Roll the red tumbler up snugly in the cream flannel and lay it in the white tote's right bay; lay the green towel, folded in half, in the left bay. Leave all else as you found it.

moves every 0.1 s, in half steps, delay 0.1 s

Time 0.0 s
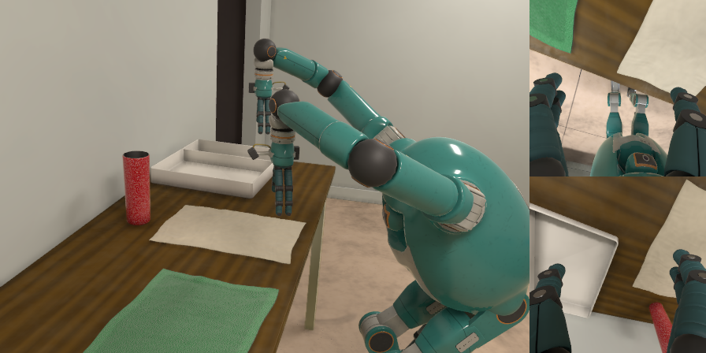C519 R499598660499600500513500401126t500425646i512574647m488574647e556570698 L512618547500600500486500599126t500575645i512426647m488426647e554573488

hold
R500496500 L500496500
R500486500e494500501 L500486500e496504499
R503474500e492494501 L502474501e491500498
R502464501e493482502 L500464500e493488500
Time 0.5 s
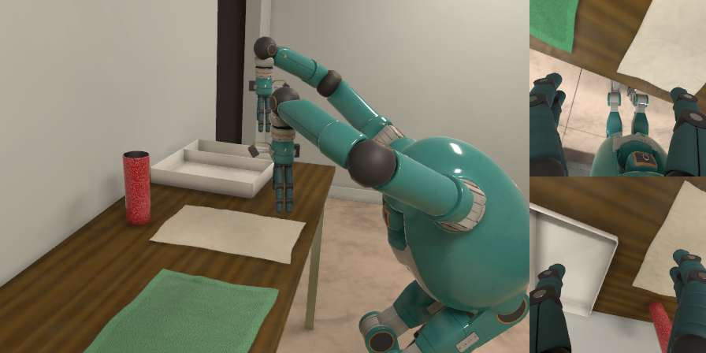C519 R499595660499600500513500401126t500425646i512574647m488574647e555569698 L512615547500600500486500599126t500575645i512426647m488426647e553573488

R502456501e496470499 L500456500499500502500e496476502
R500446500500500503500e495464496 L502446501e498470506
R500444500e498460493 L502444501e500468507
R502450501e499460494 L500450500e501468506
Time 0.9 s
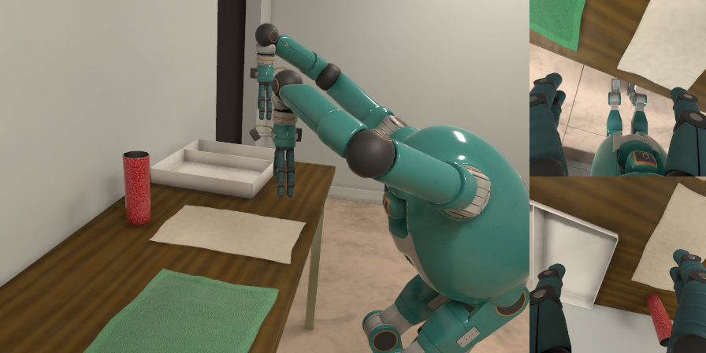C519 R499584660498600500513500401126t500425646i512574647m488574647e554562698 L512603547499600499486501599126t500575645i512426647m488426647e552567489

R502456501e502458497 L500456500e503466502
R501456498e504456498 L500456500e506460502
R501452498e505452496 L500452500e508458503
R502450501e505452496 L502452501500500503500e509456504
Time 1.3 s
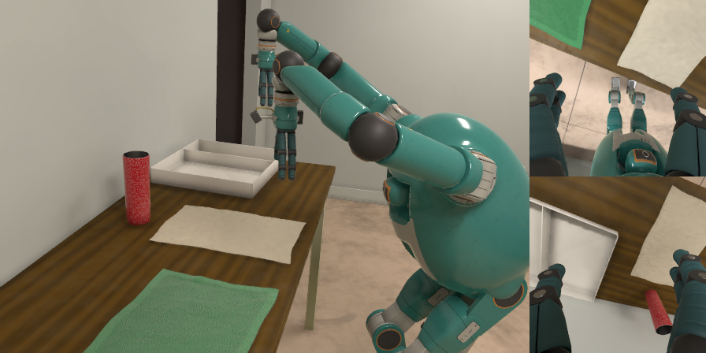C519 R500573660498600500513500401126t500425646i512574647m488574647e555552697 L512593547499600499486501599126t500575645i512426647m488426647e553558490

R502450501499500502500e508450496 L502450501e511454506
R503456500e505456496 L502454501e511458506
R502458501e505460496 L501458498e510458507
R500458500e506456495 L500460500e514456508
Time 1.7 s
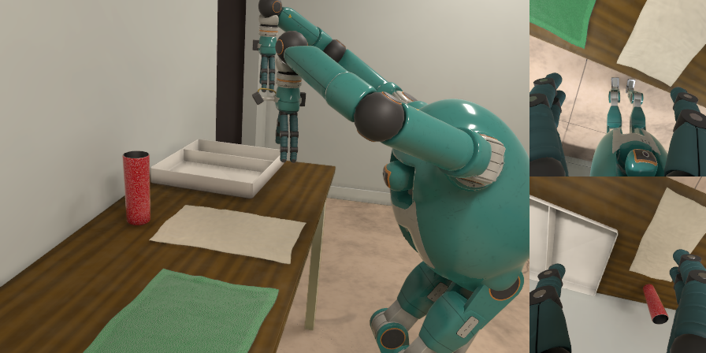C519 R500563660497600499513500401126t500425646i512574647m488574647e557542696 L513583547498600499486500599126t500575645i512426647m488426647e556549491

R500456500e510450493 L500456500e517452510
R502456501e514448491 L502456501e519452512
R500464500e512456491 L502464501e518460513
R498470499e510462487 L500470500e518466516
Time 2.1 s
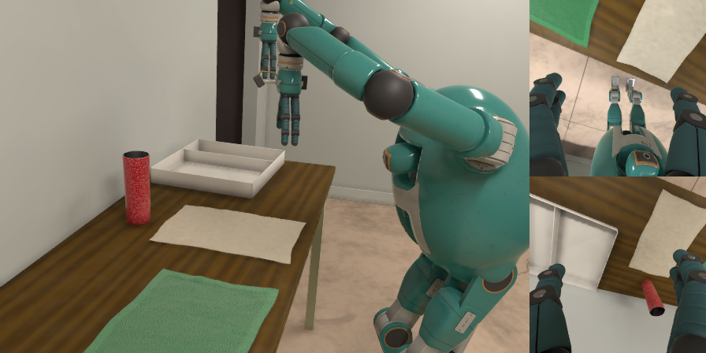C519 R500554660497600500513500401126t500425646i512574647m488574647e559532694 L513574547498600499486500599126t500575645i512426647m488426647e559539494

R496472499e512460484 L496472499e523462520
R494486501501500498500e510468480 L496488499500500497500e522474521
R493502500502500497500e500488483 L496502499e511492516
R493510500e493506492 L496510499500500497500
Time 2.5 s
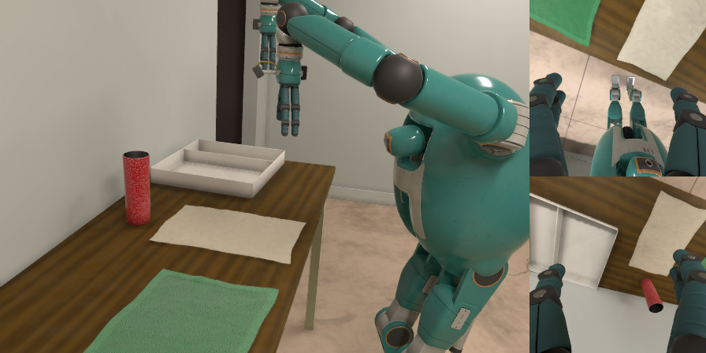C519 R499550660498600500514500401126t500425646i512574647m488574647e561525690 L513569547499600499486501599126t500575645i512426647m488426647e564533498

R496510499500500497500e491512498 L496510499
R500494500e502498501
hold
hold
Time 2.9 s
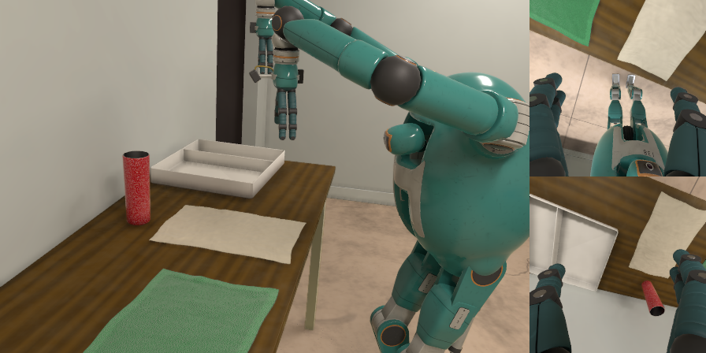C519 R499551660500600500513500401126t500425646i512574647m488574647e559526690 L512571547500600499486501599126t500575645i512426647m488426647e563534498

B501501499
B504505495
B510510488
B516516482
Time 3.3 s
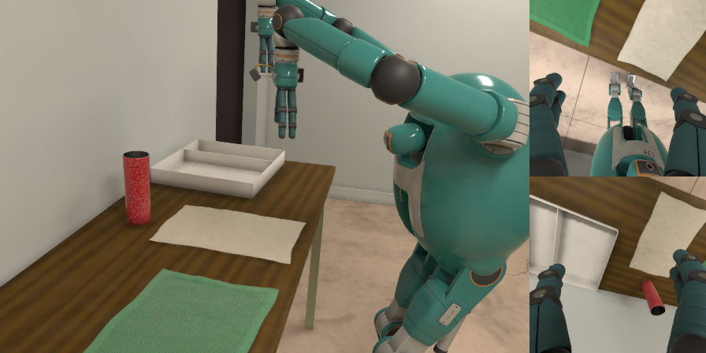C519 R499551661500600500512500401126t500425646i512574647m488574647e560526689 L510571547500600499488501599126t500575645i512426647m488426647e560534497

B521521476
B525525471
B529529466
B532532463
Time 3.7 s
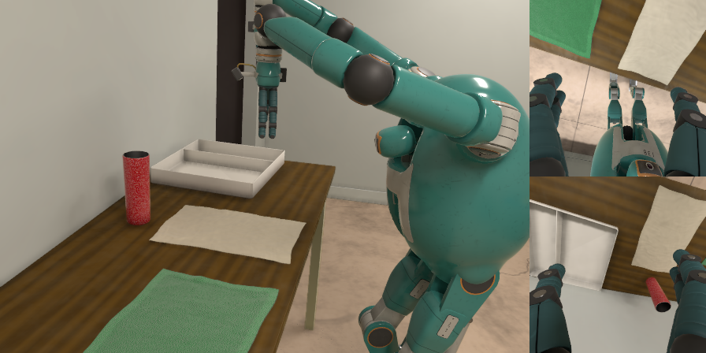C519 R496551660499600500503500400126t500425646i512574647m488574647e559526683 L498571546500600499496501600126t500575645i512426647m488426647e543534492

B534534461
B536534460
B536534459
B534534460
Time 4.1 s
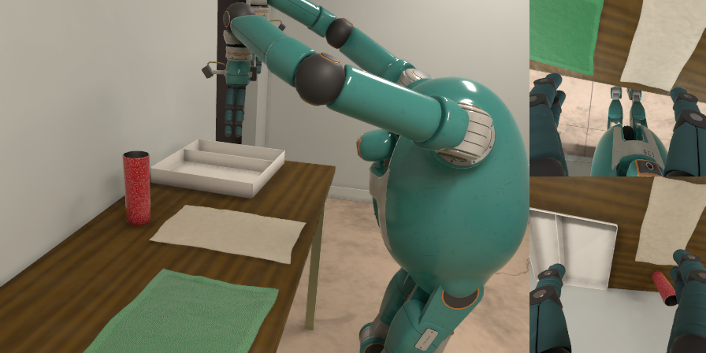C519 R492551659499600500491500400126t500425646i512574647m488574647e558526675 L480571546500600499508501600126t500575645i512426647m488426647e519534487

B532532462
B530529466
B527526470
B522522474
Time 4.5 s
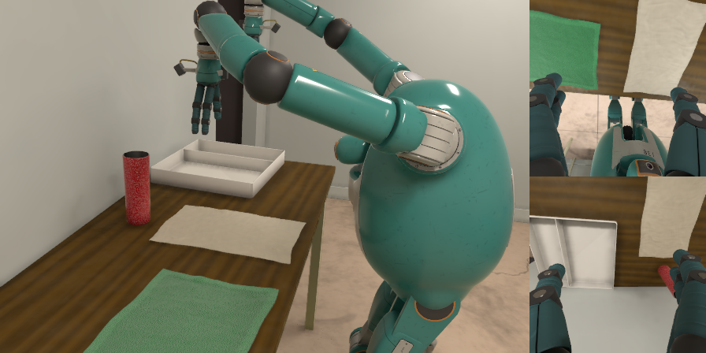C519 R488551659499600500481500402126t500425646i512574647m488574647e555526668 L464571548500600499519501598126t500575645i512426647m488426647e497534486

B517517479
B511512486
B506506493
hold
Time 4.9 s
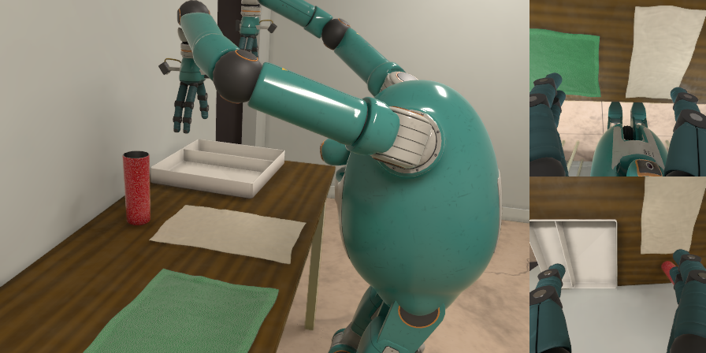C519 R487551659500600500476500403126t500425646i512574647m488574647e554526665 L458571549500600499523501597126t500575645i512426647m488426647e488534486

hold
hold
hold
hold
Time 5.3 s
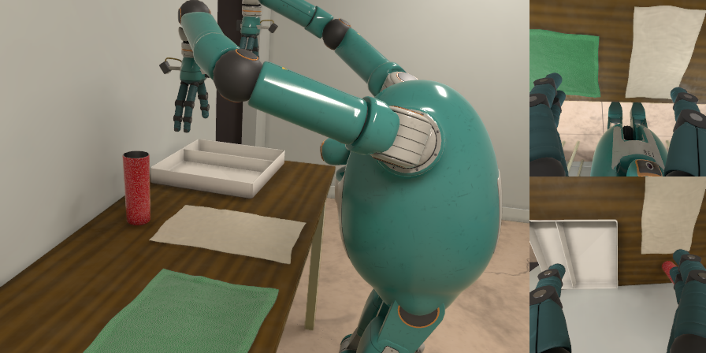C519 R487551660499600500476500403126t500425646i512574647m488574647e554526665 L458571550500600499523501597126t500575645i512426647m488426647e488534486

hold
hold
hold
R496506495499500504500t500508500i500492500m500492500 L504504498500496500500t500492500i500508500m500508500
R490514490496498509500t500509501i500496501m500496501e512500507 L506512495500490500500t500488500i500512500m500512500e502494487
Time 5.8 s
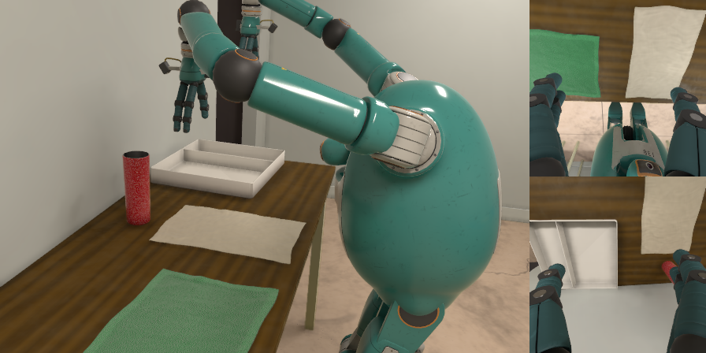C519 R487551660499600500476500403126t500425646i512574647m488574647e555526666 L458571550500600499523501597126t500575645i512426647m488426647e488534485

R482526481494496515500t500510503i500492502m500492502e522502514 L512520491500482500500t500488500i500512500m500512500e506490479
R475536473490494523500t500502499i500497499m500497499 L518526486500476500500t500491499i500511499m500511499e503494472
R469546469488492529500t500501499i500498499m500498499 L523534482500468500500t500493500i500511500m500511500
R464554465486492532500t500499498i500499498m500499498 L524540481500464500500t500494500i500511500m500511500
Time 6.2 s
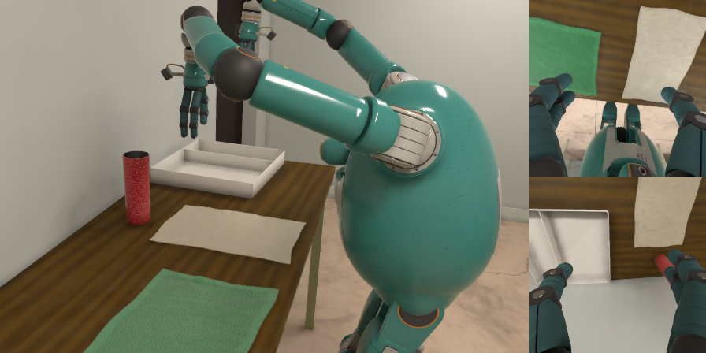C519 R482558655486599494481492402113t500435647i512565648m488565648e560529670 L461576547500600499508501600102t500561646i512441647m488441647e488534480

R462554461485492534500t500501499i500497499m500497499 L524540481500462500500t500494500i500512500m500512500
R462556461486490535500t500502500i500499500m500499500 L526542479501462498500t500494500i500512500m500512500
R462556461485490536500t500511502i500491502m500491502 L527542481501462498500t500493500i500512500m500512500
R461556463483490535500t500502500i500499500m500499500 L527542481500464500500t500492500i500512500m500512500
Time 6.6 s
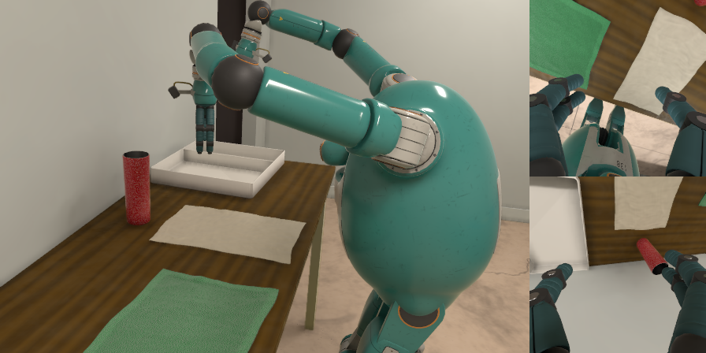C519 R473570647463591483491479403111t500436646i512564647m488564647e566536675 L467585543500600499480501598082t500554646i512455647m488455647e488537472

R461556463485492534500t500505501i500494501m500494501 L527542481500462500500t500491500i500512500m500512500
R461558463486492535500t500509501i500491501m500491501 L526542479500462500500t500491500i500512500m500512500
R460560460491492536500t500497499i500502499m500502499 L526540479501462498500t500491500i500511500m500511500
R460566460495494536500 L526542479501462498500t500491500i500505500m500505500
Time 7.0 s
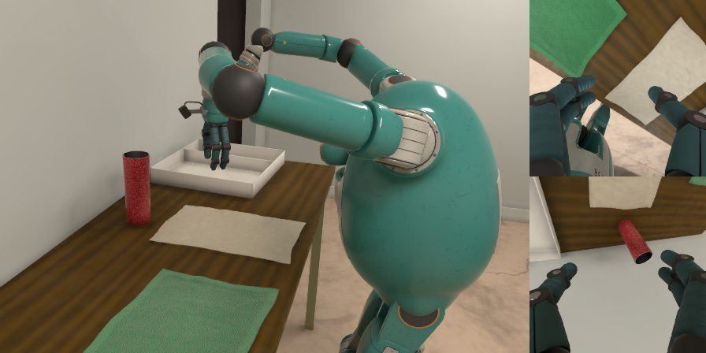C519 R464582638443577472504468405095t500444647i512556648m488556648e569544678 L472594539500600499453500588058t500544646i512468647m488468647e489539466

R460572457501496536500 L526542482500462500500t500489500i500505500m500505500
R458576456505498536500 L524540481500464500500t500488500
R461574455507500533500e472558497 L524536481500466500500t500498499
R468570456510500530500e471586495 L523534482500468500500t500491498i500509498m500509498e504518481
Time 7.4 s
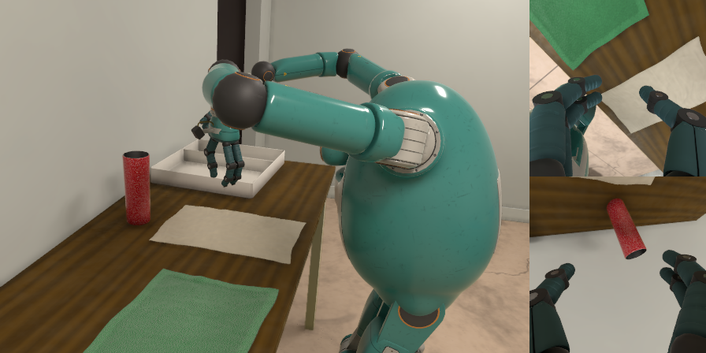C519 R454597629425560471515472405107t500437646i512561646m488561646e564554678 L478603534500600500431500572040t500532646i512474647m488474647e490542461

R465570456511500531500e474626491 L522536484500468497500t500498500i500501500m500501500
R461580455512502534500e478668476 L523540482500466497500t500490498i500506498m500506498
R460574460509504534500e490676460 L523536482500466500500t500499501i500496501m500496501
R467562467510504530500e500654450 L521530486500472500500t500499501
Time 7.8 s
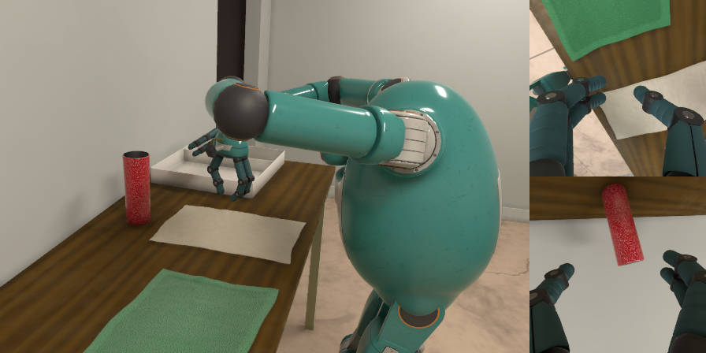C519 R446613619414544475520483403107t500437646i512562646m488562646e559586673 L483611530500600500415500553030t500526645i512479646m488479646e491545457

R473554469509502527500e507640438 L518528486500476500500
R473552469509502524500e520662407 L515526486500476500500
R473554469509502524500e529674372 L517526488500476500500
R474556475509502522500e528646361 L517526488500478500500
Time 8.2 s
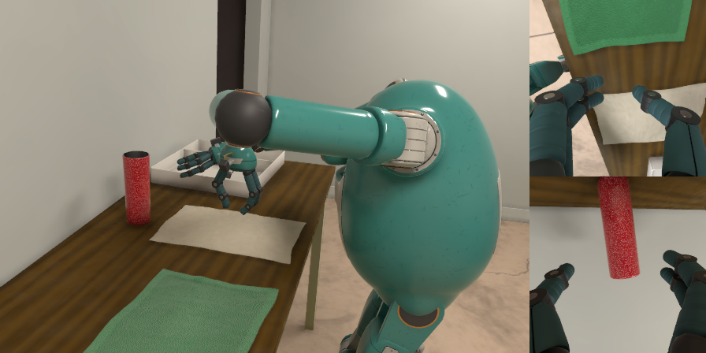C519 R440624612406528478520493402108t500437646i512562646m488562646e562619654 L487617528500600500407500536035t500527646i512475647m488475647e492547454

R480542480507502518500e518592390 L513520490500482500500
R486526485505502514500e509548429 L508514493500488500500
R493514492 L504506498500494500500
hold
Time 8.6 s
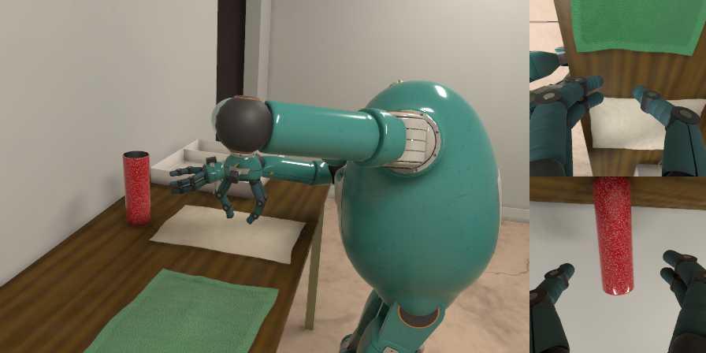C519 R436632608404518481520500402108t500437646i512562646m488562646e565632638 L489621526499600500403500524035t500527646i512475647m488475647e492549453

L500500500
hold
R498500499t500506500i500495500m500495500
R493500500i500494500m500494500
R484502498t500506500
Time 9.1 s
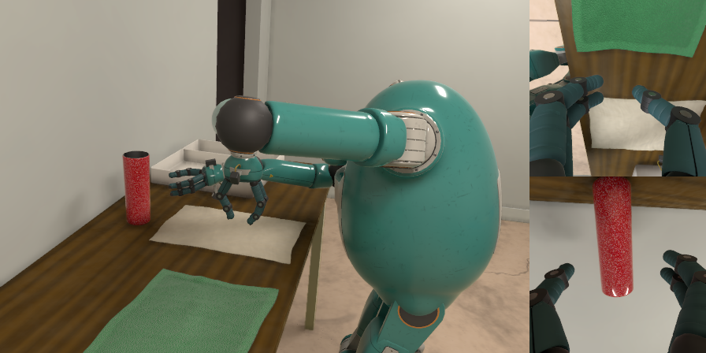C519 R435632608403518481519500402103t500439646i512560646m488560646e564632638 L489621526500600500403500524035t500527646i512475647m488475647e492549453

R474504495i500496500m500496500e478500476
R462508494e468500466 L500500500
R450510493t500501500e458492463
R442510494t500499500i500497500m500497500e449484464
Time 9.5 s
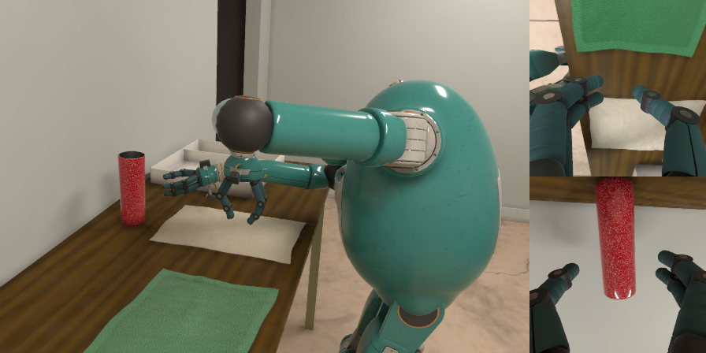C519 R429634608404518481520500402094t500443646i512555646m488555646e557631632 L489621526500600500403500524035t500527646i512475647m488475647e492549453

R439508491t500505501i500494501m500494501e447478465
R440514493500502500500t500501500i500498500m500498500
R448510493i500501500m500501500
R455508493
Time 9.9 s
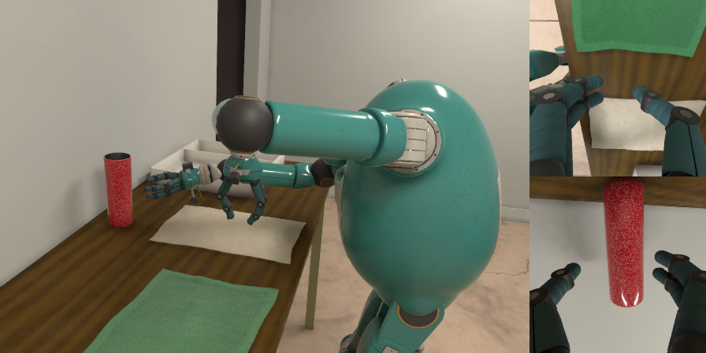C519 R416636606403517481519500402089t500446646i512551647m488551647e546625626 L489621526500600500403500524035t500527646i512475647m488475647e492549453

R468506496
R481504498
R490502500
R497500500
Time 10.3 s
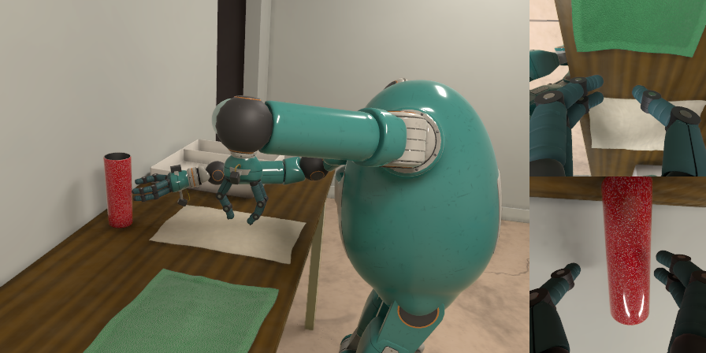C519 R409637605403517481519500402092t500445646i512554646m488554646e540620626 L489621526500600500403500524035t500527646i512475647m488475647e492549453

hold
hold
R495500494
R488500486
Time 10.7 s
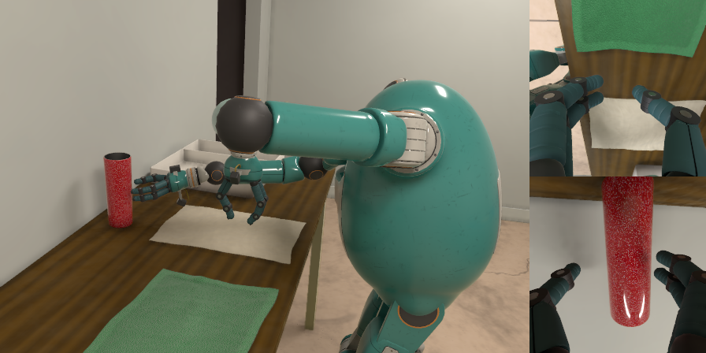C519 R409637605403517481519500402092t500445646i512554646m488554646e540620625 L489621526500600500403500524035t500527646i512475647m488475647e492549453

R478498479
R472500477
R466502479
R464502485
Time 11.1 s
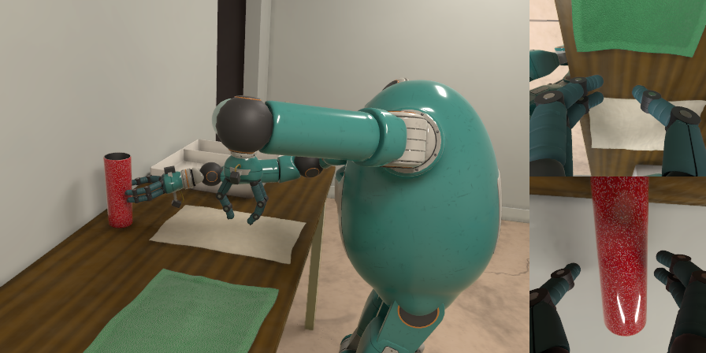C519 R404637601403517481519500402092t500445646i512554646m488554646e533614621 L489621526500600500403500524035t500527646i512475647m488475647e492549453

R467500490
R477500498
R489498502
R496498502
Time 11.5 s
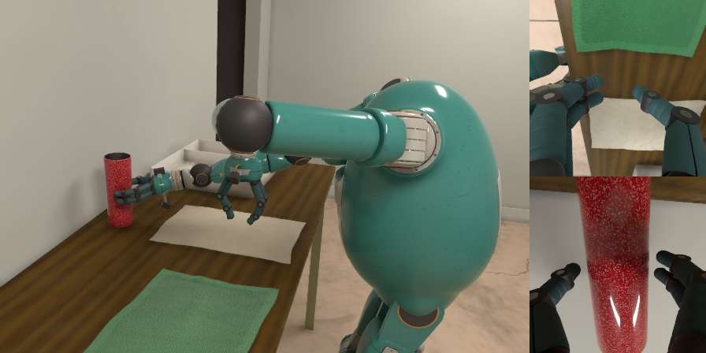C519 R398637599403517481519500402092t500445646i512554646m488554646e526605619 L489621526500600500403500524035t500527646i512475647m488475647e492549453

hold
hold
R498502499t500504500i500495500m500495500
Rt500512500i500487500m500488500
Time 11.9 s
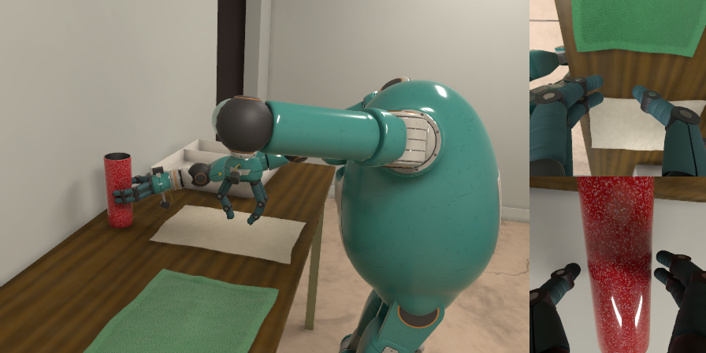C519 R398637599403517481519500402092t500445646i512554646m488554646e525604618 L489621526500600500403500524035t500527646i512475647m488475647e492549453

R498500499m500487500
Rt500509500i500488500m500488500
Rt500505500i500501500m500498500
Rt500493500i500499500m500499500
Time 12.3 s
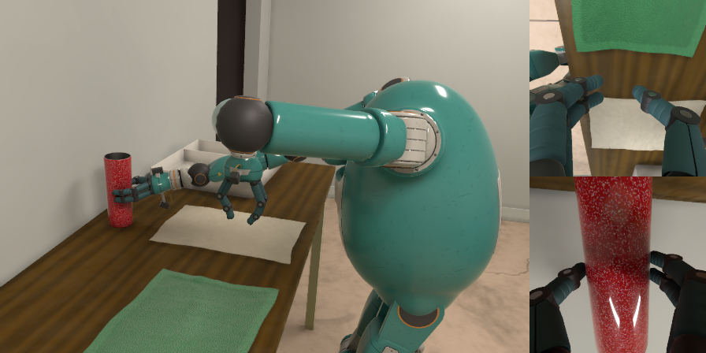C519 R398637599403517481519500402070t500455646i512542646m488542646e525604618 L489621526500600500403500524035t500527646i512475647m488475647e492549453

Rt500503500i500493500m500493500
Rt500514498i500484498m500484498
Rt500524497i500479497m500479497
Ri500482497m500482497
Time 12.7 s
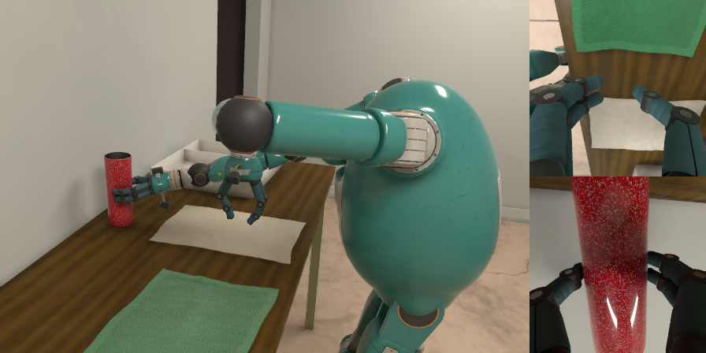C519 R398637599403518481519500402067t500455645i512539646m488539646e525604618 L489621526500600500403500524035t500527646i512475647m488475647e492549453

R500496500t500527495i500477496m500477496
R500490500
R501480498
R506470499m500478496
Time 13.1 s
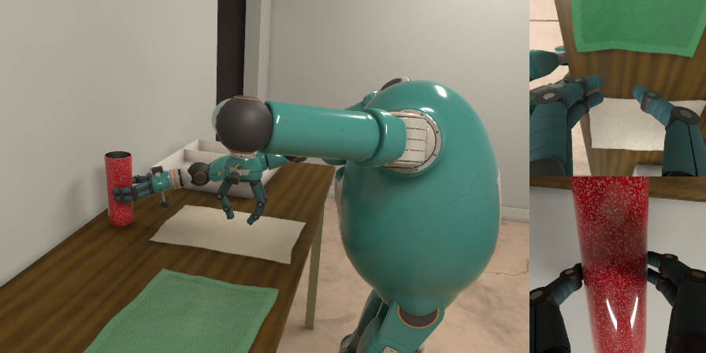C519 R398635599403518481519500402066t500455645i512538646m488538646e526606619 L489621526500600500403500524035t500527646i512475647m488475647e492549453

R514458498
R520448503e532544507
R520450510e527532511
R515462506
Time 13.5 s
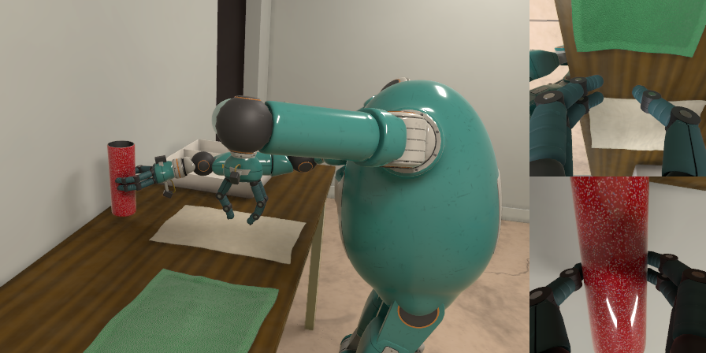C519 R401625600403518481519500402066t500455645i512538646m488538646e532614620 L489621526500600500403500524035t500527646i512475647m488475647e492549453

R509482502
hold
hold
hold
R500496500496498502500
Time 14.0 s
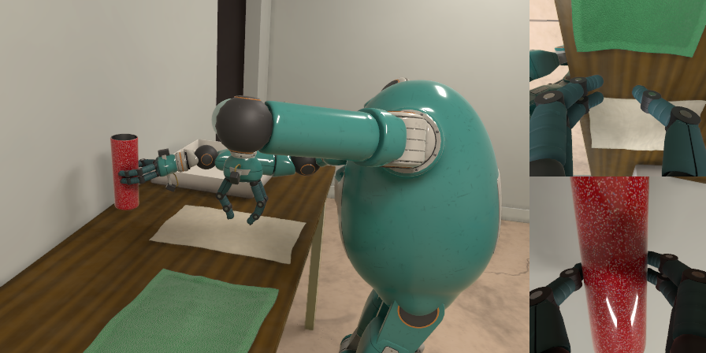C519 R402623600403518481519500402066t500455645i512538646m488538646e534615620 L489621526500600500403500524035t500527646i512475647m488475647e492549453

R502494501490498503500
R505492504483496502500
R505492504478492503500
R505488504475492503500
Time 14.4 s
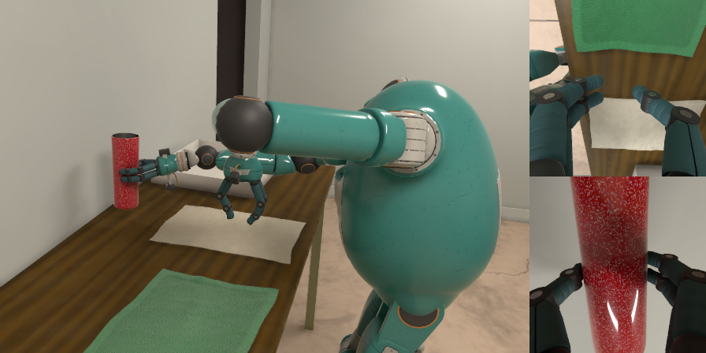C519 R403622600404514477522491403066t500455645i512538646m488538646e534613625 L489621526500600500403500524035t500527646i512475647m488475647e492549453

R505488504475494503500
R505490504475492503500
R506490509473492502500e480426563
R506492515470494503500e481432546
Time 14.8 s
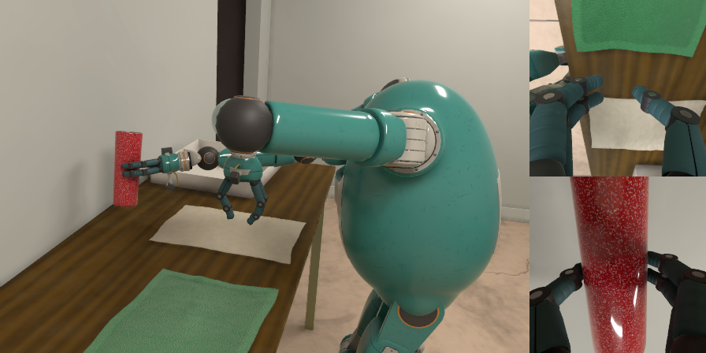C519 R404619600405506470528475407066t500455645i512538646m488538646e531603637 L489621526500600500403500524035t500527646i512475647m488475647e492549453

R508492509469492504500
R507488508468490503500
R508486506466490502500
R511488506467496500500
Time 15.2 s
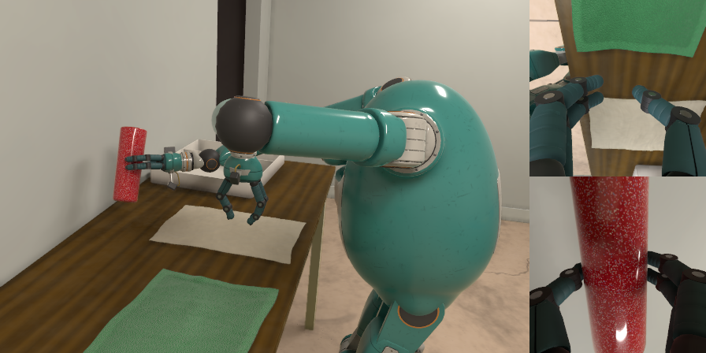C519 R405617602407495464534454418066t500455645i512538646m488538646e529595640 L489621526500600500403500524035t500527646i512475647m488475647e492549453

R512494507468502496500
R515496506470508490500
R515498506475510486500
R514498505482510487500
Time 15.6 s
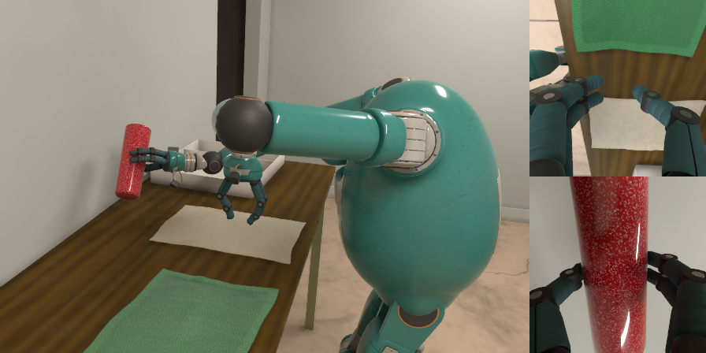C519 R408616604406492468529435430066t500455645i512538646m488538646e533600643 L489621526500600500403500524035t500527646i512475647m488475647e492549453

R512498504486510489500e528538503
R513498502486510489500e520520507
R515498504485510486500e508492519
R514496505485512486500
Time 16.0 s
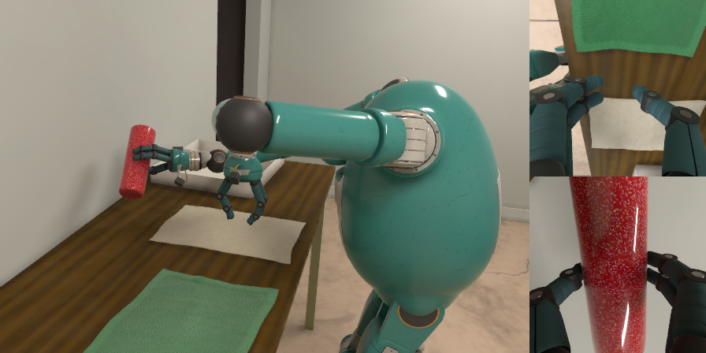C519 R411616605403497476518425436066t500455645i512538646m488538646e537604645 L489621526500600500403500524035t500527646i512475647m488475647e492549453

R515500506483514482500
R517504508480516480500
R518502509477518478500
R520502510475518476500
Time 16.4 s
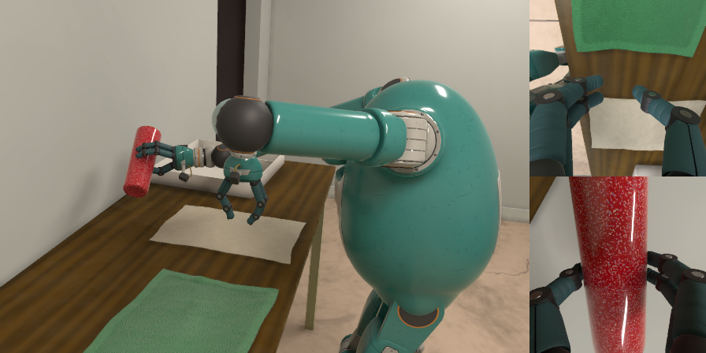C519 R414616607401507486501416446066t500455645i512538646m488537646e536595651 L489621526500600500403500524035t500527646i512475647m488475647e492549453

R522500511475518476500
R521502508477518475500
R522502507478518476500
R526504505478518476500
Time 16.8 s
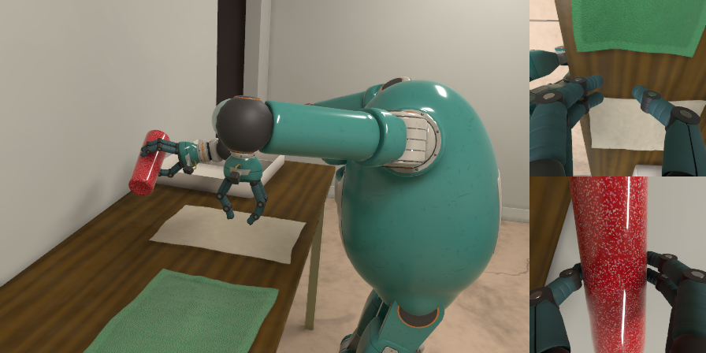C519 R419617609403524497479409463066t500455645i512537646m488537646e536588654 L489621526500600500403500524035t500527646i512475647m488475647e493549453

R533508500481516473500e496466512
R542512494483512470500
R550516490484510468500
R555520487485510466500
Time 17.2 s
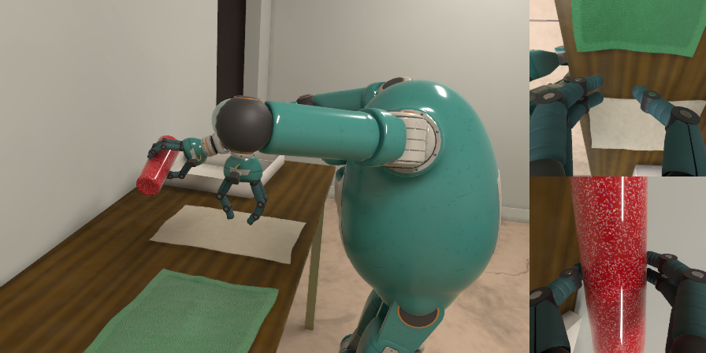C519 R427621609410543503457412479066t500455645i512537646m488537646e536582657 L489621526500600500403500524035t500527646i512475647m488475647e492549453

R556520485487508465500
R558520483487508465500
R556520485488508466500e496476502
R556522485488508466500
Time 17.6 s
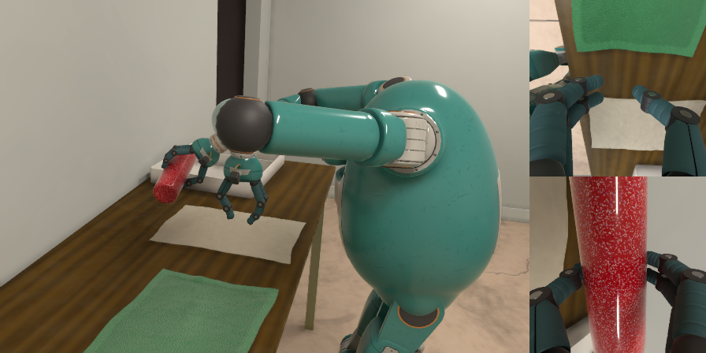C519 R440626606424565502435424492066t500455645i512537646m488537646e536578658 L489621526500600500403500524035t500527646i512475647m488475647e492549453

R555522484487508465500
R555522484487510465500
R556520485487510465500
R556522485487508465500
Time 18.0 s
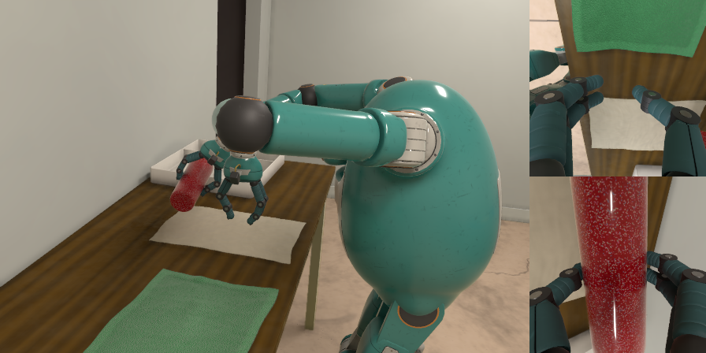C519 R452631602443582500418443503066t500455645i512538646m488537646e535576658 L489621526500600500403500524035t500527646i512475647m488475647e492549453

R555524487487508465500
R555524487487508465500
R556524485487508465500
R555524484488508466500e497504498
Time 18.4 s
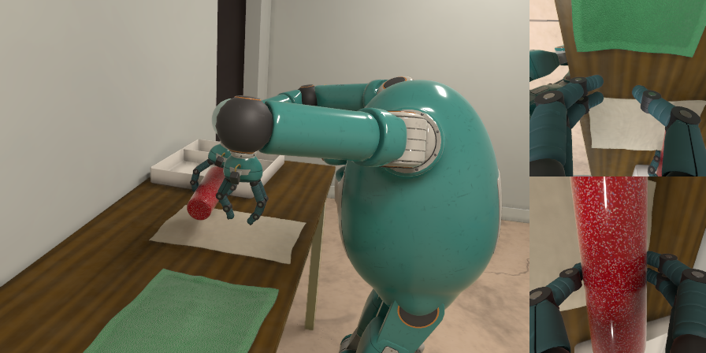C519 R465637599467594493406468513066t500455645i512538646m488537646e536577658 L489621526500600500403500524035t500527646i512475647m488475647e492549453

R554524485488508466500e498506496
R548526489489508469500e501512498
R540528490489506474500
R530534493493504482500
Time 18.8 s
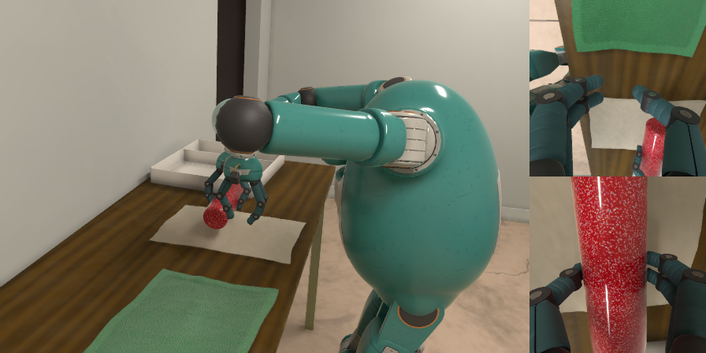C519 R477643595489598486402492520066t500455645i512538646m488537646e536580657 L489621526500600500403500524035t500527646i512475647m488475647e492549453

R518530496496504489500
R510524497498502493500
R504516498
R500506500
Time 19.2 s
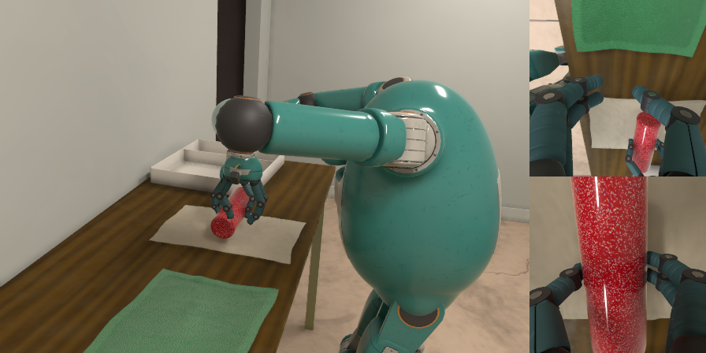C519 R480649594497598483403500522066t500455645i512538646m488537646e536583657 L489621526500600500403500524035t500527646i512475647m488475647e492549453

hold
hold
hold
R498500503
R494504505
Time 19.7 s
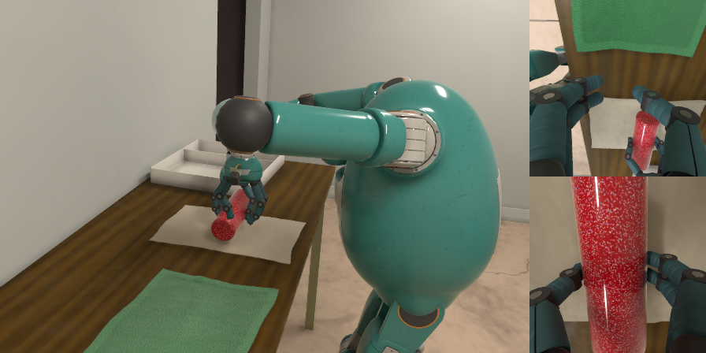C519 R480650595496598483402500522066t500455645i512538646m488537646e536583657 L489621526500600500403500524035t500527646i512475647m488475647e492549453

R492506507
R494506505
R495504506
R495504506
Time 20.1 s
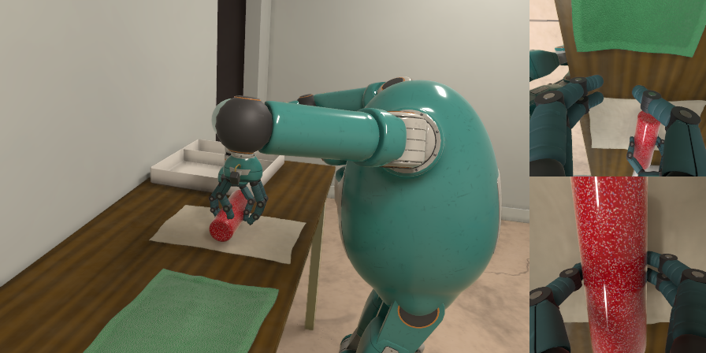C519 R479652596496598483402500522066t500455645i512538646m488537646e536584656 L489621526500600500403500524035t500527646i512475647m488475647e492549453

R495504506
R496506505
R498508503
R499508502
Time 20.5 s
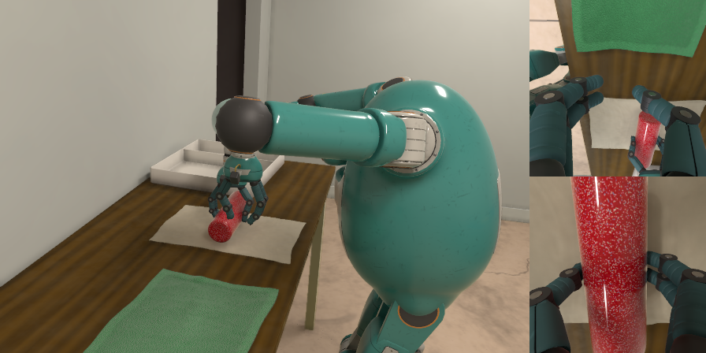C519 R478653597497598483402500522066t500455645i512538646m488537646e536585656 L489621526500600500403500524035t500527646i512475647m488475647e492549453

R500508500
R500510500
R500510500
R500508500
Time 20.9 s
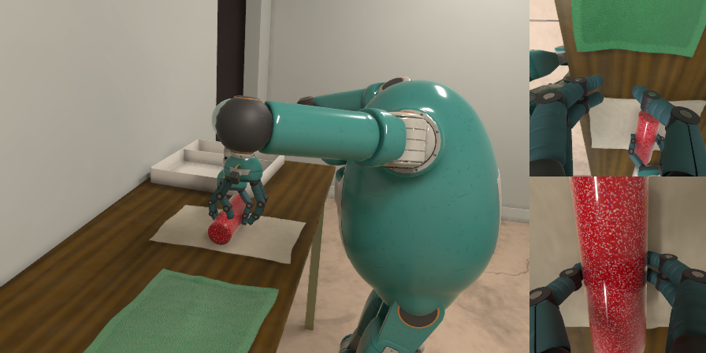C519 R478655597496598483402500522065t500455645i512538646m488537646e536586656 L489621526500600500403500524035t500527646i512475647m488475647e492549453

R500498500
hold
hold
hold
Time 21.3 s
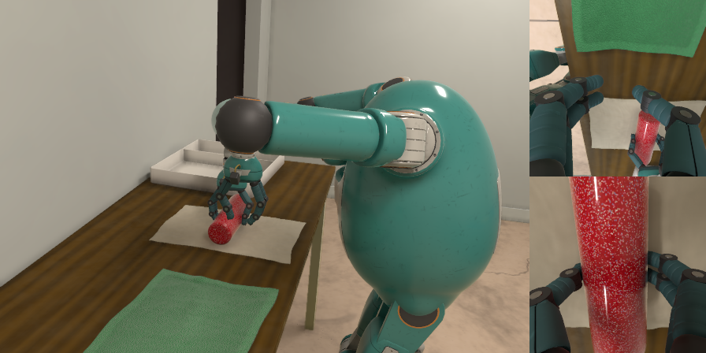C519 R478655597497598483402500522065t500455645i512538646m488537646e536586656 L489621526500600500403500524035t500527646i512475647m488475647e492549453

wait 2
Rt500515498i500488498m500488498
Rt500501500i500499500m500499500 L500498500
Rt500499500i500501500m500501500
R501496498t500498500i500503500m500503500 L502500501
R501488498t500497500i500503500m500503500 L504506505
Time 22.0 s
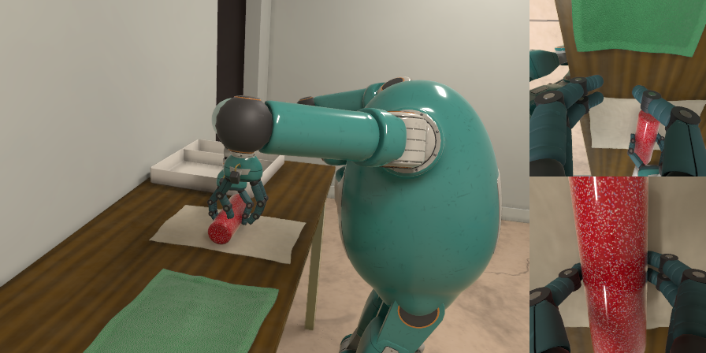C519 R478655597496598483402500522069t500453645i512539647m488539647e536586656 L489621526500600500403500524035t500527646i512475647m488475647e492549453

R500476500t500494500i500509500m500510500 L509512512
R500458500t500492500i500511500m500511500 L519518522
R504442501t500496500i500508500m500508500 L527524533
R516434502t500501500 L533530543
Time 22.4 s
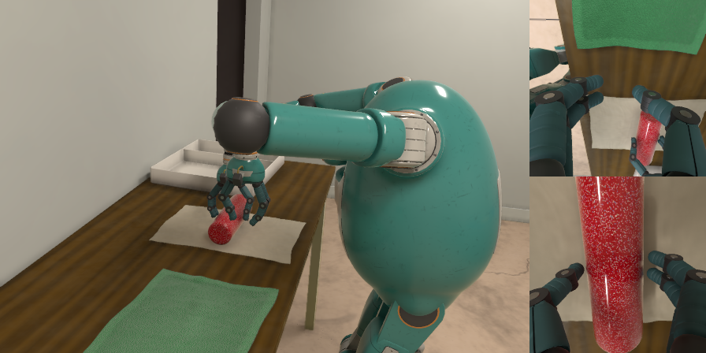C519 R478648597496598483402500522084t500447645i512548647m488548647e536582657 L492624529500600500403500524035t500527646i512475647m488475647e490551458

R530440503 L538534546
R554456505 L539536547
R572474504 L539536547
R585494507503500500500 L538536549
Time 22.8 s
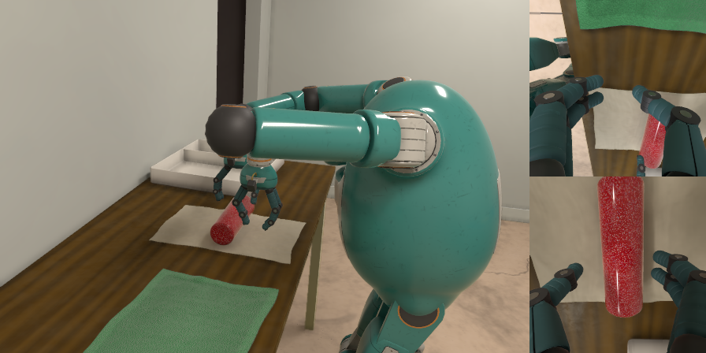C519 R487637598496598483403500522084t500449645i512550647m488550647e541577664 L500631539500600500403500524035t500527646i512475647m488475647e485557470

R590510510507500498500e537490533 L538536549
R590522513510502497500 L539536547
R589530512511502496500 L539536547e493526565
R589534512511500496500 L537536548
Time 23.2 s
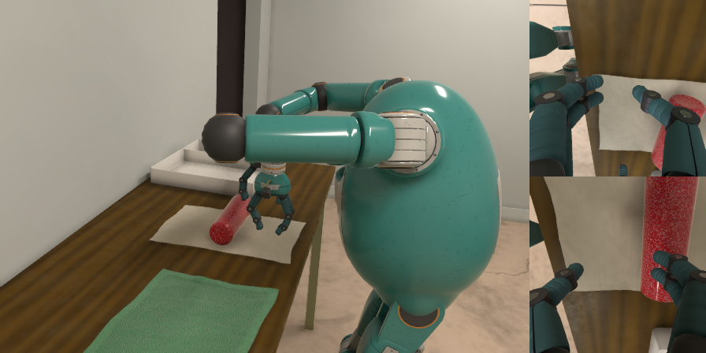C519 R506639600497599488403499523084t500449645i512550647m488550647e549576670 L509639550499600500403499524035t500527646i512475647m488475647e483564484

R586534512512500497500 L537536548
R579532512512502497500 L536534542
R564528511510502497500 L531528536
R547520508507500498500 L521518526
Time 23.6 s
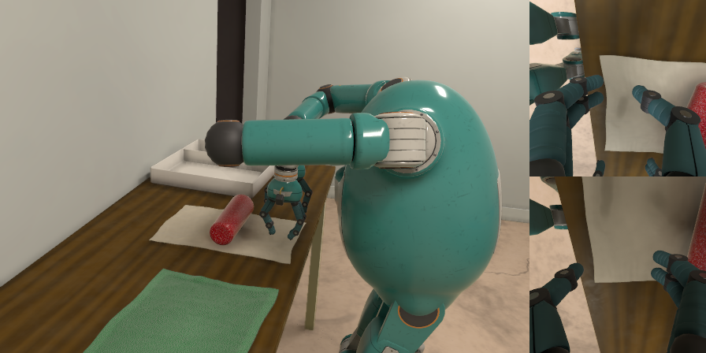C519 R524647602499600497403499524084t500449645i512550647m488550647e555579673 L517647559499600500403499524035t500527646i512475647m488475647e484571497

R529512505504500498500 L512512517
R514506501
R504502501501500498500 L502502501
hold
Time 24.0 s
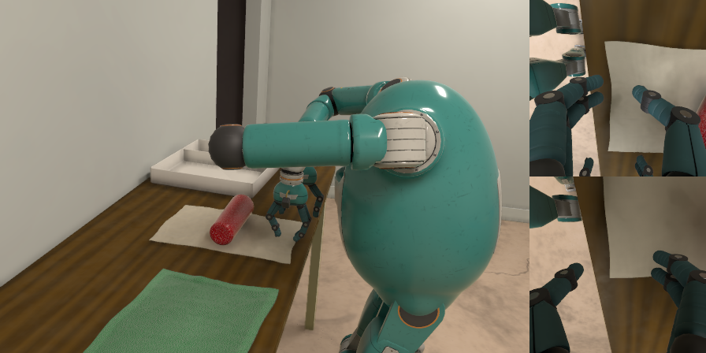C519 R529649603499600500403500524084t500449645i512550647m488550647e556581673 L519649562499600500403499524035t500527646i512475647m488475647e485572499

hold
R500504500t500506500i500496500m500496500 L500502500
R500508500t500514500i500488500m500488500 L500508500
R501514498 L500514500
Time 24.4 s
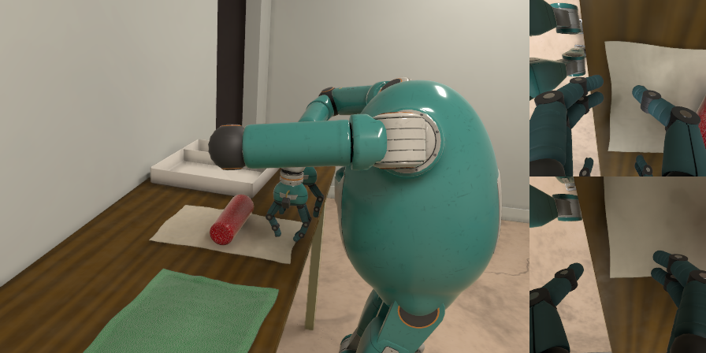C519 R529650603500600500403500524080t500451645i512549647m488549647e556581673 L519649562499600500403499524035t500527646i512475647m488475647e485573499

R500518500t500508500i500488500m500488500 L500518500
R500522500t500506500i500488500m500488500 L500522500
R500524500t500511500i500488500m500488500 L500524500
R500524500t500511500i500490500m500490500 L500522500
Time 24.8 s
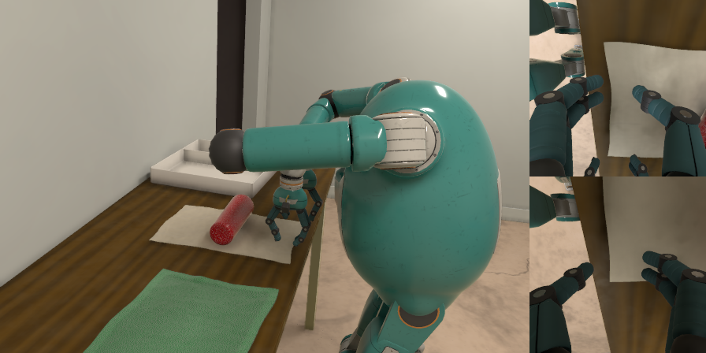C519 R529654603500600500403500524054t500463645i512534647m488534647e556584672 L519654562499600500403499524035t500527646i512475647m488475647e485576500

R500520500t500506499i500495499m500496499 L500520500
R500516500t500502500i500497500m500497500 L500518500
R501514498t500505499i500496499m500496499 L500516500
R501512498t500513497i500490498m500490498 L500512500
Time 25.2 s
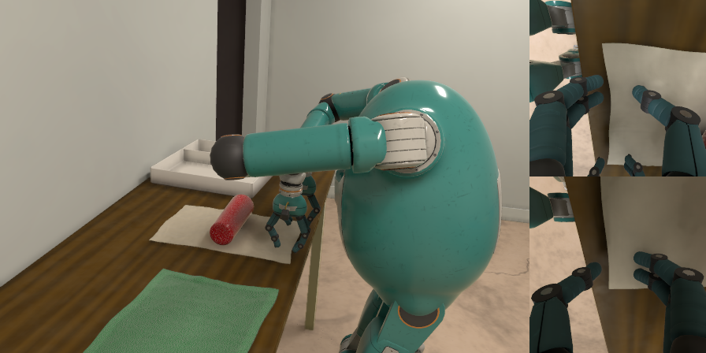C519 R529658603500600500403500524039t500471645i512527646m488527646e557586672 L519658562499600500403499524035t500527646i512475647m488475647e486578500

R500508500t500502500i500498500m500498500 L500506500
Rt500498501i500502501m500501501
hold
hold
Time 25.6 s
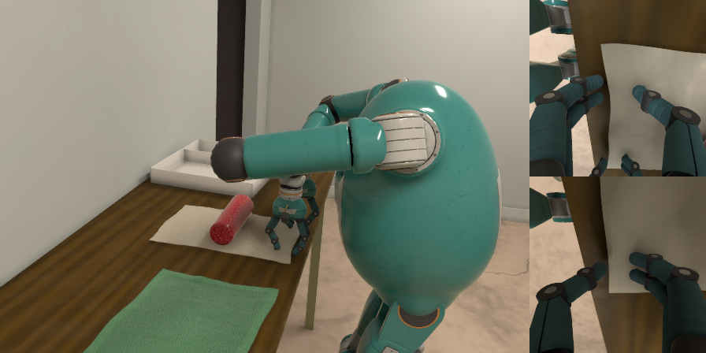C519 R529659603500600500403500524031t500475645i512524646m488524646e557587672 L519659562499600500403499524035t500527646i512475647m488475647e486579500

Ri500501500
Rm500501500 L500502500
R500502500
R500504500 L500504500
R500504500 L500504500
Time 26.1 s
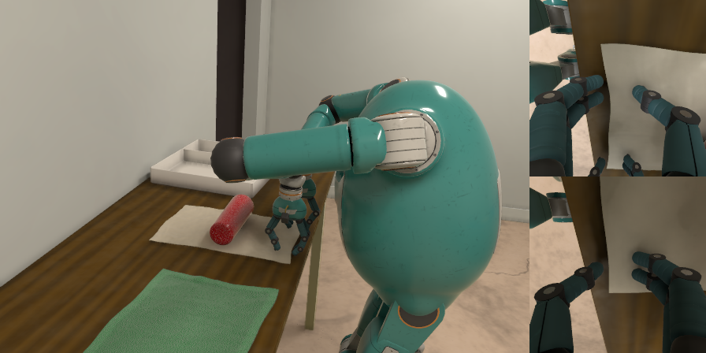C519 R529660603500600500403500524034t500474645i512525647m488525647e557587672 L519659562499600500403499524035t500527646i512475647m488475647e486579500

R500504500 L500506500
R500506500
L500504500
R500504500 L500504500
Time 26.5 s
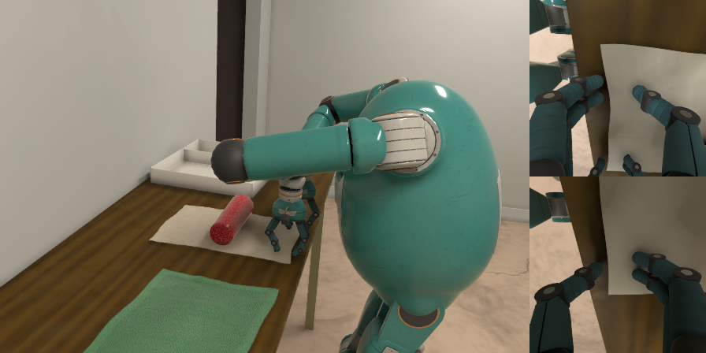C519 R529661603500600500403500524034t500474645i512525647m488525647e557588672 L519660562499600500403499524035t500527646i512475647m488475647e486580500

R500504500 L500506500
R502506501 L499506502
hold
L500502500
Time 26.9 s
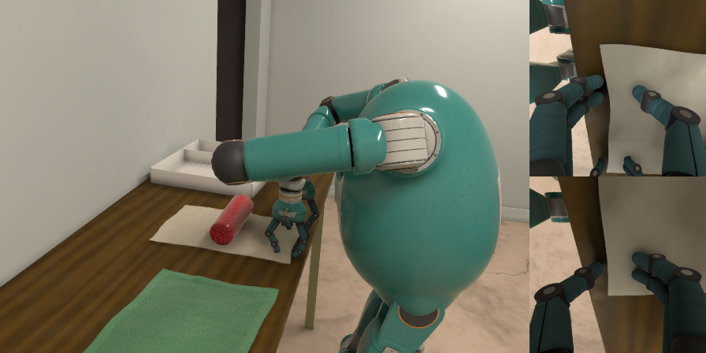C519 R529661603499600500403499524034t500474645i512525646m488525646e557588672 L519661562499600500403499524034t500526646i512475647m488475647e486580500

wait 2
Rt500505500i500496500m500496500 Lt500494500i500505500m500505500
hold
Li500505500m500506500
Rt500505500i500496500m500496500 Lt500494500i500505500m500506500
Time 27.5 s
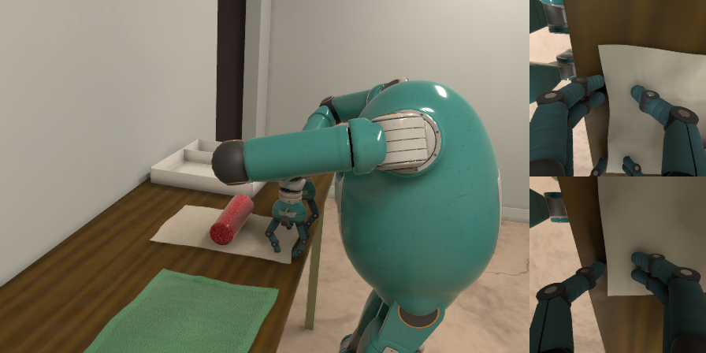C519 R529661603499600500403499524028t500477645i512523646m488523646e557588672 L519661562499600500403499524027t500523646i512478647m488478647e486580500

Ri500496500m500496500 Lt500494500i500505500m500505500
Rt500505500 Lt500494500i500505500m500506500
Rt500505500i500496500m500496500 Lt500494500i500506500m500506500
Ri500496501 Lt500494500i500505500m500506500
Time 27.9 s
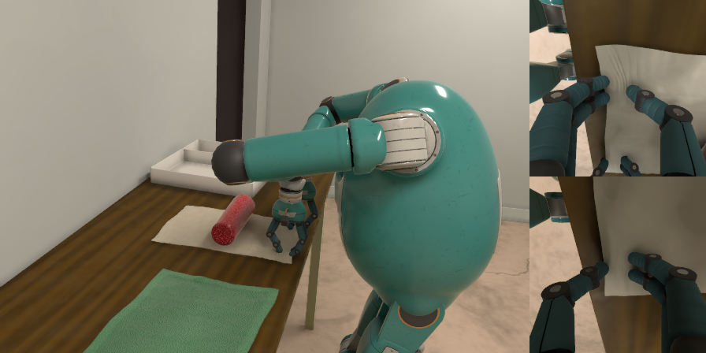C519 R529661603499600500403499524021t500481645i512520646m488520646e557588672 L519661562499600500403499524017t500518646i512483647m488484647e486580500

Rt500505500m500496501 Lt500494500i500506500m500506500
Rt500505500i500496501 Lt500493500i500506500m500506500
Rt500505500i500495500m500496500 Lt500493500i500506500m500506500
R503506500t500505500i500495500m500495500 Lt500493499i500506499m500506499
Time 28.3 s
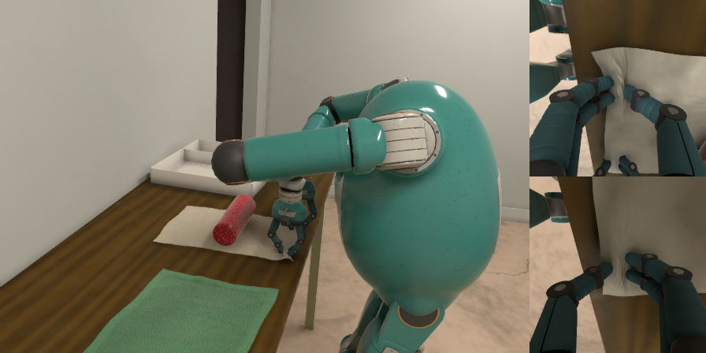C519 R529661603499600500403499524012t500487645i512516647m488516647e557588672 L519661562499600500403499524004t500512646i512490647m488491647e486580500

Rt500505500i500495500m500495500 Lt500493499i500506499m500506499
Rt500505500i500495500 Lt500493499i500506499m500506499
Rt500505500i500495500m500496500 Lt500499499i500505500
Rt500505500i500495500m500496500 Lt500499499i500505500m500506499
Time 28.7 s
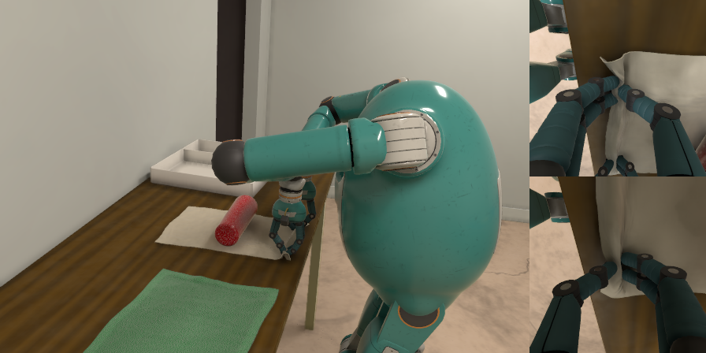C519 R529661603499600500403499524002t500492645i512511646m488511646e557588672 L519661562499600500403499524000t500508647i512494647m488494647e486580500

Rt500505500i500495500m500496500 Lt500494498i500503499m500504499
Rt500505500i500495500m500496500 Lt500489496i500506497m500507497
Ri500499500m500495500 Lt500484493i500509495m500510495
Rm500495500 Lt500483492i500510494m500511494
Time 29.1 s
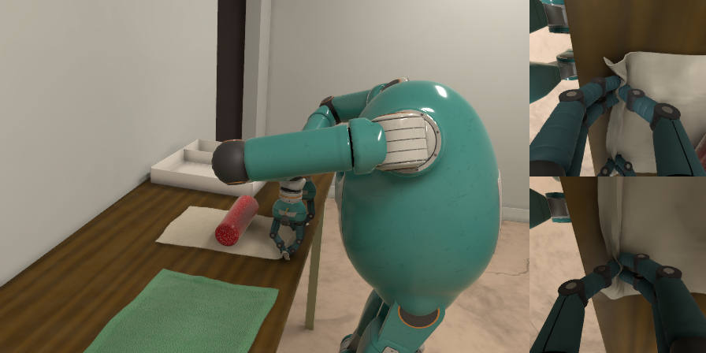C519 R529661603500600500403500524000t500495647i512509647m488508647e557588672 L519661562499600500403499524000t500508646i512496647m488496647e486580500

Rt500502499m500494500 Li500510495
Rm500496499
Rt500508497i500494498m500495498
Rt500513494i500491496m500492496
Rt500517492i500488495m500489495
hold
R496500502m500489495 L497498500
R490488503 L492486501
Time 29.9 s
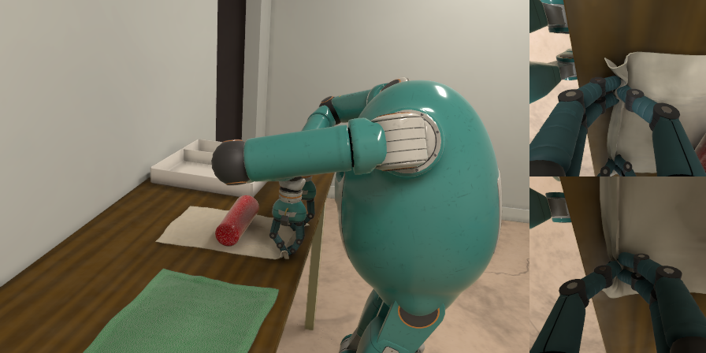C519 R529661603500600500403500524000t500496646i512509647m488506647e557588672 L519661562499600500403499524000t500507646i512496647m488495647e486580500

R482470504 L482468504
R476454505 L477452508500498497500
R476452505 L477452508
R480462503500500497500 L481462506
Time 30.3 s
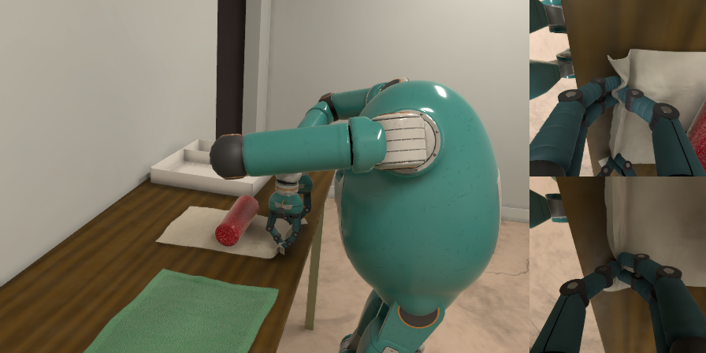C519 R525653604500600500403500524000t500496646i512509647m488506647e555582672 L515653564500600500403500524000t500507646i512496647m488495647e485574499

R487476500 L488478503
R494490501 L496490502
L500498500
hold
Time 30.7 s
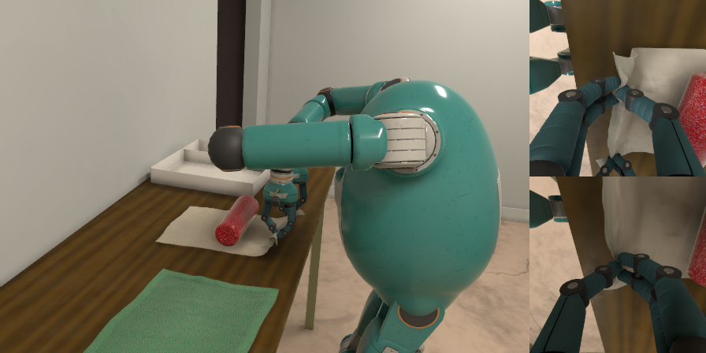C519 R523649604501600500403501524000t500496646i512509647m488506647e554580672 L513649564500600500403500524000t500507646i512496647m488495647e484572498

hold
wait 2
R492496501 L493496502
R482490504 L482490504
R465480506500498500500 L465480506
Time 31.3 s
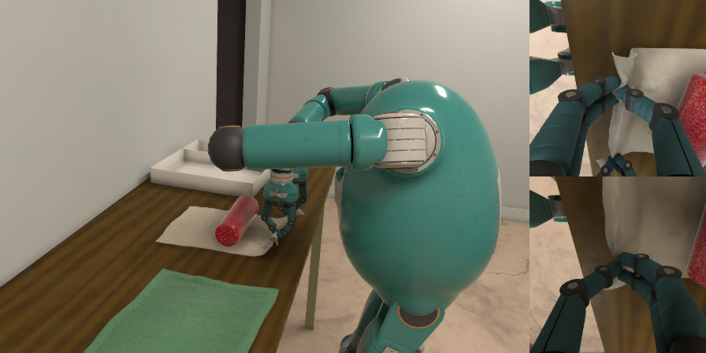C519 R522648605501600500403501524000t500496646i512509647m488506647e553580672 L512648564500600500403500524000t500507646i512496647m488495647e484572498

R453472509 L453470509
R438466513 L440462513500498500500
R429462514 L432460514
R426464514500498500500 L428464516
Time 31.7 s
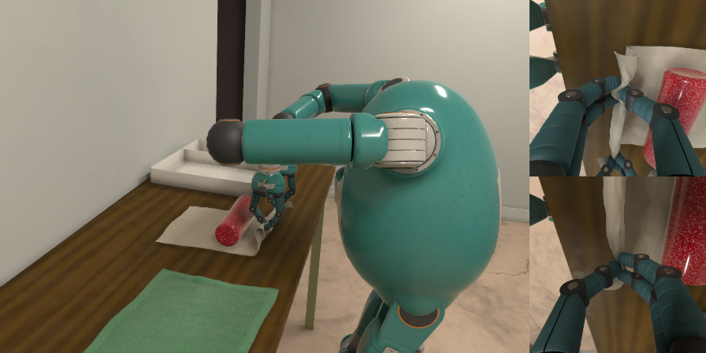C519 R511642607501600500403501523000t500496646i512509647m488506647e549575670 L501642567501600500403501523000t500507646i512496647m488495647e484567496

R426472514 L425472516500498500500
R425484516 L420482517
R425494516e471490478 L418492518
R430502517502500501500 L421502518
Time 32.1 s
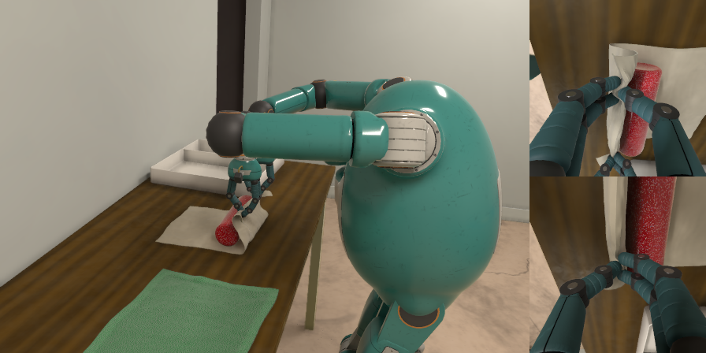C519 R495636611501600500403501522000t500496646i512509647m488506647e543573666 L484636570501600499402501522000t500507646i512496647m488495647e484565498

R434506515 L427508517
R442516514 L438518513
R449522511 L446522512
R461530508 L458528509
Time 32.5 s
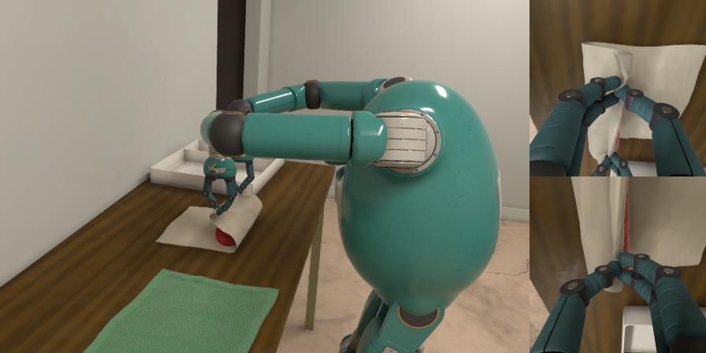C519 R481638614501600500403501522000t500496646i512509647m488506647e538575661 L469638574501600499402501522000t500507646i512496647m488495647e485567504

R471532505 L470532507500500503500
R481530506 L479530504
R488526503 L488524503
R493518502 L493518502
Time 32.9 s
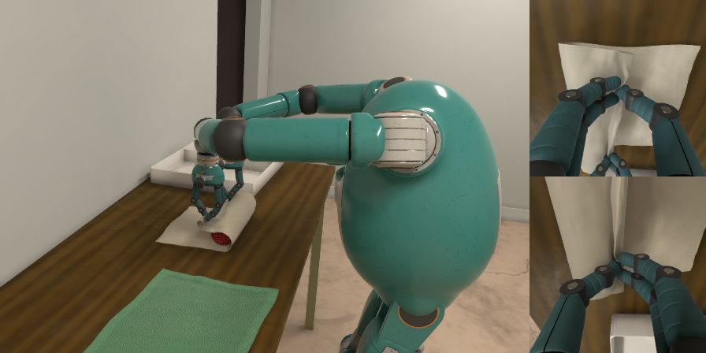C519 R475645615501600500403501522000t500496646i512509647m488506647e535578658 L463645575501600499402501522000t500507646i512496647m488495647e486571507

R497512500 L497512500
L498506499
R500502500
hold
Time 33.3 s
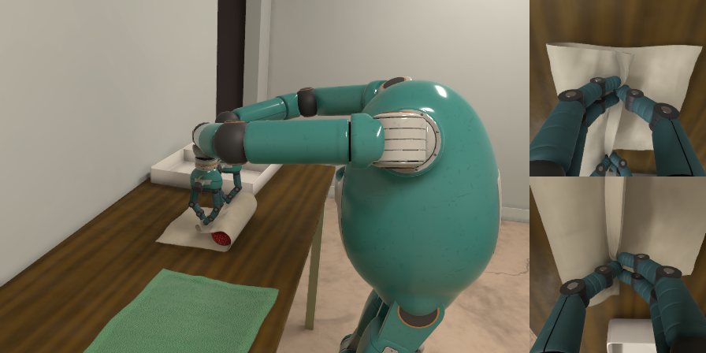C519 R474647615501600500403501522000t500496646i512509647m488506647e535579657 L463647575500600500402500522000t500507646i512496647m488495647e486572507

hold
R499500502t500514492m500490495 L499498502t500485493
R497498500t500508495i500493497m500495497 L497496500t500491495i500505497m500506496
R494490501t500495498i500502499m500504499 L494490501t500502498i500495499m500496499
R492482501t500487500i500508500m500510500 L492482501t500510500i500488500m500489500
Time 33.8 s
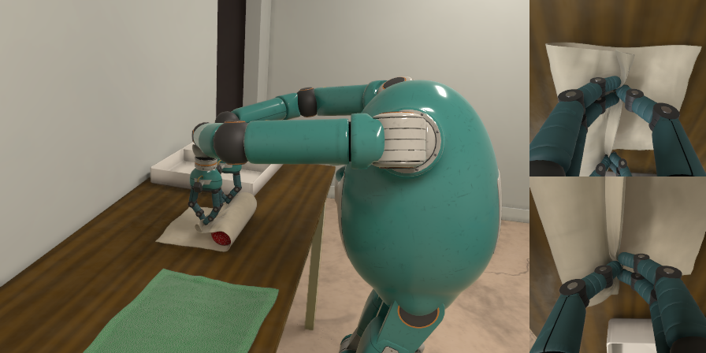C519 R474647615501600500403501522000t500496646i512508647m488506646e535578657 L462646576500600500402500522000t500507646i512495647m488495647e486571507

R493470500t500486500i500509500m500512500 L495466496t500512500i500487500m500488500
R496460495t500488501 L504454488t500511501
R506458485498500499500t500495500m500505500 L517446468t500505500i500495500
R515466476498500496500m500501500 L530448447t500501500i500499500m500498500
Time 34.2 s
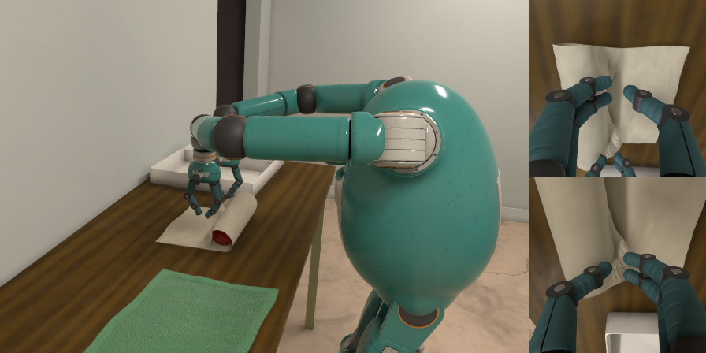C519 R473639615501600500403501522017t500482646i512516647m488517646e534575657 L462638574500600500402500522017t500518646i512483646m488484647e485566503

R521482466 L540458427
R526496459499500494500 L547468415501502498500
R527504458499500494500 L550472407e502470401
R527504458499500494500e490500490 L553474407
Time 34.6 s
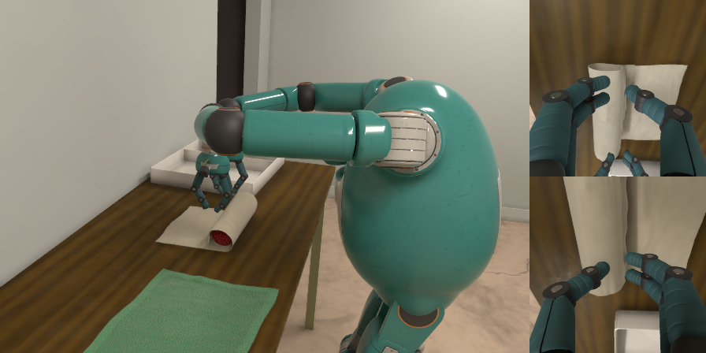C519 R478636607504600499403504522018t500482646i512517647m488517646e533575656 L471630558500600501403500523018t500518646i512483646m488483647e483559482

R530504457499500494500 L553474407
R529502459499500494500 L552474409
R526502462 L547476418498502499500
R521504468500500497500 L540480430
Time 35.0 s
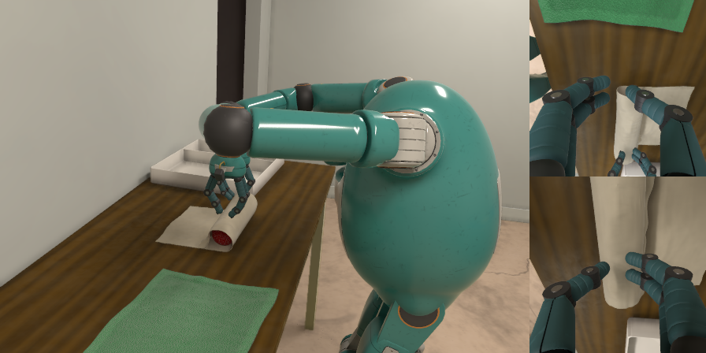C519 R484637598507600499403507522018t500482646i512517647m488517646e531575653 L482624538500600501403499523018t500518646i512483646m488483647e488554462

R515504476 L527486451
R508502486500500497500 L516492469
R504500495 L508496486
R501500498498500499500
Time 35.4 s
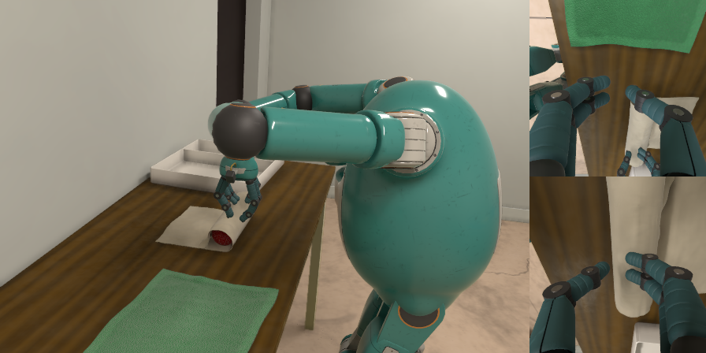C519 R487638594509600499403509522018t500482646i512517647m488517646e530576652 L487621528500600500403500524018t500518646i512483646m488483647e491552454

L500500500
hold
hold
R496518502500498500500
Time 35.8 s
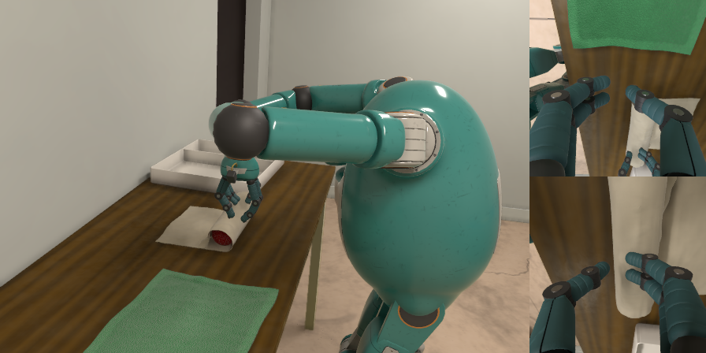C519 R487638594509600498403509522018t500482646i512517647m488517646e530576652 L487621528500600500403500524018t500518646i512483646m488483647e491552454

R493534502
R494534501
R494522501
R476516505498498493500
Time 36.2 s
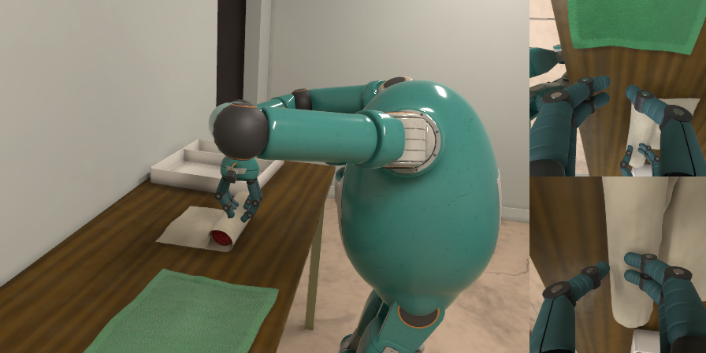C519 R485643594509600498403509521015t500482646i512514645m488514645e530579651 L487621528500600500403500524018t500518646i512483646m488483647e491552454

R454514511496498485500m500504503
R440514513497498480500i500506503m500507504
R440520513497498480500i500508504m500510505
R444522511497498480500i500508504m500511505
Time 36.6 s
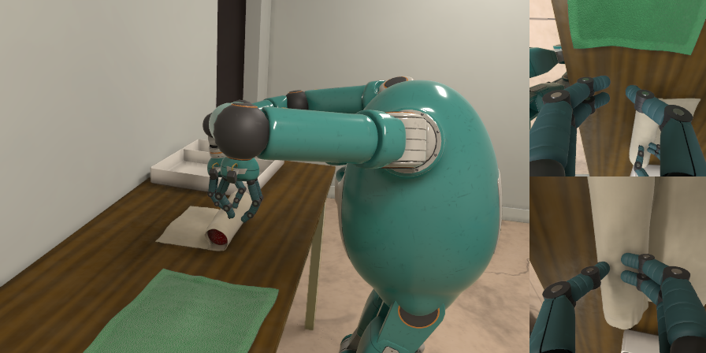C519 R474643596521598496404521520014t500482646i512513645m488512644e523579641 L487621528500600500403500524018t500518646i512483646m488483647e491552454

R451524508498498483500i500509504m500511505
R453520509500498497500i500506502m500510504
R451516508500498513500t500502500i500499499m500500499
R451516508503498520500m500496498
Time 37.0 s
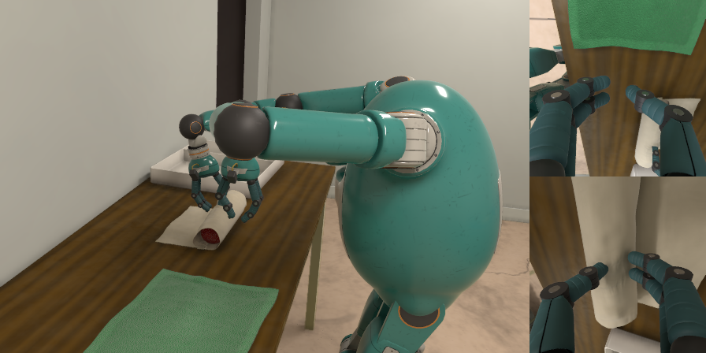C519 R464644598525597495405525518025t500479645i512520648m488522649e518579629 L488621528500600500403500524018t500518646i512483646m488483647e491552454

R451518508505498524500t500504501i500497499m500495498
R450520507505498524500t500503501i500498499
R452520507503498522500
R455518506503498522500t500495503
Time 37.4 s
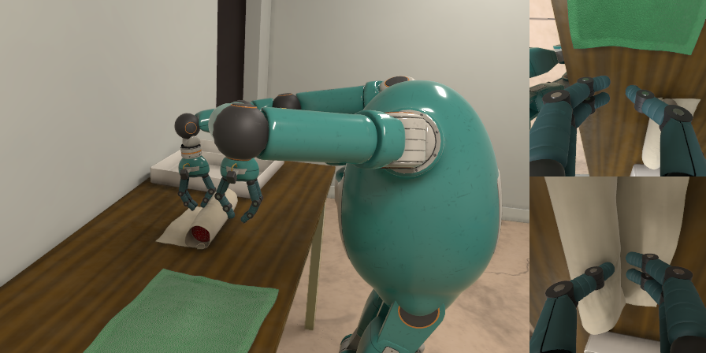C519 R453647600511599498402511517013t500487644i512517647m488518647e517579626 L487621528500600500403500524018t500518646i512483646m488483647e491552454

R458512506504498521500t500494503
R470490503502498514500t500494502e498484493
R487466500t500495501e498474506
R514450498t500498500
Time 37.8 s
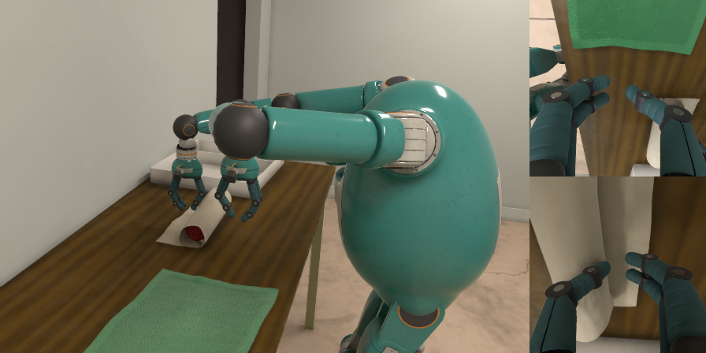C519 R446644601501600500401501516019t500481647i512517646m488518647e516576625 L487621528500600500403500524018t500518646i512483646m488483647e491552454

R542456494t500500499
R560470493t500501499
R570490490t500501499
R574502488
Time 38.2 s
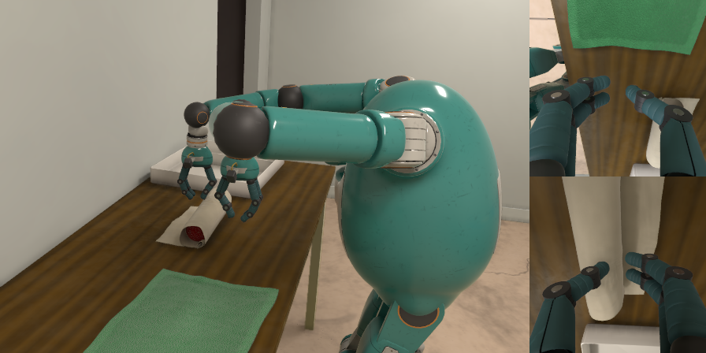C519 R458638600500600500401500516019t500481646i512517646m488517647e521574639 L487621528500600500403500524018t500518646i512483646m488483647e491552454

R566502489
R540504493
R515502496
hold
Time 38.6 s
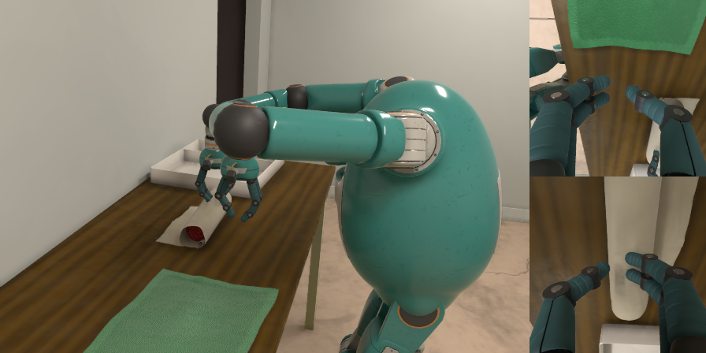C519 R467638598500600500401500516018t500482645i512517646m488517647e525575645 L487621528500600500403500524018t500518646i512483646m488483647e491552454

hold
hold
hold
R503518500502502501500
R506536499502504504500e505510504
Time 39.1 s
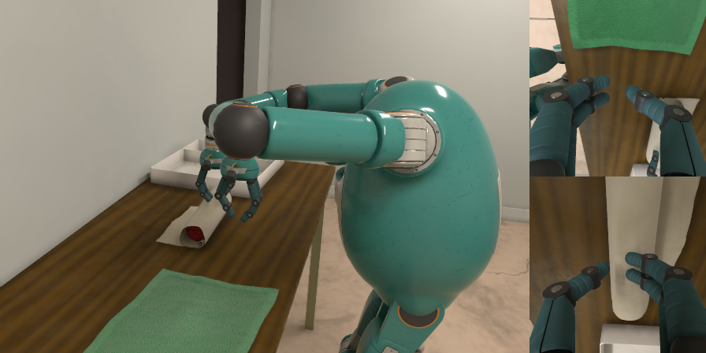C519 R467638598500600500401500516018t500482645i512517646m488517647e525575645 L487621528500600500403500524018t500518646i512483646m488483647e491552454

R504536501
R496522502
R478518506499500494500
R458516509499498492500i500503502m500505502
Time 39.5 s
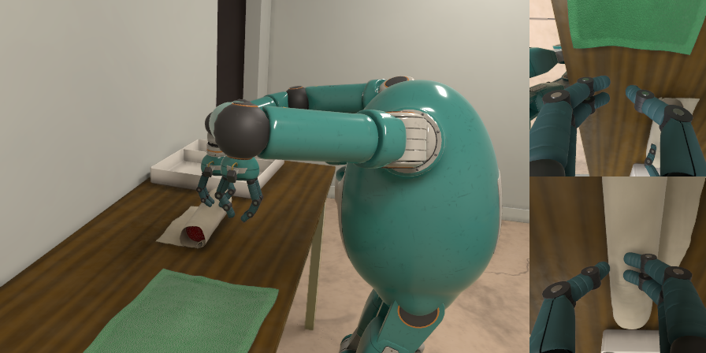C519 R467643598498600501402498518014t500482645i512513645m488512644e525576644 L488621528500600500403500524018t500518646i512483646m488483647e491552454

R447516510498498489500i500506503m500508504
R446518512498498489500i500508504m500510505
R448522509498498489500i500509504m500511505
R451526508497498490500i500509504m500511505
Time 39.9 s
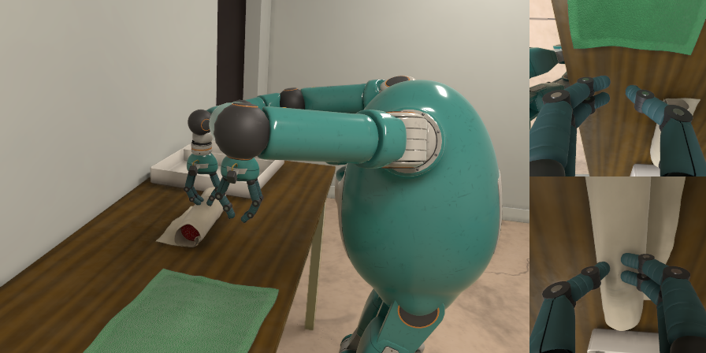C519 R455643600505600499401505516015t500482645i512514645m488513644e519576631 L488621528500600500403500524018t500518646i512483646m488483647e491552454

R454520508500498500500m500510504
R453516509503498512500i500501500m500503501
R450518510504498518500t500499502i500497499m500497499
R450518510503498520500t500497503i500496498m500495498
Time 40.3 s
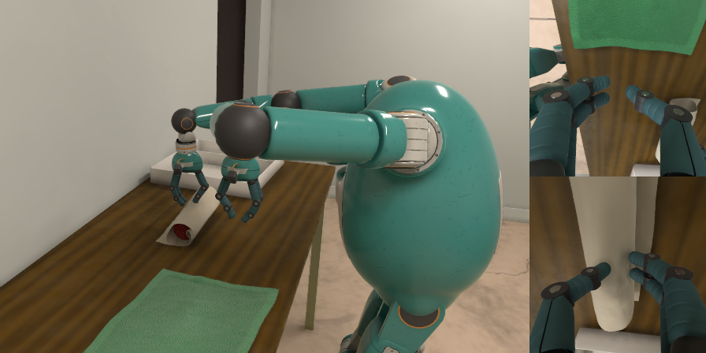C519 R445643601503600500401503515018t500486643i512520648m488522648e515576620 L488621528500600500403500524018t500518646i512483646m488483647e491552454

R451518508503498520500t500493505
R455510506503498520500t500490505m500497499
R469492504t500488506
R483474502501498506500t500488504
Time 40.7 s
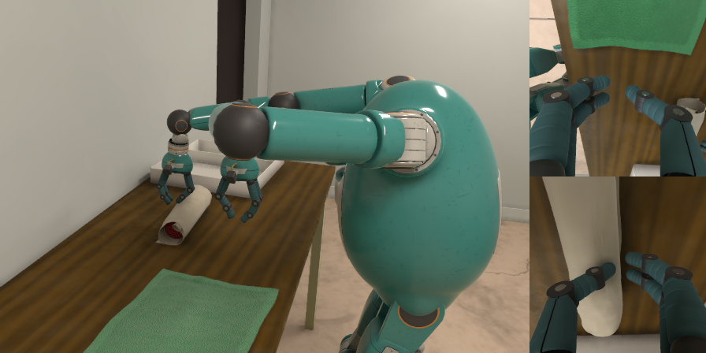C519 R435644603490599501401490514014t500486644i512517647m488518647e514576615 L487621528500600500403500524018t500518646i512483646m488483647e491552454

R503472500501500508500t500491503
R520482497502500511500t500500499e516488585
R531492499500500510500t500504498
R528492496501500508500t500505498
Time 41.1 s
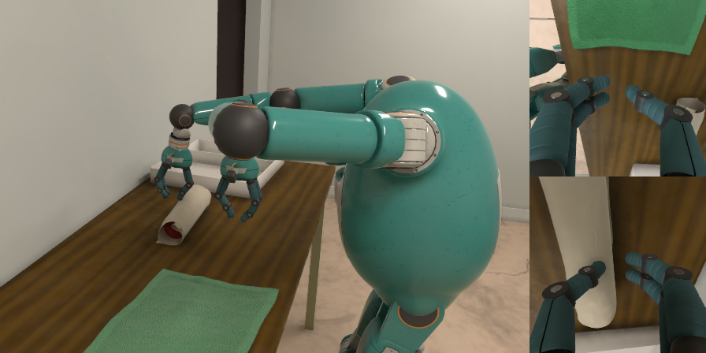C519 R437639603484599503402484513023t500477648i512517646m488517647e517573629 L487621528500600500403500524018t500518646i512483646m488483647e491552454

R518496496
Rt500502499
hold
hold
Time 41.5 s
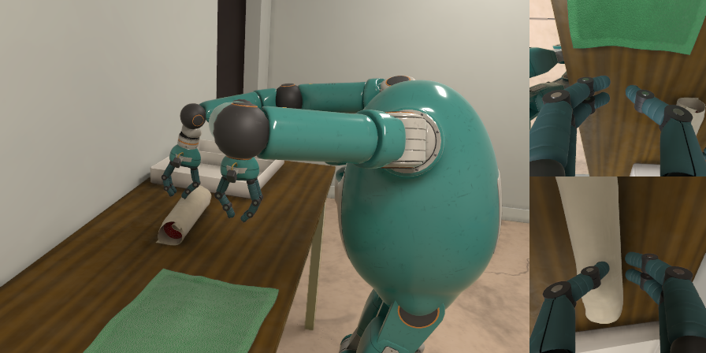C519 R440638602481598503403481513018t500481646i512517646m488517647e518572633 L487621528500600500403500524018t500518646i512483646m488483647e491552454

hold
hold
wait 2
R534502491499500504500t500495500i500505500m500505500
R569502485501502508500t500486500i500513500m500514500
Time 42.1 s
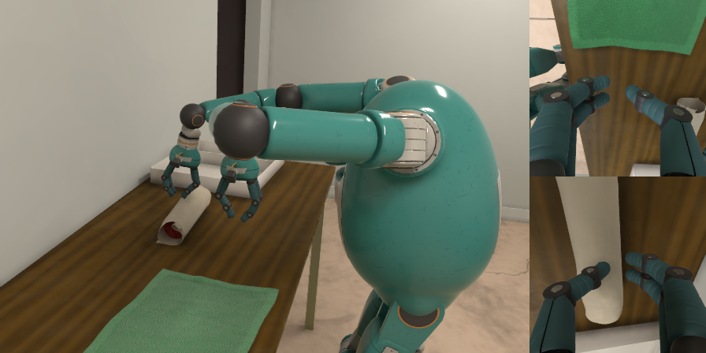C519 R442638601480598503403480513019t500481645i512518646m488517647e520573636 L487621528500600500403500524018t500518646i512483646m488483647e491552454

R589502482500502510500t500478500i500521500m500522500
R590502480501502508500t500474500i500527500m500526500
R561520486501502506500t500472500i500529500m500528500
R525542494
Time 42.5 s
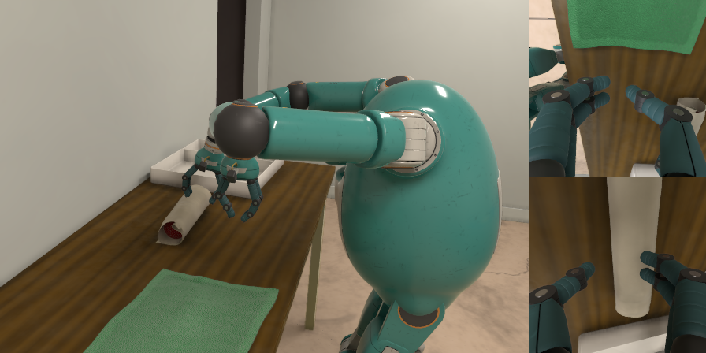C519 R459639598473596505405472515072t500455646i512544647m488543647e527573649 L488621528500600500403500524018t500518646i512483646m488483647e491552454

R504544498
R498530499
R498522499
R500522500e498504496
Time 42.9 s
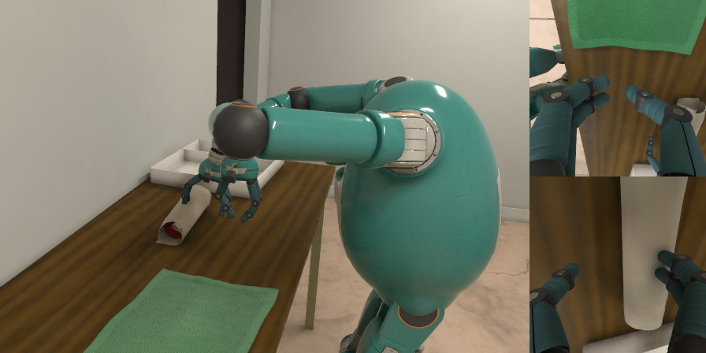C519 R459646598473596504405472515096t500443646i512556647m488557647e527577648 L487621528500600500403500524018t500518646i512483646m488483647e491552454

R483518502
R460516507500498497500
R446518509499496494500i500497501m500496501
R446520509i500495501m500494501
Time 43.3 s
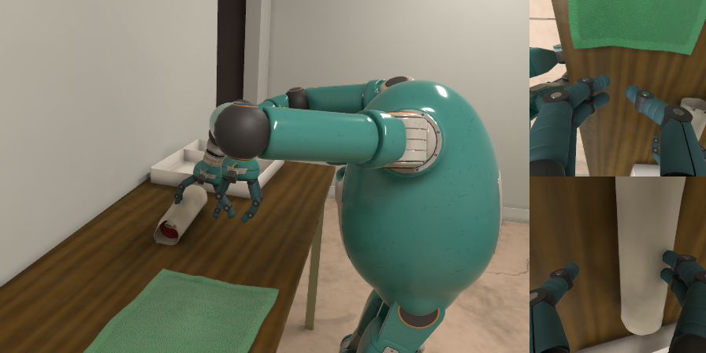C519 R451648599471596504405471514100t500443646i512560646m488561646e525578644 L487621528500600500403500524018t500518646i512483646m488483647e491552454

R448522509i500494501m500492501
R450524507500498497500i500492502m500491502
R450524507m500491502
R452520507501498496500i500491502m500491502
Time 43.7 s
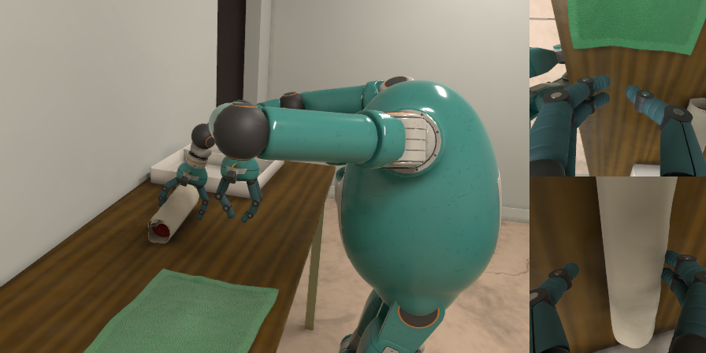C519 R440651601472596504405472513098t500443646i512558646m488558646e521580635 L487621528500600500403500524018t500518646i512483646m488483647e491552454

R465522503m500492501
R482524501i500495500
R494520501i500498500m500497500
R500510500m500499500
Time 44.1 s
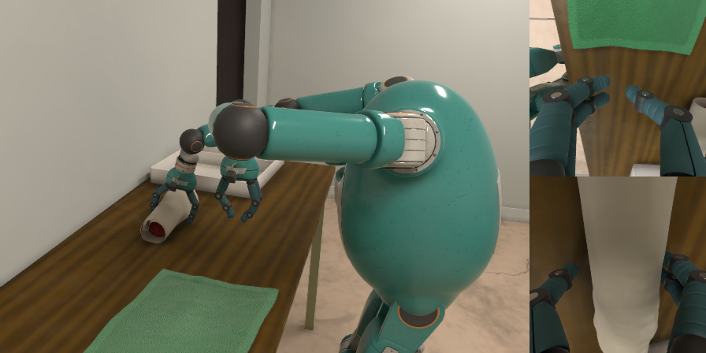C519 R435656602473596504404473512092t500443646i512552647m488551647e518583627 L487621528500600500403500524018t500518646i512483646m488483647e491552454

Ri500501500m500501500
Ri500503500m500503500
Ri500504500m500504500
hold
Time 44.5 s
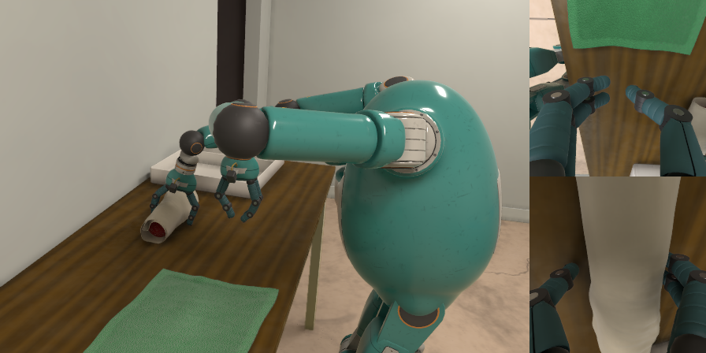C519 R435656602473596504404473512094t500443646i512554647m488554647e518583627 L487621528500600500403500524018t500518646i512483646m488483647e491552454

hold
Ri500501499
Rt500507500i500497499m500497499
Rt500514500i500490500m500490500
Rt500512500i500488500m500489500
Rt500508500i500488500m500488500
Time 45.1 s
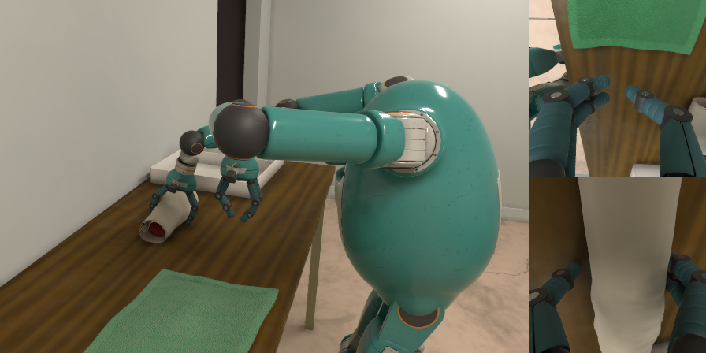C519 R435656602473596504404473512082t500451646i512551647m488550647e518583627 L487621528500600500403500524018t500518646i512483646m488483647e491552454

Ri500489500m500489500
Rt500503500i500489500m500489500
Rt500505500i500495500m500495500
Rt500496500i500495500m500495500
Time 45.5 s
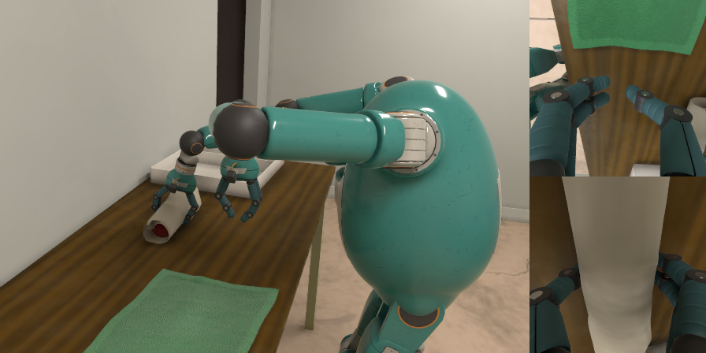C519 R435656602473596504404473512071t500453646i512542647m488541647e518583627 L487621528500600500403500524018t500518646i512483646m488483647e491552454

Rt500500499i500499500m500499500
Rt500511499i500491499m500491499
Rt500523497i500484497m500484497
Rt500529495i500479496m500479496
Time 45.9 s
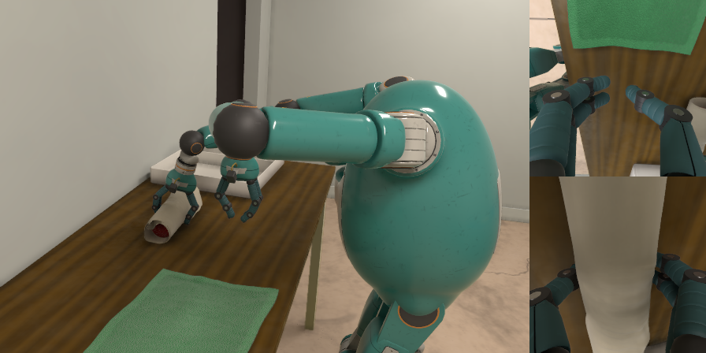C519 R435656602473596504404473512070t500453645i512541647m488540647e518583627 L487621528500600500403500524018t500518646i512483646m488483647e491552454

Ri500478496m500479496
Rt500529495m500479496
Rm500478496
R500496500
R500490500
R503478500
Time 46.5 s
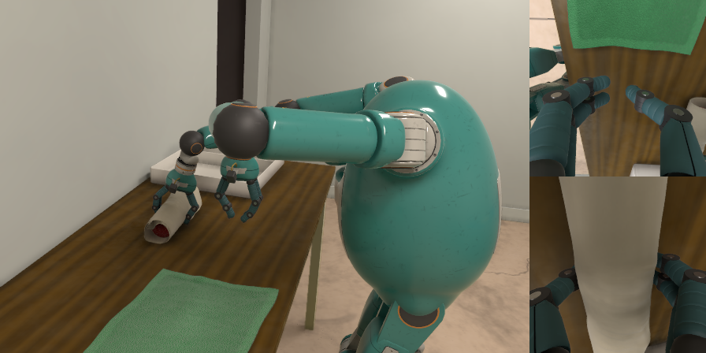C519 R435656602473596504404473512069t500454645i512540646m488539647e518583627 L487621528500600500403500524018t500518646i512483646m488483647e491552454

R508464499
R518448499498500499500e503466535
R534436495498500496500
R554434495499500494500
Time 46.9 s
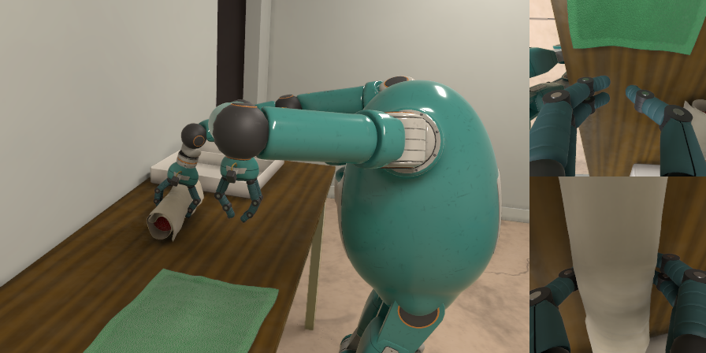C519 R438647601474596503404473512069t500454645i512540646m488539647e519577634 L487621528500600500403500524018t500518646i512483646m488483647e491552454

R569438492499500492500
R580440490498500489500
R584446488498500486500
R577454491498500486500e518470536
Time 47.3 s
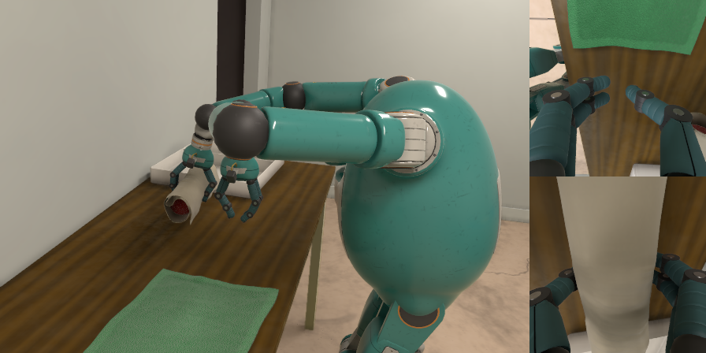C519 R453634599480598503403479512069t500454645i512540646m488539647e524570646 L487621528500600500403500524018t500518646i512483646m488483647e491552454

R566462492498500489500e517474528
R546474495e511482518
R528482496499500494500
R514494498
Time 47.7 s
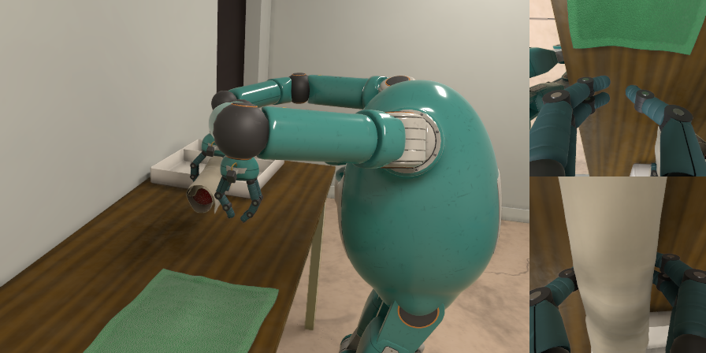C519 R466627598485599502402485513069t500454645i512540646m488539647e527566650 L487621528500600500403500524018t500518646i512483646m488483647e491552454

R503496500
hold
hold
hold
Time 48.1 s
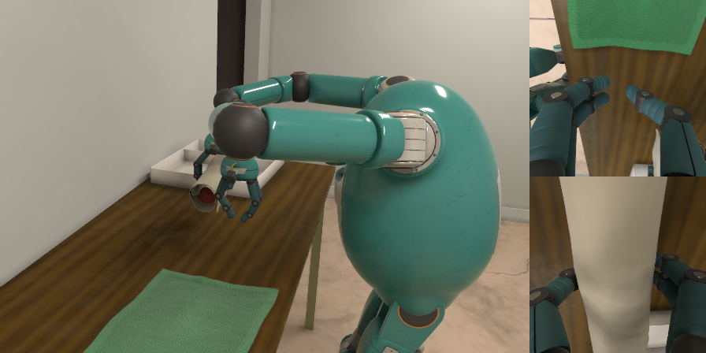C519 R467626597487599502402487513069t500454645i512540647m488539647e527566650 L487621528500600500403500524018t500518646i512483646m488483647e491552454

hold
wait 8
B500497500
B501493500
B501489500
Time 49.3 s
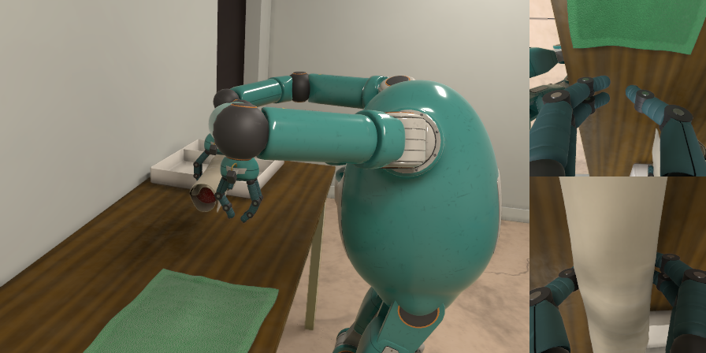C519 R467626598487599502402487513069t500454645i512540646m488539647e527566651 L488621529500600500403500524018t500518646i512483646m488483647e491552456

B502485500
B502481500
B503478500
B503474500
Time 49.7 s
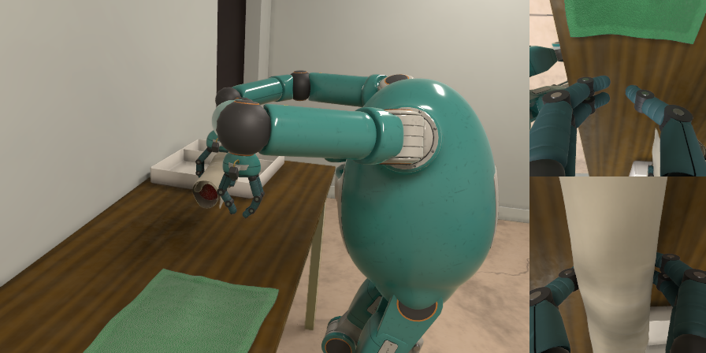C519 R468627606487599502402487513069t500454645i512540647m488539647e528566659 L489621537500600500403500524018t500518646i512483646m488483647e492552463

B503471500
B503469500
B504467500
B504465500
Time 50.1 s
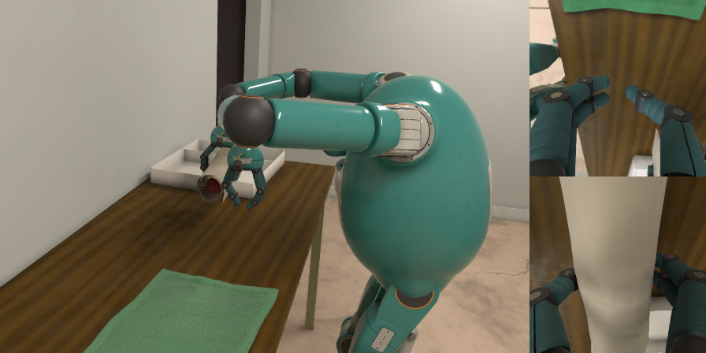C519 R470626620487599502402487513069t500454645i512540647m488539647e530566672 L490621550500600500403500524018t500518646i512483646m488483647e494552477

B505463500
B505462500
B504462500
B504462500
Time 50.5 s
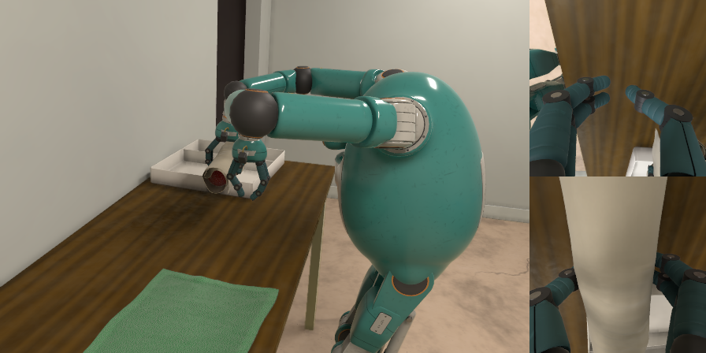C519 R472627636487599502402487513069t500454645i512540647m488539647e532566689 L492621567500600500403500524018t500518646i512483646m488483647e496552493

B504462500
B504463500
B504464500
B504466500
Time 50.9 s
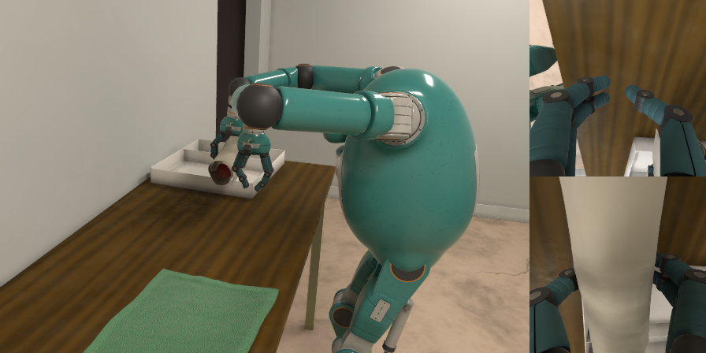C519 R474627652487599502402487513069t500454645i512540647m488539647e534566705 L495621583500600500403500524018t500518646i512483646m488483647e498552509

B504468500
B504471500
B503474500
B502477500
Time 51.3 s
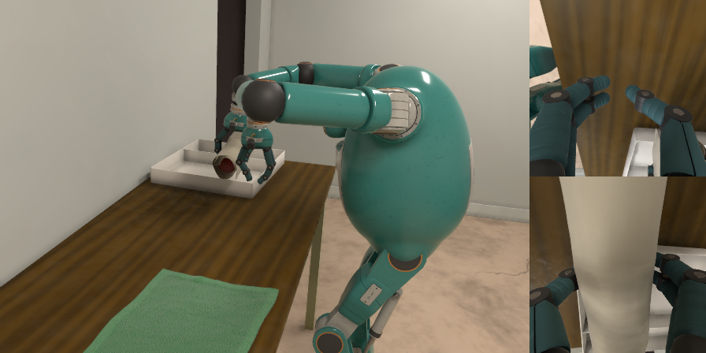C519 R476627665487599502402487513069t500454645i512540646m488539647e536566718 L496621596500600500403500524018t500518646i512483646m488483647e500552522

B502481500
B502485500
B502488500
B501492500
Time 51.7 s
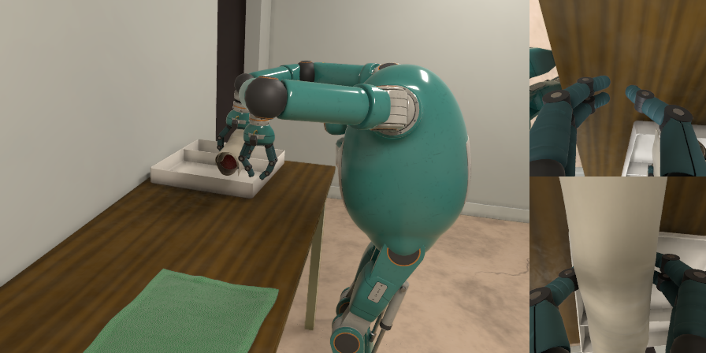C519 R477627672487599502402487513069t500454645i512540646m488539647e537566725 L497621603500600500403500524018t500518646i512483646m488483647e501552529

hold
hold
hold
hold
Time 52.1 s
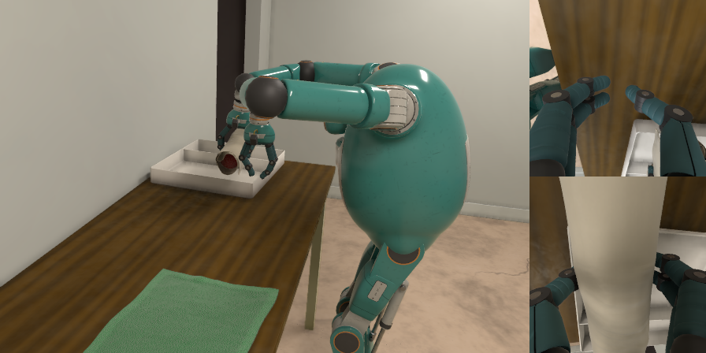C519 R477626673487599502402487513069t500454645i512540646m488539647e537566726 L497621603500600500403500524018t500518646i512483646m488483647e501552530

hold
hold
hold
hold
R500498507500496500500
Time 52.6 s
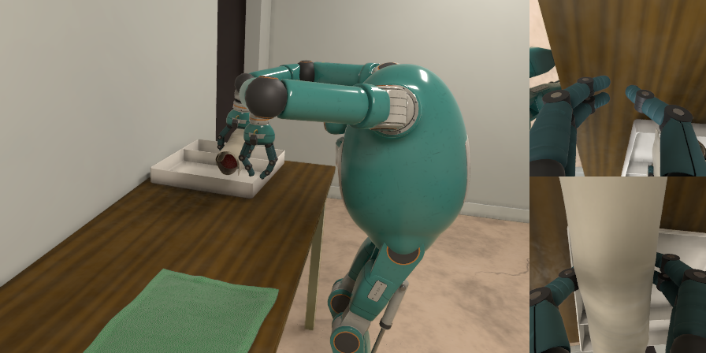C519 R477627673487599502402487513069t500454645i512540646m488539647e537566726 L497621603500600500403500524018t500518646i512483646m488483647e501552530

R501498516500492500500
R501500528501484498500
R500500540501476498500
R497498550501470498500
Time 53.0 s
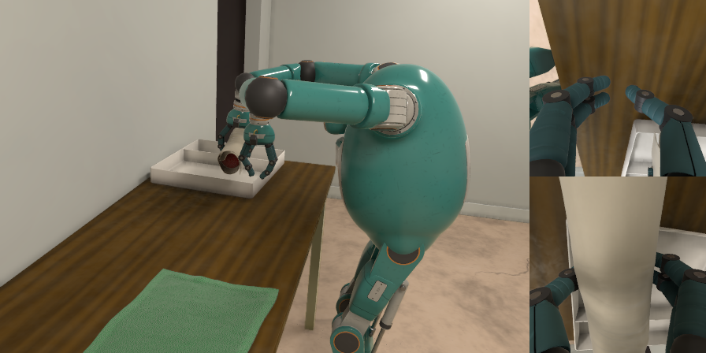C519 R477627677488599501401488504069t500454645i512540647m488539647e540566729 L497621603500600500403500524018t500518646i512483646m488483647e501552530

R497498558501468496500
R499498562501466496500
R499500562502464497500
R500498560502464497500
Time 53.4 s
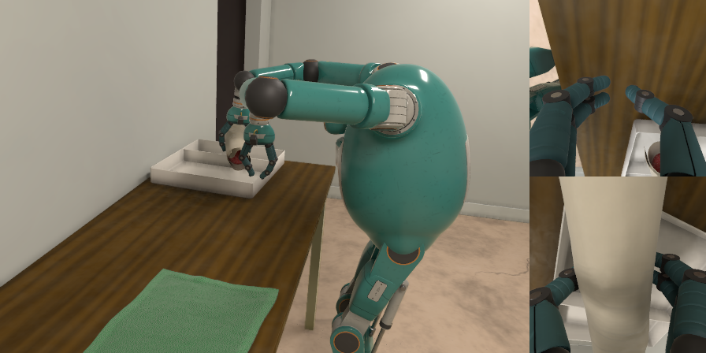C519 R477627690490599499403490479069t500454645i512540646m488539647e544565734 L497621603500600500403500524018t500518646i512483646m488483647e501552530

R500498560502464497500
R497500560502466497500
R497500560502466497500
R499498562501464498500
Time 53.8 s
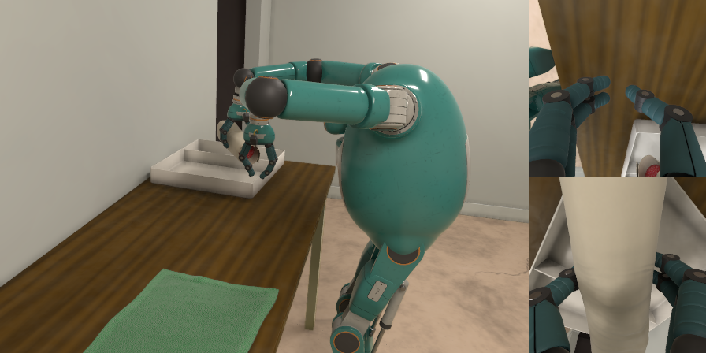C519 R476627703493600499411493455068t500454645i512540646m488539647e548565738 L497621603500600500403500524018t500518646i512483646m488483647e501552530

R499498562501464498500e515492514
R498500559502464497500e510492510
R498498559502464497500e508494509
R500500560502466497500e508498506
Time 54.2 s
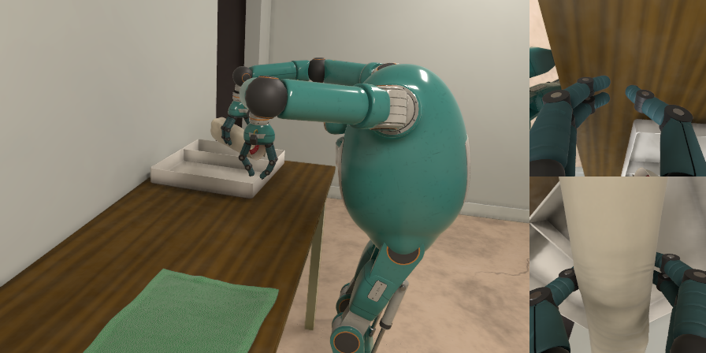C519 R476627716495600498426495433068t500454645i512540646m488539647e551564741 L497621603500600500403500524018t500518646i512483646m488483647e501552530

R499498562502466497500e506498505
R499498562502464497500e503500502
R500502560502464497500e502502501
R497496560503466500500e500498500
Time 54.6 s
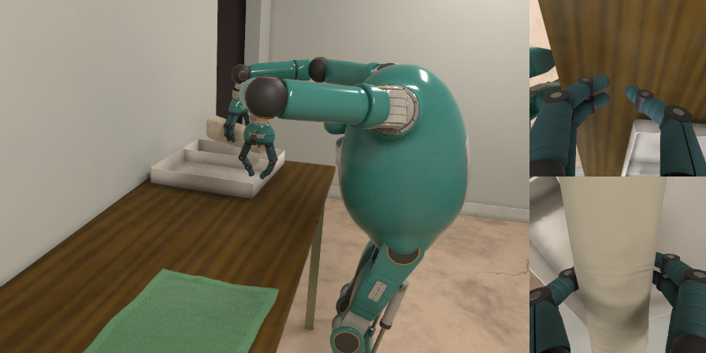C519 R476628729498600499446498416068t500454645i512540646m488539647e552564741 L497621603500600500403500524018t500518646i512483646m488483647e501552530

R497502560502466497500e498500496
R499514562502470497500
R499522562501476498500
R498528559503484500500
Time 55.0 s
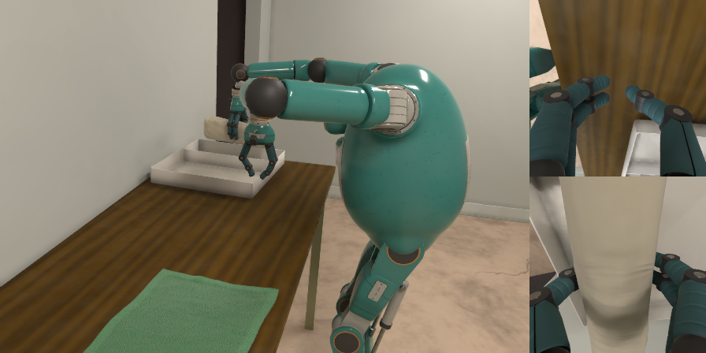C519 R476630743500600500467500406068t500454645i512540646m488539647e551566741 L497621603500600500403500524018t500518646i512483646m488483647e501552530

R499536552503492500500
R499530537
R501520526500498500500
R499508512
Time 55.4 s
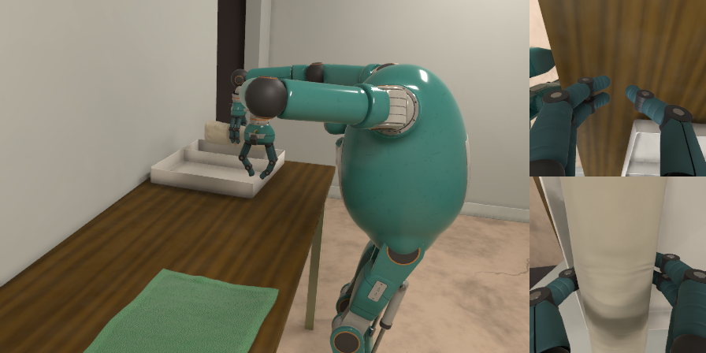C519 R476636753500600500472500404068t500454645i512540646m488539647e549570738 L497621603500600500403500524018t500518646i512483646m488483647e501552530

hold
hold
hold
hold
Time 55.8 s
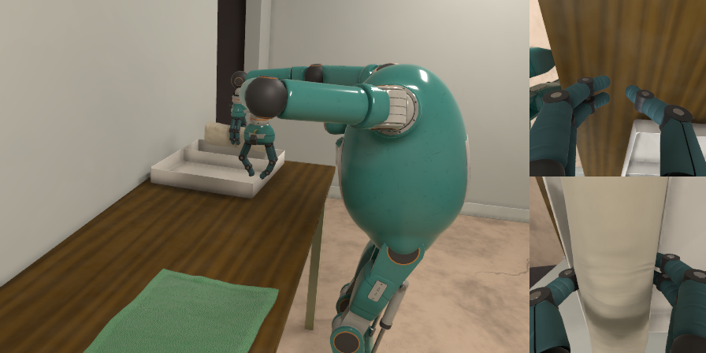C519 R476637754500600500473500404068t500454645i512540646m488539647e548570738 L497621603500600500403500524018t500518646i512483646m488483647e501552530

hold
R500496500
hold
R500496500
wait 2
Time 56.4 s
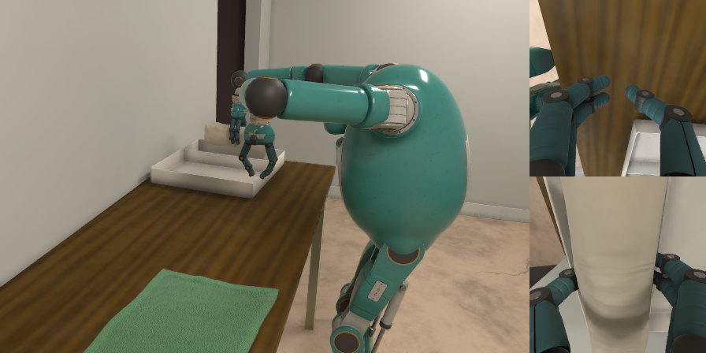C519 R475637754500600500473500404068t500454645i512540646m488539647e548570738 L497621603500600500403500524018t500518646i512483646m488483647e501552530

R497504500
R495510504
R492522504
R492532504
R494542505
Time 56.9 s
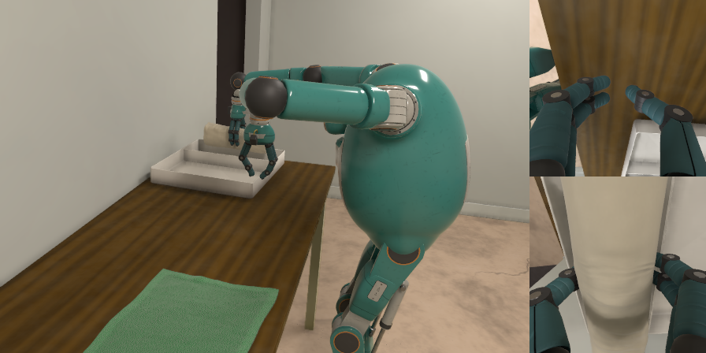C519 R474641755500600500473500404068t500454645i512540646m488539647e546573735 L497621603500600500403500524018t500518646i512483646m488483647e501552530

R495544504
R496544502
R499538502
R500530500
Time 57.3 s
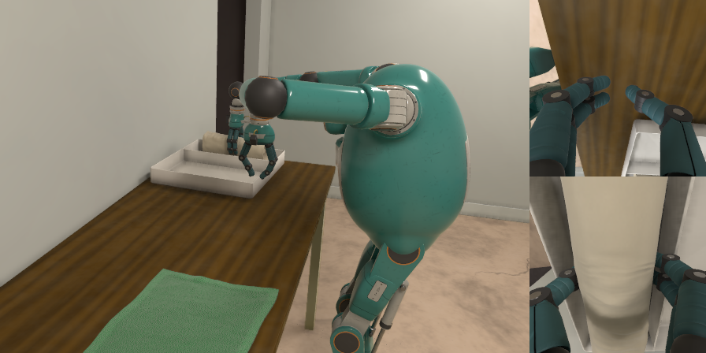C519 R473650755500600500473500404068t500454645i512540646m488539647e542578730 L497621603500600500403500524018t500518646i512483646m488483647e501552530

R500520500
R500512500
R500506500
hold
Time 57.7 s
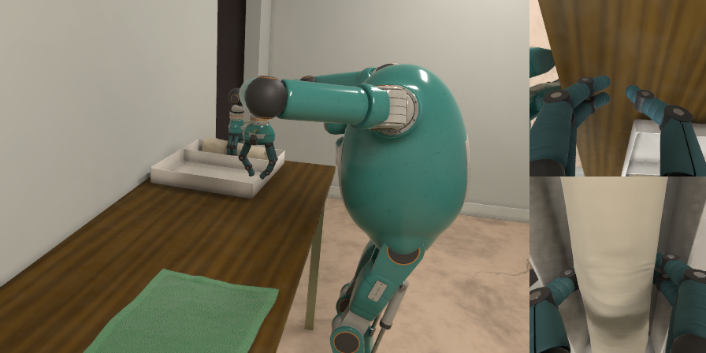C519 R473655755500600500473500404068t500454645i512540646m488539647e541580728 L497621603500600500403500524018t500518646i512483646m488483647e501552530

hold
hold
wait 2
R500502500
R500504500
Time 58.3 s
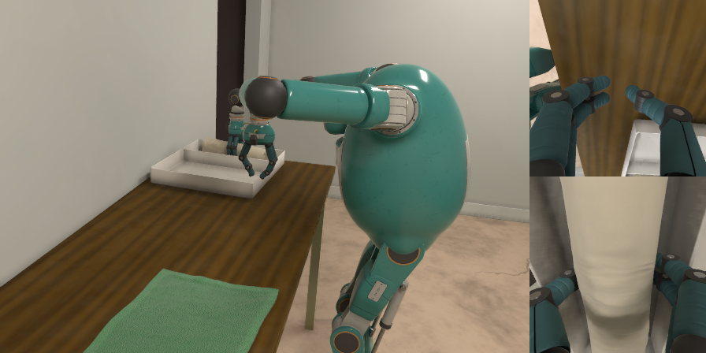C519 R473655755500600500473500404068t500454645i512540646m488539647e541580728 L497621603500600500403500524018t500518646i512483646m488483647e501552530

R500504500
hold
Ri500478496
hold
hold
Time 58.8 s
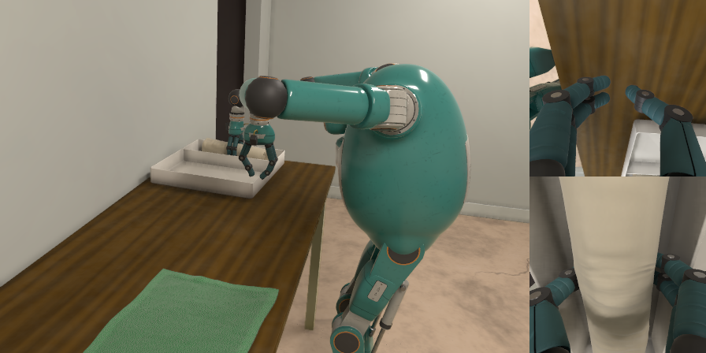C519 R473655755500600500473500404068t500455645i512540646m488539647e541581727 L497621603500600500403500524018t500518646i512483646m488483647e501552530

Lt500504500i500496500m500496500
Rt500520498i500486498m500486498 L500498500t500508500i500492500m500492500
Rt500505500i500500501m500501500 Lt500508500
R500500500t500495500i500510500m500511500
R500494500t500493501i500511500m500512500 L502500501500504500500
R500484500t500492500i500511499m500512499 L503502502500508500500
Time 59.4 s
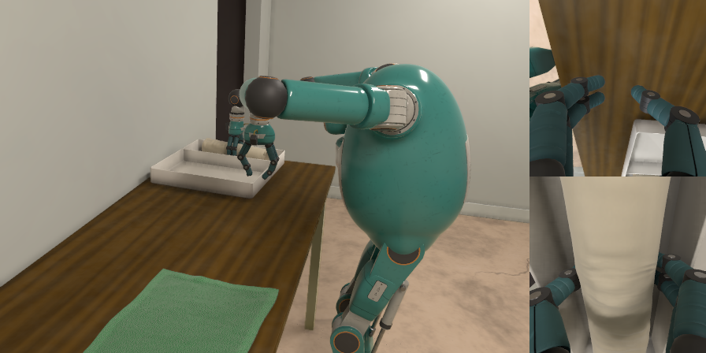C519 R473655755500600500473500404074t500453645i512545647m488544647e541581728 L497621603500600500403500524033t500526646i512476646m488475647e501552530

R500466500i500505500m500505500 L506504505500514500500
R500452497t500499500i500501500 L508506506500522500500
R500438490e517460528 L510508507500528500500
R498430479m500499500 L513510510500530500500
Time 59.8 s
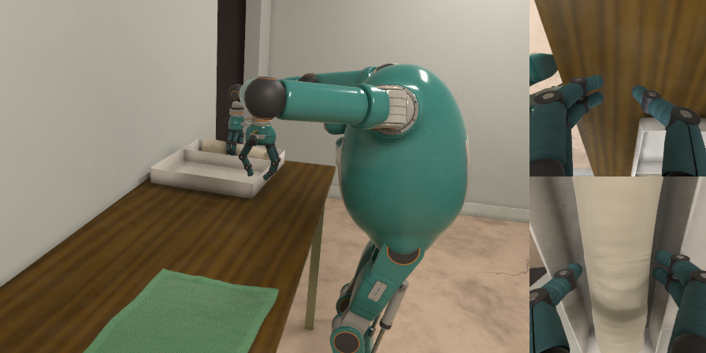C519 R473647755500600500473500404087t500447645i512552647m488552647e544575733 L499622604500600500407500536034t500527646i512475646m488475647e500553531

R499428459 L513510510500532500500
R499434442 L514510508500532500500
R497446425 L514508508500532500500
R495462411 L513508510502532501500
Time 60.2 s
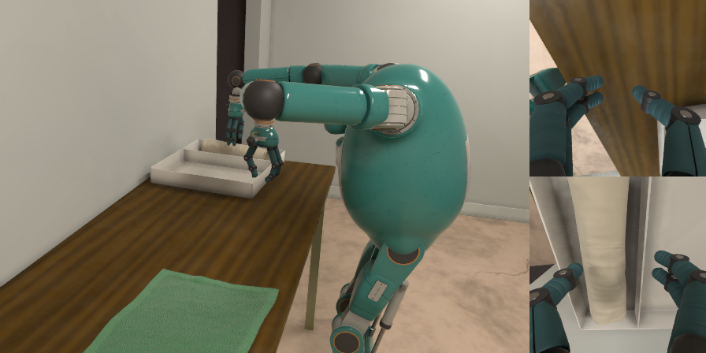C519 R473632745500600501473501404086t500448646i512552647m488551647e547567737 L502624606500600500418501557034t500527646i512475646m488475647e499554533

R496482399e494486495 L511510508502532501500
R497494395e488490489 L511510508500532500500
R496500392 L513508510500532500500
R495502391 L513508510500532500500
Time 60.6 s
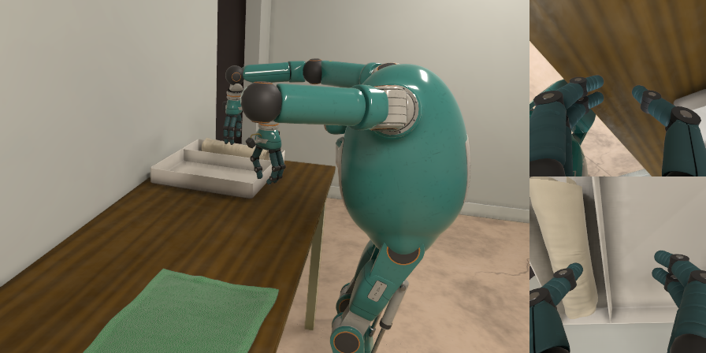C519 R472629723500600501473501404086t500448646i512551647m488551647e545565735 L504626608500600500434500575034t500527646i512475646m488475647e498556535

R495502391 L513508510500532500500
R495502391498498499500 L511508508500532500500
R495502391 L512510507500532500500
R495504391499498502500e468500456 L514510508500532500500e496500512
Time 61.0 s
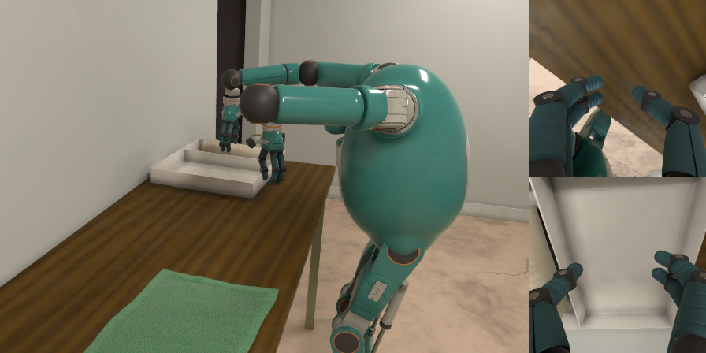C519 R470629699500600500473500404086t500448646i512551647m488551647e538567727 L507628610500600500454500589034t500527646i512475646m488475647e497558538

R496504392 L513508510500532500500
R496502392 L512508511502532501500
R496504392 L513510510502532501500
R495502391 L512510507500532500500
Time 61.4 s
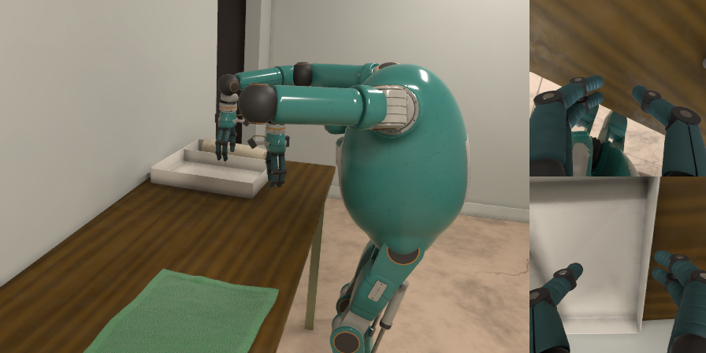C519 R469630676500600500474500403086t500448646i512551647m488551647e531568715 L510630612500600500477500597034t500527646i512475646m488475647e496558541

R495502391500498500500 L514508508500532500500
R496502392e472498421 L513508510500532500500
R496502392e476496416 L513508510500532500500
R495502394e481500413 L511508508500530500500
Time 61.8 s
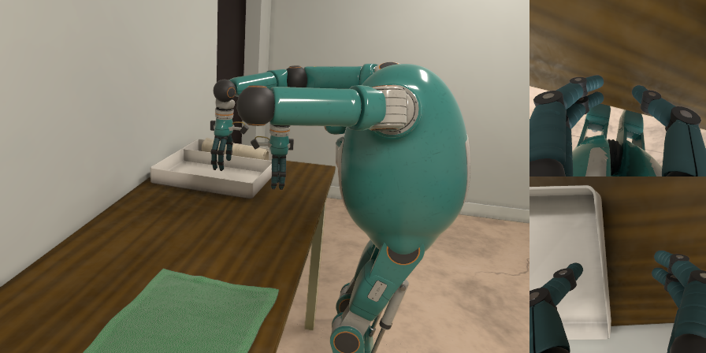C519 R468630652500600500475500403086t500448646i512551647m488551647e524568698 L512632614500600500502500600034t500527646i512475646m488475647e496560543

R495504404e486502416 L511508508500528500500
R496502419 L510508507500524500500
R498500443 L506506505500518500500
R498500463 L505502504500510500500
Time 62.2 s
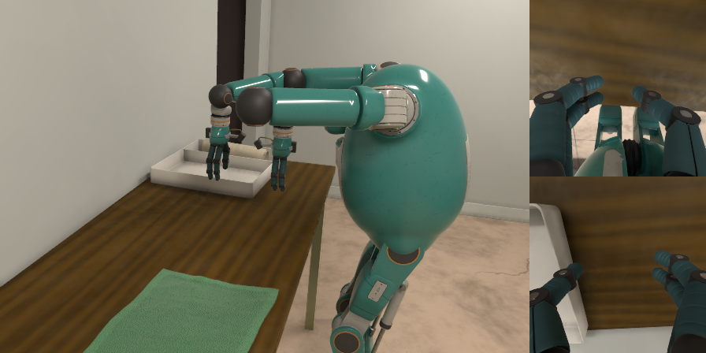C519 R467631632500600500475500403086t500448646i512551647m488551647e522568682 L515634616500600500521500598034t500527646i512475646m488475647e495561546

R498500483 L502500501500504500500
L500500500
R500500500
hold
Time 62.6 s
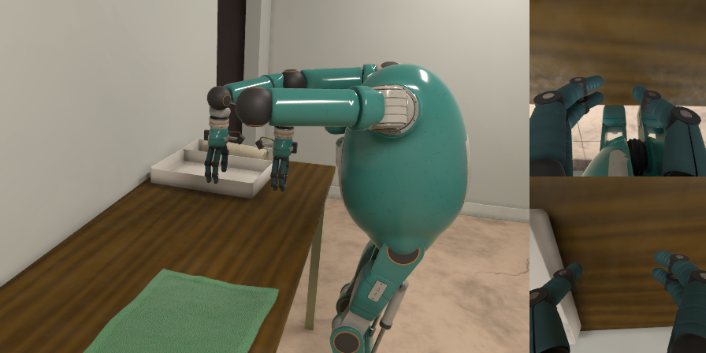C519 R467631629500600500475500403086t500448646i512551647m488551647e522568680 L515634616500600500524500597034t500527646i512475646m488475647e495561546

R500500500500498500500
hold
hold
B500502500
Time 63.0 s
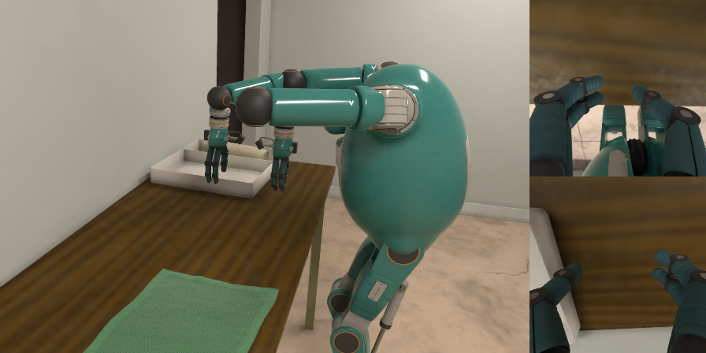C519 R467631629500600500476500403086t500448646i512551647m488551647e522568680 L515634616500600500524500597034t500527646i512475646m488475647e495561546

B500505500
B499507500
B499509500
B499511500
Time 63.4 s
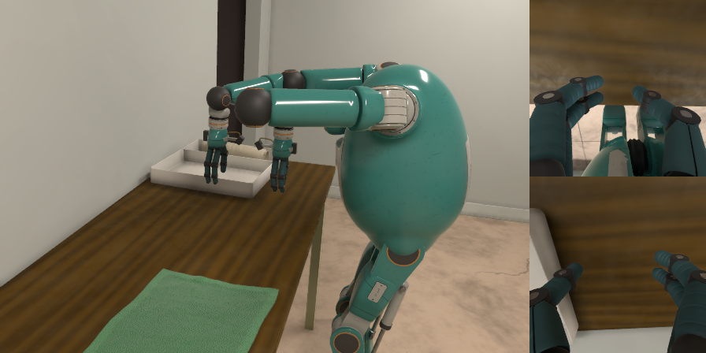C519 R466631626500600500476500403086t500448646i512551647m488551647e522568677 L515634613500600500524500597034t500527646i512475646m488475647e494561543

B499514500
B499516500
B499518501
B499520501
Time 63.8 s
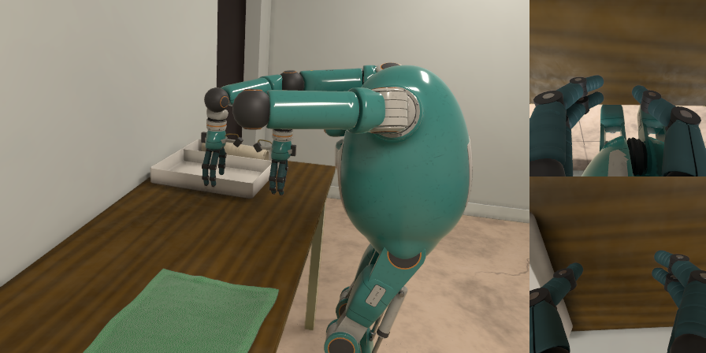C519 R465631620500600500476500403086t500448646i512551647m488551647e520568671 L513634606500600500524500597034t500527646i512475646m488475647e493561537

B499522500
B499524500
B498526500
B498527501
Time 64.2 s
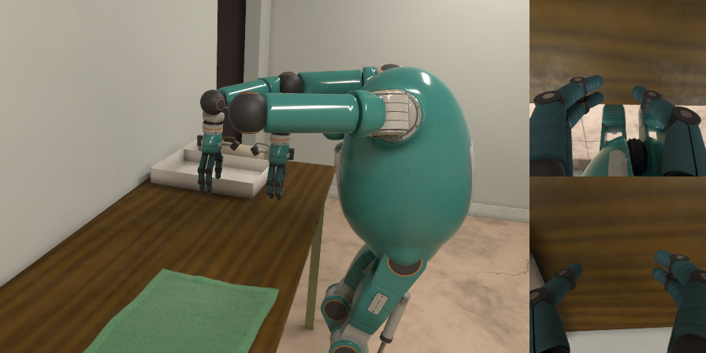C519 R463631610500600500476500403086t500448646i512551647m488551647e518568660 L511634596500600500524500597034t500527646i512475646m488475647e491561526

B498529501
B498531500
B498532500
B498533500
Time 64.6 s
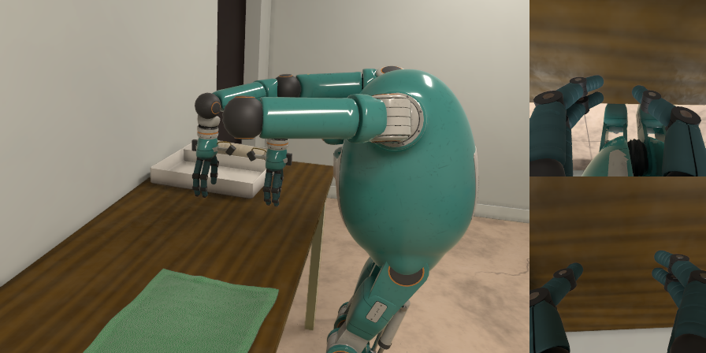C519 R461631596500600500476500403086t500448646i512551647m488551647e516568647 L509634583500600500524500597034t500527646i512475646m488475647e489561513

B497535501
B497536501
R501500498 B498537501
B498538500
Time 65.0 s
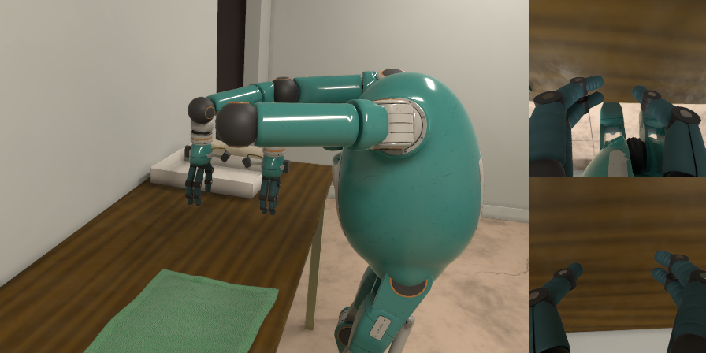C519 R458631581500600500476500403086t500448646i512551647m488551647e513568632 L507634568500600500524500597034t500527646i512475646m488475647e487561498

B497539500
B497539500
B497540501
B498540501
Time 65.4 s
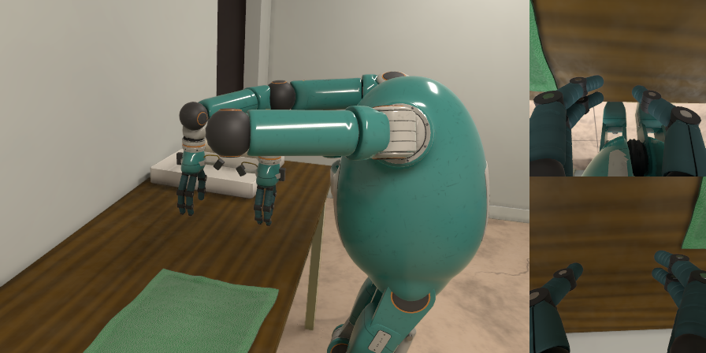C519 R456631564500600500476500403086t500448646i512551647m488551647e510568615 L504634551500600500524500597034t500527646i512475646m488475647e484561481

B498540501
B497541500
B497541500
B497540501
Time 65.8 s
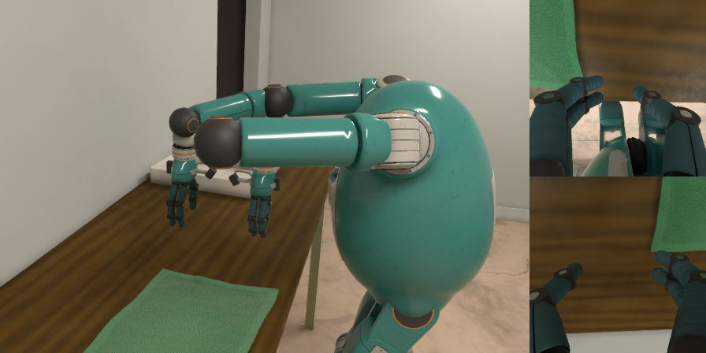C519 R452631546500600500476500403086t500448646i512551647m488551647e507568597 L501634533500600500524500597034t500527646i512475646m488475647e481561463

B497540501
B497540501
B498539500
B498538500
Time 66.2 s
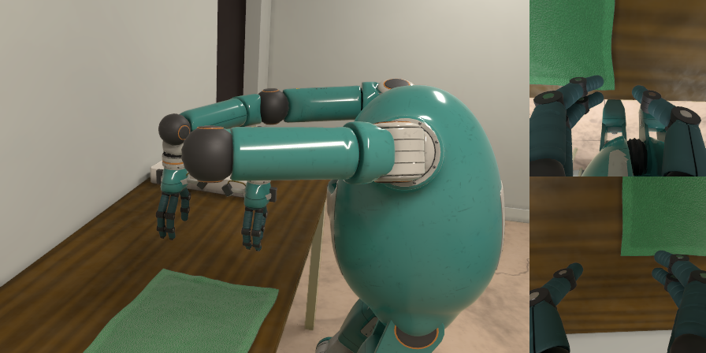C519 R449631529500600500477500403086t500448646i512551647m488551647e504568580 L498634516500600500523500597034t500527646i512475646m488475647e478561446

B498538501
B497537501
B497535500
B498534500
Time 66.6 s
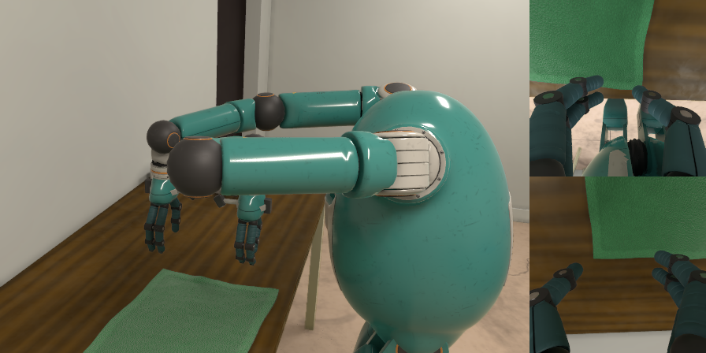C519 R447631513500600500477500403086t500448646i512551647m488551647e501568564 L495634500500600500523500597034t500527646i512475646m488475647e476561430

B498533501
B498532501
B498530500
B498528500
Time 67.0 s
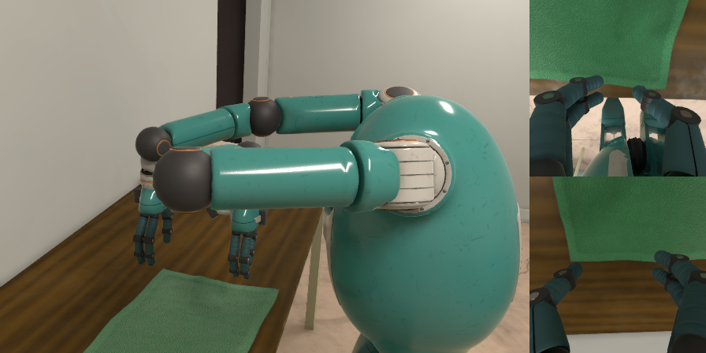C519 R444631499500600500477500403086t500448646i512551647m488551647e499568550 L493634486500600500523500597034t500527646i512475646m488475647e473561416

B498527500
B498525501
B499523501
B499521500
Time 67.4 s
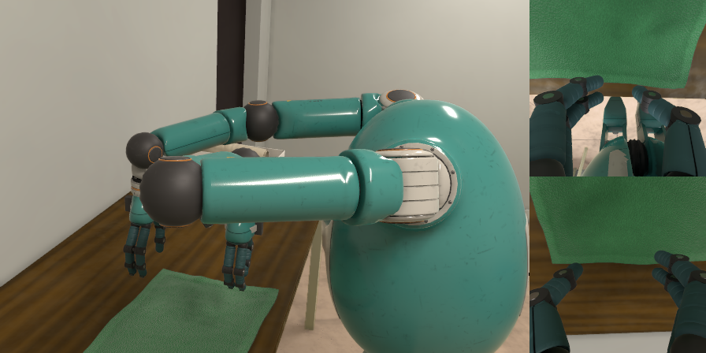C519 R443631488500600500477500403086t500448646i512551647m488551647e497568539 L491634475500600500523500597034t500527646i512475646m488475647e472561405

B499519500
B499517500
B499515500
B499513500
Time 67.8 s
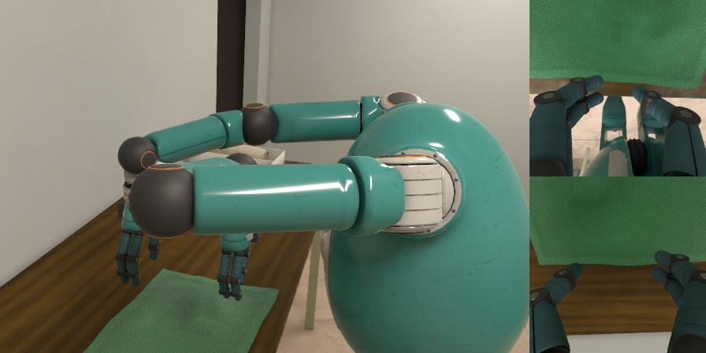C519 R441631480500600500477500403086t500448646i512551647m488551647e496568532 L490634467500600500523500597034t500527646i512475646m488475647e470561398

B499510500
B499508500
B499506500
B500504500
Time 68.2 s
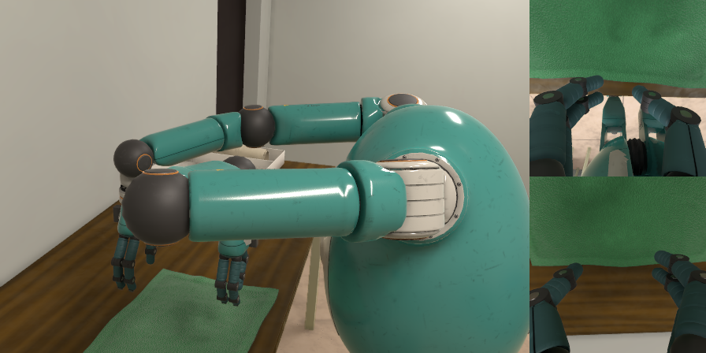C519 R441631477500600500477500403086t500448646i512551647m488551647e495568528 L489634464500600500523500597034t500527646i512475646m488475647e470561394

hold
hold
hold
hold
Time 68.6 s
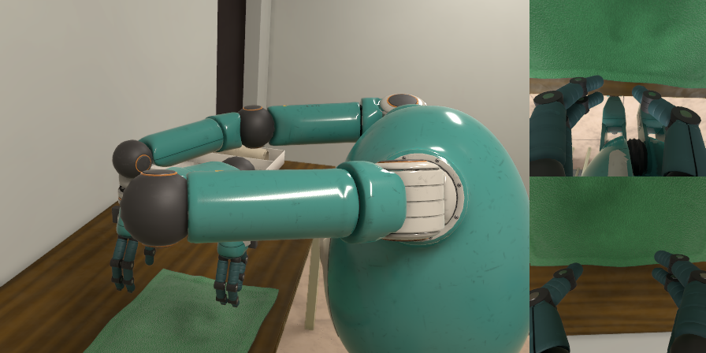C519 R440631476500600500477500403086t500448646i512551647m488551647e495568528 L489634464500600500523500597034t500527646i512475646m488475647e470561393

hold
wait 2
Rm500499500
R500508500t500509500i500491500m500491500 L500506500
R497518500t500511500i500488500m500488500 L500516500
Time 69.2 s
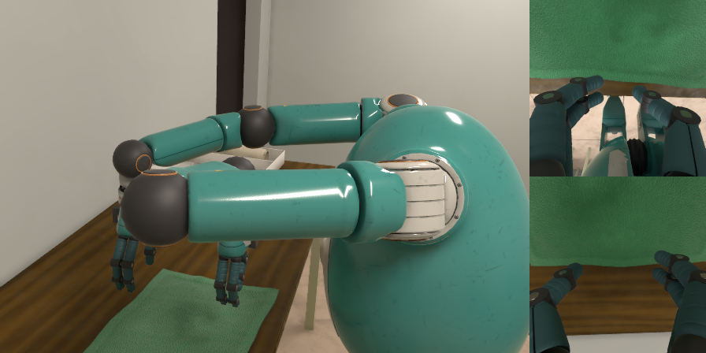C519 R441631476500600500477500403086t500448646i512551647m488551647e495568528 L489634464500600500523500597034t500527646i512475646m488475647e470561393

R494534501t500511500i500488500m500488500 L497530500
R492544501500502500500t500507500i500488500m500488500 L496542502500502500500
R490556503t500504500i500488500m500488500 L496550502
R490562503t500504500i500488500m500488500 L498556503
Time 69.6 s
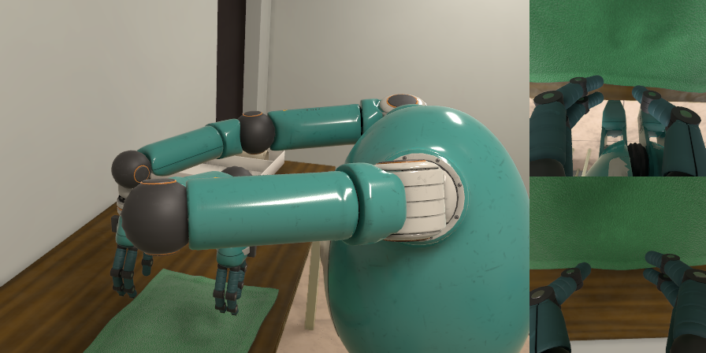C519 R439639476500600500476500403060t500460646i512537647m488537647e496574525 L488641464500600499524501597034t500527646i512475646m488475647e470567394

R492560501500502500500t500511500i500494500m500495500 L498554503
R494552501t500512500i500495500m500495500 L499548502502502501500
R496544502t500502499 L500542500
R499538502t500508498i500489498m500489498 L500538500
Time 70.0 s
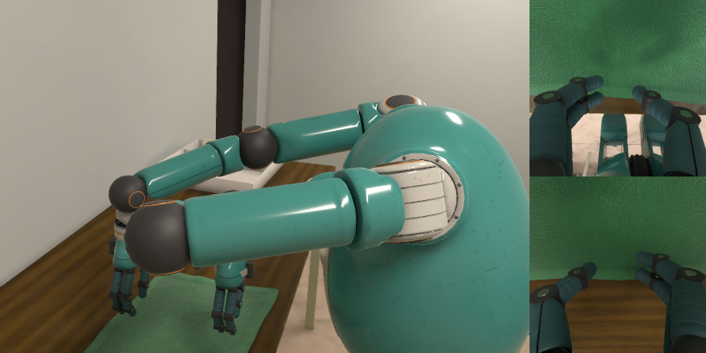C519 R438651477500600500475500403042t500470646i512529647m488528647e497580520 L488652464500600500525500597034t500527646i512475646m488475647e470574395

R500532500t500503499i500498499m500498499 L500532500
R500528500t500513497i500493498m500494498 L500526500
R498520499t500501501i500503501m500503501 L500518500
R498512499t500502500i500498500m500498500 L500512500
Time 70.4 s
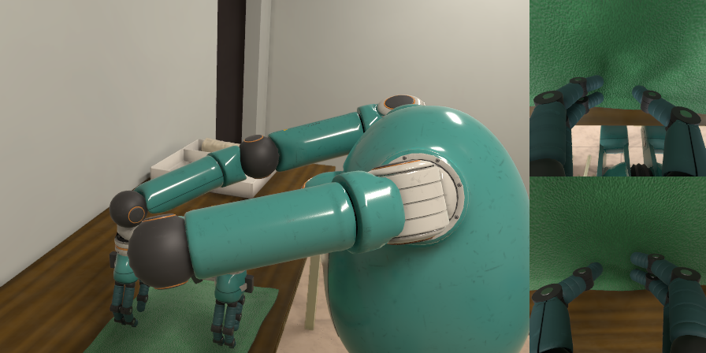C519 R437658477500600500475500403029t500476644i512523645m488522645e498583517 L488659464500600500525500597034t500527646i512475646m488475647e471578396

R500504500t500496502i500503501m500503501
L500502500
hold
hold
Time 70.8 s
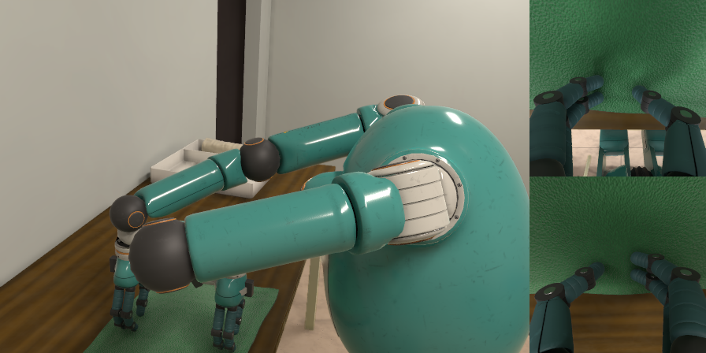C519 R437659477500600500475500403034t500474645i512525646m488525646e498584517 L488660464500600500525500597034t500527646i512475646m488475647e471578396

hold
R500502500 L500502500
R500504500 L500504500
R500506500 L500504500
R500506500 L500504500
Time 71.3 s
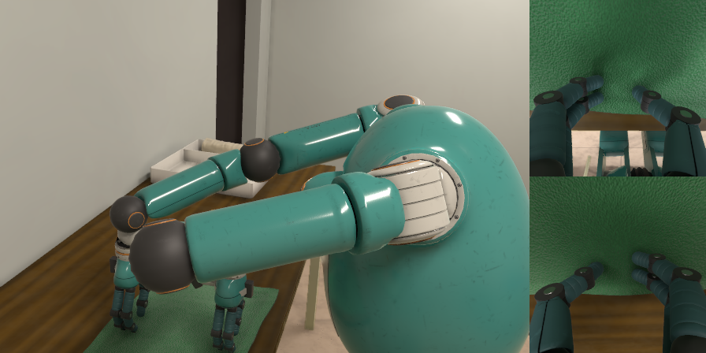C519 R437660477500600500475500403034t500474645i512525646m488525646e499584516 L488660464500600500525500597034t500527646i512475646m488475647e471579396

R500506500 L500506500
R500506500 L500506500
Rm500501501
Ri500501501 Li500499501
hold
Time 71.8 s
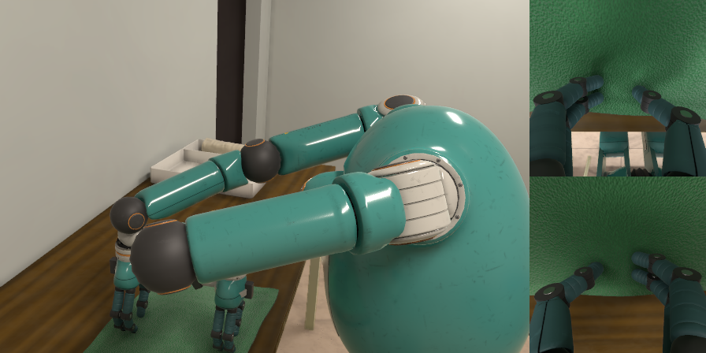C519 R437660477500600500475500403034t500473645i512525646m488525646e499584516 L488661464499600500525500597034t500526645i512475646m488474646e471579396

Ri500502501m500502501 L500506500m500499500
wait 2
Rt500504500i500497501m500497501 Lt500496500i500504501m500503501
Rt500505500i500496500m500496500 Lt500495500i500505500m500504501
Ri500495500m500495500
Rt500505500i500494500m500495500 Lt500495500i500506500m500505500
Rt500505500m500495500 Lt500495500i500505500m500505500
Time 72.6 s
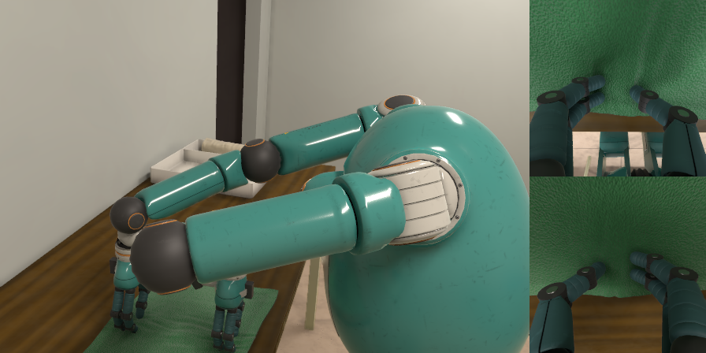C519 R437660476500600500475500403027t500477645i512522647m488522646e499584516 L488661464499600500525500597028t500522645i512478647m488477647e471579396

Rt500505500i500495500m500495500 Lt500495500i500505500m500505500
Rt500505500i500495500m500495500 Lt500495500i500505500m500505500
Rt500505500i500495500m500495500 Lt500495500i500505500m500505500
Rt500505500i500495500m500496500 Lt500495500i500505500m500505500
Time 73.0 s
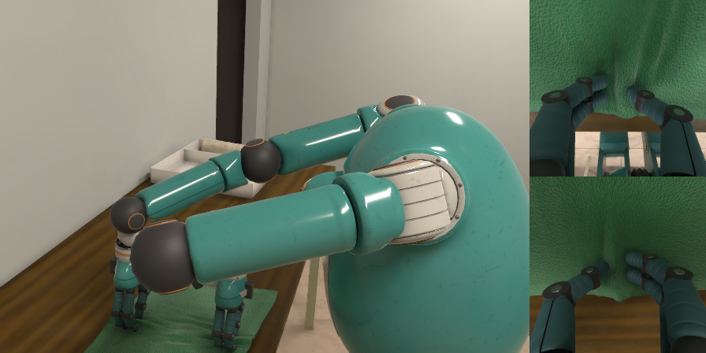C519 R437660477500600500475500403017t500483646i512516647m488517646e499584516 L488661464499600500525500597018t500518646i512482647m488482646e471579396

Rt500505500i500495500m500496500 Lt500495500i500505500m500505500
Rt500505500i500495500m500496500 Lt500495500i500506500m500505500
Rt500505500i500495500m500496500 Lt500495500i500506500m500505500
Rt500505500i500495500m500496500 Lt500495500i500505500m500505500
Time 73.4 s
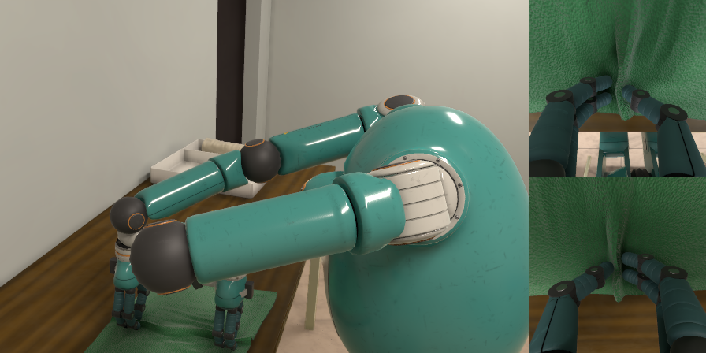C519 R437660477500600500475500403007t500488646i512511647m488512646e499584516 L488661464499600500525500597008t500512646i512487647m488487646e471579396

Rt500506500i500495500m500496500 Lt500495500i500506500m500505500
Rt500506499i500495500m500495500 Lt500494500i500506500m500505500
Rt500501499i500494500m500495500 Lt500499499i500507499m500506499
Ri500498499m500494500 Li500502499m500507499
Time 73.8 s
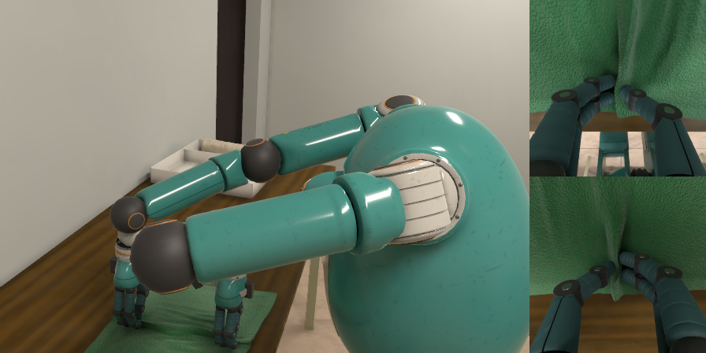C519 R437660477500600500475500403003t500489647i512509648m488510647e499584516 L488661464499600500525500597004t500510647i512489648m488489648e471579396

Rm500494500 Lm500507499
Rm500493499 Lt500498499i500503499m500502499
Rt500505498i500497499m500496498 L500506500t500491497i500507498m500505498
Rt500511495i500492497m500493496 Lt500485494i500512496m500510496
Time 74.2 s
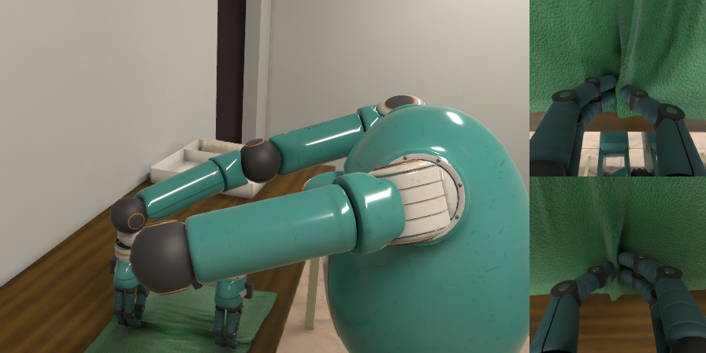C519 R437660476500600500476500403003t500488646i512509647m488507647e499584516 L488661464499600500525500597003t500511646i512491647m488491647e471579396

Rt500517492i500487495m500489494 Lt500481491i500514494m500514494
R500504503t500519491i500486494m500487494 L500504500m500513494
R498494503 L498494499
R495480504 L496480499
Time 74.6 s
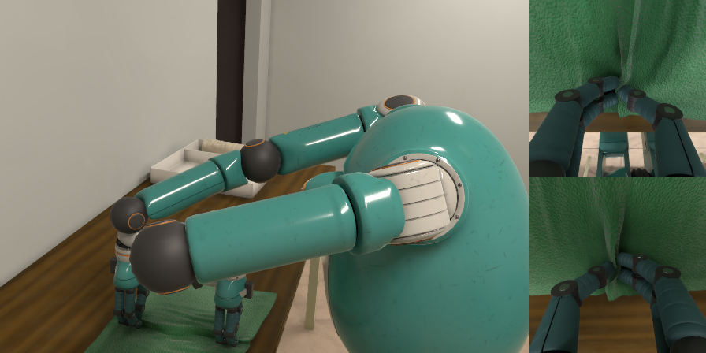C519 R437659477500600500475500403001t500489646i512507646m488507647e498584516 L488660464500600500525500597000t500508645i512493646m488494646e471579396

R493462502 L492462501
R492448501 L489448502
R489444504 L488444503500498497500
R490448503 L489446502
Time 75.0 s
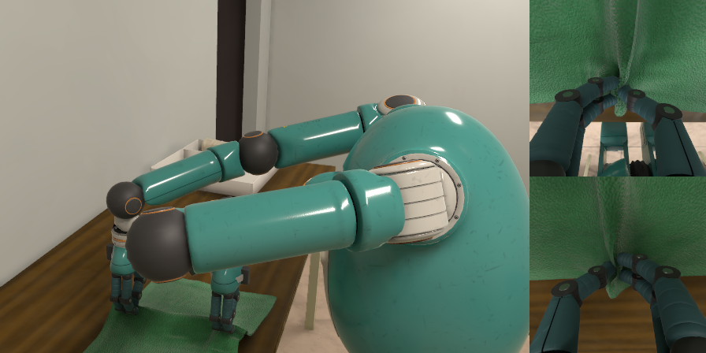C519 R435649477500600500475500403000t500489646i512507646m488507647e497579518 L485650465500600500524500597000t500508645i512493646m488494646e470572395

R493458502 L490458503
R494470501 L493470502
R497484500 L496484499
L498494499
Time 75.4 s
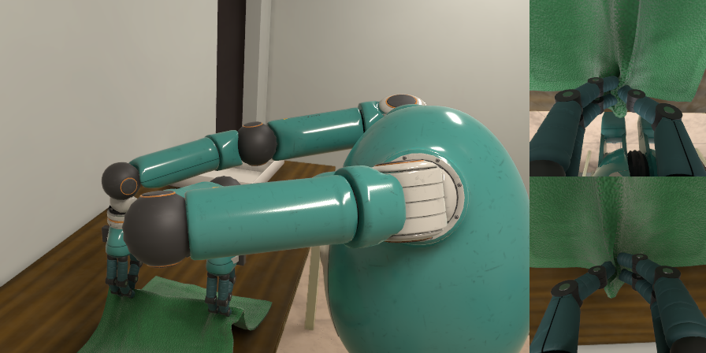C519 R434642478500600500475500403000t500489646i512507646m488507647e496575519 L483643465500600500524500597000t500508645i512494646m488494646e470568394

hold
hold
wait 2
R501504498
R500506500
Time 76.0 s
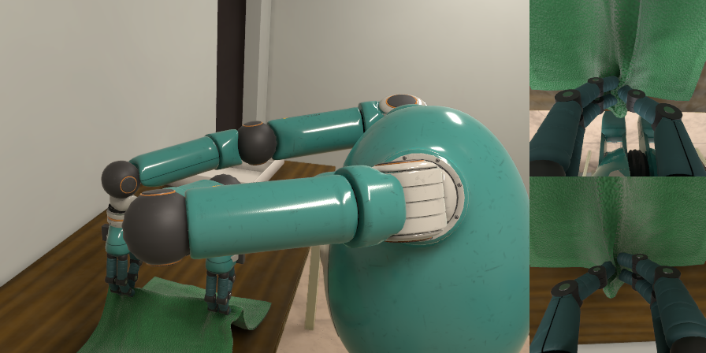C519 R434642478500600500475500403000t500489646i512507646m488507647e496575519 L484643465501600500524500597000t500508645i512494646m488494646e470568394

R502504501
hold
hold
hold
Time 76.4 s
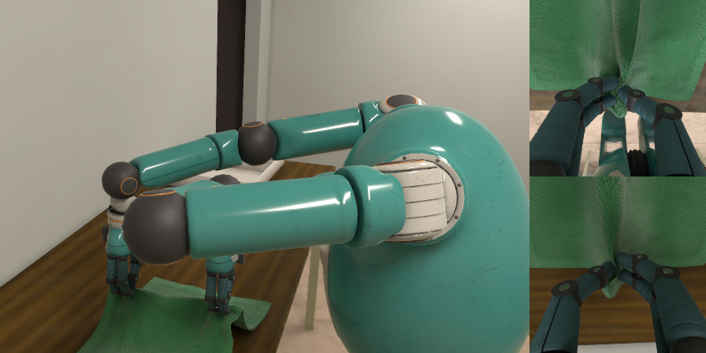C519 R434643478500600500475500403000t500489646i512507646m488507647e496575519 L484643465501600500524500597000t500508645i512494646m488494646e470568394

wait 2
R494490501502498501500 L496492502502500501500
R489478502500498503500 L490478503500500503500
R480458503501500506500 L480458503501500506500
R475442506501500508500 L474444505503500510500
R467426507503500512500 L467428507503500512500
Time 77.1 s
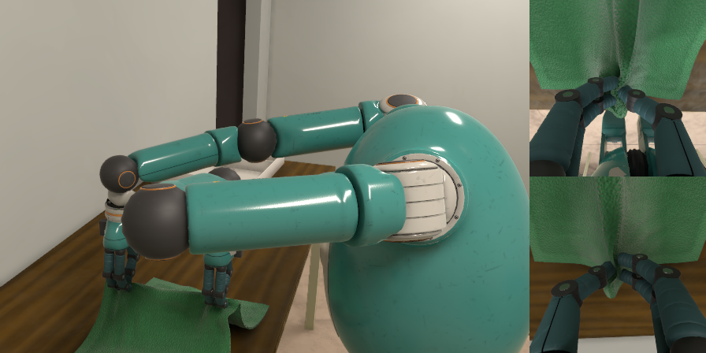C519 R431636478497600501476500403000t500489646i512507646m488507647e496571519 L480636466497600501524500597000t500508645i512494646m488494646e470562393

R463418509503500512500 L464420511502500511500e503444500
R466414519503500512500 L467418517503500512500e501442508
R471418528504500515500e495450526 L472420527502500514500
R479426542504500515500e495454554 L480424540502500514500
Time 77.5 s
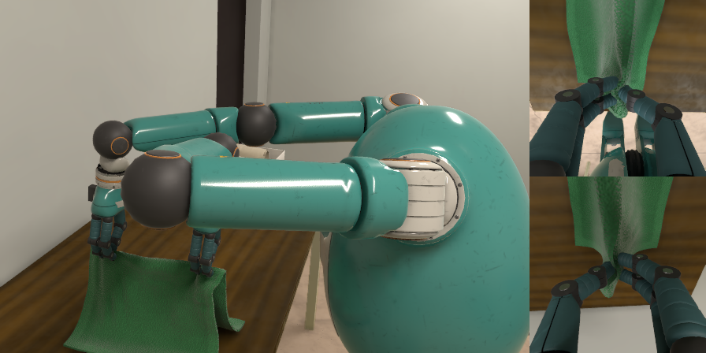C519 R424618481488599503476500403000t500489646i512507646m488507647e495561520 L473619469488599503524500597000t500508645i512494646m488494646e470551395

R484422551505500516500 L486422555505498516500
R493430560504498515500 L491430561504498515500
R494428561502498517500 L493430562502500517500
R494436558504500515500 L497436558504500515500
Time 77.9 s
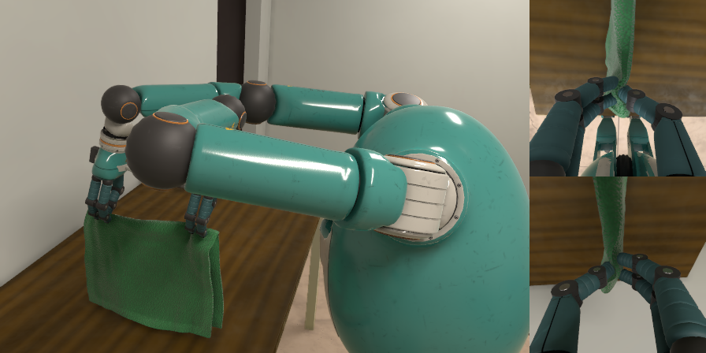C519 R421602493475597506477500403000t500489646i512506646m488507647e496552536 L470603481477597506523500597000t500508645i512493646m488494646e470542406

R495448549503500512500 L497448550503498512500
R497462533503498510500 L498462536503498510500
R497478520 L499476522502500507500
R498490509 L500490510
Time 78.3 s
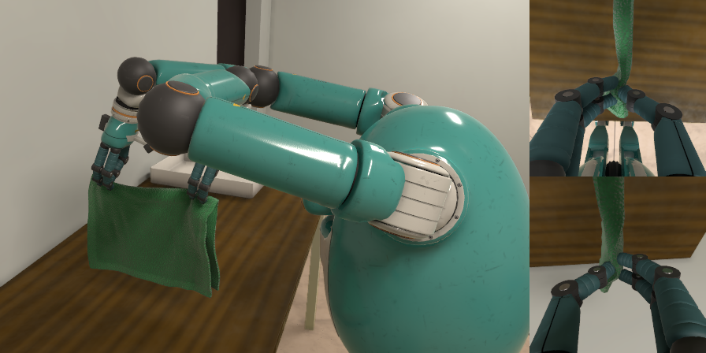C519 R420592502467594508477500403000t500489646i512506646m488507647e497548544 L469593490468595508522500597000t500508645i512493646m488494646e471537414

hold
hold
hold
hold
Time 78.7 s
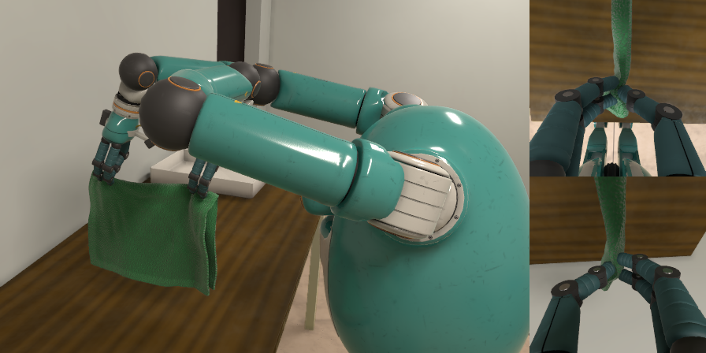C519 R420591503467594508477500403000t500489646i512506646m488507647e497547544 L469592491468594508523500597000t500508645i512493646m488494646e471536414

hold
R497500500
hold
hold
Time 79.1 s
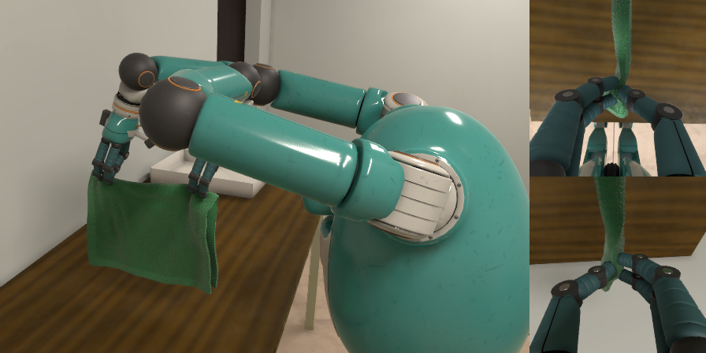C519 R420591503467594508477500403000t500489646i512506646m488507647e497547544 L469592491468594508523499597000t500508645i512493646m488494646e471537414

hold
hold
R500500500
hold
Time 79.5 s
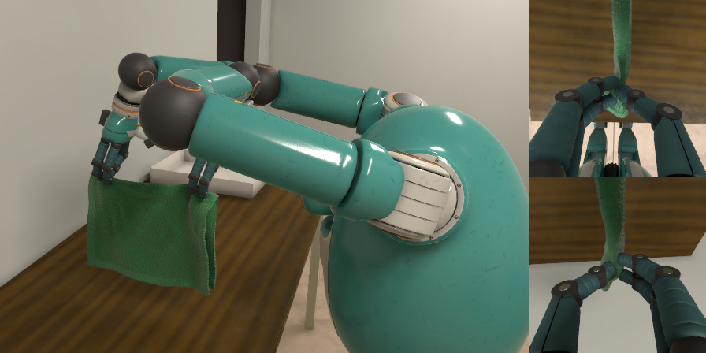C519 R420591503467594508477500403000t500489646i512506646m488507647e497547544 L469592491468594508523499597000t500508645i512493646m488494646e471537414

hold
hold
hold
hold
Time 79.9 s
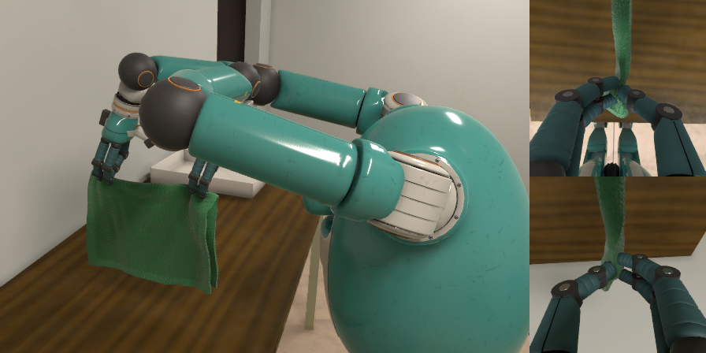C519 R420591503467594508477500403000t500489646i512506646m488507647e497547544 L469592491468594508523499597000t500508645i512493646m488494646e471537414

hold
hold
hold
hold
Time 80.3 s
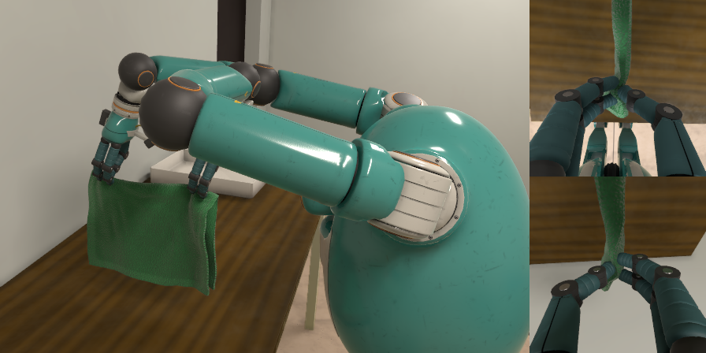C519 R420591503467594508477500403000t500489646i512506646m488507647e497547544 L469592491468594508523499597000t500508645i512493646m488494646e471537414

hold
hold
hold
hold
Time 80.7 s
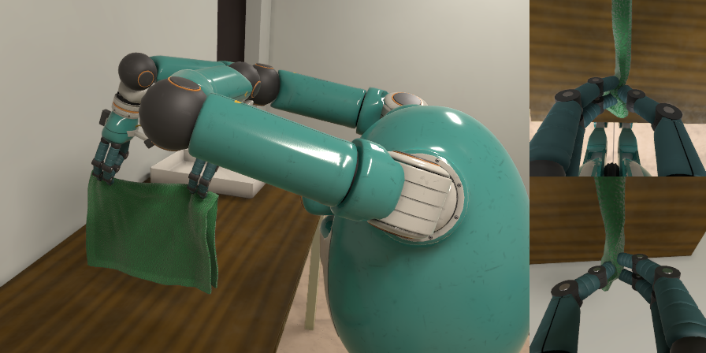C519 R420591503467594508477500403000t500489646i512506646m488507647e497547544 L469592491468594508523499597000t500508645i512493646m488494646e471537414

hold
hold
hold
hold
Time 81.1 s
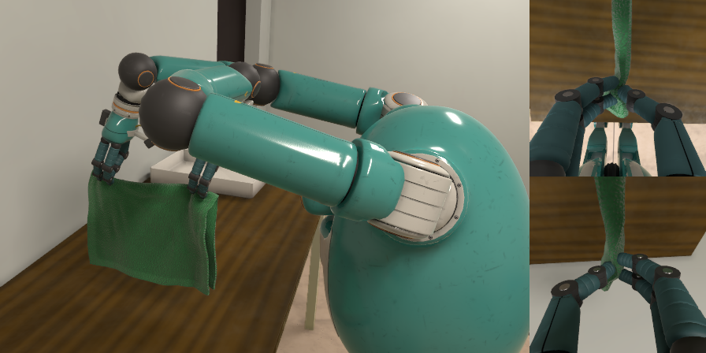C519 R420591503467594508477500403000t500489646i512506646m488507647e497547544 L469592491468594508523499597000t500508645i512493646m488494646e471537414

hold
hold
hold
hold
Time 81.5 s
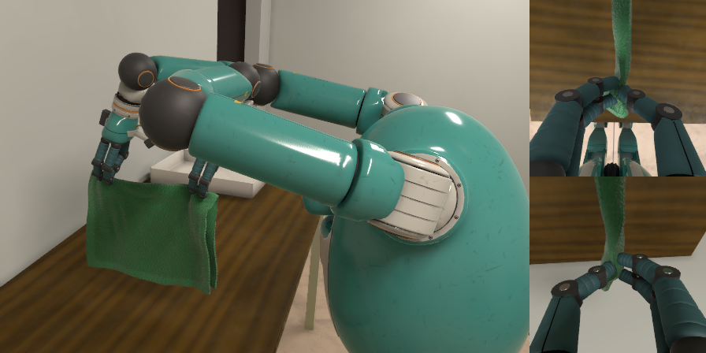C519 R420591503467594508477500403000t500489646i512506646m488507647e497547544 L469592491468594508523499597000t500508645i512493646m488494646e471537414

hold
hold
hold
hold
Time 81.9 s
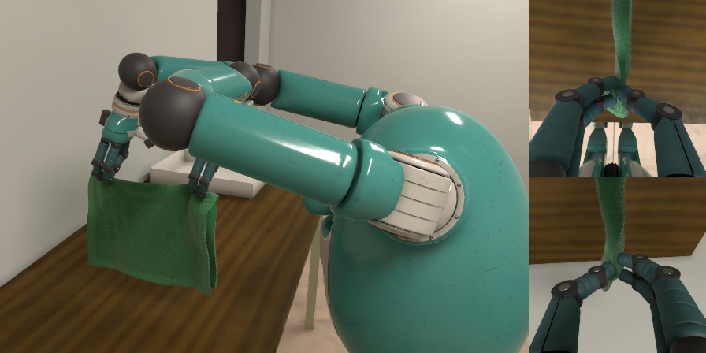C519 R420591503467594508477500403000t500489646i512506646m488507647e497547544 L469592491468594508523499597000t500508645i512493646m488494646e471537414

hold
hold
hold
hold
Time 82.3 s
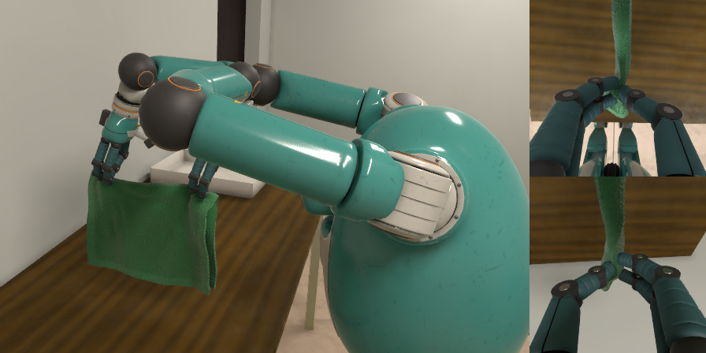C519 R420591503467594508477500403000t500489646i512506646m488507647e497547544 L469592491468594508523499597000t500508645i512493646m488494646e471537414

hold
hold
B500499500
B500497500
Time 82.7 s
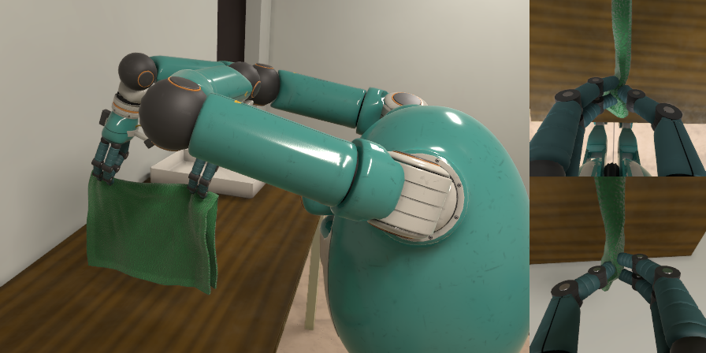C519 R420591503467594508477500403000t500489646i512506646m488507647e497547544 L469592491468594508523499597000t500508645i512493646m488494646e471537414

B500495500
B501493500
B501491500
B501489500
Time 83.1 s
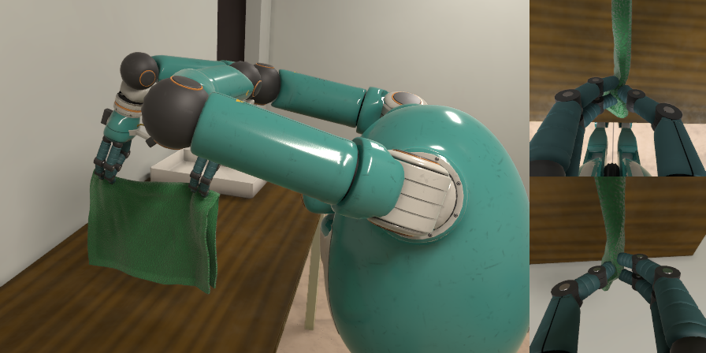C519 R420591506467594508477500403000t500489646i512506646m488507647e498547547 L470592494468594508523499597000t500508645i512493646m488494646e472537417

B501487500
B501485500
B502483500
B502481500
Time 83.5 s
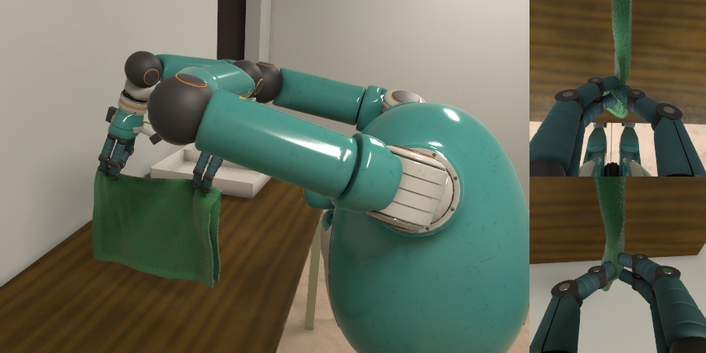C519 R421591512467594508477500403000t500489646i512506646m488507647e499547553 L471592500468594508523499597000t500508645i512493646m488494646e473537423

B502479500
B502477500
B502476500
B502475499
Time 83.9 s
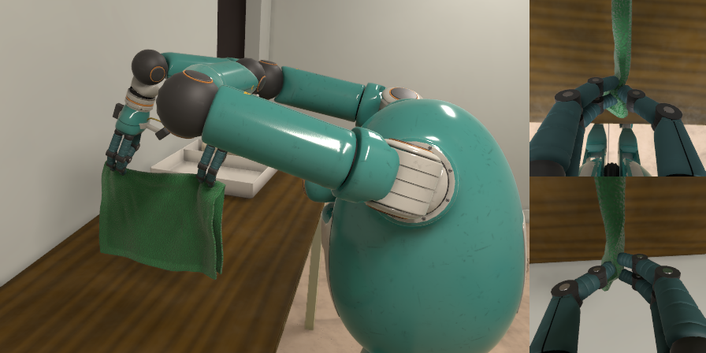C519 R423591522467594508477500403000t500489646i512506646m488507647e500547563 L472592510468594508523499597000t500508645i512493646m488494646e474537433

B502473499
B502471500
B503469500
B503468500
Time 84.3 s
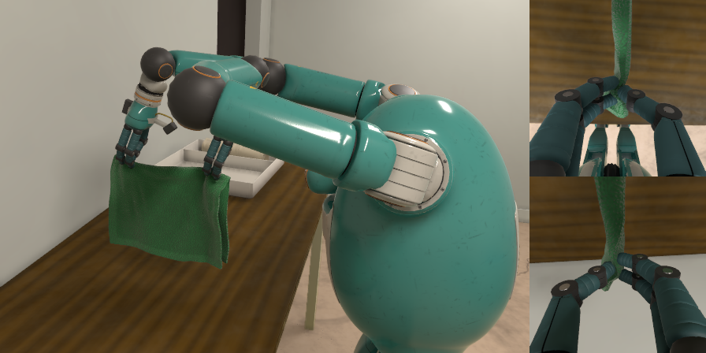C519 R425591534467594508477500403000t500489646i512506646m488507647e502547575 L474592522468594508523499597000t500508645i512493646m488494646e476537445

B503467500
B503466500
B503465500
B503464500
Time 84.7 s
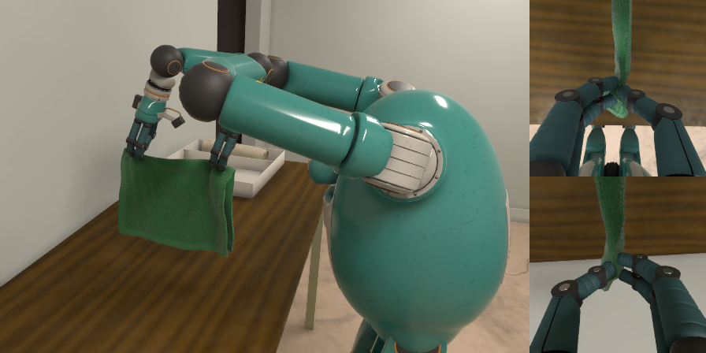C519 R427591549467594508477500403000t500489646i512506646m488507647e504547590 L476592537468594508523499597000t500508645i512493646m488494646e478537460

B503463499
B503462499
B503461500
B503461500
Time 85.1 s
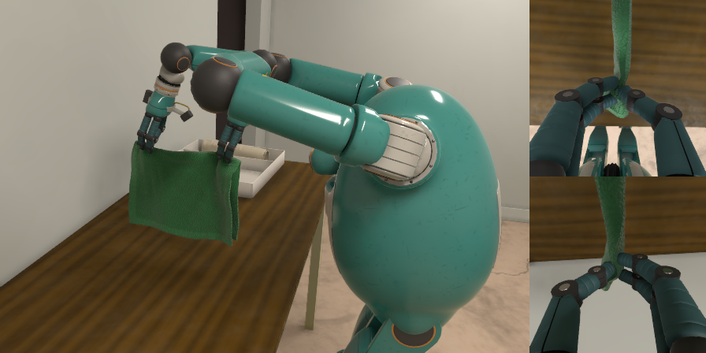C519 R429591565467594508477500403000t500489646i512506646m488507647e507547606 L478592553468594508523499597000t500508645i512493646m488494646e480537477

B503460500
B504460500
B504460500
B504459499
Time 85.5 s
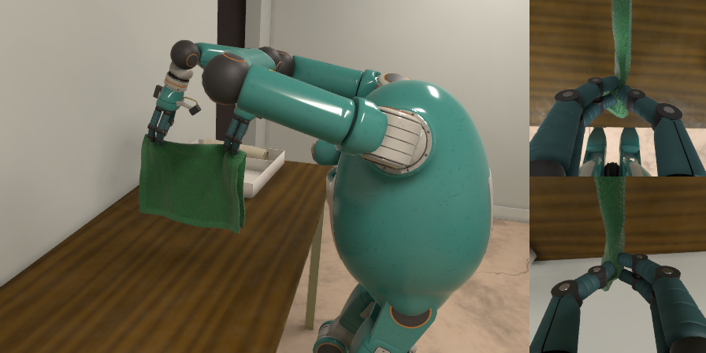C519 R432591583467594508477500403000t500489646i512506646m488507647e509547624 L481592571468594508523499597000t500508645i512493646m488494646e483537494

B503459499
B503459500
B503459500
B504460500
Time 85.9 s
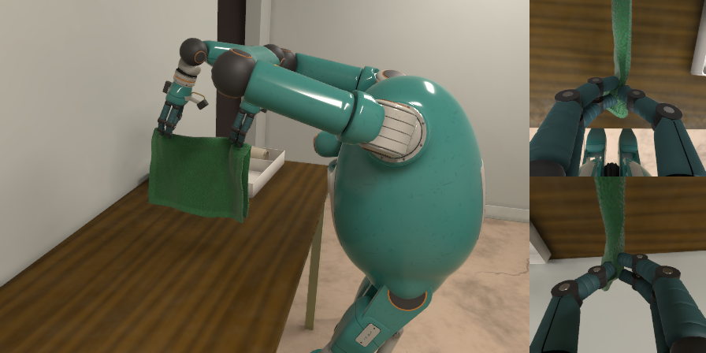C519 R435591601467594508477500403000t500489646i512506646m488507647e512547642 L484592589468594508523499597000t500508645i512493646m488494646e486537512

B504460500
B504460500
B503461500
B503461500
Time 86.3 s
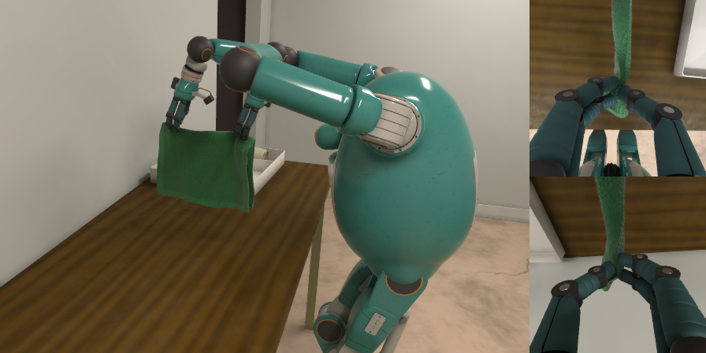C519 R437591618467594508477500403000t500489646i512506646m488507647e515547659 L486592606468594508523499597000t500508645i512493646m488494646e488537529

L501498498 B503462499
B503463499
B503464500
B503465500
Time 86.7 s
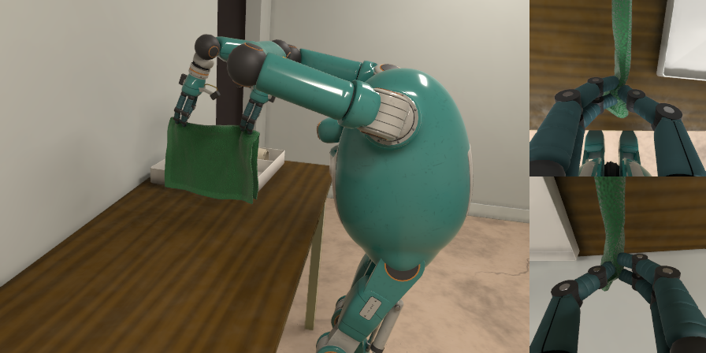C519 R440591634467594508477500403000t500489646i512506646m488507647e517547675 L489592622468594508523499597000t500508645i512493646m488494646e490536545

B503466500
B503467500
B503468500
B503470500
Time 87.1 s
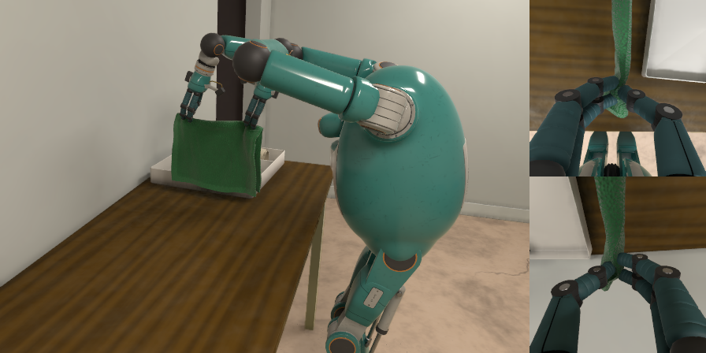C519 R442591649467594508477500403000t500489646i512506646m488507647e520547689 L491592636468594508523499597000t500508645i512493646m488494646e493536559

B502472500
B502473499
B502474499
B502476500
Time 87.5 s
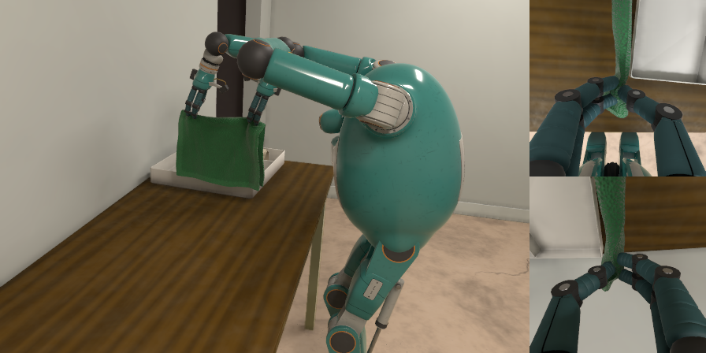C519 R444591661467594508477500403000t500489646i512506646m488507647e522547701 L493592648468594508523499597000t500508645i512493646m488494646e494536571

B502478500
B502479500
B502481500
B501483500
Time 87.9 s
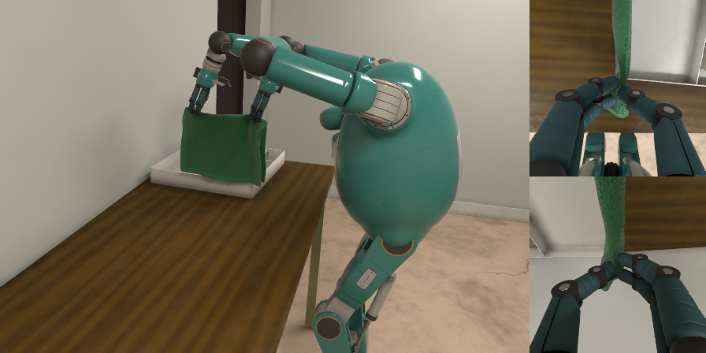C519 R445591670467594508477500403000t500489646i512506646m488507647e523547710 L494592657468594508523499597000t500508645i512493646m488494646e496536580

B501485500
B501487500
B501489500
B501491500
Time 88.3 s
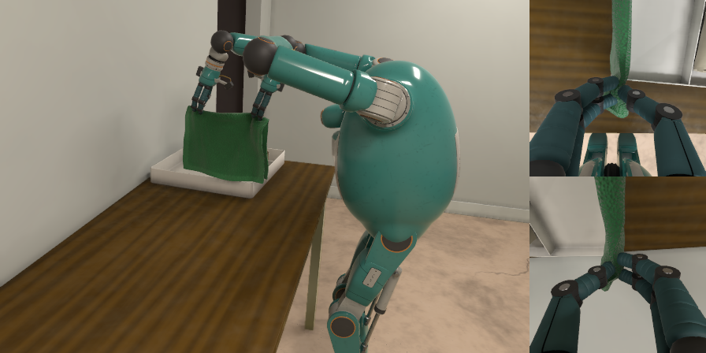C519 R446591676467594508477500403000t500489646i512506646m488507647e524547716 L495592663468594508523500597000t500508645i512493646m488494646e497536586

B501493500
B501495500
hold
B500499500
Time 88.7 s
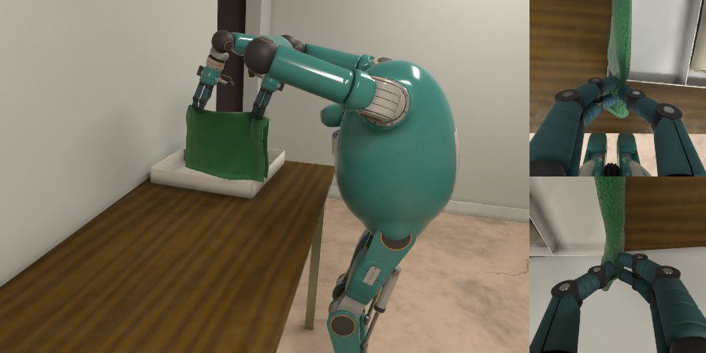C519 R446591678467594508477500403000t500489646i512506646m488507647e524547718 L495592666468594508523500597000t500508645i512493646m488494646e497536589

hold
hold
hold
hold
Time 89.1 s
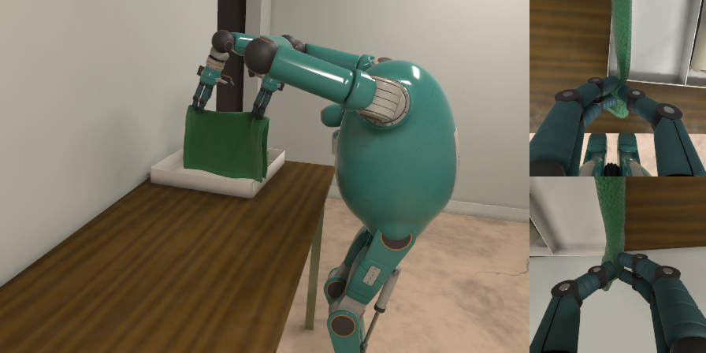C519 R446591678467594508477500403000t500489646i512506646m488507647e524547718 L495592666468594508523499597000t500508645i512493646m488494646e497536589

hold
hold
hold
hold
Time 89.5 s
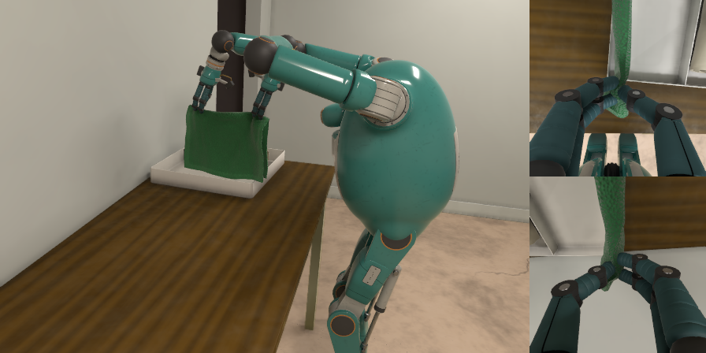C519 R446591678467594508477500403000t500489646i512506646m488507647e524547718 L495592666468594508523499597000t500508645i512493646m488494646e497536589

R500500500 L500500500
hold
hold
hold
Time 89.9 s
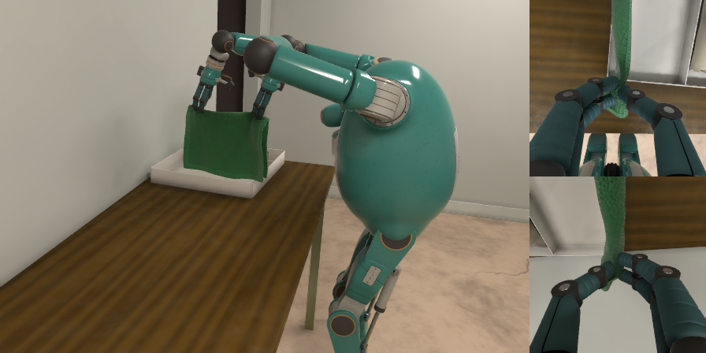C519 R446591678467594508477500403000t500489646i512506646m488507647e524547718 L495592666468594508523499597000t500508645i512493646m488494646e497536589

hold
hold
hold
hold
hold
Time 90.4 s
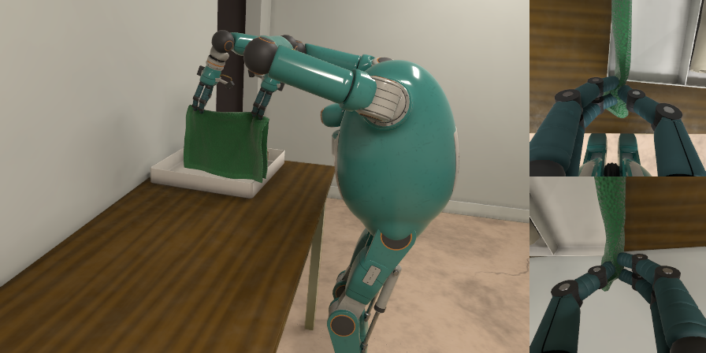C519 R446591678467594508477500403000t500489646i512506646m488507647e524547718 L495592666468594508523499597000t500508645i512493646m488494646e497537589

hold
hold
hold
hold
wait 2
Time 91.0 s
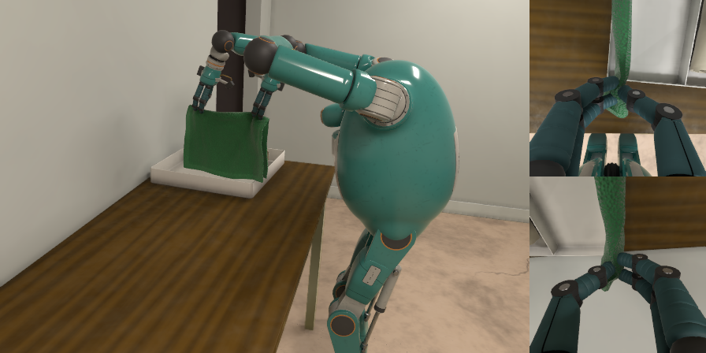C519 R446591678467594508477500403000t500489646i512506646m488507647e524547718 L495592666468594508523499597000t500508645i512493646m488494646e497537589

hold
hold
R491500506 L492500504
R483502512500502503500 L483502510500502503500
R468504523501502506500 L467504520501502506500
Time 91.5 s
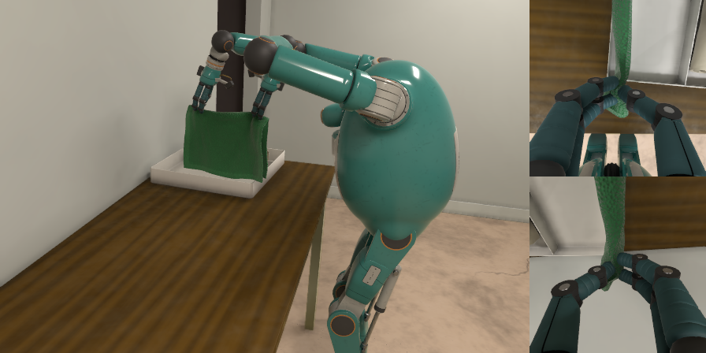C519 R445591679467594508476500403000t500489646i512506646m488507647e524548718 L494592666467594508524499597000t500508645i512493646m488494646e497537589

R453506532501502506500 L454504528501502506500
R444510538501504506500 L445508533501504506500
R439514537502504507500 L442514534502504507500
R449524531502502507500 L449524527502504507500
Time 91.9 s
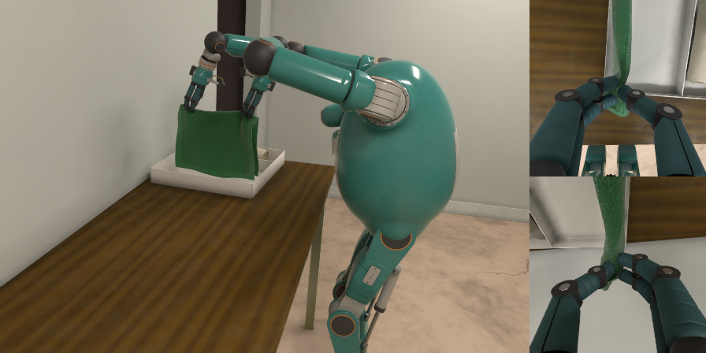C519 R435593686464593510474500403000t500489646i512506646m488507647e522550711 L484593672464593510526500597000t500508645i512493646m488494646e496539594

R463534519502502507500 L462534517501502506500
R477546510 L478546509
R489554504 L492554504
R498560509 L500562507
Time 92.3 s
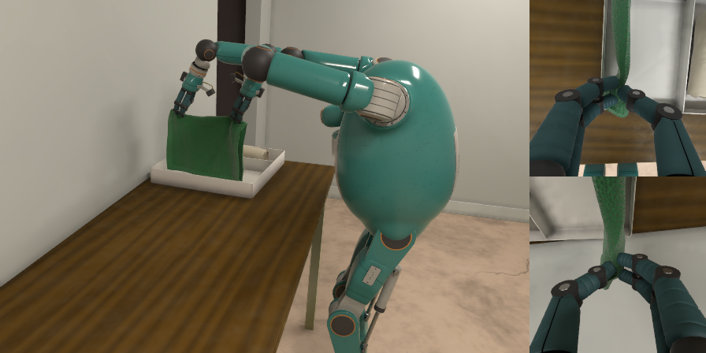C519 R428601690461592511473500404000t500489646i512506646m488507647e521555707 L477602676461592510527500596000t500508645i512493646m488494646e495545596

R504562518 L507560518502502501500
R509560532 L510560530
R511556541 L513558542
R514556548e511524556 L514558548
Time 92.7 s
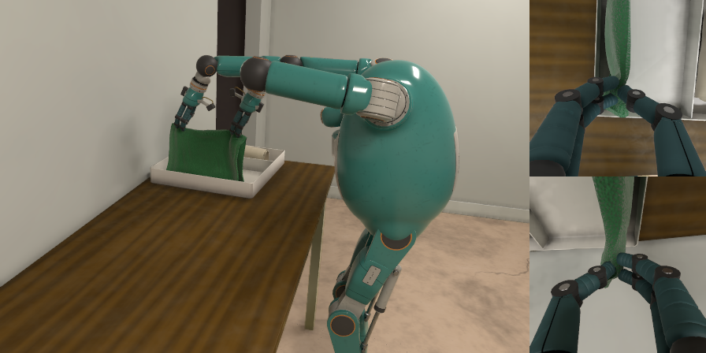C519 R429614694461591511473500404000t500489646i512506646m488507647e522563716 L478615680461591511528500596000t500508645i512493646m488494646e495553602

R514558551e513522552 L515558549
R514558551e514526548 L515558549
R515558549 L517558550
R513556550 L517556550
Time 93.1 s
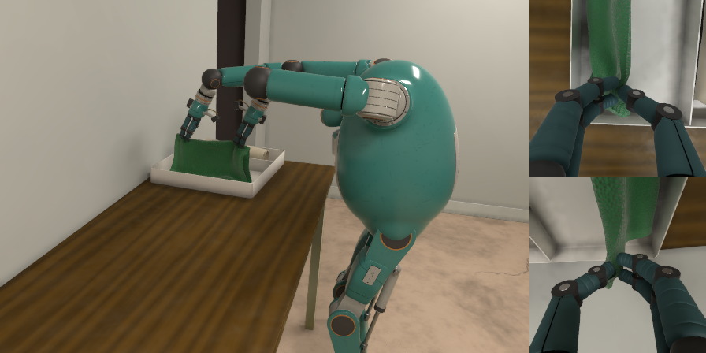C519 R432626705461591511473500404000t500489646i512506646m488507647e525568726 L481627691461591511528500596000t500508645i512493646m488494646e498560614

R513556550 L514556551
R513556550 L514558551
R514556551 L517556550
R514552548 L515552549
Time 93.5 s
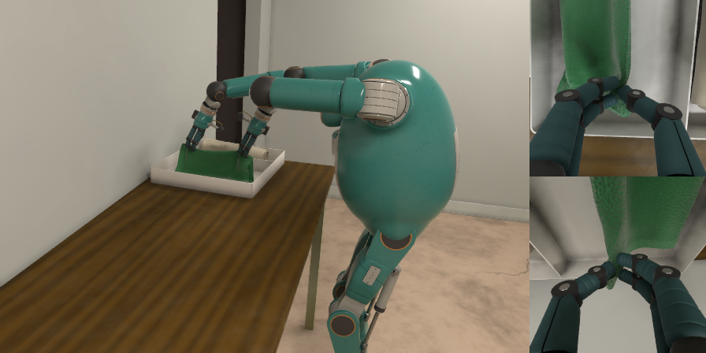C519 R435638716461591511473500404000t500489646i512506646m488507647e529575733 L484639702461591511528500596000t500508645i512493646m488494646e503569625

R513548545 L515548546
R512540544 L515540544
R510532540 L513532540
R509522534 L511524536
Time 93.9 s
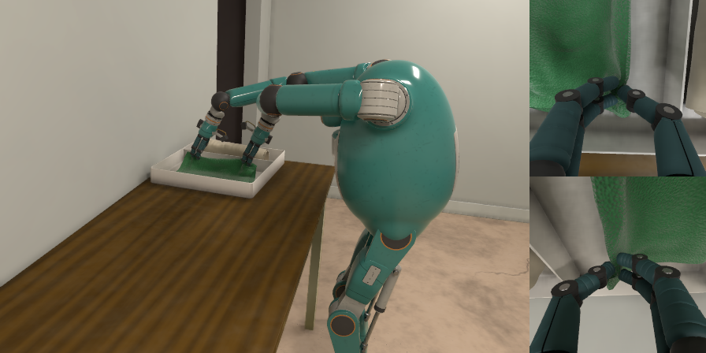C519 R438648726461591511473500404000t500489646i512506646m488507647e532580738 L487649712461591511528500596000t500508645i512493646m488494646e511575635

R507516528 L510518530
R506512519 L507512520
R503506512 L503506512
R501502506 L502502507
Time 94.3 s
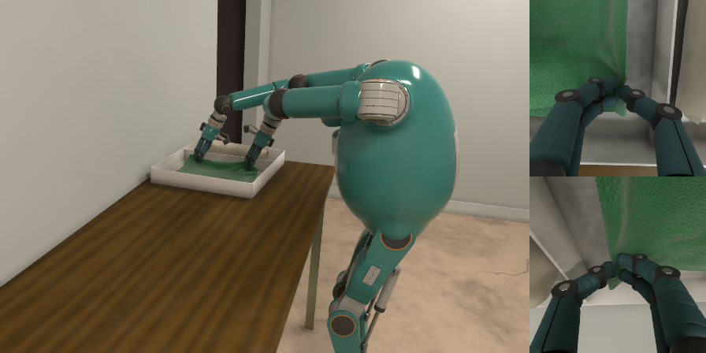C519 R440652731461591511473500404000t500489646i512506646m488507647e534581741 L488653717461591511528500596000t500508645i512493646m488494646e516578640

hold
L500500500
hold
Rt500517492i500489495 Lt500485493
Rt500508495i500497498m500496497 Lt500495496i500503497m500502498
Rt500491499i500513500m500513500 Lt500512500i500487500m500486501
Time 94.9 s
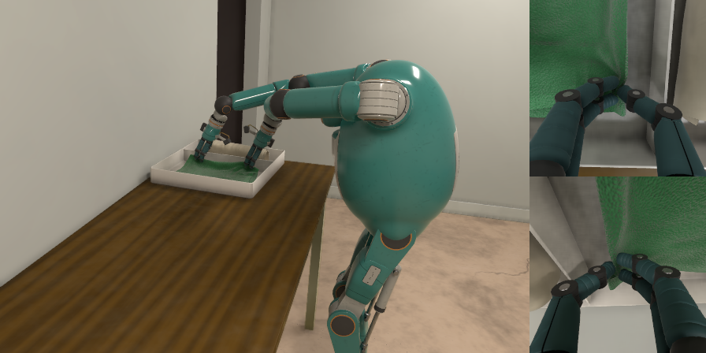C519 R440652732461591511473500404001t500489646i512506646m488507647e534581741 L488653718461591511528500596000t500508645i512493646m488493646e516578640

Rt500479500i500524501m500523500 L500498500t500523501i500476501m500476501
Rt500476500i500526501m500525500 Lt500526501i500477501m500474501
Rt500483500i500518500m500518500 Lt500518500i500482500m500483500
Rt500493500i500508500m500508500 Lt500508500i500492500
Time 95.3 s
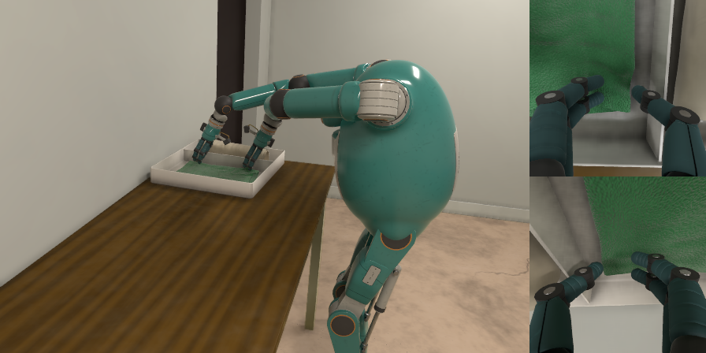C519 R440652732461591511473500404045t500468645i512530647m488530647e534581741 L488652718461591511528500596044t500532645i512471647m488470647e516578640

R500498500 L500500500t500502500i500497500
hold
hold
hold
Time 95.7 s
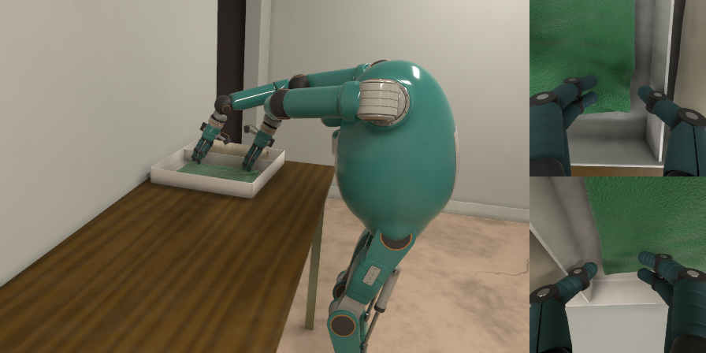C519 R440651732461591511473500404049t500466645i512532647m488532647e534581741 L488652718461591511528500596048t500534645i512468647m488468646e516578640

R500494500 L500494500
R500486500 L500486500
R500470500 L501470498
R501458496e497470510 L501456496
R504442488500500497500 L504440488500500497500
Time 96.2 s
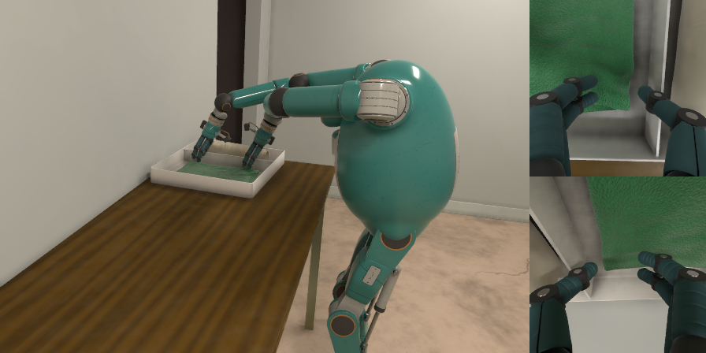C519 R440647731461591511473500404049t500466646i512532647m488532647e534577742 L488648717461591511528500596048t500534645i512468647m488468646e514574639

R507430478498500493500 L507432478498498493500
R511422466497500490500 L511422466496500492500
R515420456497500490500 L517420455497500490500
R517416448497500490500 L517416448497500488500
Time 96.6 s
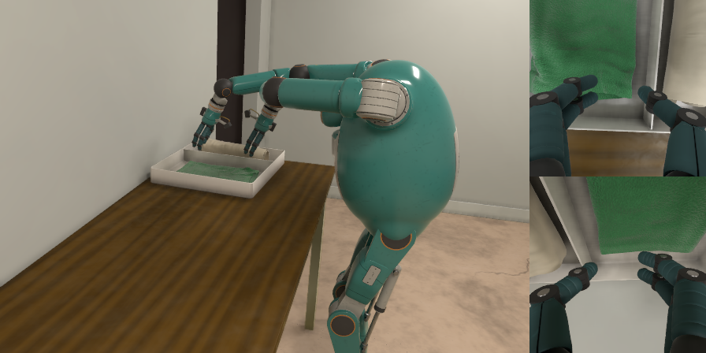C519 R442631726465593510473500404049t500466646i512532647m488532647e533568743 L491632712465593510528500596048t500534645i512468647m488468646e507564631

R518416446497500488500 L518416446497500488500
R516424449497500488500 L516424452496500489500
R514438458497500490500 L513438460497500490500
R509454472498500493500 L509456472498500493500
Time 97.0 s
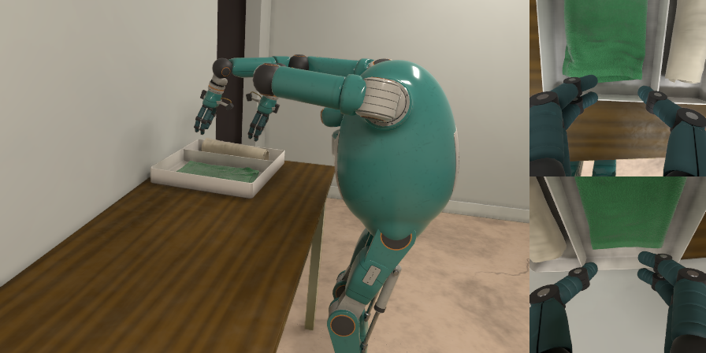C519 R445615715472596508473500404049t500466646i512532647m488532647e531560739 L494615701472596508528500596048t500534645i512468647m488468646e502554622

R506470482 L506470482498500496500
R503486492500500497500e498486493 L503486492
Re500490497
hold
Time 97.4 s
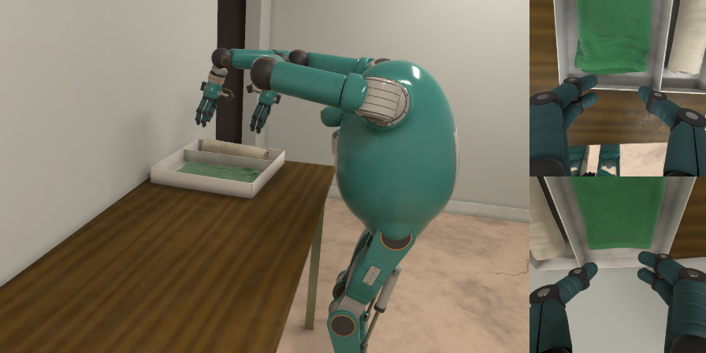C519 R447609711475597507473500404049t500466646i512532647m488532647e530557737 L496610697475596508528500596048t500534645i512468647m488468646e501552619

hold
R500500500
hold
hold
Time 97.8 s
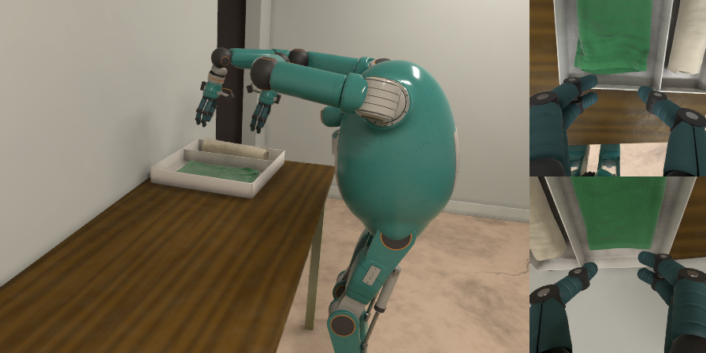C519 R447609711475597507473500404049t500466646i512532647m488532647e530557737 L496610697475596507528500596048t500534645i512468647m488468646e501552620

hold
hold
hold
hold
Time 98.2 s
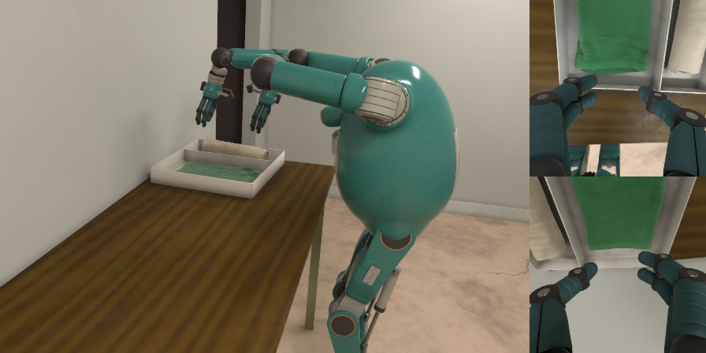C519 R447609711475597507473500404049t500466646i512532647m488532647e530557737 L496610697475596507528500596048t500534645i512468647m488468646e501552620

done
